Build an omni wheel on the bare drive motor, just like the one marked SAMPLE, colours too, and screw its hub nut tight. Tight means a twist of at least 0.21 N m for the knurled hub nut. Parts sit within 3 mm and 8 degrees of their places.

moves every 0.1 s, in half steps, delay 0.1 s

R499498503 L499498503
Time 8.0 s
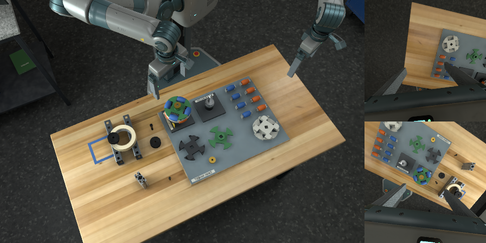C566 R484735395500600500429500430128e407666433 L614747425500600500429500430128e629694508

B500499496
B500495486
B499489473
B498484459
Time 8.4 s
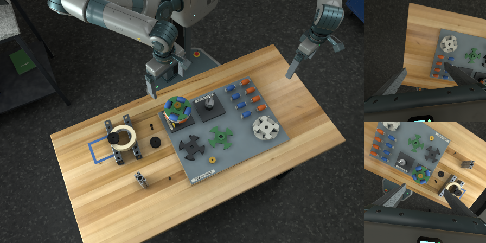C566 R477735394500600500426500432128e402666435 L608748420500600500426500432128e626694501

B497479447
B497476436
B497473429
B496471424
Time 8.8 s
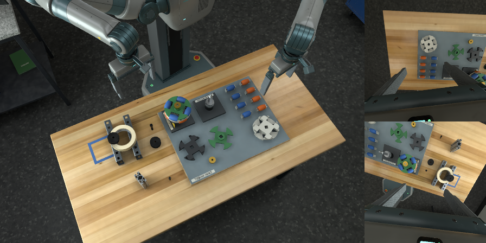C566 R443736395500600500416500446128e376666448 L576747397500600500416500446128e608694474

B496470422
B496471423
B496473426
B497475433
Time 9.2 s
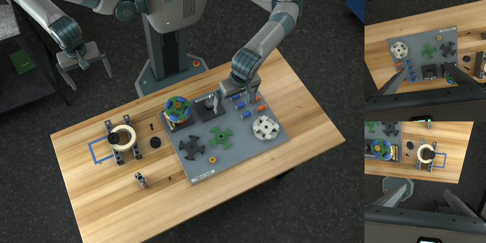C566 R401736404500600500406501466128e348666471 L532747376500600500406500466128e580694445

B497478442
B498482453
B499487465
B500492479
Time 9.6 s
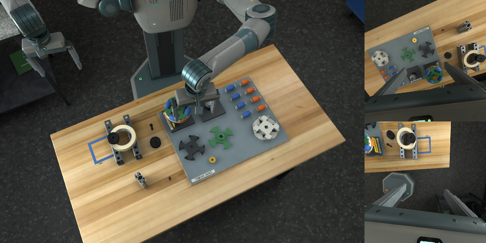C566 R376736415501600500402501480128e333666488 L501747369501600500402501480128e559694430

hold
hold
hold
hold
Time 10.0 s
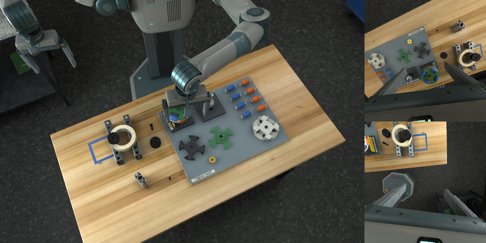C566 R374735416500600500402500481128e332666490 L499747368500600500402500481128e557694429

hold
hold
L502498503
hold
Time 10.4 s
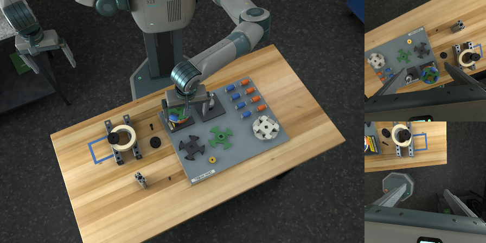C566 R373736416500600500402500481128e332666490 L498747368500600500402500481128e557694429

hold
hold
hold
L503510501500496500460
L506528498500490500460
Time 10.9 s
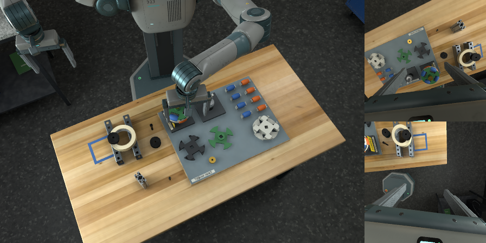C566 R374736416500600500402500481128e332666490 L499747368500600500402500481128e557694429

L510562494500484500460
L512590490498480501500
L516618485498478501500e518562484
L517634482498476501500e514570482
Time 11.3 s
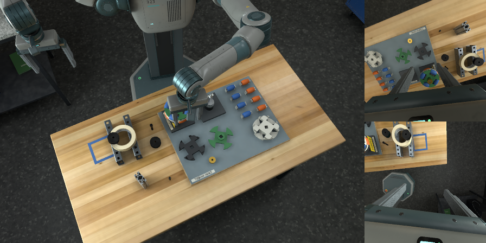C566 R374736416500600500402500481128e332666490 L500758367500600500404500472077e560701427

L517644482500476500500e510576482
L515646483500476500500e505580482
L517638482500476500500e503576486
L515626483498478501500
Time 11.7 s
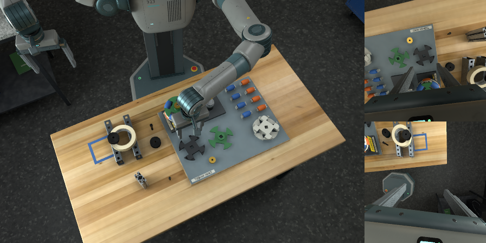C566 R374736416500600500402500481128e332666490 L503783363500600501409500458077e562714424

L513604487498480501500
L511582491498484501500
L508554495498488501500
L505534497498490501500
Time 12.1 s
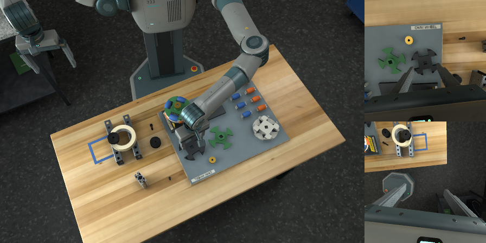C566 R374736416500600500402500481128e332666490 L505801361500600500414500448077e562723423

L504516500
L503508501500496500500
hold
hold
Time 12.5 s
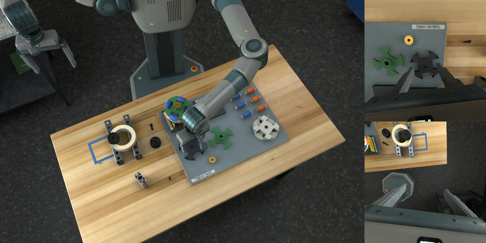C566 R374736416500600500402500481128e332666490 L505804360500600500416500445077e562724423

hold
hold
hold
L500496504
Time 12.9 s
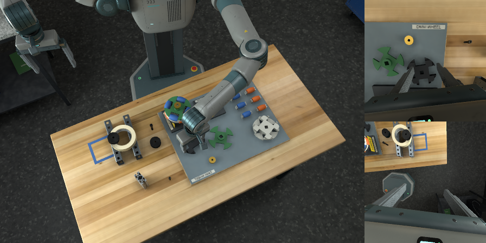C566 R374736416500600500402500481128e332666490 L505804360500600500416500445077e562725423

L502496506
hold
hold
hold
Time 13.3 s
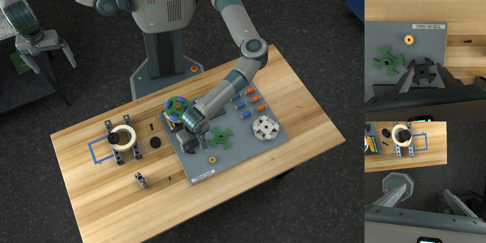C566 R374736416500600500402500481128e332666490 L505804361500600500416500445077e562724423

L502498511
L503498519
L504498533
L503498538500498500500
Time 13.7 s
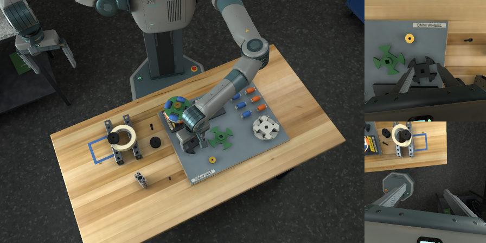C566 R374736416500600500402500481128e332666490 L505804363500600500416500445077e564724424

L502498537
L501500528500498500500
L503506517
L503516508e500506500
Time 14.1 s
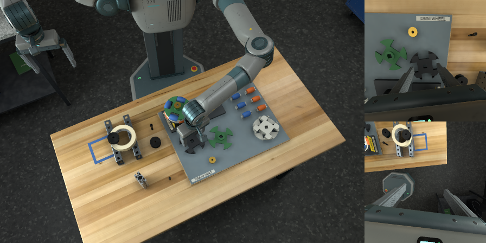C566 R374736416500600500402500481128e332666490 L505804368500600500417500444077e568723425

L502528503e497512499
L502534503
L499532503
L501524502
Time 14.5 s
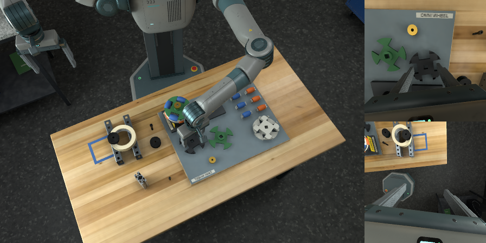C566 R374736416500600500402500481128e332666490 L506810368500600500417500444077e568726424

L501512502
hold
hold
L502498503500500500460
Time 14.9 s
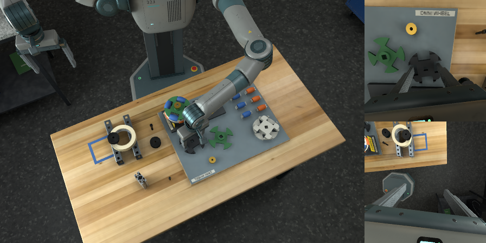C566 R374736416500600500402500481128e332666490 L506811368500600500417500444077e567727424

L501498502500500500460
L501498502500500500460
L501498502498500501490
L501498502498500501490
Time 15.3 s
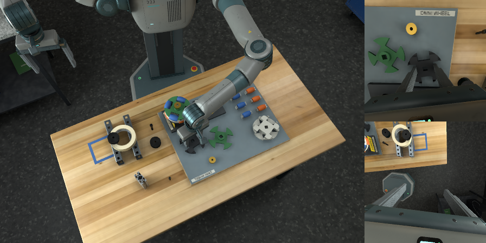C566 R374736416500600500402500481128e332666490 L506811368500600500417500444056e567727424

L501498502500500500490
hold
hold
hold
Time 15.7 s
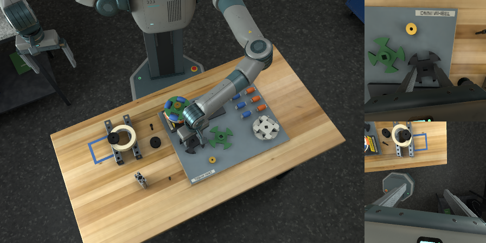C566 R374736416500600500402500481128e332666490 L506811368500600500417500444056e567727424

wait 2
L502484503
L502466503
L502432503
L500402504
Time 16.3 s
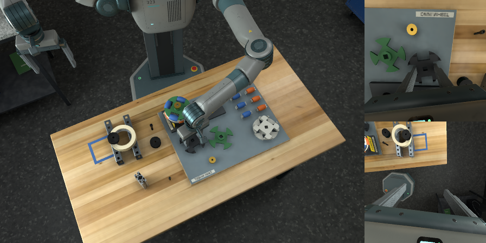C566 R374736415500600500402500481128e332666490 L506807368500600500417500444056e568724425

L502378506e501432509
L505370511500502500500e504424514
L512376526500504500500
L522392546500506500500
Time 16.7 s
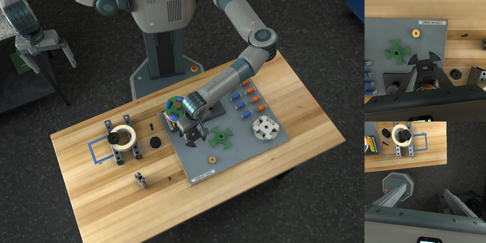C566 R374736416500600500402500481128e332666490 L506786369500600499416500445056e569712427

L538412575500508500500
L548430600500510500500
L559454621502512499500e594466559
L564474632503514501500e597476564
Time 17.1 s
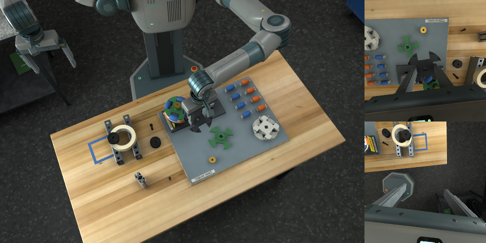C566 R374736416500600500402500481128e332666490 L513774384500600498414499450056e582704435

L562494633503514501500
L559510624503512501500
L548520602503510501500
L538526580
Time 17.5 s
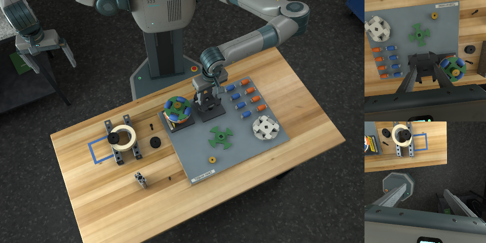C566 R374735416500600500402500481128e332666490 L523774404500600498410499456056e598703446

L524522553502504499500
L516518533502504499500
L509510518
L504506510
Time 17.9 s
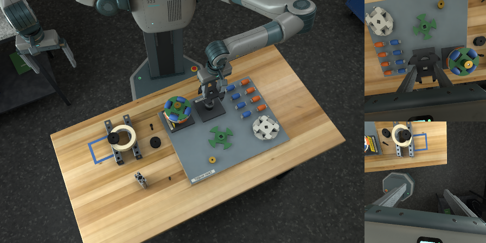C566 R374736416500600500402500481128e332666490 L526777411500600499409500459056e602705449

hold
hold
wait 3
L500502500
L500508500
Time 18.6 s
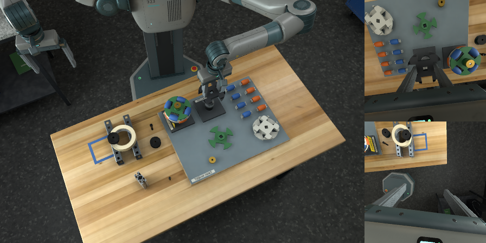C566 R374736416500600500402500481128e332666490 L526778411500600500409500459056e602705449

L500520500
L500528500
L501532502
L501532502
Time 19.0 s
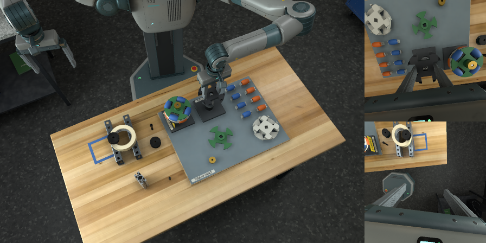C566 R374736416500600500402500481128e332666490 L526782411500600500409500459056e602708448

L501540502
L502550503e501522494
L502556503e500528493
L502552503e497524492
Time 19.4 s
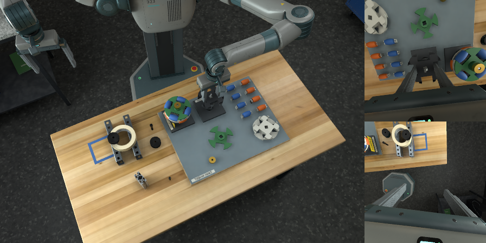C566 R374736416500600500402500481128e332666490 L526790411500600500409500459056e602712447

L501538502e497524492
L501524502
L501512502
hold
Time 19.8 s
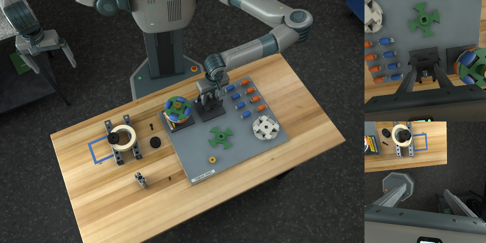C566 R374736416500600500402500481128e332666490 L526796411500600500409500459056e602715446

hold
L501500502500500500514
hold
hold
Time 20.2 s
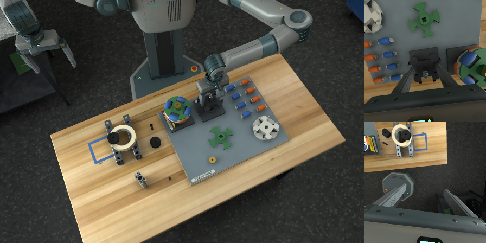C566 R374736416500600500402500481128e332666490 L526796411500600500409500459070e602715446

hold
L502498503
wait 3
L501484502
L503466501
L506432501
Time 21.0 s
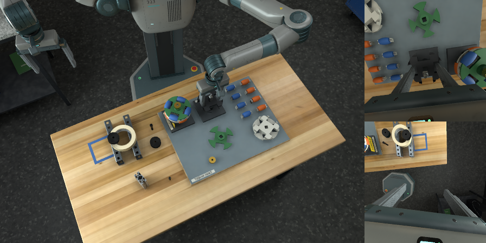C566 R374736416500600500402500481128e332666490 L526795411500600500409500459070e602714446

L510408505
L526402507
L542414511
L571444515e546478554
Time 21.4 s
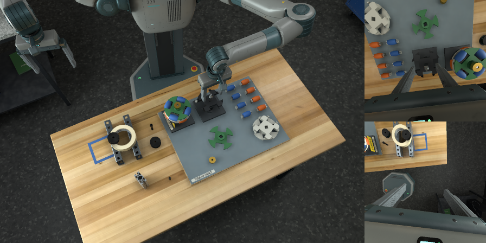C566 R374736416500600500402500481128e332666490 L528781411500600499409500459070e605707451

L594472519e561496568
L620508521e574520581
L635534524500502500484e581540591
L642558527e580554596
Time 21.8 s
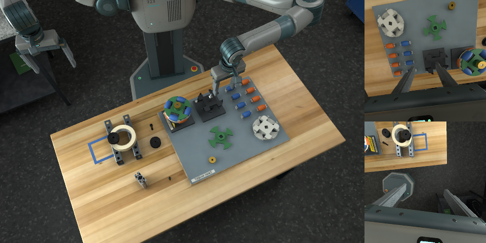C566 R374736416500600500402500481128e332666490 L544777414500600500409500459070e617708464

L639572526e572556596
L632580526
L620580521
L600572520
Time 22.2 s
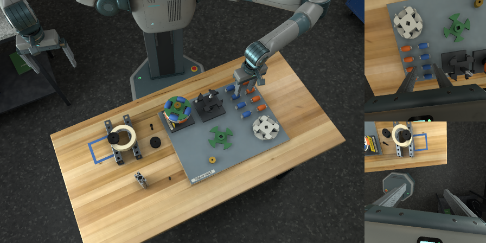C566 R374735416500600500402500481128e332666490 L568789418499600500408499460054e629718480

L581560515
L554540511
L536526508
L518512505
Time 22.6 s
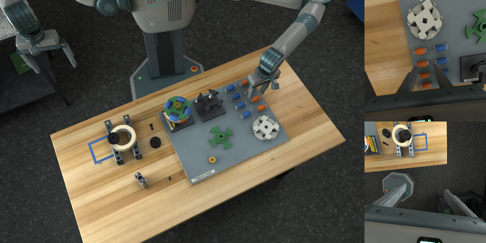C566 R374735416500600500402500481128e332666490 L581799420499600500408499460054e632723488

hold
hold
hold
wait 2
L498498501500502500500
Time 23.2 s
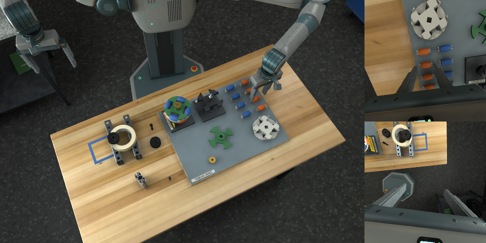C566 R374735416500600500402500481128e332666490 L583800420500600500409500460054e633724489

hold
hold
L500500500
hold
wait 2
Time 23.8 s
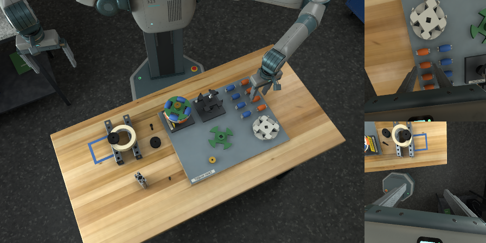C566 R374735416500600500402500481128e332666490 L582801420500600500408500460054e633724488

L499514503500498500500
L498528504500496500500
L498536504
L498534501
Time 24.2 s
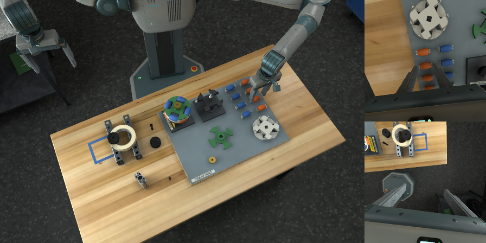C566 R374735416500600500402500481128e332666490 L582804420500600500409500459054e633726488

hold
L501510502
hold
L499498503500500500460
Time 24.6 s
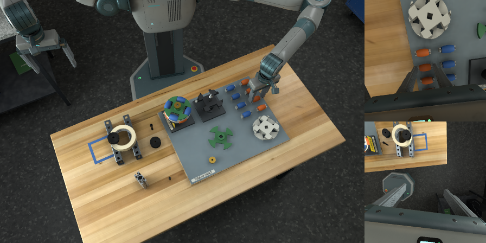C566 R374735416500600500402500481128e332666490 L582807420500600500409500459054e633727488

L498498501500500500460
L498498501500500500460
L500498500500500500490
L501498502500500500490
L501498502500500500490
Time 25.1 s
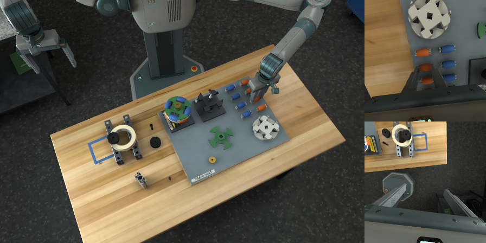C566 R374735416500600500402500481128e332666490 L582807420500600500409500459037e632727487

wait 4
L499486503
L498470501e500484500
L493448500e498476497
L483434496e494466490
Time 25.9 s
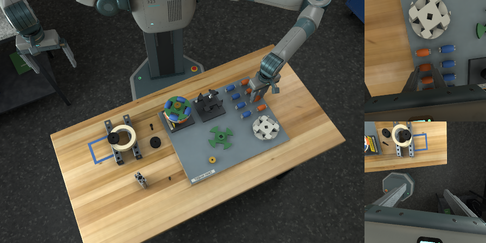C566 R374735416500600500402500481128e332665490 L582805420500600500409500459037e632725488

L458426486
L432424474
L400432461
L380444452
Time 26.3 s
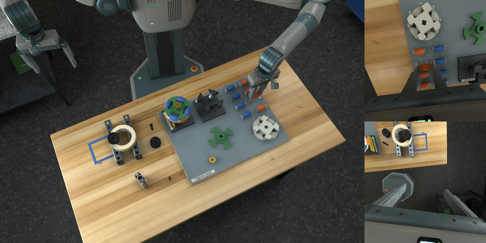C566 R374735416500600500402500481128e332666490 L575793417500600500409500459037e628718480

L367456449e430460388
L362468450e420464387
L365480450e416472392
L373492452e417484401
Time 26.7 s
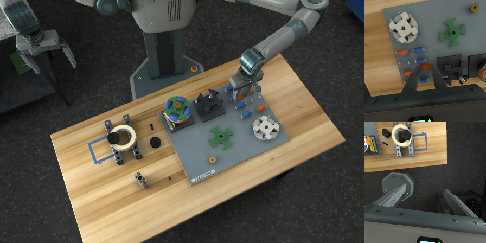C566 R374736415500600500402500481128e332666490 L552786408501600501409501459037e615712460

L392502459
L414510469
L442514480
L465512489
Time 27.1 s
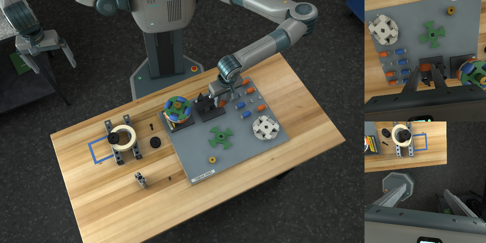C566 R374736415500600500402500481128e332666490 L534786401501600501409501459037e603712448

L483508496
L494504499
hold
hold
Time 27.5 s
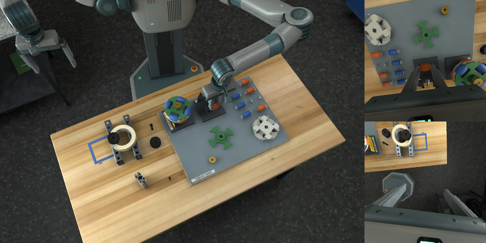C566 R374735416500600500402500481128e332666490 L531788400500600500409500459037e602712446

L501498502
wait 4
L502498503
hold
hold
L502506503
L502514503
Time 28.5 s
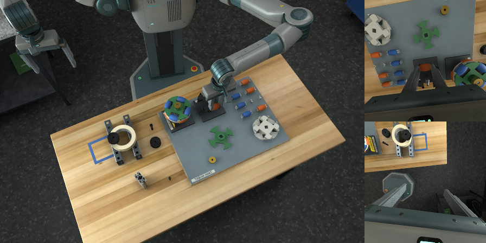C566 R374736416500600500402500481128e332666490 L531788400500600500409500459037e602712446

L502520503
L502522503
L501520502
L501516502
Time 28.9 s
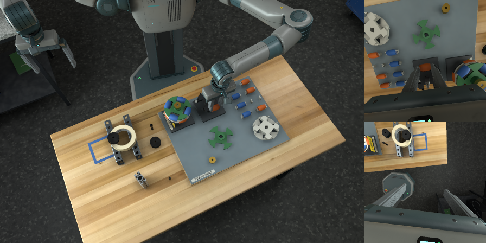C566 R374736416500600500402500481128e332666490 L531792400500600500409500459037e602715446

L501510502
hold
hold
hold
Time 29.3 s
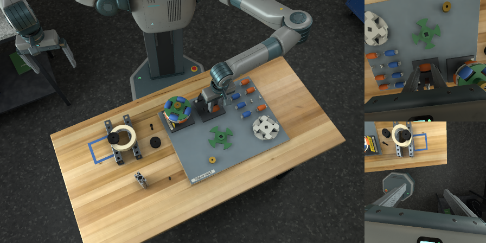C566 R374736416500600500402500481128e332666490 L531793400500600500409500459037e602715446

L501498502500500500513
hold
hold
hold
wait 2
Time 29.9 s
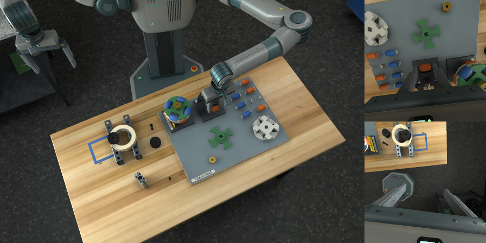C566 R374736416500600500402500481128e332666490 L531793400500600500409500459050e602715446

L502486503
L505472504
L517462504
L533460508e519478523
L567472512e541486543
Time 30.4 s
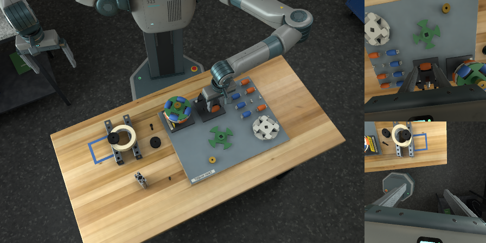C566 R374736416500600500402500481128e332666490 L532789400500600500409500459050e603713448

L598486516
L626506520
L640524523500500500504
L645536524
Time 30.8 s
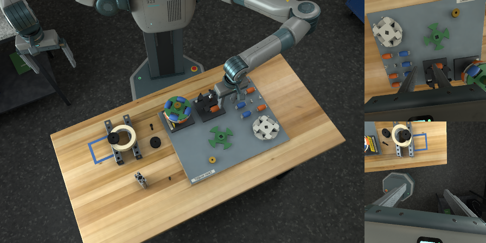C566 R374735416500600500402500481128e332666490 L549787403500600500409500459050e615714460

L645542524e569534591
L637544523e558530584
L624544521e546528573
L603538518e535526559
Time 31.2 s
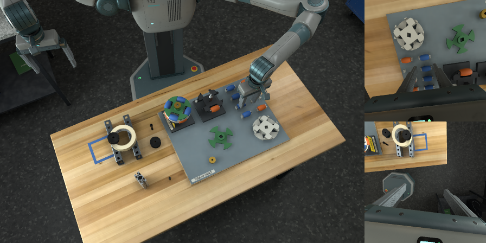C566 R374735416500600500402500481128e332666490 L573794406499600500409500459054e626720475

L582530514e525518548
L556520510
L538512507
L518504503
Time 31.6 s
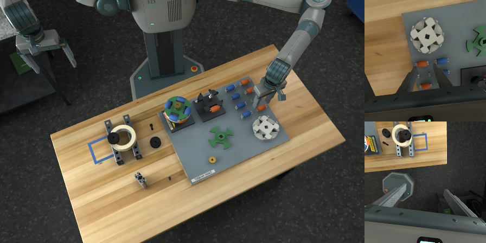C566 R374736416500600500402500481128e332667490 L586800408500600500409500459054e629723481

hold
hold
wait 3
L498498501
hold
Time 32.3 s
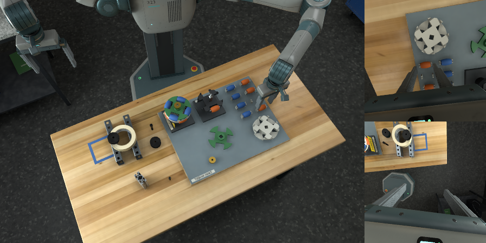C566 R374735416500600500402500481128e332667490 L588800408500600500409500459054e630723482

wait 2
L498514501
L497530502
L497538502
L499536503
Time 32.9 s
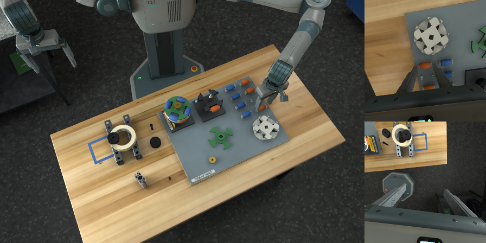C566 R374735416500600500402500481128e332667490 L587803408500600500409500459054e630725481

L501522502
hold
hold
L499498503498500501460
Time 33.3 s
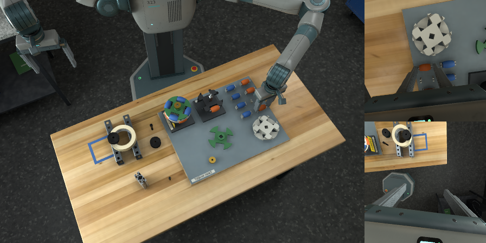C566 R374735416500600500402500481128e332667490 L587807408500600500409500459054e630726481

L499498503498500501460
L499498503498500501463
L499498503500500500500
hold
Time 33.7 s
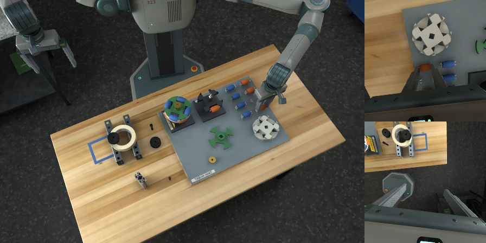C566 R374735416500600500402500481128e332667490 L587807408500600500409500459037e630726481

hold
L499486503
L498470501500502500500
L492442503500510500500
L482420502500520500500
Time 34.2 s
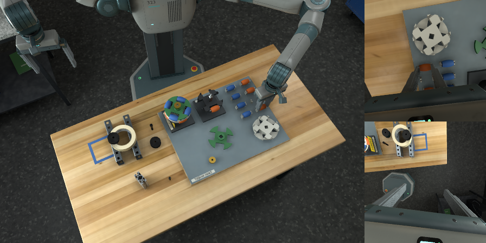C566 R374735416500600500402500481128e332667490 L587803408500600500408500460037e630725482

L458402501500538500500e486452481
L431394499500552500500e476444466
L404394497500562500500e465442449
L387402498502566499500
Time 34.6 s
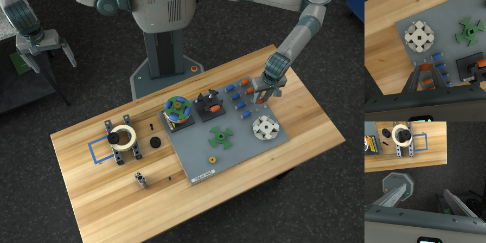C566 R374735416500600500402500481128e332666490 L577787408500600499401500486037e627716478

L377412497502570499500
L371422498500572500500
L367432499500574500500
L362444499500574500500e430460419
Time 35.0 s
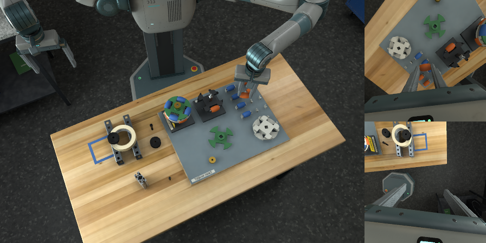C566 R374736416500600500402500481128e332666490 L556773407500600500404500527037e618709465

L357460498500576500500e420466414
L356476496501578502500e414476412
L364500498501576502500
L380524497501570502500
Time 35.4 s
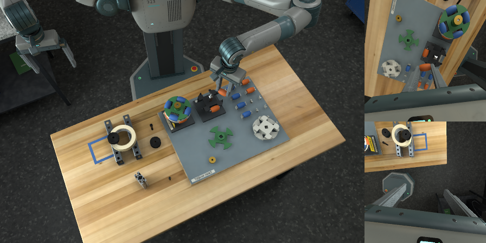C566 R374736416500600500402500481128e332666490 L532768406501600500426500567037e604704451

L403552500499560503500
L426572499499552503500
L451580500498540501500
L471578502498528501500e481544474
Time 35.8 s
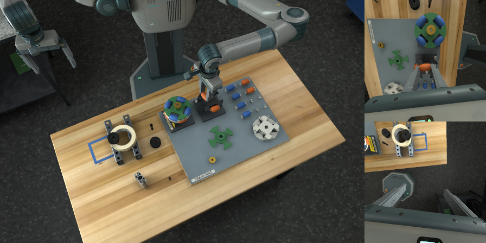C566 R374736416500600500402500481128e332666490 L517778406500600500451500587037e594710441

L485562502498516501500
L495542503498510501500
L501522502
L501510502
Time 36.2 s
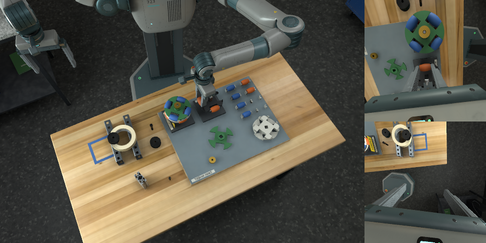C566 R374736416500600500402500481128e332666490 L515787406500600500458500591037e593715439

hold
hold
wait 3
L504498502
hold
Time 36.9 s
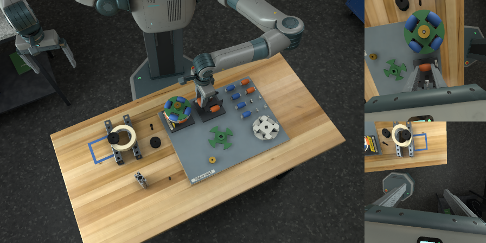C566 R374736416500600500402500481128e332666490 L515788406500600499458501591037e593715439

L504498502
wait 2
L504506502
L504512502
L504520502
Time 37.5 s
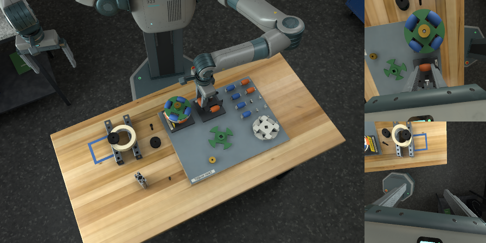C566 R374736416500600500402500481128e332666490 L516788406500600499458501591037e594716439

L502522503
L502520503
L499516503
L501510502
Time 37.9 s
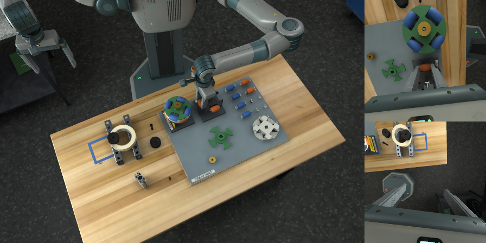C566 R374736416500600500402500481128e332666490 L516792406500600500458500591037e594718439

hold
hold
hold
hold
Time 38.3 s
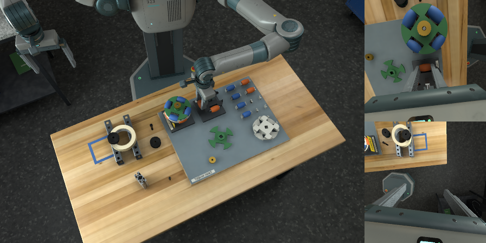C566 R374736416500600500402500481128e332666490 L516793406500600499458500591037e594719439

L502498503500500500513
hold
hold
hold
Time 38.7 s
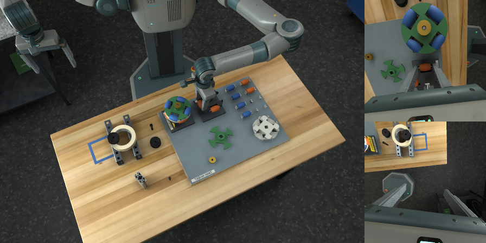C566 R374736416500600500402500481128e332666490 L516793406500600500458500591050e594719439

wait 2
L501486502
L501470502500502500500
L508442505500512500500
L515424509500522500500
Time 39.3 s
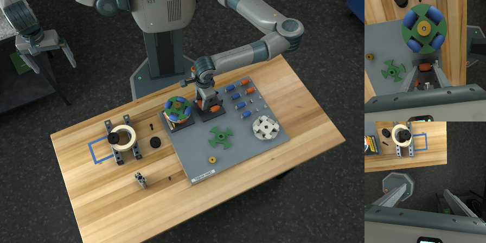C566 R374736416500600500402500481128e332666490 L516790406500600500459500591050e594716439

L531418516500536500500
L547428522500546500500e535464537
L570452532500560500500
L589474541500570500500
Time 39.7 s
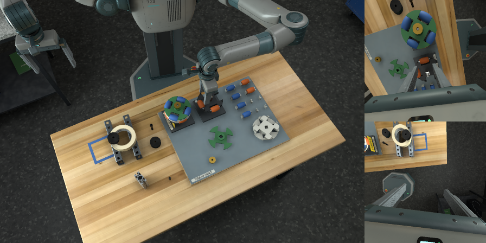C566 R374736416500600500402500481128e332666490 L521778408500600499479501598050e600711445

L610502547500580500500
L621524554502584499504
L627542555502586499500
L625554556502584499500e587550604
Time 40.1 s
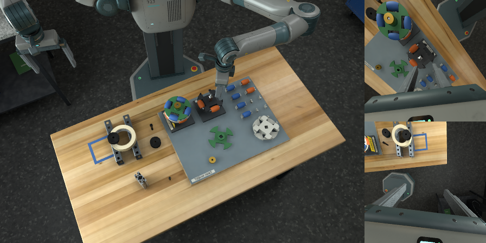C566 R374735416500600500402500481128e332666490 L539778416500600500525500597054e616717460

L622562555500582500500e578550609
L618568553499578498500e574548614
L612568550499574498500
L603564547499568498500
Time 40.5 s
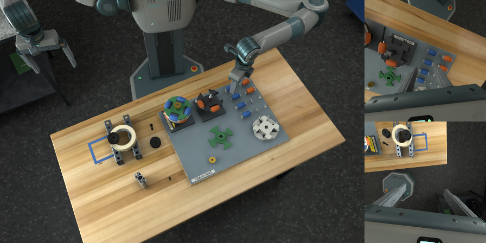C566 R374735416500600500402500481128e332666490 L560789425499600500567501574054e629725479

L586556538499558498500
L567546531500546500500
L547530522500534500500
L531518516502522499500
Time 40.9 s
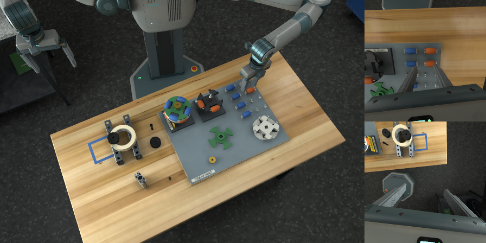C566 R374735416500600500402500481128e331666490 L574799431499600500588501548054e634730492

L517508508499512498500
hold
hold
L498498501500500500500
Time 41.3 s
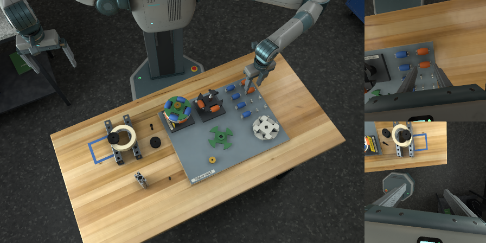C566 R374735416500600500402500481128e332665490 L577801432500600500591500542054e635731495

hold
hold
L499514503
L499528503
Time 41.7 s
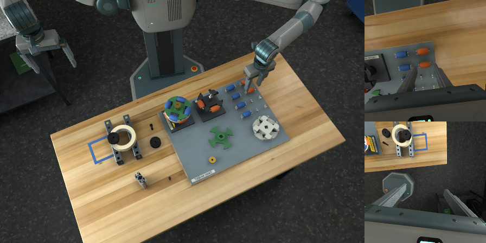C566 R374735416500600500402500481128e332665490 L577801432500600500591500542054e635731494

L499538503
L499534503
L499524503
hold
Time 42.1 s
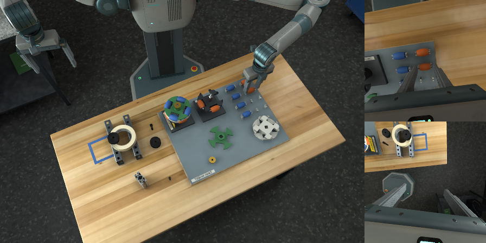C566 R374735416500600500402500481128e332665490 L577807432500600500591500542054e635734494

hold
L499498503500500500460
L499498503500500500460
L501498502500500500460
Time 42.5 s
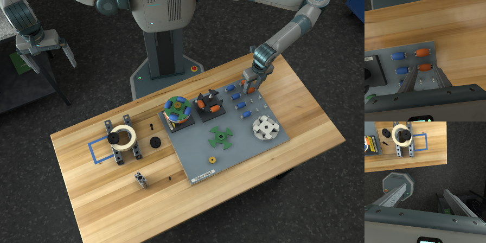C566 R374735416500600500402500481128e332665490 L577807432500600500591500542037e635734494

L501498502500500500490
L501498502500500500490
L499498503500500500490
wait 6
L498498501
hold
hold
L498486501
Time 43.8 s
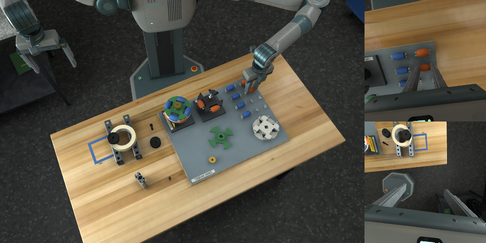C566 R374735416500600500402500481128e332665490 L577807432500600500591500542037e635734494

L498470501
L493448500
L482432497e495470484
L452424492e484462456
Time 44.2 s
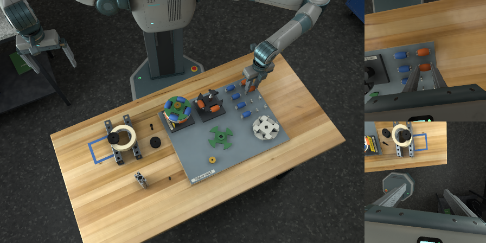C566 R374735416500600500402500481128e332666490 L576800432500600500591500542037e635731493

L423424487
L391432481
L369444476
L356458475e425464365
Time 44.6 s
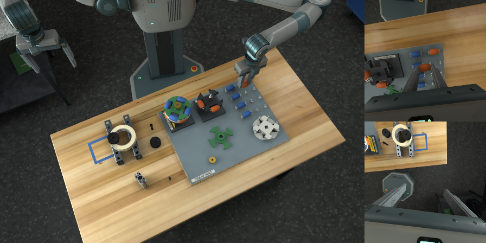C566 R374735416500600500402500481128e332666490 L560789429500600500591500542037e628725479

L352470475e417466368
L355482476
L363492477
L383502479
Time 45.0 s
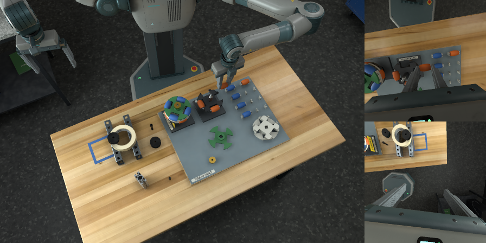C566 R374736416500600500402500481128e332666490 L535785424501600500591499542037e613720456

L407510483
L437514490
L464512495
L483508499
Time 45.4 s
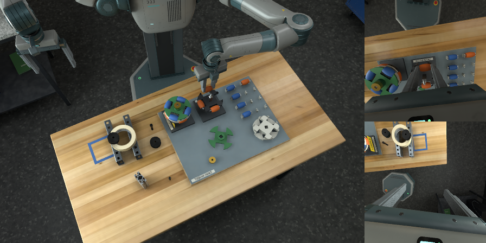C566 R374736415500600500402500481128e332666490 L522787422500600500591500541037e603720446

L494504502
hold
L499500503
hold
hold
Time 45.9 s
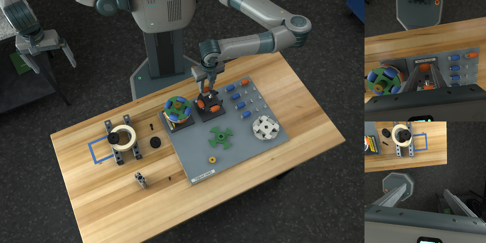C566 R374736416500600500402500481128e332666490 L521788421500600500591500542037e602721445

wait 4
L504498502
hold
hold
hold
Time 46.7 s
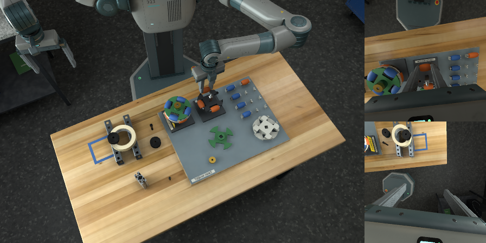C566 R374736416500600500402500481128e332666490 L521788421500600500591500541037e603721446

hold
L501506502
L502514503
L502520503
L502522503
L501520502
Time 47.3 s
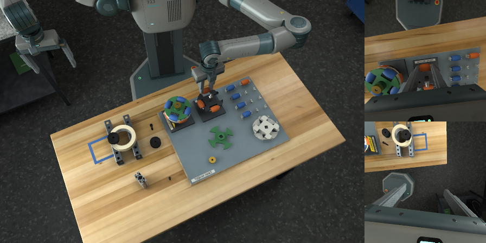C566 R374736416500600500402500481128e332666490 L521790422500600500591500541037e603723445

L501516502
L501510502
hold
hold
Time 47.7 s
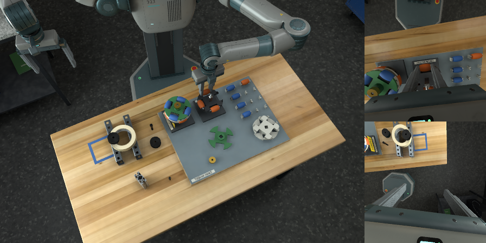C566 R374736416500600500402500481128e332666490 L521793422500600500591500542037e603724445

hold
L501498502500500500513
hold
hold
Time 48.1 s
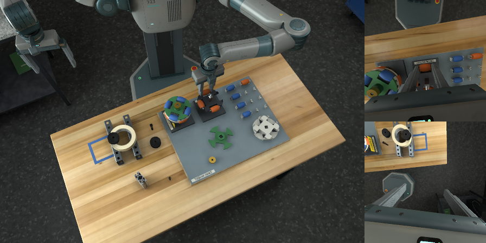C566 R374736416500600500402500481128e332666490 L521793422500600500591500542050e603724445

hold
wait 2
L501486502e501484502
L504474502
L514462508
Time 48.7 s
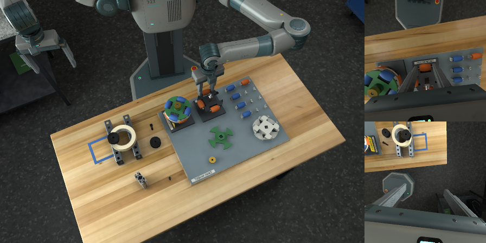C566 R374735416500600500402500481128e332666490 L521792421500600500591500541050e603722445

L528462515
L558472528
L585486541
L611506553
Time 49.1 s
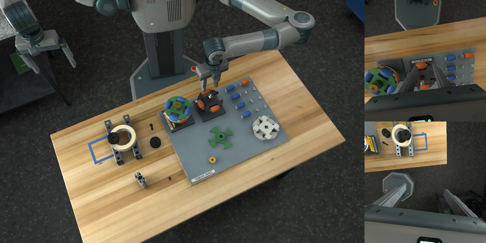C566 R374736415500600500402500481128e332666490 L529787425500600500591500541050e610720452

L626522558500500500504
L631536562
L630542560e583532637
L622544558
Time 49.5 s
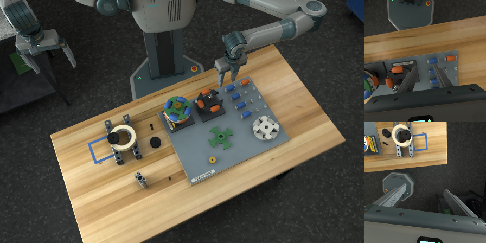C566 R374735416500600500402500481128e332666490 L551792434500600500591501541054e626725474

L611542553
L591538544
L572532535
L550522523
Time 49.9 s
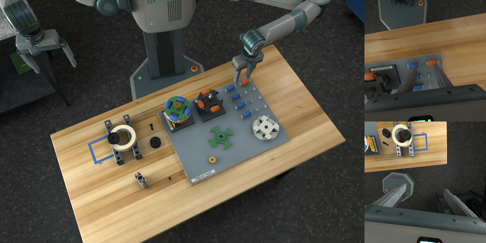C566 R374735416500600500402500481128e332666490 L567799442499600500591501541054e635730494

L531514516
L517506508
hold
hold
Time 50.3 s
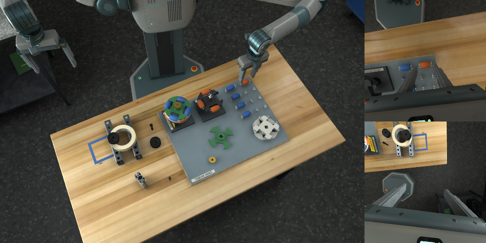C566 R374735416500600500402500481128e332666490 L572801444500600500591500541054e636731499

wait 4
L498498501
hold
hold
hold
L498514501500502500500
L498528501
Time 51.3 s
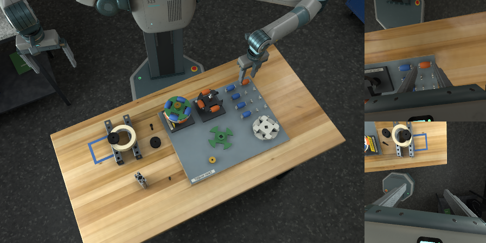C566 R374735416500600500402500481128e332666490 L571801444500600500591500541054e636731499

L498538501
L500534500
L501522502
hold
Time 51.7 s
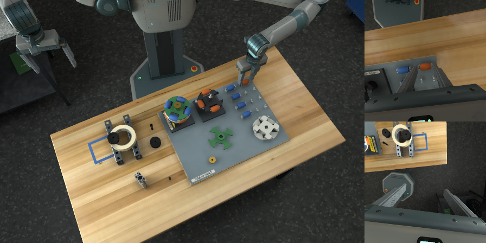C566 R374735416500600500402500481128e332666490 L571807444500600500591500541054e636734498

L499502503
L498498501500500500460
L498498501500500500460
L498498501500500500460
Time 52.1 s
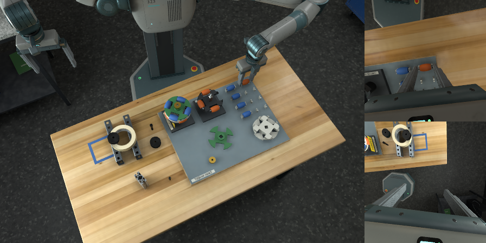C566 R374735416500600500402500481128e332666490 L571807444500600500591500541037e636734498

L499500503500500500490
L499498503500500500490
L501498502500500500490
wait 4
L499486503
L498470501498498501500
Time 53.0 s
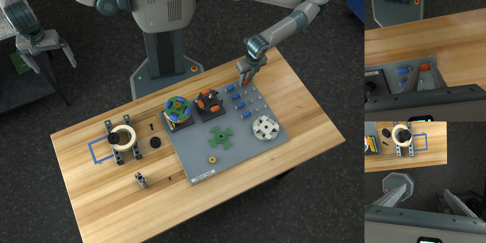C566 R374735416500600500402500481128e332666490 L571807444500600500591500541037e636734498

L494446499498486501500e498474497
L487430491500470500500e497468483
L469422477502444499500e485460450
L451426460502422499500e475462423
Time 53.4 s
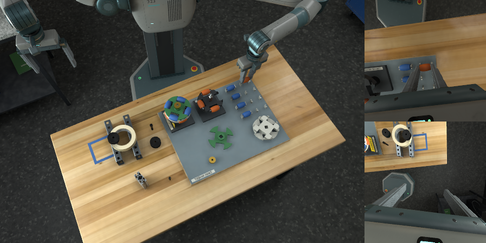C566 R374735416500600500402500481128e332666490 L570798443500600500587501550037e635729496

L434436447502406499500e464462402
L424446439500400500500e455462394
L417460436500396500500e448466391
L415470433500396500500e442468392
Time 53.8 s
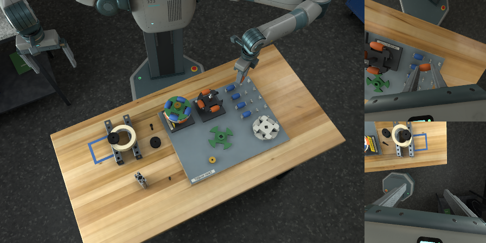C566 R374736415500600500402500481128e332666490 L559788434500600500549500587037e628723479

L412482432498396501500
L415492433498398501500
L424502439498410501500
L438508450500424500500
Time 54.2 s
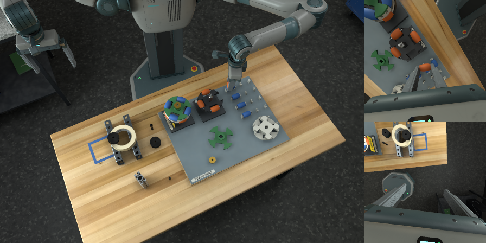C566 R374736416500600500402500481128e332666490 L545785422500600500490500600037e617719462

L458512467500448500500
L474512481498466501500
L489508493498482501500
L494506499
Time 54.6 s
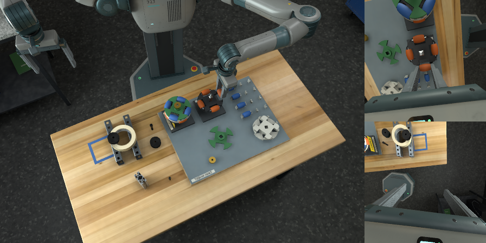C566 R374736415500600500402500481128e332666490 L537787416500600500461500592037e612719455

L498502501
hold
hold
hold
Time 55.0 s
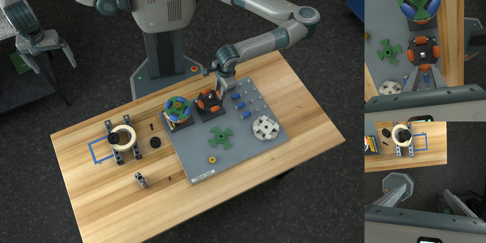C566 R374736416500600500402500481128e332666490 L537788416500600500459500591037e612720455

hold
hold
L502498503
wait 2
L502506503
L502512503
L502520503
L501522502
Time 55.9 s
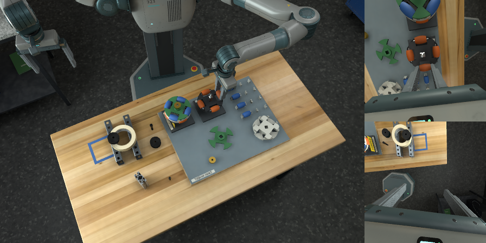C566 R374736416500600500402500481128e332666490 L537790416500600500459500591037e612721455

L501520502
L501516502e499504498
L501510502
hold
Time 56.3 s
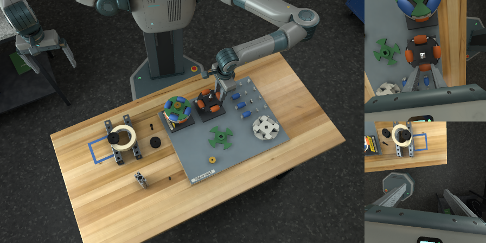C566 R374736416500600500402500481128e332666490 L537793416500600500459500591037e612722455

hold
hold
L501498502499500498513
hold
hold
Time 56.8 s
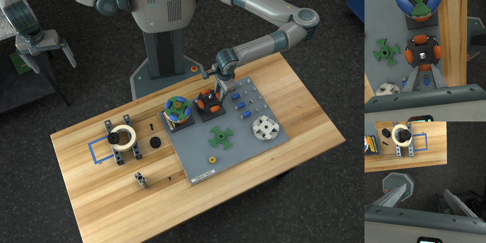C566 R374735416500600500402500481128e332666490 L537793416500600500459500591050e612722455

hold
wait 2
L501486502
L503474501500504500500
L515466493500516500500
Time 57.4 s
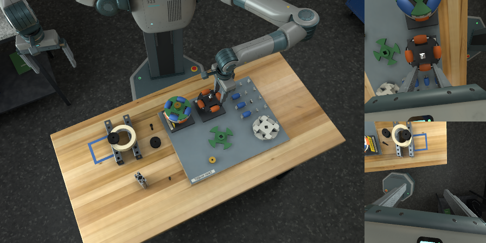C566 R374736416500600500402500481128e332666490 L537792416501600500459500591050e612721455

L534466483501532502500
L565478464499550503500
L594492446500564500500
L616510432500572500500
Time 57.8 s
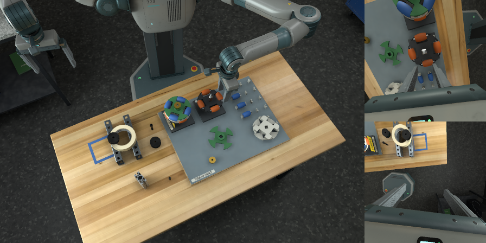C566 R374736416500600500402500481128e332666490 L543787412500600500478500598050e616721459

L627522425499574498526e527522532
L631532422497574499500e520522525
L631538422497574499500
L626540426497570499500
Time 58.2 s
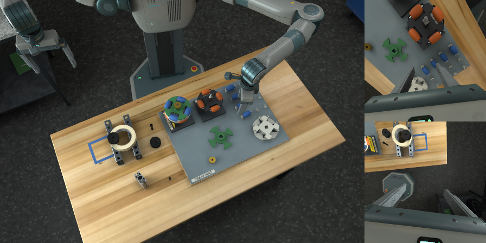C566 R374736416500600500402500481128e332666490 L564791399500600501521499598076e620725464

L621542429497566499500
L604540439497556499500
L583534452499546498500
L555524468498532497500
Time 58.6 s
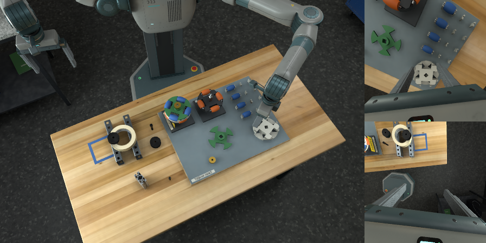C566 R374735416500600500402500481128e332666490 L584798387499600501555500583076e620729464

L534516479498520497500
L517508489496510498500
L508504495
hold
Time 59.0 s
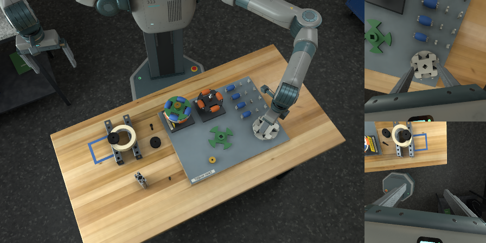C566 R374735416500600500402500481128e332666490 L590801383500600500565500576076e619731463

L501500502500502500500
hold
hold
hold
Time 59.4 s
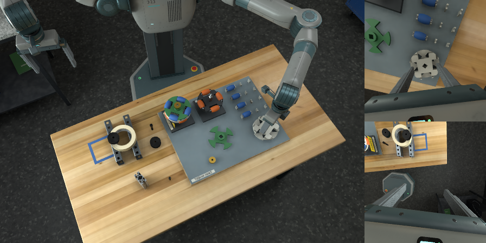C566 R374735416500600500402500481128e332666490 L590802383500600500566500576076e619731463

L499508503
L499518503
L499532503
L501540502e497514495
L501538502
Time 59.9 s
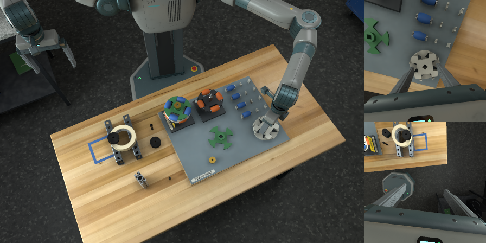C566 R374735416500600500402500481128e332666490 L590805383500600500566500576076e619733463

L500528500
hold
L498504501
hold
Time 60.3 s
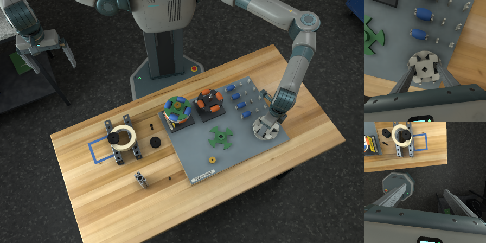C566 R374735416500600500402500481128e332666490 L590810383500600500566500576076e619734462

L499498503500500500460
L501498502500500500460
L501498502500500500460
L501498502500500500490
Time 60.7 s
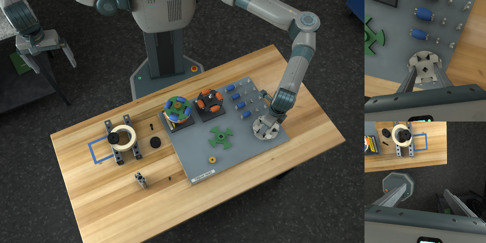C566 R374735416500600500402500481128e332666490 L590810383500600500566500575056e619734462

L501498502500500500490
L501498502500500500490
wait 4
L499484503
L498466504
L490432506498496501500
L477406512500494500500
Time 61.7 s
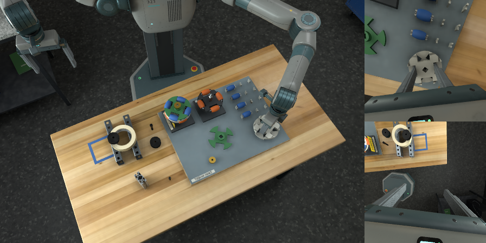C566 R374735415500600500402500481128e332666490 L589806383500600500565500576056e619732463

L451388524500490500500e496448498
L427384534500486500500e493440497
L401396546500482500500
L387410552500480500500
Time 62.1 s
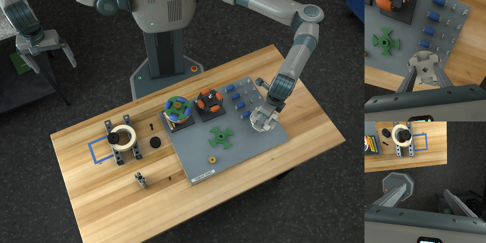C566 R374735416500600500402500481128e332666490 L579787388500600499559501581056e619723463

L375428557503480501500
L367440560503480501500
L361454561503480501500e464466461
L358466563501480502500e460466459
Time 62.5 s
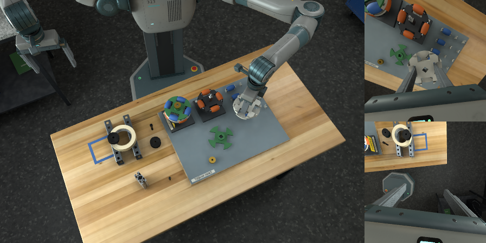C566 R374735416500600500402500481128e332666490 L557776397501600499549500587056e615717459

L361478564501480502500
L369490561501482502500
L388500551501484502500
L410510540501486502500
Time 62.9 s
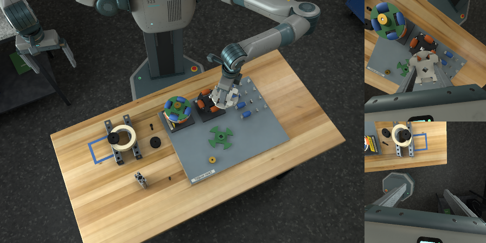C566 R374736416500600500402500481128e332666490 L535774407501600499539500592056e607712451

L440512528
L462512519501494502500
L481506512
L493504507
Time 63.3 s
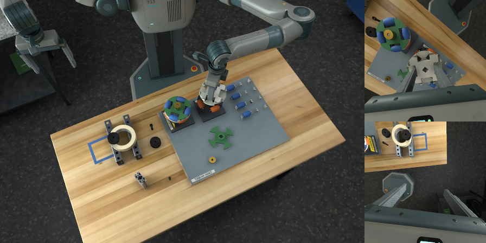C566 R374736416500600500402500481128e332666490 L527776411500600500535500594056e603712448

L498500504
hold
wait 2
L501508502
L499520503
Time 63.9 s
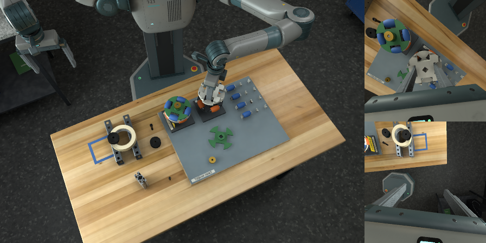C566 R374736416500600500402500481128e332666490 L526776411500600500535500594056e603712447

L500530504
L502532503e501514497
L502536503
L501540502
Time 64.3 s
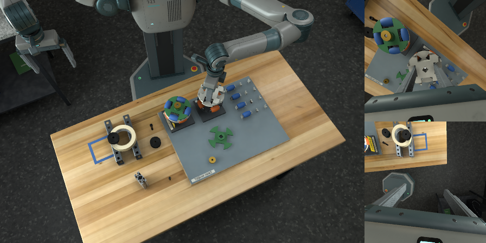C566 R374736416500600500402500481128e332666490 L526781411500600500535500594056e603715447

L501544502
L501542502
L501534502
L502524503
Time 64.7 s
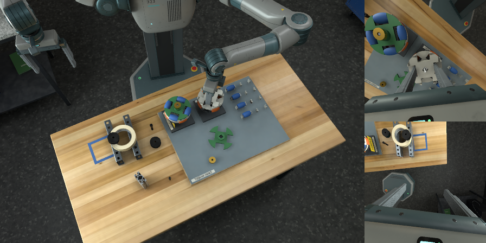C566 R374736416500600500402500481128e332666490 L526789411500600500535500594056e603720446

L502512503
hold
hold
hold
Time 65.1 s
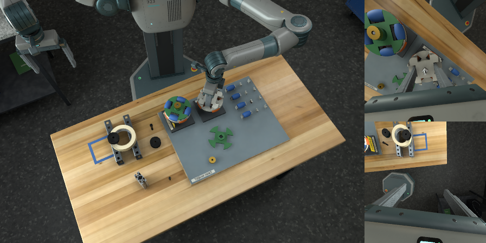C566 R374736416500600500402500481128e332666490 L526791411500600500535500594056e603721446

L502500503500500500514
hold
hold
L501500502
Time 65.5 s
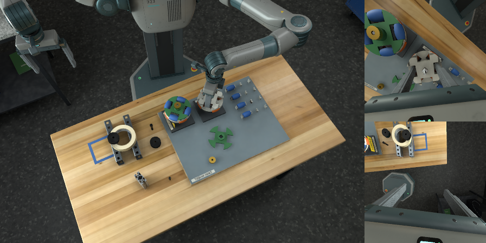C566 R374736416500600500402500481128e332666490 L526792411500600500535500594070e603721446

hold
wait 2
L501484502
L502468503500502500500
L508442505500508500500
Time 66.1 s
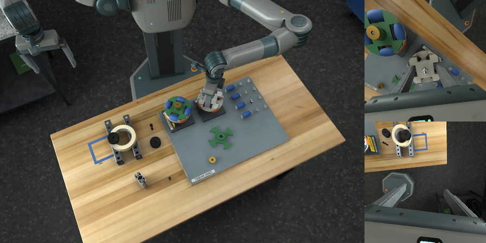C566 R374736416500600500402500481128e332666490 L526790411500600500535500594070e603720446

L514426508500518500500
L532426513500530500500e520460528
L550440523500540500500
L573468530500552500500
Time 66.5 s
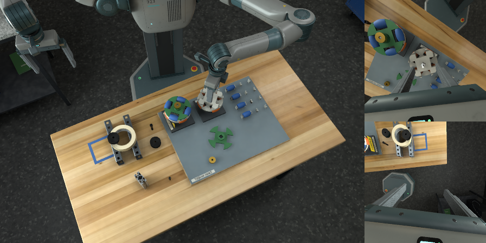C566 R374736416500600500402500481128e332666490 L530778413500600500549500587070e606714450

L590494538500560500484
L602530542500566500500
L606558544500566500500
L595582542500558500500
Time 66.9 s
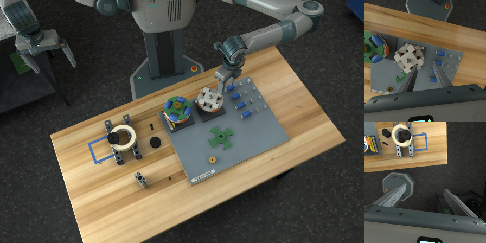C566 R374735416500600500402500481128e332666490 L546781419500600500577500564054e619719463

L580592533500548500500e551558570
L555588524500534500500e534548550
L536574515500524500500e519538530
L518552510499514498500e510526515
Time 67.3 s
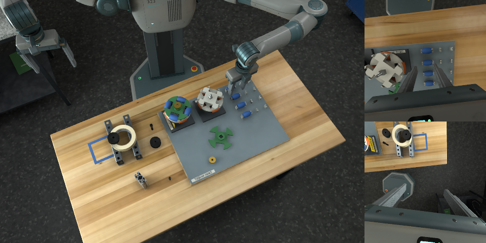C566 R374735416500600500402500481128e332666490 L557796423499600500590501544054e626728474

L509534506
hold
L503504501500500500500
L501500502
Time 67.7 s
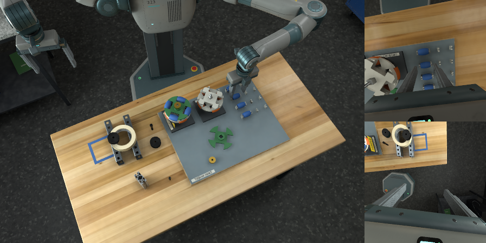C566 R374735416500600500402500481128e332666490 L558800424500600500591500541054e627730474

hold
hold
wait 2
L501514502
L502528503
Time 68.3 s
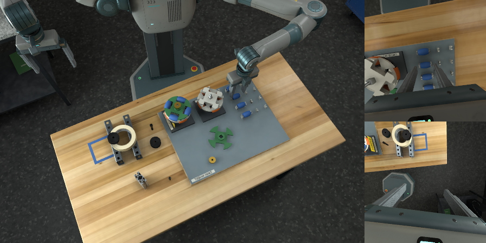C566 R374735416500600500402500481128e332666490 L559801424500600500591500541054e627730474

L502538503
L502534503
L501522502
hold
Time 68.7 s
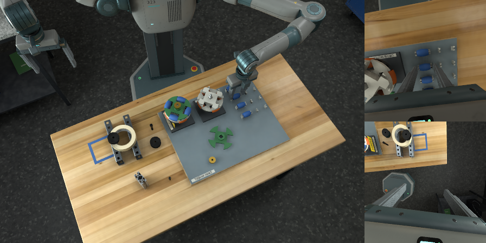C566 R374735416500600500402500481128e332666490 L559807424500600500591500541054e627733474

hold
L499500503500500500460
L499500503500500500460
L501500502500500500461
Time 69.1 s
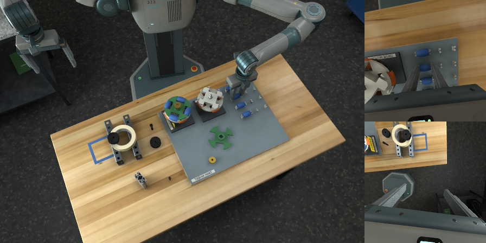C566 R374735416500600500402500481128e332666490 L559807424500600500591500541037e627734474

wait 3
L501486502
L499470503500502500500
L497440502500506500500
L491414501500514500500
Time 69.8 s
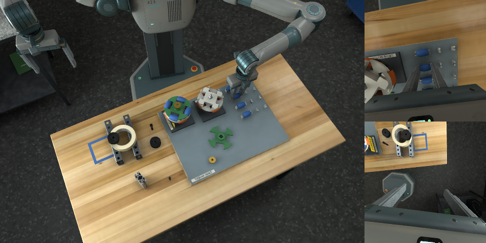C566 R374735416500600500402500481128e332666490 L559805424500600500591500541037e627732475

L478394499500526500500e484444479
L458390498500538500500e476438466
L437400497500552500500
L418418497500564500500
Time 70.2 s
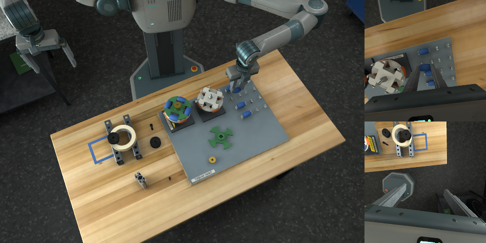C566 R374735416500600500402500481128e332666490 L554788424500600500597500526037e624722470

L405444496500570500500
L400468495500572500500
L411494494500562500500
L430510497501550502500
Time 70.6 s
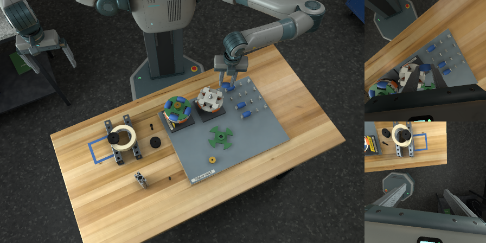C566 R374736416500600500402500481128e332666490 L539779422501600500599499485037e614718457

L455516500501532502500
L475516502501520502500
L489510502498510501500
hold
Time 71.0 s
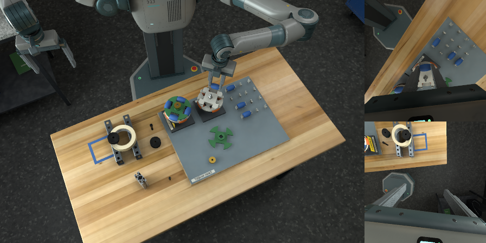C566 R374736416500600500402500481128e332666490 L531781422500600500594500467037e610720452

L498502501
hold
hold
hold
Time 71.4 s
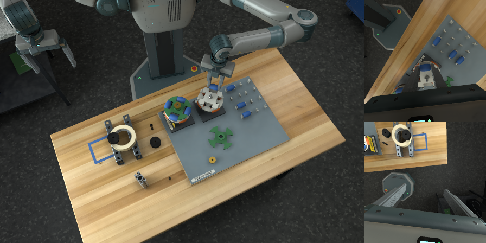C566 R374736416500600500402500481128e332666490 L530782422500600500594500465037e609720452

hold
L500506504
L500512504e500500500
L500520504e499506498
L501520502
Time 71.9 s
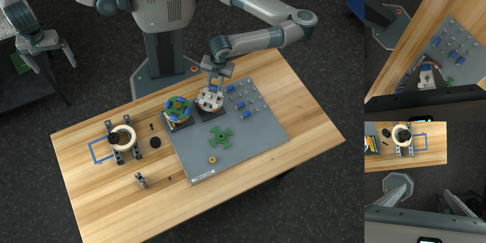C566 R374735416500600500402500481128e332666490 L530784422500600500594500465037e609720452

L501520502
L501516502
L501510502
hold
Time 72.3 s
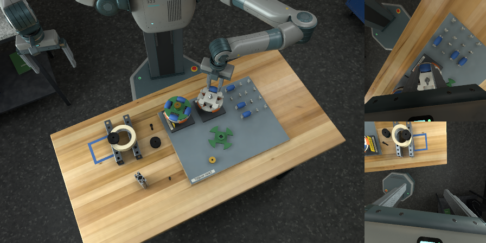C566 R374736416500600500402500481128e332666490 L530787422500600500594500466037e610722452

hold
hold
L501500502500500500513
hold
hold
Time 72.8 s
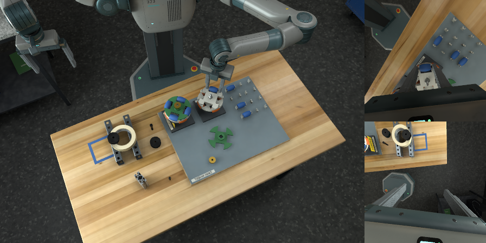C566 R374736416500600500402500481128e332666490 L530787422500600500594500466050e610723452

L502498503
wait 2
L501486502
L502474503500496500500
L513464509500482500500
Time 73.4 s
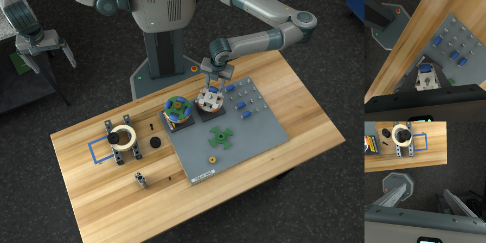C566 R374736416500600500402500481128e332666490 L530786422500600500594500466050e610722452

L525462517500466500500
L548470531500448500500
L567484543500434500500
L580512549500426500500
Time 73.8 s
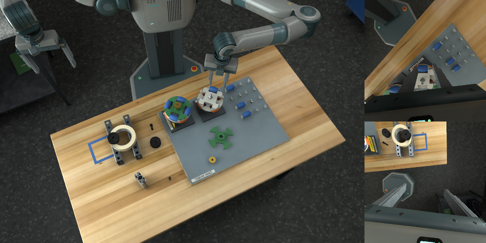C566 R374736416500600500402500481128e332666490 L537781426500600500600500491050e615719459

L584538551500426500504e564520587
L574564546500436500500
L561580537500448500500
L541580528500464500500
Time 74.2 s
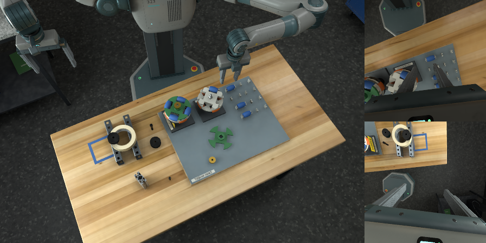C566 R374735416500600500402500481128e332666490 L549790433500600499595500530054e625724472

L528570518502476499500
L514550510500488500500
L509532506500494500500
hold
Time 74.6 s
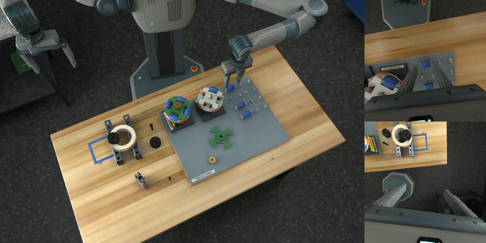C566 R374735416500600500402500481128e332666490 L553800436500600500591500541054e628730476

hold
L499500503
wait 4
L500498500
hold
hold
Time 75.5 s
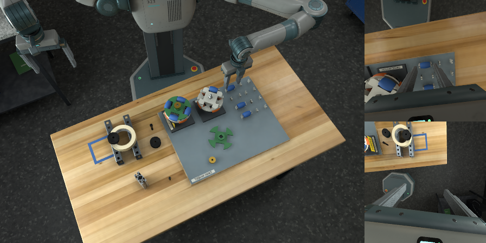C566 R374735416500600500402500481128e332666490 L553801436500600500591500541054e628730476

hold
L500514500500498500500
L500530500
L501538502
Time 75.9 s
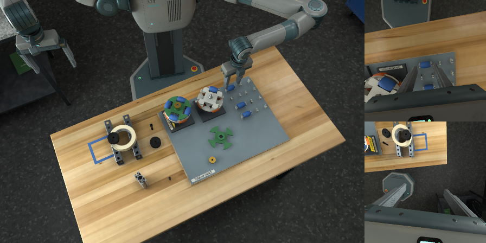C566 R374735416500600500402500481128e332666490 L553802435500600500591500541054e628731476

L501536502
L499522503
L499510503
hold
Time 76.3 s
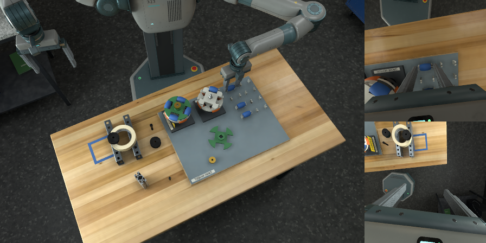C566 R374735416500600500402500481128e332666490 L553807435500600500591500542054e627734476

L501498502500500500460
L501498502500500500460
L501498502500500500460
L499500503500500500490
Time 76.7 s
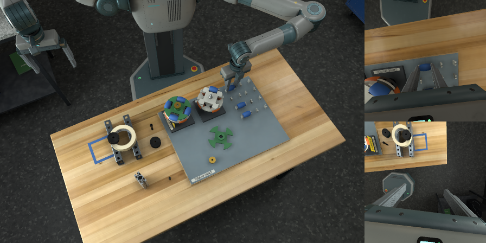C566 R374735416500600500402500481128e332666490 L553807435500600500591500542037e628734476

L499498503500500500490
L499498503500500500490
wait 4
L501484502
L498464501e499474498
L494428499500492500500
L484398493499484498500
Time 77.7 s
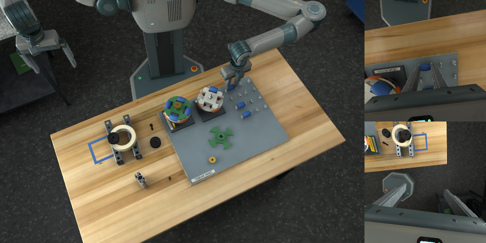C566 R374735416500600500402500481128e332666490 L553804435500600500591500542037e627731476

L465376482499470498500
L443370470500460500500
L418378457500448500500e435418416
L400394447501442502500e419420405
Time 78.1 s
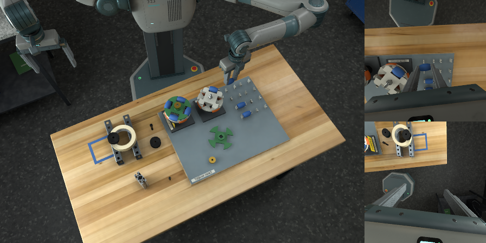C566 R374735416500600500402500481128e332666490 L547784432500600499582500557037e621719467

L387422441500438500500e405428397
L385450440500438500500e399446400
L393488447500442500500e407470412
L409520453498450501500e418492426
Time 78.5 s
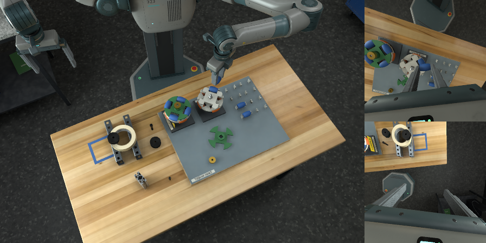C566 R374736416500600500402500481128e332666490 L528771422501600500556499583037e605708450

L433544464498462501500
L454554475498474501500
L473548487499484503500
L487534494498492501500
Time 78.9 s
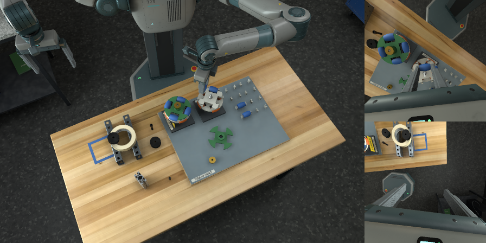C566 R374736416500600500402500481128e332666490 L516778415501600501537499593037e596711442

L494518499498496501500
hold
hold
hold
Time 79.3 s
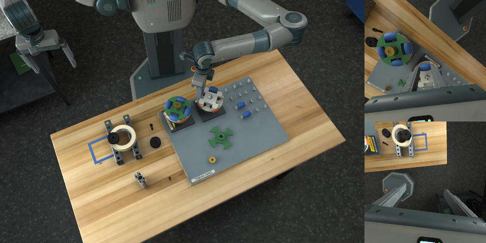C566 R374736416500600500402500481128e332666490 L515782415500600500534500594037e595712441

hold
hold
hold
L504498502
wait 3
L502504503
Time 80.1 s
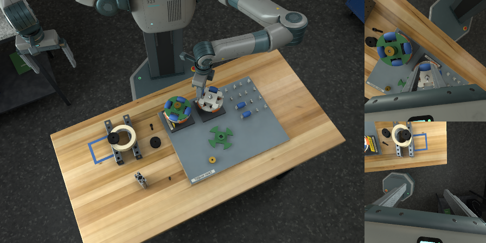C566 R374736416500600500402500481128e332666490 L515782415500600500535500594037e596712441

L504510502
L504516502
L504520502
L502522503
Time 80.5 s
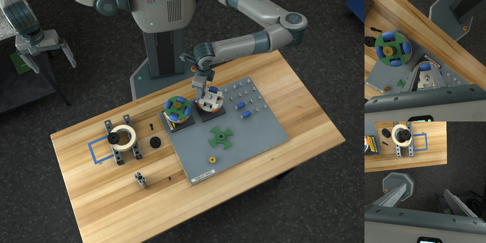C566 R374736416500600500402500481128e332666490 L515784415500600500535500594037e596714441

L501520502
L501514502
hold
hold
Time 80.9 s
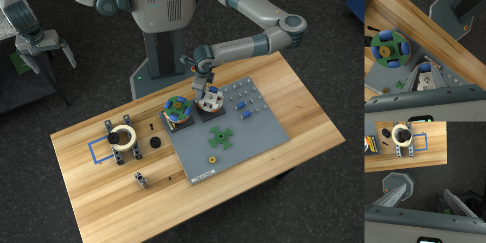C566 R374736416500600500402500481128e332666490 L515787415500600500535500594037e596716441

hold
L501500502500500500513
hold
hold
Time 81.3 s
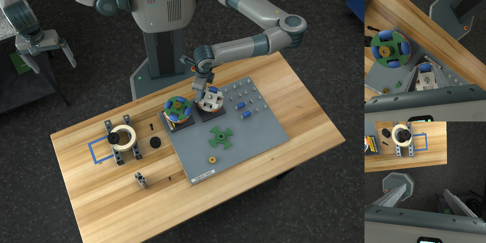C566 R374736416500600500402500481128e332666490 L515787415500600500534500594050e596716441

hold
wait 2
L502482503500498500500
L504466502500492500500
L513444499500472500500
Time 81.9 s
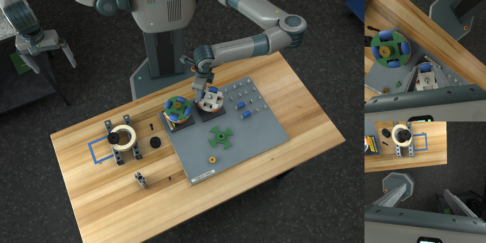C566 R374736416500600500402500481128e332666490 L515785415500600500533500594050e596714441

L527432497500446500500e515454524
L546434490498422501500e527454535
L563448487498404501500e537462543
L578472482500396500500e545482545
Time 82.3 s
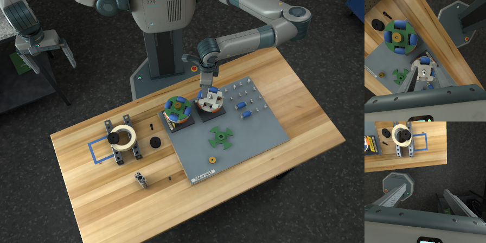C566 R374736416500600500402500481128e332666490 L522775413500600500495500600050e600707446

L586490479500392500504e546490547
L590508479500392500500e549500547
L592518477500392500500e545506545
L595528478500392500500
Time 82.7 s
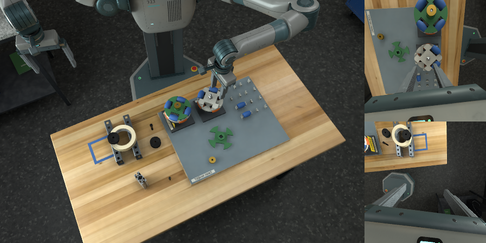C566 R374736416500600500402500481128e332666490 L536775409500600500436500577054e608706455

L597538477500392500500
L597548477500392500500
L598558476500392500500e537530536
L597568477500394500500e532532532
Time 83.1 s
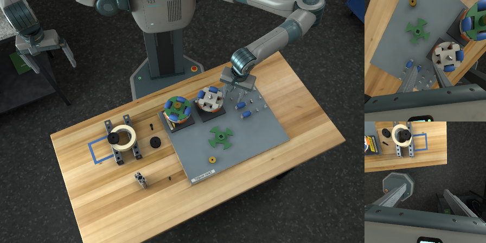C566 R374735416500600500402500481128e332666490 L552783405499600500403499524054e616711462

L592576477499398498500
L578576482499412498500
L561570485499430498500
L540554492499454498500
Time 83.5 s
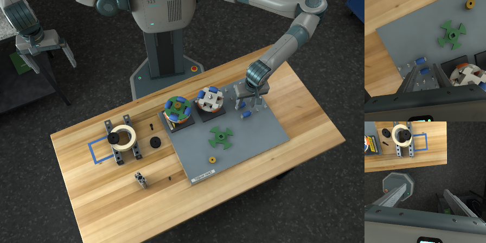C566 R374735416500600500402500481128e332666490 L566796401500600500405500470054e620717466

L524536497499474498500
L512518500499488498500
hold
hold
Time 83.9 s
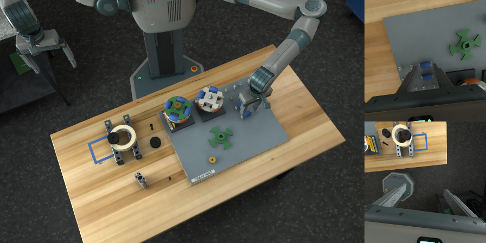C566 R374735416500600500402500481128e332666490 L570801400500600500409501459054e621719466

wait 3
L498498501
hold
hold
L498498501
hold
hold
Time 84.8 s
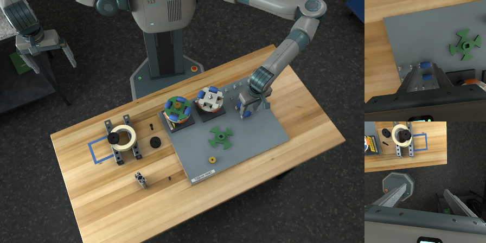C566 R374735416500600500402500481128e332666490 L569801400501600500409501459054e621719466

hold
L499514503
L499528503498498501500
L501538502
L501536502e501516497
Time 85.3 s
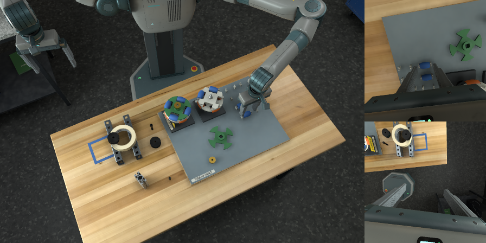C566 R374735416500600500402500481128e332666490 L569803400500600500409500458054e621721466

L501522502e496504493
Le497502495
L501502502500500500500
L499498503500500500460
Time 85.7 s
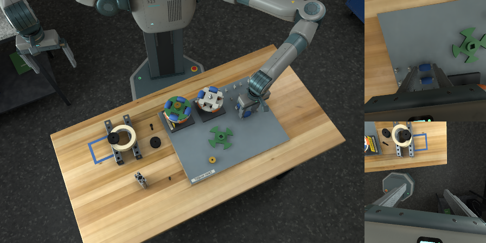C566 R374735416500600500402500481128e332666490 L569807400500600500409500458054e621722466

L501500502500500500460
L501498502500500500460
L499500503500500500490
L499498503500500500490
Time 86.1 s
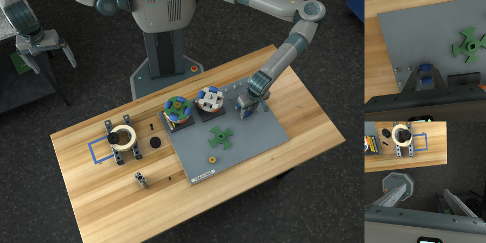C566 R374735416500600500402500481128e332666490 L569807400500600500409500458037e621722465

L499498503500500500490
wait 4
L501486502
L499472503
L497444502500494500500
L490420504500486500500
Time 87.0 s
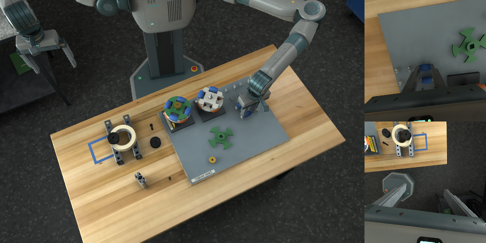C566 R374735416500600500402500481128e332666490 L569805400500600500409500458037e621721466

L474402507500472500500e488448496
L453398511500460500500e481442488
L424406517500444500500e471442476
L403418523501434502500e460442466
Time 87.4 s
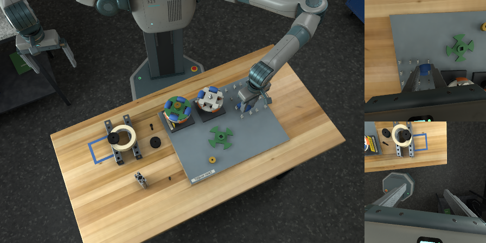C566 R374735416500600500402500481128e332666490 L564789401500600500418500443037e618712465

L391440526501430502500
L393460525501430502500
L405486522501440502500
L426502518501452502500
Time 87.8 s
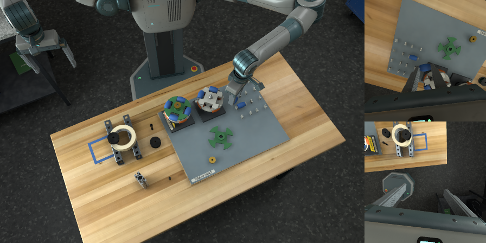C566 R374736416500600500402500481128e332666490 L546780405500600500447500415037e610704458

L451512512501468502500
L470512509498480501500
L487508506498490501500
L495504503
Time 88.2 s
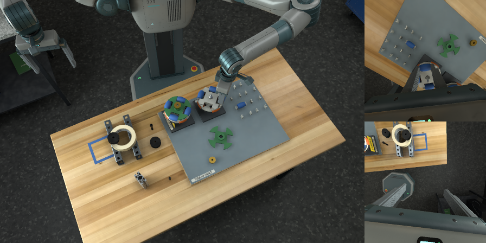C566 R374736415500600500402500481128e332666490 L538781406500600500464500407037e607703454

L499502503500498500500
hold
hold
hold
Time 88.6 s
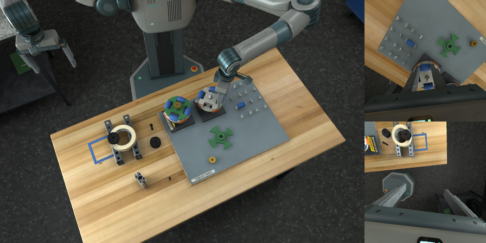C566 R374736416500600500402500481128e332666490 L537782407500600500466500406037e607703454

L501504502
L501512502
L501520502
L501522502
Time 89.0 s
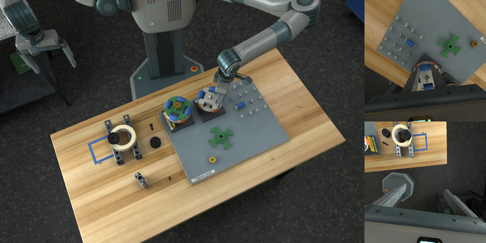C566 R374736416500600500402500481128e332666490 L537784407500600500465500406037e607704454

L501520502
L501516502
L502510503
hold
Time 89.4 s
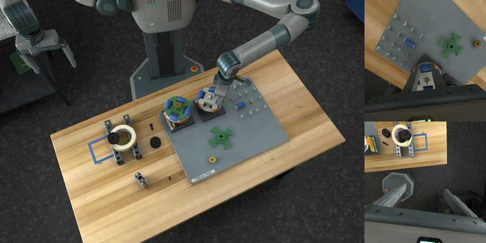C566 R374736416500600500402500481128e332666490 L537787406500600500465500406037e607706453

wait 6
L501500502
hold
hold
L501500502500500500513
hold
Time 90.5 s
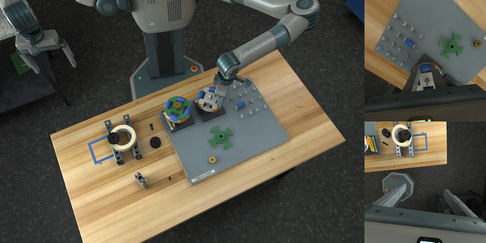C566 R374735416500600500402500481128e332666490 L537787407500600500465500406037e607706453

hold
hold
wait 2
L502486503
L504474502498502501500
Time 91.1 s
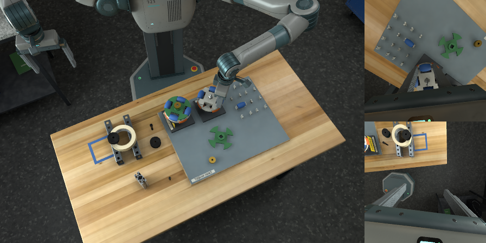C566 R374736416500600500402500481128e332666490 L537787407500600500465500406050e607706453

L512460504498514501500
L523456507500526500500e513482520
L542466511500544500500e525490532
L563484514500556500500
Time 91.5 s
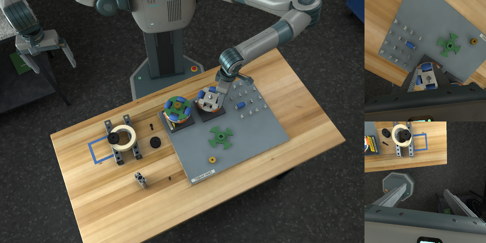C566 R374735416500600500402500481128e332666490 L540781407500600500454500411050e609704457

L583514519500570500500
L595538520500574500504
L594566521500572500500
L583580519500562500500
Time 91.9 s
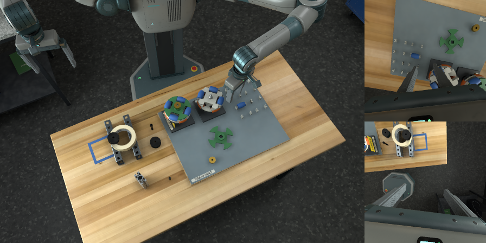C566 R374735416500600500402500481128e332666490 L555786410500600500422499437054e619710466

L559580515500546500500e532550532
L540570510500532500500e519538519
L520552506499518498500e509524506
L512536504e503516501
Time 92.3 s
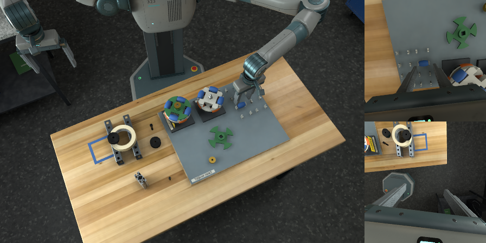C566 R374735416500600500402500481128e332666490 L563798412499600500410499457054e623718471

L504516502499504498500
hold
hold
hold
hold
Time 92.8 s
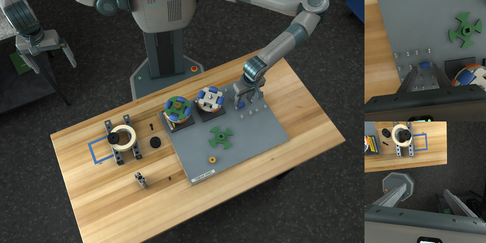C566 R374735416500600500402500481128e332666490 L564801412500600500409500459054e624718471

L501514502
L501530502
L502538503
L501534502
L501522502
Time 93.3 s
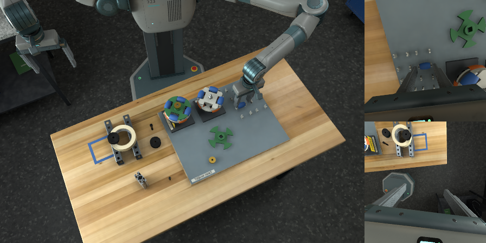C566 R374735416500600500402500481128e332666490 L564805412500600500409500459054e624721470

hold
hold
L499498503500500500460
L499498503500500500460
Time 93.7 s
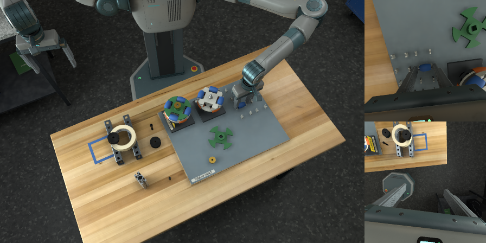C566 R374735416500600500402500481128e332666490 L564808412500600500409500458054e624722470

L501498502500500500460
L501498502500500500490
L501498502500500500490
L501498502500500500490
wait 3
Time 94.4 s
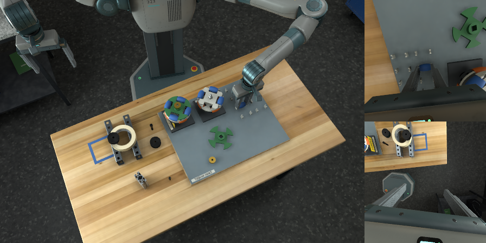C566 R374735416500600500402500481128e332666490 L564808412500600500409500458037e624722470

hold
L499484503
L498464501
L493428500500508500500
L485396498500516500500e488446496
L460374490500530500500
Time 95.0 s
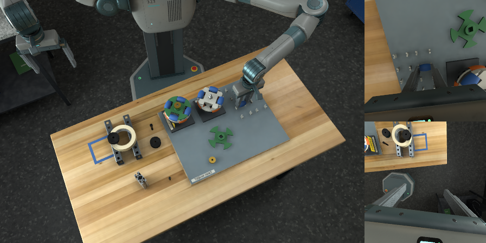C566 R374735416500600500402500481128e332666490 L564801412500600500408500460037e623718470

L437368483500540500500
L409378475500552500500
L391394469500558500500
L377422466500562500500e415452414
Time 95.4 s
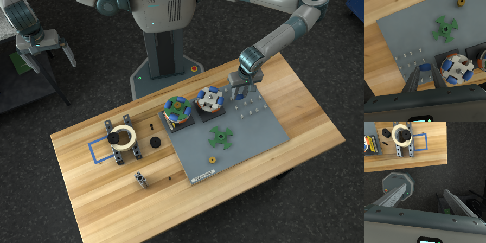C566 R374735416500600500402500481128e332666490 L552779408500600500401500484037e615707462

L374450466500560500500e410464413
L384488469500556500500e416486418
L400520473500548500500e426506428
L423546480499538503500
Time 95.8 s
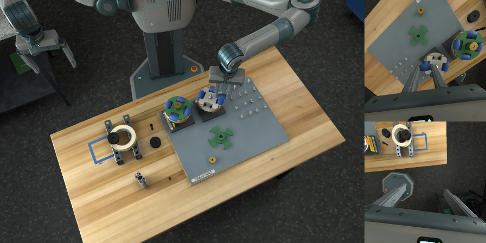C566 R374736416500600500402500481128e332666490 L532772402501600500402501518037e600702448

L447556486499526503500
L470546493498516501500
L485532498498508501500
L496516500
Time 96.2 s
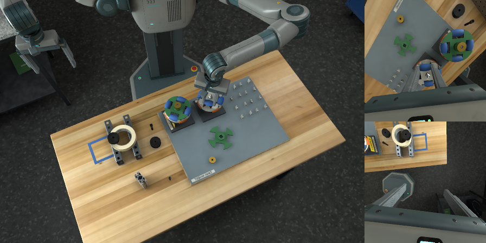C566 R374736415500600500402500481128e332666490 L523780400500600500406500533037e595707443

L499508503
L501502502
hold
hold
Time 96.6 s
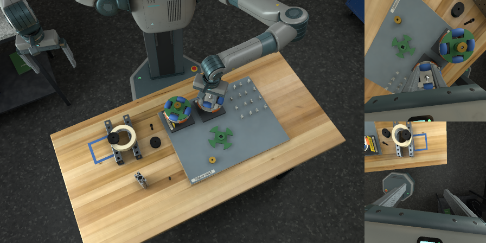C566 R374736416500600500402500481128e332666490 L522782400500600500406500534037e595708442

hold
L502506503500502500500
L502512503
L502520503
L502522503
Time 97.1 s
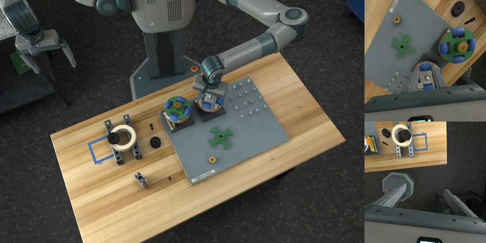C566 R374736416500600500402500481128e332666490 L522784400500600500406500535037e596709442

L502520503
L502516503
L501510502
hold
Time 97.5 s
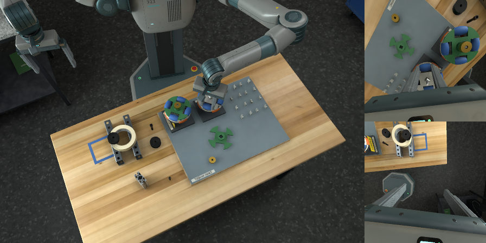C566 R374736416500600500402500481128e332666490 L522787400500600500406500535037e596711442

hold
hold
L501498502500500500513
hold
hold
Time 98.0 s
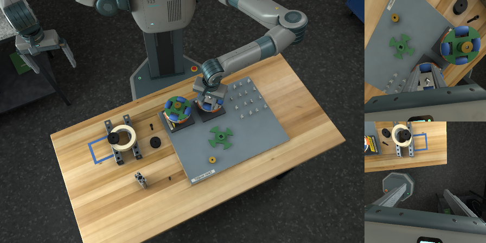C566 R374736416500600500402500481128e332666490 L522787400500600500406500535050e596711442

hold
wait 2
L502486503
L503474501
L507462493500498500500
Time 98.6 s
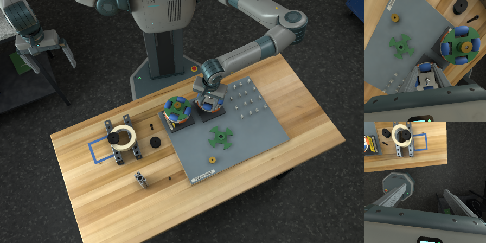C566 R374736416500600500402500481128e332666490 L522786400500600500406500535050e596710442

L514460482500496500500
L527474460500494500500
L541494437500494500500e495502496
L552524418500492500500
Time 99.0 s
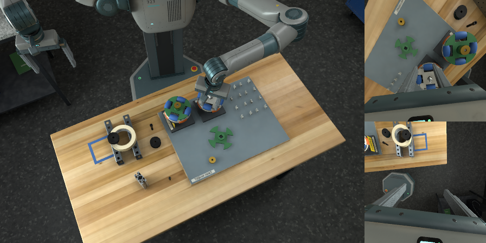C566 R374736416500600500402500481128e332666490 L526781394500600500405500532050e595709442

L559550406500492500500
L557574410498492501500
L550586421497494499500
L538586443497494499500
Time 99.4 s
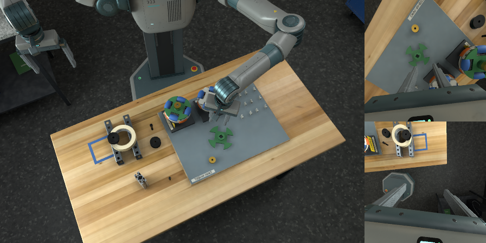C566 R374736415500600500402500481128e332666490 L535792378499600501404499528050e594716439

L526576462e488542484
L515554479
L507534489
L503518498
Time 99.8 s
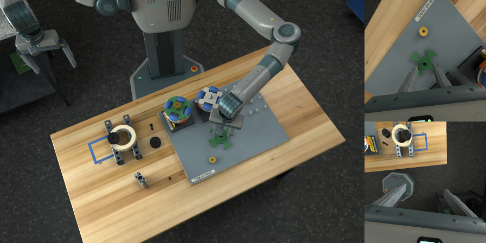C566 R374736416500600500402500481128e332666490 L538802373500600501404500526050e592722437

L503510501
L501502502
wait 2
L501498502
hold
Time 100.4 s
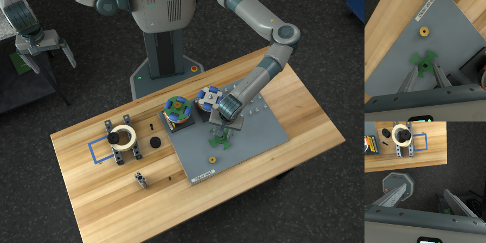C566 R374736416500600500402500481128e332666490 L538804372500600500404500526050e592723437

L501502502
L501510502
L500520500
L500530500
L500532500
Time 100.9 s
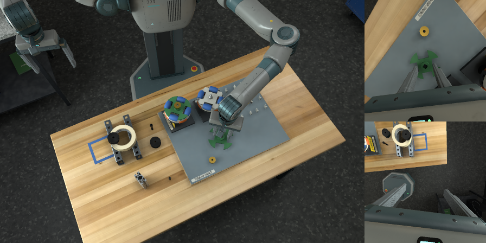C566 R374736416500600500402500481128e332666490 L538807372500600500404500526050e592725437

L501528502
L501518502
hold
hold
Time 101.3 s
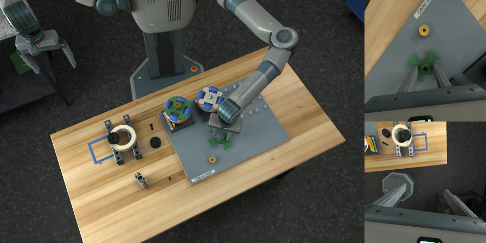C566 R374736416500600500402500481128e332666490 L538811372500600500404500526050e592727436

hold
L501498502500500500460
L501498502500500500460
L501498502500500500460
L501498502500500500490
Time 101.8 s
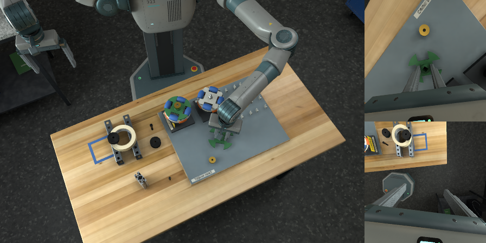C566 R374736416500600500402500481128e332666490 L538811372500600500404500526031e592727436

L501498502500500500490
L499498503500500500490
hold
hold
L502498503
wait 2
L501486502
L501470502
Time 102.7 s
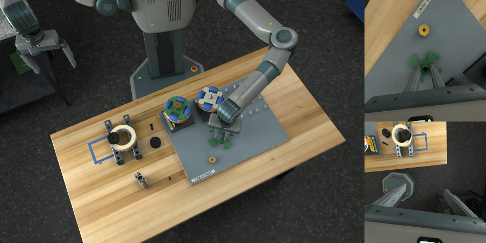C566 R374736416500600500402500481128e332666490 L538810372500600500404500526031e592727436

L500440504
L499414510500502500500e503450508
L494388525500504500500
L490376540500506500500
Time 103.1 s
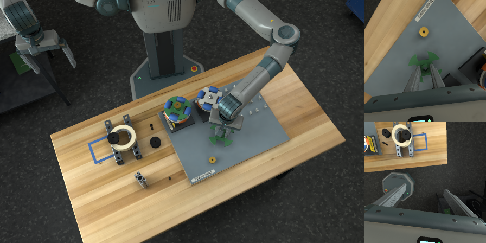C566 R374736416500600500402500481128e332666490 L537798373500600500404500527031e593720438

L483378560500508500500
L479388579500510500500
L473408600502512499500e523444533
L468430615503514501500e524450534
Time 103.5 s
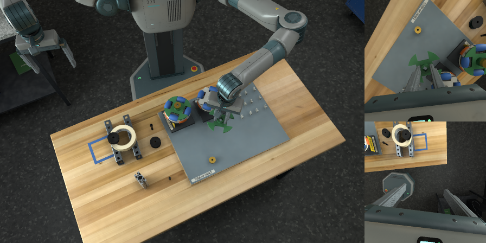C566 R374736416500600500402500481128e332666490 L534779385500600499405501532031e597709443

L466458618503514501500
L466480616503512501500
L472500598503510501500
L478512578503508501500
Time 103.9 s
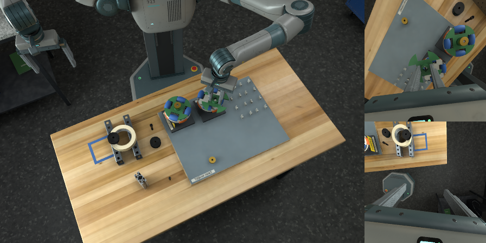C566 R374735416500600500402500481128e332666490 L528774404500600499408501539031e601704448

L487518551503506501500
L491516531
L496510517501502502500
L499506510
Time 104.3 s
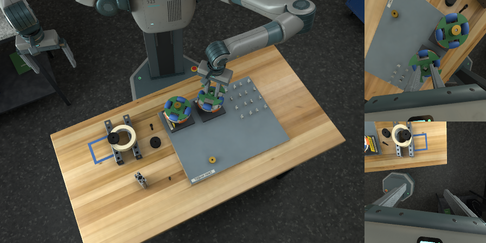C566 R374736416500600500402500481128e332666490 L526776410500600500409500542031e602705449

hold
hold
hold
L501508502
L500518500
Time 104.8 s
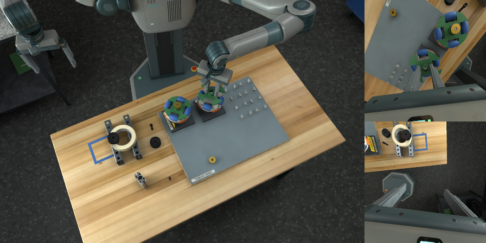C566 R374736416500600500402500481128e332666490 L526777411500600500409500542031e602705449

L501528502
L501532502
L501530502e496512493
L501528502
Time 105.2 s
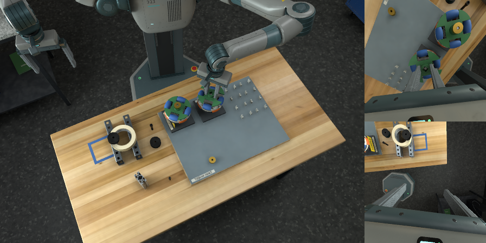C566 R374736416500600500402500481128e332666490 L526782411500600500409500542031e602708448

L501522502
L502518503
hold
hold
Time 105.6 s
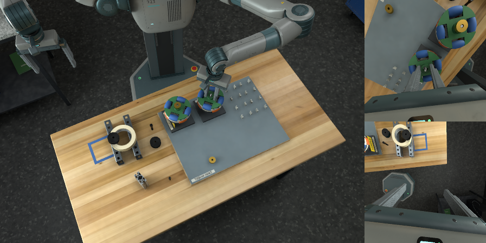C566 R374736416500600500402500481128e332666490 L526786411500600500409500542031e602710448

L501500502
hold
hold
L501500502500500500513
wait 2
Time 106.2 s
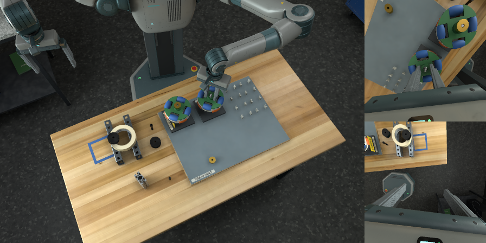C566 R374736416500600500402500481128e332666490 L526786411500600500409500542044e602710447

hold
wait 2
L501484502
L500468500
L501452490500496500500
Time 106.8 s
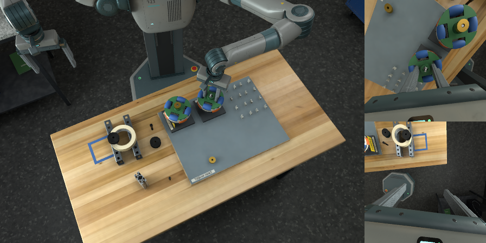C566 R374736416500600500402500481128e332666490 L526785410500600500409500542044e602709448

L502446477500492500500
L503456448500486500500
L503476422500484500500
L505504391500480500500e453508459
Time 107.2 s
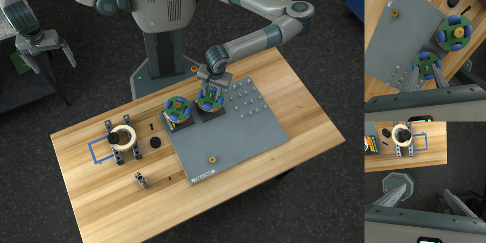C566 R374735416500600500402500481128e332666490 L526777405500600500407500537044e599706446

L503528370499478498504e446520451
L504548360497476499500e436534443
L504560360497476499500e429546440
L505570362497476499500e425556441
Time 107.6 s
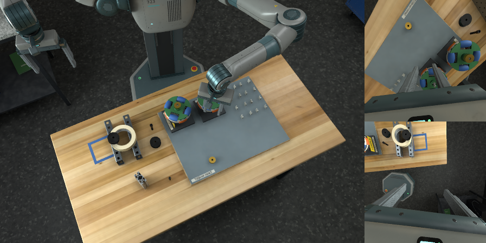C566 R374736415500600500402500481128e332666490 L526782383500600501403500525048e589710437

L505574365497476499500e415558440
L505576372497478499500e410560443
L505572381497480499500
L504562401494482499500
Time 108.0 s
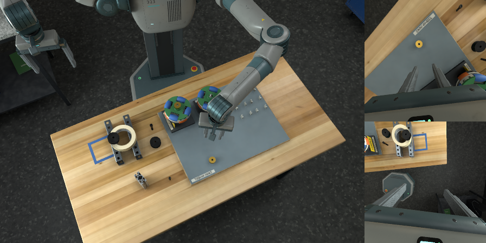C566 R374736415500600500402500481128e332666490 L527794360500600502401499512048e574720428

L505550421494484499500
L502536447494486499500
L503522467497490499500
L501512483497494499500
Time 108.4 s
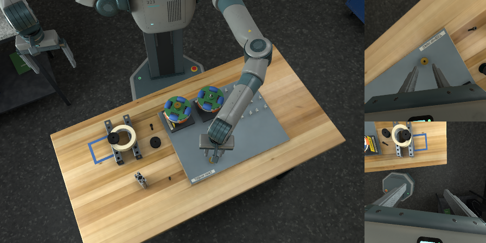C566 R374736416500600500402500481128e332666490 L527803347500600501400500502048e564727423

hold
L502502499
hold
hold
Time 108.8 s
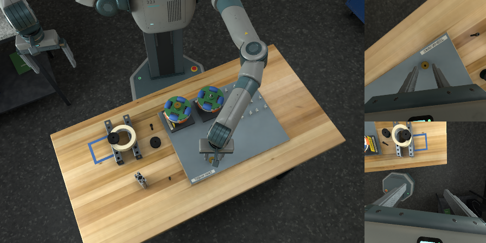C566 R374736416500600500402500481128e332666490 L527804346500600500400500501048e563728423

hold
L501506502
L503516501
L502530499
L502536499
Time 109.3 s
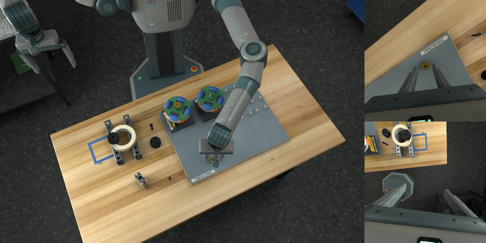C566 R374736416500600500402500481128e332666490 L527806345500600500400500501048e562729423

L500532500
L499524503
L500512504
hold
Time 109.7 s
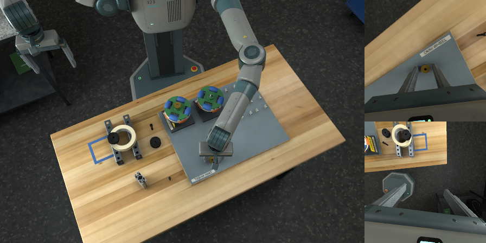C566 R374736416500600500402500481128e332666490 L527811345500600500400500501048e562732422

hold
L501498502500500500460
L501498502500500500460
L501498502500500500470
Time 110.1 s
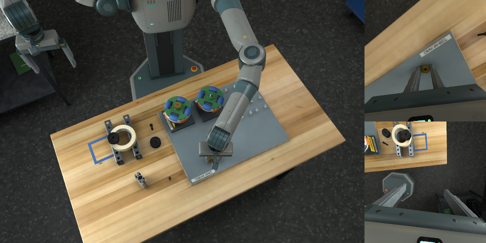C566 R374736416500600500402500481128e332666490 L527812345500600500400500501029e562732422

hold
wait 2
L502484503500498500500
Re501498494 L502466503500496500500e497478499
L502434511500486500500e505454504
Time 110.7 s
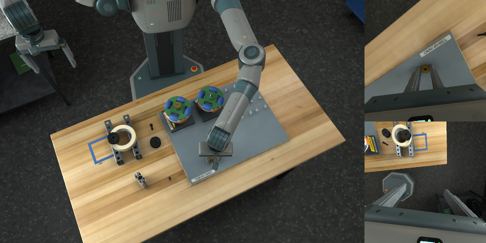C566 R374736415500600500402500481128e332666490 L527810345500600500400500500029e562731422

L501406521500476500500e515438509
L500386545500458500500
L500380568500442500500
L500388594501428502500
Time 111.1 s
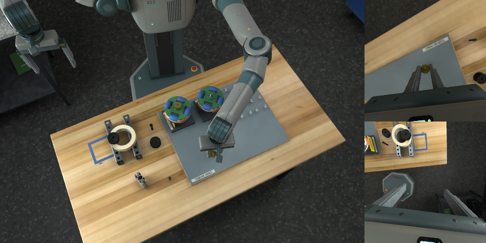C566 R374736416500600500402500481128e332666490 L527793351501600499402500479029e569719426

L500402616501418502500
L500424635501412502500e586428557
L499442645503408501500e581434560
L499458652504406502500e574440562
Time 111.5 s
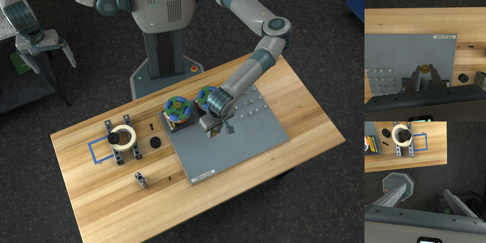C566 R374735416500600500402500481128e332666490 L527779371501600498424499435029e584706435

L498472655504406502500e570452562
L499486652504410502500e562458560
L501496644504414502500
L500506623503426501500
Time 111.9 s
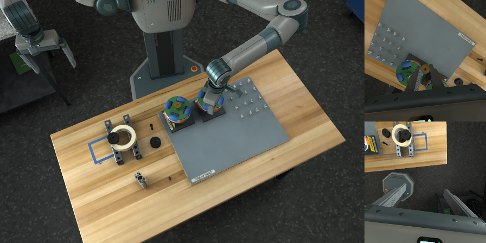C566 R374736416500600500402500481128e332666490 L526775396500600499467499405029e595698446

L499510600503440501500
L499512569503458501500
L501510542501472502500
L500506523501484502500
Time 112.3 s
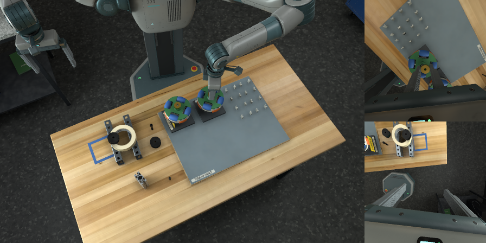C566 R374736416500600500402500481128e332666490 L526777409500600500496500400029e599695451

hold
hold
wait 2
L502502503
L502508506
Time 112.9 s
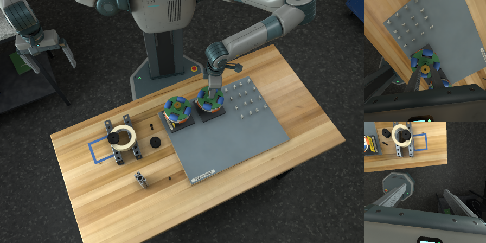C566 R374736416500600500402500481128e332666490 L526778411500600500500500400029e600695451

L502514506
L502516503
L502516503
L502516503
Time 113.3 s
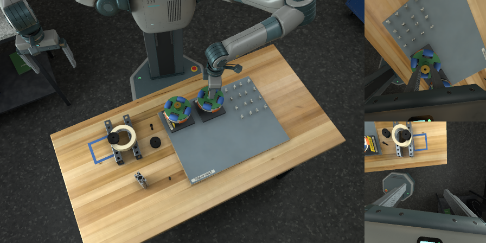C566 R374736416500600500402500481128e332666490 L526780411500600500499500400029e600697450

L502510503
hold
hold
L502502506500544500500e500508496
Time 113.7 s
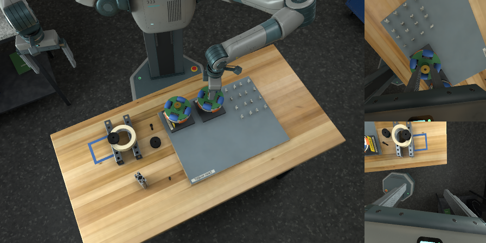C566 R374736416500600500402500481128e332666490 L526782411500600500499500400029e600697450

L500502504500590500500
L502502506500626500500
L502502506500636500500e505528492
L502502506500638500500
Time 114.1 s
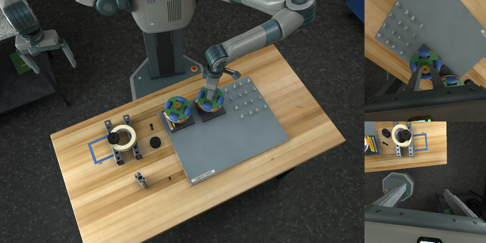C566 R374736415500600500402500481128e332666490 L526782411500600500452500412029e601701450

L502502506500640500500
L502502506500640500500e503526493
L502502506500640500500
L502502506502640499500
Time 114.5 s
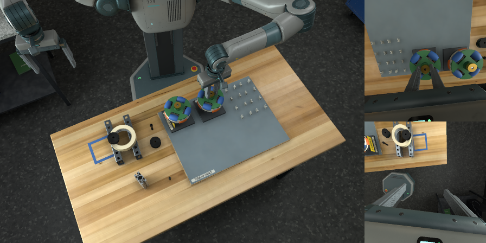C566 R374736415500600500402500481128e332666490 L526782411500600499403500474029e602704449

L503502505502640499500e503526493
L503502505502640499500
L503502505500640500500
L503502505499640498500e501522494
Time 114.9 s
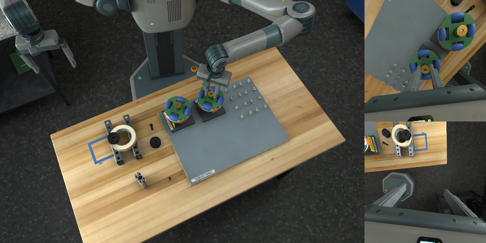C566 R374736416500600500402500481128e332666490 L526782411500600500415500552029e603709448

L503502505499640498500
L503502505499640498500
L503502505501640497500e501522494
L503502505501640497500
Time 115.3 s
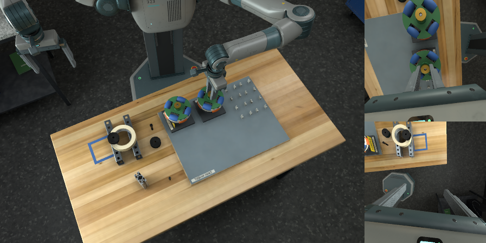C566 R374736416500600500402500481128e332666490 L526782411500600500480500598029e603712448

L503502505500638500500e500520496
L503502505500638500500
L503502505500640500500e501516497
L503502505500640500500
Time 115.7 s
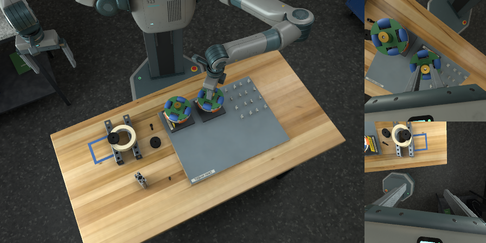C566 R374736416500600500402500481128e332666490 L526782411500600500556500583029e603715447

L503502505500640500500
L503502505500640500500
L503502505500640500500e501518497
L502502503500640500500
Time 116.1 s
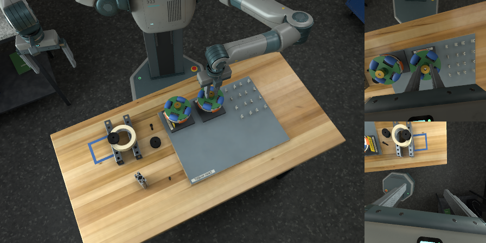C566 R374736416500600500402500481128e332666490 L526782411500600500599500515029e603718447

L502502503500640500500
L502502503500640500500e497518495
L502502503500632500500
L502502503500594500500
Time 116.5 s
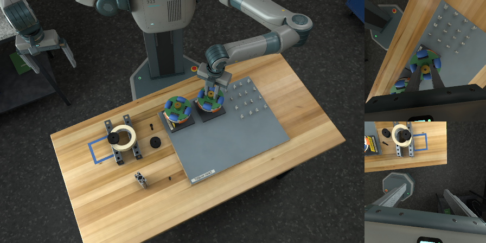C566 R374736416500600500402500481128e332666490 L526782411500600500579500439029e603720446

L502502503500550500500
hold
hold
hold
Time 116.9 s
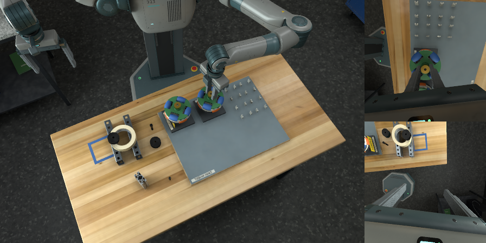C566 R374736416500600500402500481128e332666490 L526782411500600500557500418029e603721446

L502502503500502500510
L502502503500502500509
L502502503
hold
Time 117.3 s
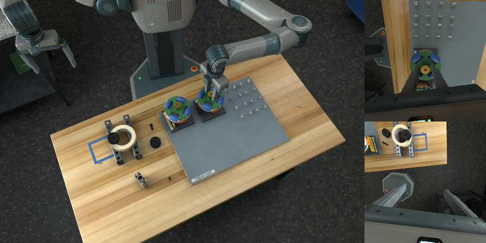C566 R374736416500600500402500481128e332666490 L526782411500600500556500417038e603722446

L502498503500492500500
L501498502500454500500
L501498502500410500500e498484501
L501498502500376500500
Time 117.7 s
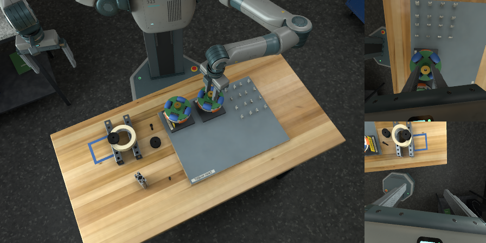C566 R374736416500600500402500481128e332666490 L526782411500600500567500425038e603721446

L501498502500364500500
L502498503500360500500
L502498503500360500500e499482503
L502498503500360500500
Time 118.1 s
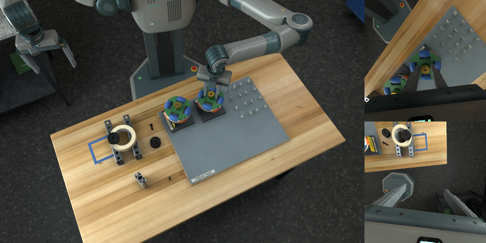C566 R374736416500600500402500481128e332666490 L526782411500600500600500495038e603718447

L501498502500360500500
L501498502500360500500
L501498502499360498500e496480500
L501498502499360498500
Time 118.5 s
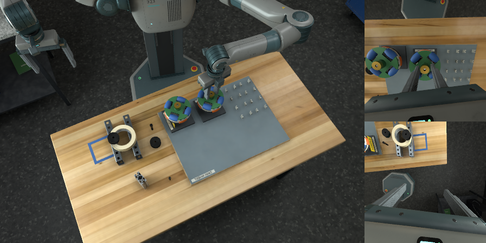C566 R374736416500600500402500481128e332666490 L526782411500600500572500570038e603715447

L502498503500360500500
L499498503500360500500
L501498502500360500500e499482503
L501498502500360500500
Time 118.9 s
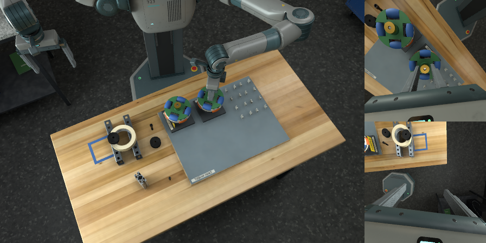C566 R374736416500600500402500481128e332666490 L526782411500600500498500600038e603712447

L502498503500360500500
L500498504500360500500e498480504
L499498503500362500500
L501498502500362500500
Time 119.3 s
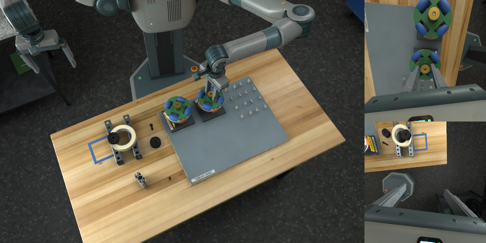C566 R374736416500600500402500481128e332666490 L526782411500600500425500566038e602708448

L501498502498360501500e496476505
L501498502498360501500
L502498503500360500500
L502498503500360500500
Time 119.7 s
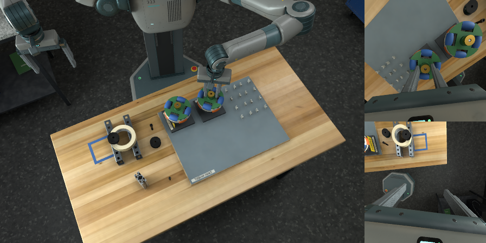C566 R374736416500600500402500481128e332666490 L526782411500600500400500491038e602704449

L502498503500360500500e495476503
L501498502498360501500
L501498502498360501500
L501498502500360500500e493474504
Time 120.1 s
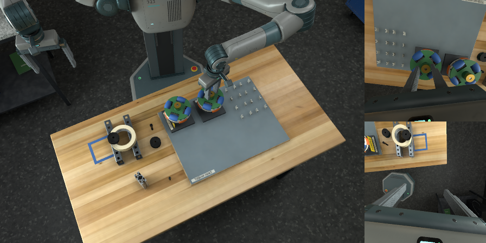C566 R374735416500600500402500481128e332666490 L526782411500600500439500421038e601701449

L501498502500368500500
L501498502500406500500
L501498502498450501500
hold
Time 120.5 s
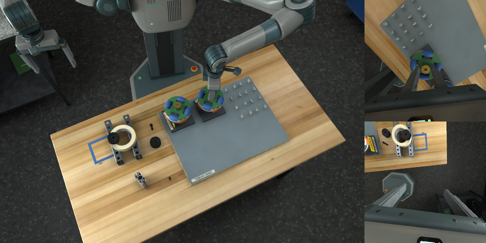C566 R374736416500600500402500481128e332666490 L526782411501600500504500400038e599697450

hold
L502498503
hold
L502498503500500500478
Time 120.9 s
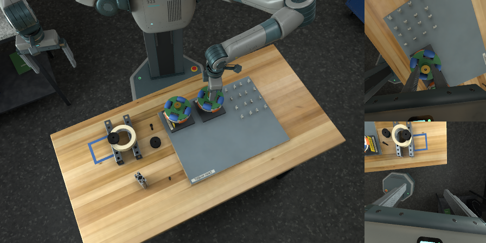C566 R374736416500600500402500481128e332666490 L526782411500600500507500400038e600697450

hold
hold
hold
L500498504500526500500
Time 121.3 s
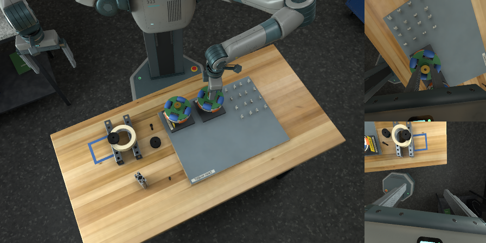C566 R374736415500600500402500481128e332666490 L526782411500600499508499400029e600697450

L500498504500568500500e502512496
L500498504500610500500
L500498504500632500500
L502498506502640499500e508528495
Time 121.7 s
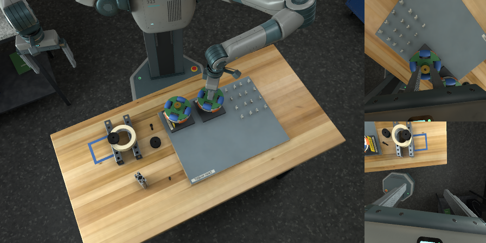C566 R374736415500600500402500481128e332666490 L526782411500600499458499409029e601700450

L502498506502642499500
L502498506502642499500
L502498506502642499500e503524493
L502498506502642499500
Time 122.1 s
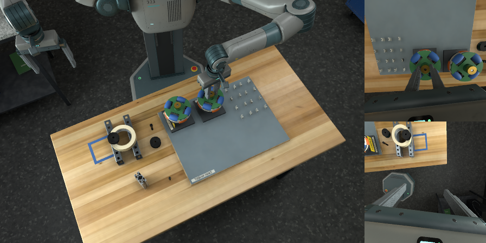C566 R374736415500600500402500481128e332666490 L526782411500600499405500469029e602704449

L502498506502642499500
L502498506502642499500e503524493
L503498505500642500500
L503498505500642500500e502518496
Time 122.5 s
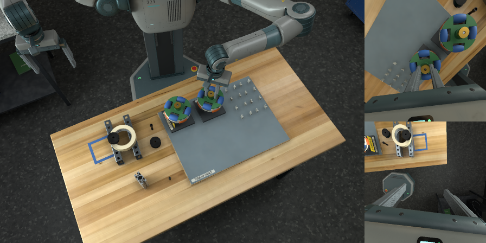C566 R374735415500600500402500481128e332666490 L526782411500600500413500549029e603708448

L503498505500642500500
L503500505499642498500
L503500505499640498500
L503498505499640498500e500518496
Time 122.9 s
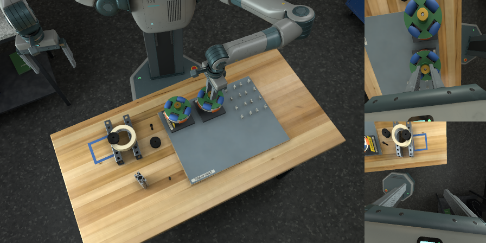C566 R374736416500600500402500481128e332666490 L526782411500600500476500597029e603712448

L503498505499642498500
L503498505499642498500
L505498504500642500500e500520496
L505498504500642500500
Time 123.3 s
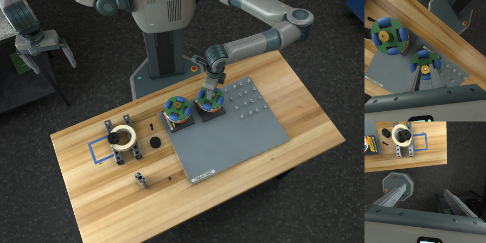C566 R374736415500600500402500481128e332666490 L526782411500600500555500584029e603715447

L505498504500642500500
L505498504500642500500e501518497
L502498503500642500500
L502500503500642500500e498510497
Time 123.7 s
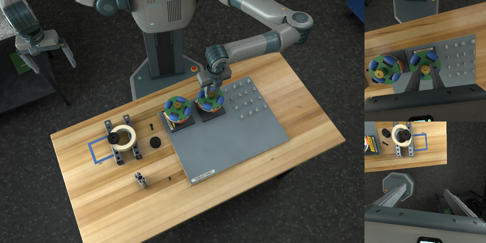C566 R374736416500600500402500481128e332666490 L526782411500600500599500516029e603718447

L502500503500642500500
L502498503500640500500
L502498503500640500500
L502498503500616500500
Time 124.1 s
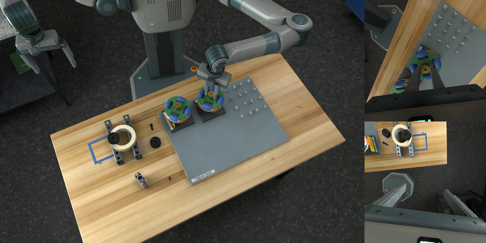C566 R374736415500600500402500481128e332666490 L526782411500600500579500438029e603721446

L502498503500572500500
hold
hold
hold
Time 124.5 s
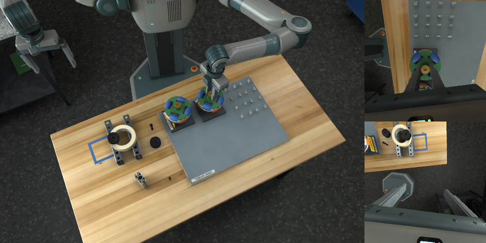C566 R374736416500600500402500481128e332666490 L526782411500600500555500417029e603722446

hold
L502498503500500500510
L502498503500500500509
hold
hold
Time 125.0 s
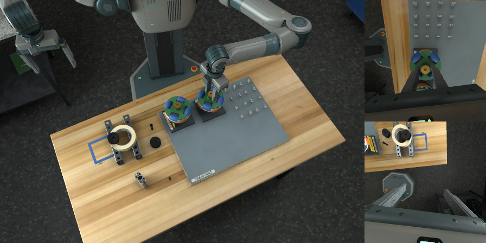C566 R374736416500600500402500481128e332666490 L526782411500600500555500417038e603722446

L501500502500476500500e501490502
L501500502500432500500
L501498502500392500500
L501498502500370500500
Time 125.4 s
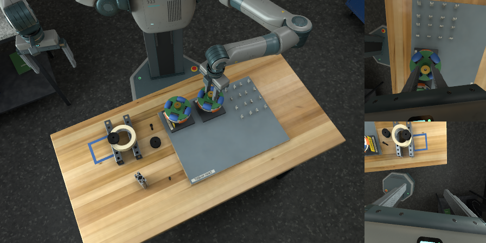C566 R374736416500600500402500481128e332666490 L526782411500600500572500430038e603720446

L501498502500366500500e498486501
L502498503500364500500
L502498503500364500500
L500498504498362501500
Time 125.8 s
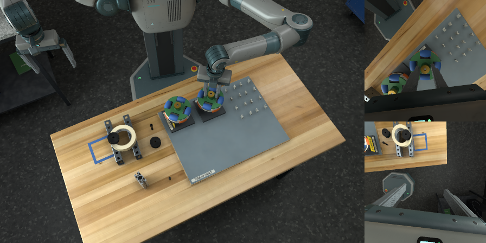C566 R374736416500600500402500481128e332666490 L526782411500600500600500502038e603718447

L501498502499362498500e498482501
L501500502499362498500
L501498502500364500500
L501498502500364500500e499482503
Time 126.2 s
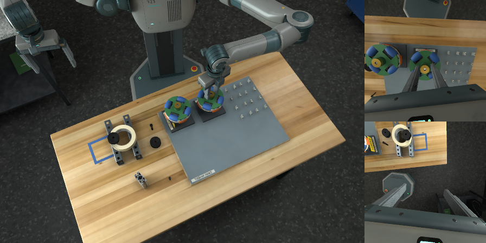C566 R374735416500600500402500481128e332666490 L526782411500600500568500574038e603715447

L502498503500364500500
L502498503500362500500
L501498502500362500500e497480502
L501498502500364500500
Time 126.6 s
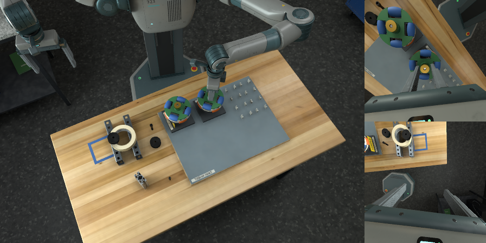C566 R374736416500600500402500481128e332666490 L526782411500600500494500600038e603712447

L501498502500364500500
L501498502500364500500
L499498503498362501500e498480504
L502500503498362501500
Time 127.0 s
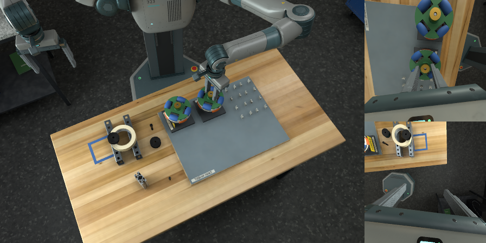C566 R374736416500600500402500481128e332666490 L526782411500600500424500565038e602709448

L502498503500364500500
L501498502500364500500e495476503
L501498502500364500500
L501498502500362500500
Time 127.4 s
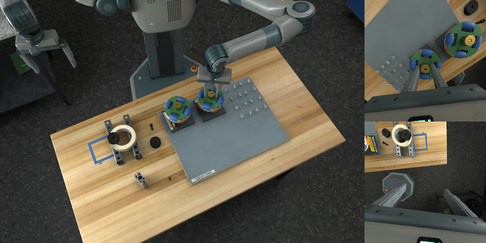C566 R374736416500600500402500481128e332666490 L526782411500600500400500490038e602705449

L500498504500362500500
L502498503498362501500e496478505
L501498502498388501500
L501498502498430501500
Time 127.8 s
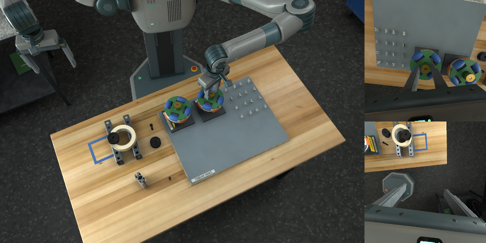C566 R374736416500600500402500481128e332666490 L526782411501600500438500421038e601701449

hold
hold
hold
hold
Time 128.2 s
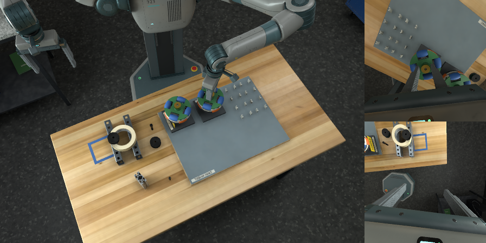C566 R374736416500600500402500481128e332666490 L526782411500600500456500410038e601700449

L501500502500500500478
hold
hold
hold
L503500505500524500500
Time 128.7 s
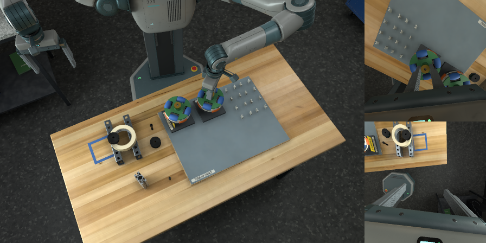C566 R374736416500600500402500481128e332666490 L526782411500600500456500410029e601700449

L503500505500568500500e503512498
L503500505500608500500
L503500505500630500500
L503500505502636499500e507524496
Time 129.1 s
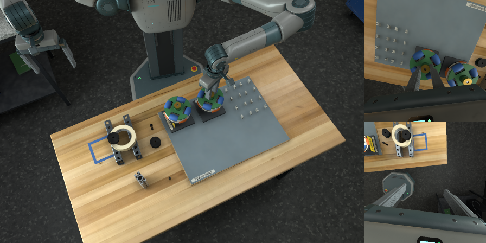C566 R374736415500600500402500481128e332666490 L526782411500600499419500442029e602703449

L503500505502638499500
L503500505502640499500
L503500505502640499500e503526493
L503500505500640500500
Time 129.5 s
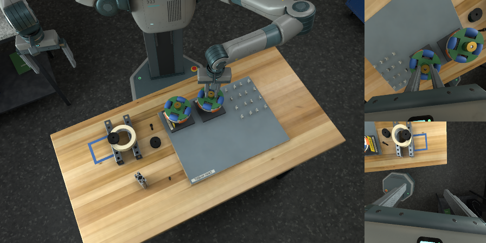C566 R374736415500600500402500481128e332666490 L526782411500600500402500519029e602707448

L503500505500638500500e500516496
L503500505499638498500
L503500505501638497500
L503500505499640498500
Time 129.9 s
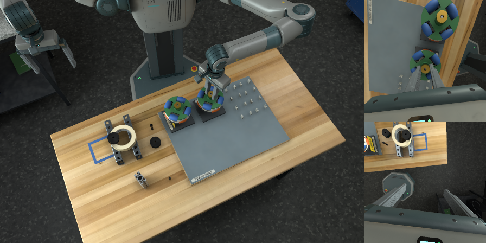C566 R374736416500600500402500481128e332666490 L526782411500600500445500584029e603710448

L503500505501640497500
L503500505500640500500e500520496
L503500505500640500500
L503500505500638500500
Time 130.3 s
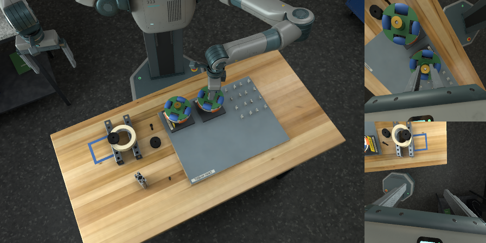C566 R374736415500600500402500481128e332666490 L526782411500600500523500597029e603714447

L503500505500638500500e500518496
L503500505500638500500
L503500505500640500500
L503500505500640500500
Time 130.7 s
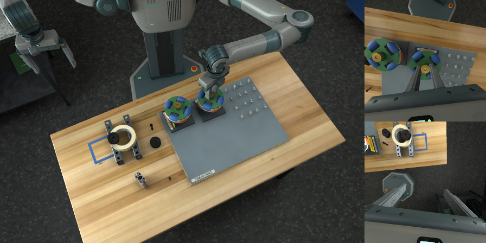C566 R374736416500600500402500481128e332666490 L526782411500600500586500551029e603717447

L503500505500640500500e501518497
L503500505500638500500
L503500505500638500500
L503500505500638500500e498514497
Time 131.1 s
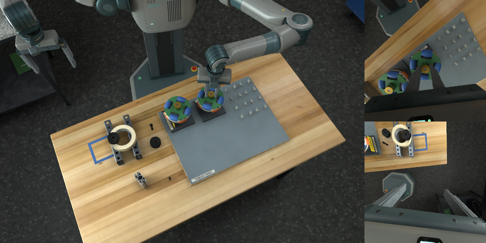C566 R374736416500600500402500481128e332666490 L526782411500600500596500473029e604720446

L503500505500640500500
L503500505500616500500
L503500505499572498500
hold
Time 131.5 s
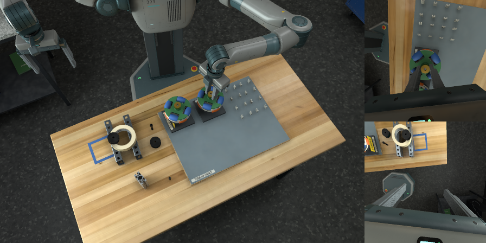C566 R374736415500600500402500481128e332666490 L526782411500600500558500418029e604722446

hold
hold
L503500505502502499500
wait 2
L503500505500500500510
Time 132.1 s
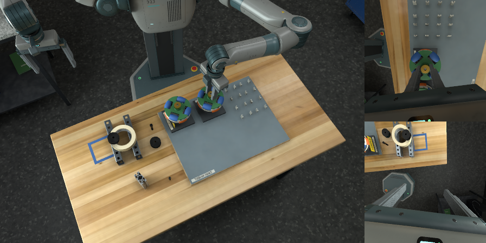C566 R374736416500600500402500481128e332666490 L526782411500600500555500416029e603722446

L503500505500500500509
hold
L501498502
L501498502500494500500
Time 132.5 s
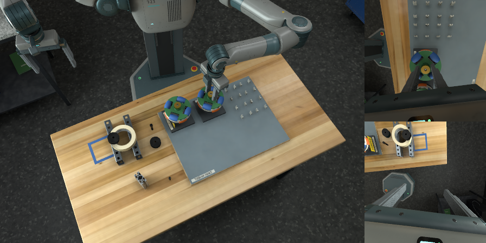C566 R374735416500600500402500481128e332666490 L526783411500600500555500416038e604722446

L501498502500456500500
L501498502500412500500e497488499
L501498502500380500500
L501498502500368500500
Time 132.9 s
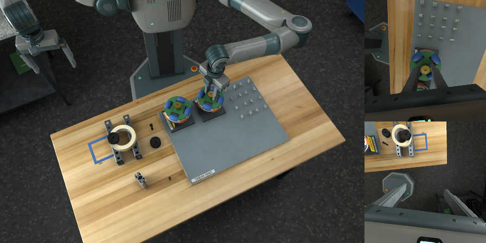C566 R374736416500600500402500481128e332666490 L526782411500600500577500436038e603720446

L501498502500364500500e498484501
L502498503500362500500
L502498503500362500500
L501498502500364500500e499482503
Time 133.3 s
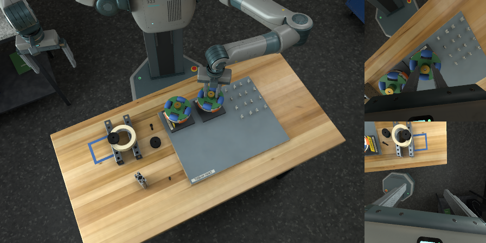C566 R374736416500600500402500481128e332666490 L526782411500600500599500511038e603718447

L501498502500364500500
L501498502500364500500
L501498502500362500500
L501500502500362500500e499484503
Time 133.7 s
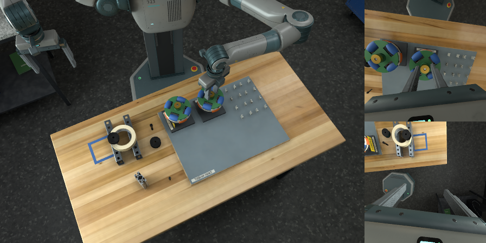C566 R374736416500600500402500481128e332666490 L526782411500600500562500579038e603715447

L502500503500362500500
L502498503500364500500
L502498503500364500500e497480502
L501498502500364500500
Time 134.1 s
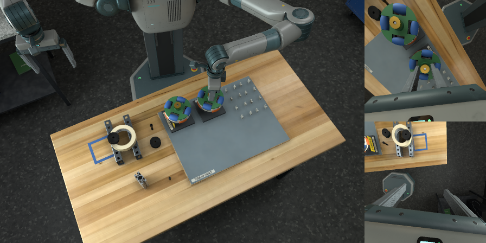C566 R374736416500600500402500481128e332666490 L526782411500600500486500599038e603712448

L501498502500362500500
L499498503500362500500
L501498502500364500500e497482502
L502498503500364500500
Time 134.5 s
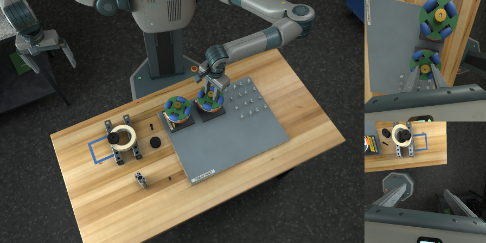C566 R374736416500600500402500481128e332666490 L526782411500600500418500558038e602709448

L501498502500364500500
L501498502500362500500e495476503
L501500502500362500500
L501498502498364501500
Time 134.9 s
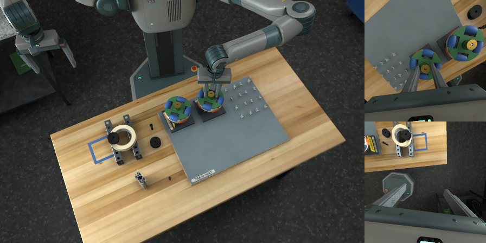C566 R374736416500600500402500481128e332666490 L526782411500600500402500481038e602705449

L500498504498364501500e496478505
L502498503500370500500
L502498503500408500500
L501498502500450500500
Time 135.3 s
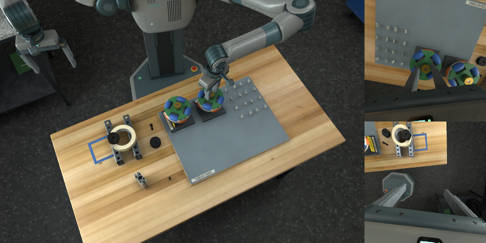C566 R374736416500600500402500481128e332666490 L526782411500600500443500418038e601701449

L501498502
hold
hold
hold
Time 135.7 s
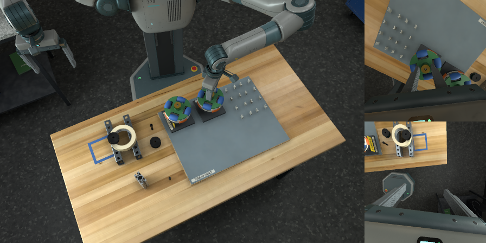C566 R374736416500600500402500481128e332666490 L526782411500600500455500411038e601701449

L501498502500502500478
hold
hold
L503500505500500500500
L503500505500524500500
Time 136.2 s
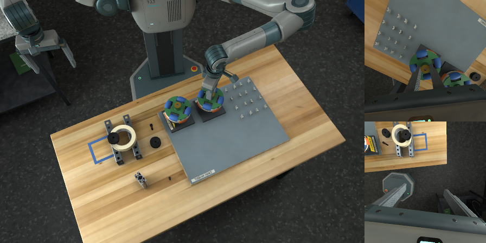C566 R374736416500600500402500481128e332666490 L526782411500600500454500411029e601701449

L502500503500566500500e503510498
L502500503500606500500
L502500503500630500500
L502500503500636500500
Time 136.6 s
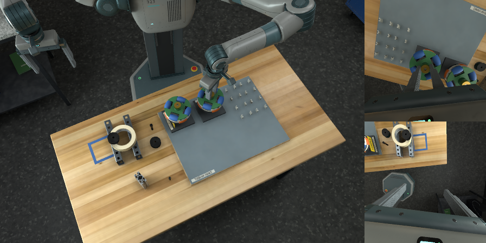C566 R374735416500600500402500481128e332666490 L526782411500600500424500436029e601703449

L502500503500638500500e504524495
L502500503500636500500
L502500503500636500500
L502500503500636500500e502522496
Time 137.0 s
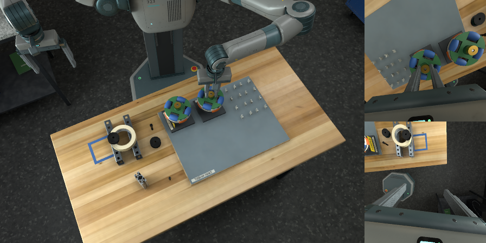C566 R374736416500600500402500481128e332666490 L526782411500600500401500510029e602707448

L502500503500638500500
L502500503500638500500
L502500503500638500500e502518496
L502500503500638500500
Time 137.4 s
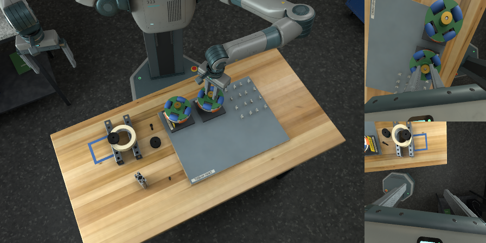C566 R374736416500600500402500481128e332666490 L526782411500600500439500579029e603711448

L502500503500638500500
L502500503500636500500
L503500505500636500500e500520496
L503500505500636500500
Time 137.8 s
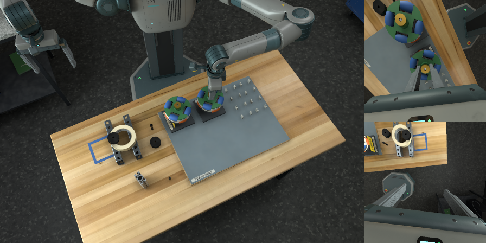C566 R374736416500600500402500481128e332666490 L526782411500600500515500599029e603714447

L503500505500638500500
L502500503500638500500e501514497
L502500503500638500500
L502500503500636500500
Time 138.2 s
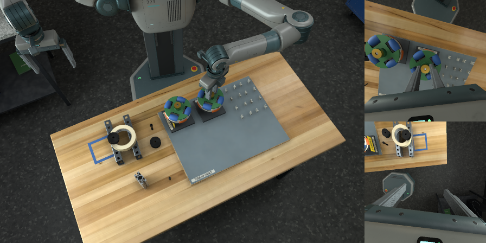C566 R374736416500600500402500481128e332666490 L526783411500600500582500558029e603717447

L502500503500636500500
L503500505500636500500e501516497
L503500505500638500500
L503500505500638500500
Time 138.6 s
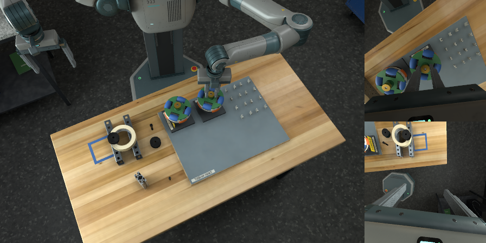C566 R374736415500600500402500481128e332666490 L526783411500600500598500482029e603719446

L503500505500638500500
L503500505500614500500e499510498
L503500505500570500500
hold
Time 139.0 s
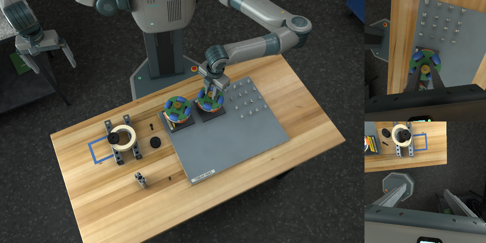C566 R374736415500600500402500481128e332666490 L526783411500600500560500420029e603721446

hold
hold
hold
L503498505500500500510
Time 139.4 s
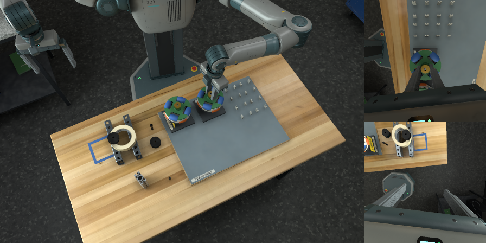C566 R374736416500600500402500481128e332666490 L526783411500600500554500416029e603721446

hold
hold
L501498502
L500500500500474500500
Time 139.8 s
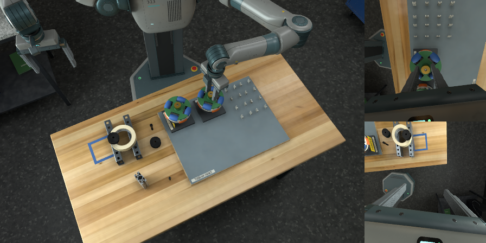C566 R374735416500600500402500481128e332666490 L526783411500600500554500416039e604721446

L500500500500432500500
L501498502500394500500
L501498502500372500500
L502498503500364500500e498484501
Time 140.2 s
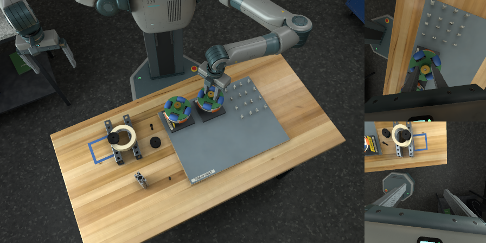C566 R374736416500600500402500481128e332666490 L526783411500600500588500452039e603721446

L501498502500362500500
L501498502500362500500
L501498502500364500500
L501498502500364500500e499482503
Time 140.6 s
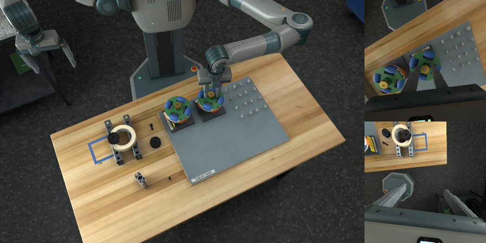C566 R374736416500600500402500481128e332666490 L526783411500600500595500530039e603718446

L502498503500364500500
L502500503500364500500
L502498503500362500500
L501498502500362500500e499482503
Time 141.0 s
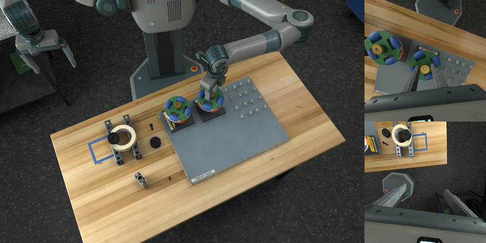C566 R374736416500600500402500481128e332666490 L526783411500600500545500589039e603715447

L501498502500362500500
L501498502500364500500
L499500503500364500500e493480500
L502498503500364500500
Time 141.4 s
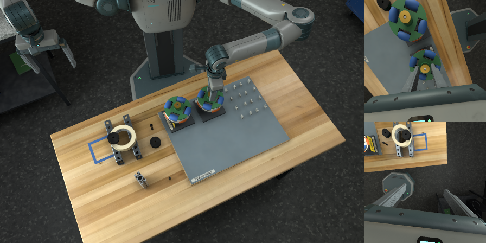C566 R374736416500600500402500481128e332666490 L526783411500600500466500594039e603712448

L502498503500364500500
L502498503500362500500
L501500502500362500500e497480502
L501500502500362500500
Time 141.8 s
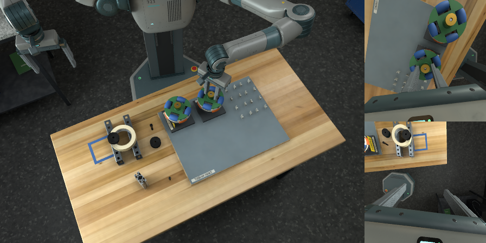C566 R374736416500600500402500481128e332666490 L526783411500600500409500541039e603709448

L501498502500364500500
L502498503500364500500e495478503
L501498502500364500500
L501498502498364501500
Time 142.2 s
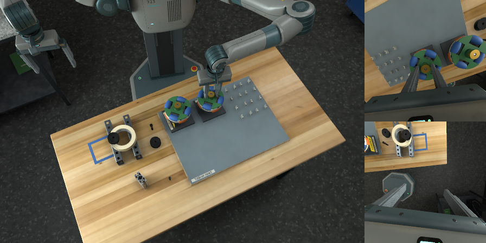C566 R374736416500600500402500481128e332666490 L526783411501600500407501463039e602705449

L499498503498364501500
L502498503498386501500e495480503
L501498502500430500500
L502498503500470500500
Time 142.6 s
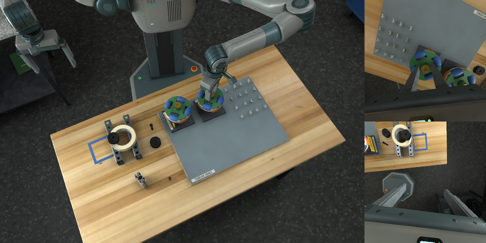C566 R374735416500600500402500481128e332666490 L526783411501600500451500413039e601701449

hold
L501498502
hold
L501498502500500500477
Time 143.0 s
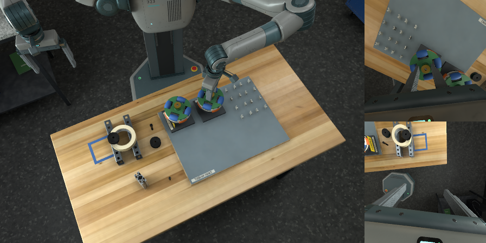C566 R374736416500600500402500481128e332666490 L526783411501600500454500411039e601701449

hold
hold
hold
L502498503500508500500
L502498503500542500500
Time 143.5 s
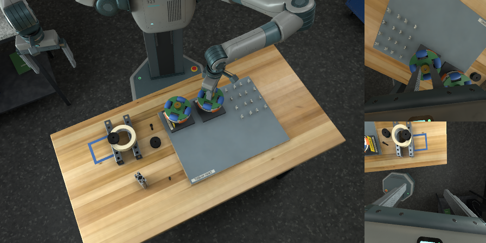C566 R374736416500600500402500481128e332666490 L526783411501600500454500411029e601701449

L502498503500584500500
L502498503500616500500
L502498503500628500500e505522497
L502498503500630500500
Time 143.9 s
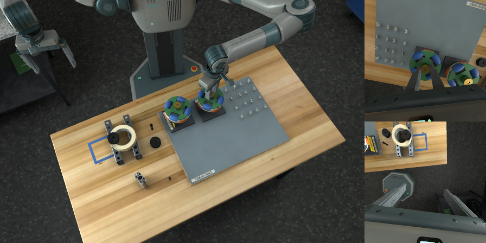C566 R374736416500600500402500481128e332666490 L526783411500600500418500442029e602705449

L502498503500630500500
L502498503500630500500e505522497
L503498505500632500500
L503498505500632500500
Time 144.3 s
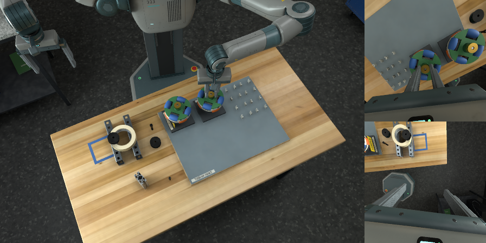C566 R374736415500600500402500481128e332666490 L526783411500600499401500515029e602708448

L503498505502632499500e502516496
L503498505502630499500
L502498503502630499500
L502498503500632500500
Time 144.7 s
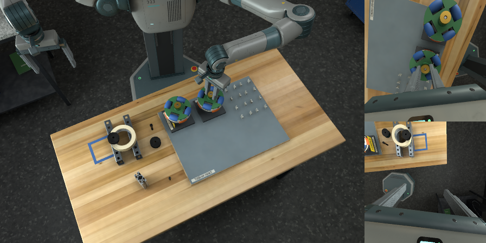C566 R374736416500600500402500481128e332666490 L526783411500600500440500580029e603711448

L502498503500632500500e500518496
L502498503500632500500
L503498505500630500500
L503498505500630500500
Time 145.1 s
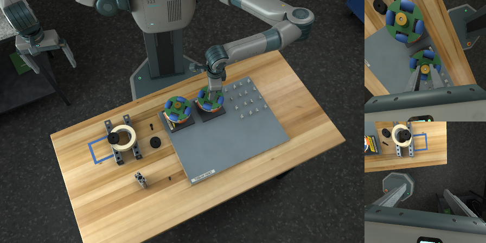C566 R374736416500600500402500481128e332666490 L526783411500600500512500599029e603714447

L503498505500630500500e501514497
L502498503500632500500
L502498503500632500500
L502498503500632500500
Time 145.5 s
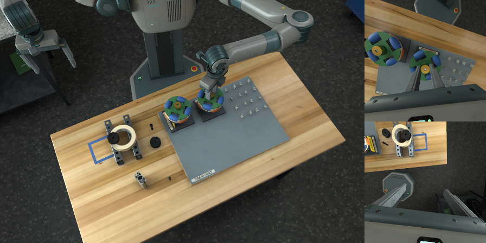C566 R374736416500600500402500481128e332666490 L526783411500600500577500563029e603717447

L502498503500626500500e501516497
L502500503500590500500
L502500503500548500500
hold
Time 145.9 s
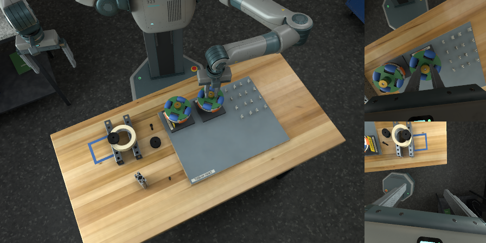C566 R374736416500600500402500481128e332666490 L526783411500600500600500504029e603719446

hold
hold
L502500503500502500510
L502500503500502500509
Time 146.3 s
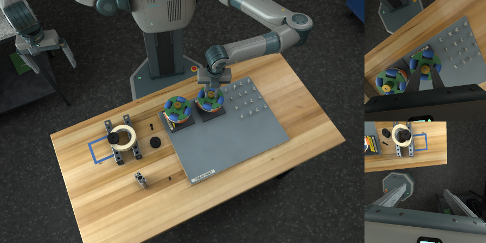C566 R374736416500600500402500481128e332666490 L526783411500600500600500501029e603719446

hold
L501498502
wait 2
L501484502
L504466502
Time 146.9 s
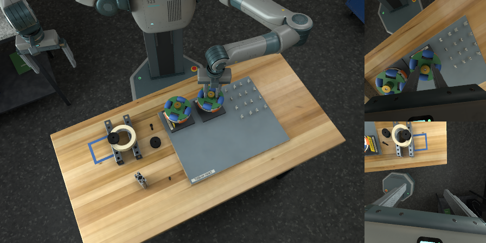C566 R374736416500600500402500481128e332666490 L526783411500600500600500500038e603719446

L509446506
L523432514
L550424527e535458544
L579420543500500500540
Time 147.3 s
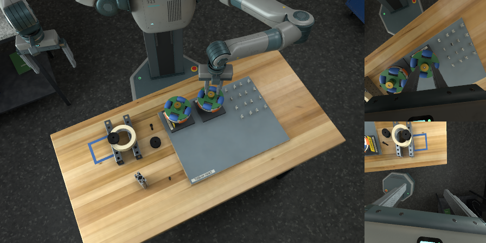C566 R374736416500600500402500481128e332666490 L528774412500600500600500500038e606714450

L603426558500500500540
L611436565500500500540
L607448561500500500540
L591462551502500499532
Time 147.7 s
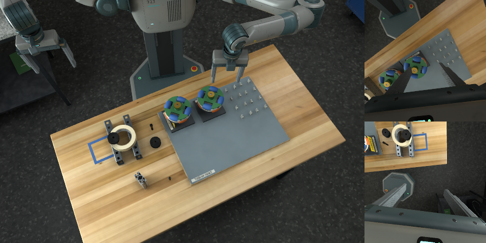C566 R374735416500600500402500481128e332666490 L545762421500600499600500500110e618710466

L566474537
L544484524
L523492514
hold
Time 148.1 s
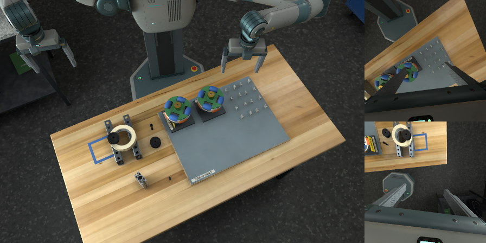C566 R374735416500600500402500481128e332666490 L556758427500600500600500500128e624711474

hold
L499498503
hold
hold
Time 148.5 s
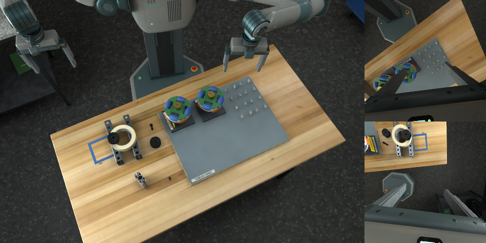C566 R374735416500600500402500481128e332666490 L556758427500600500600500500128e624711474

hold
hold
hold
hold
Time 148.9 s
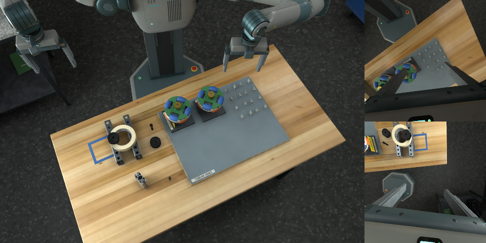C566 R374735416500600500402500481128e332666490 L556758427500600500600500500128e624711474

hold
hold
hold
hold
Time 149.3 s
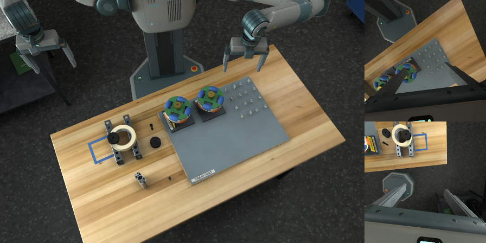C566 R374735416500600500402500481128e332666490 L556758427500600500600500500128e624711474

done
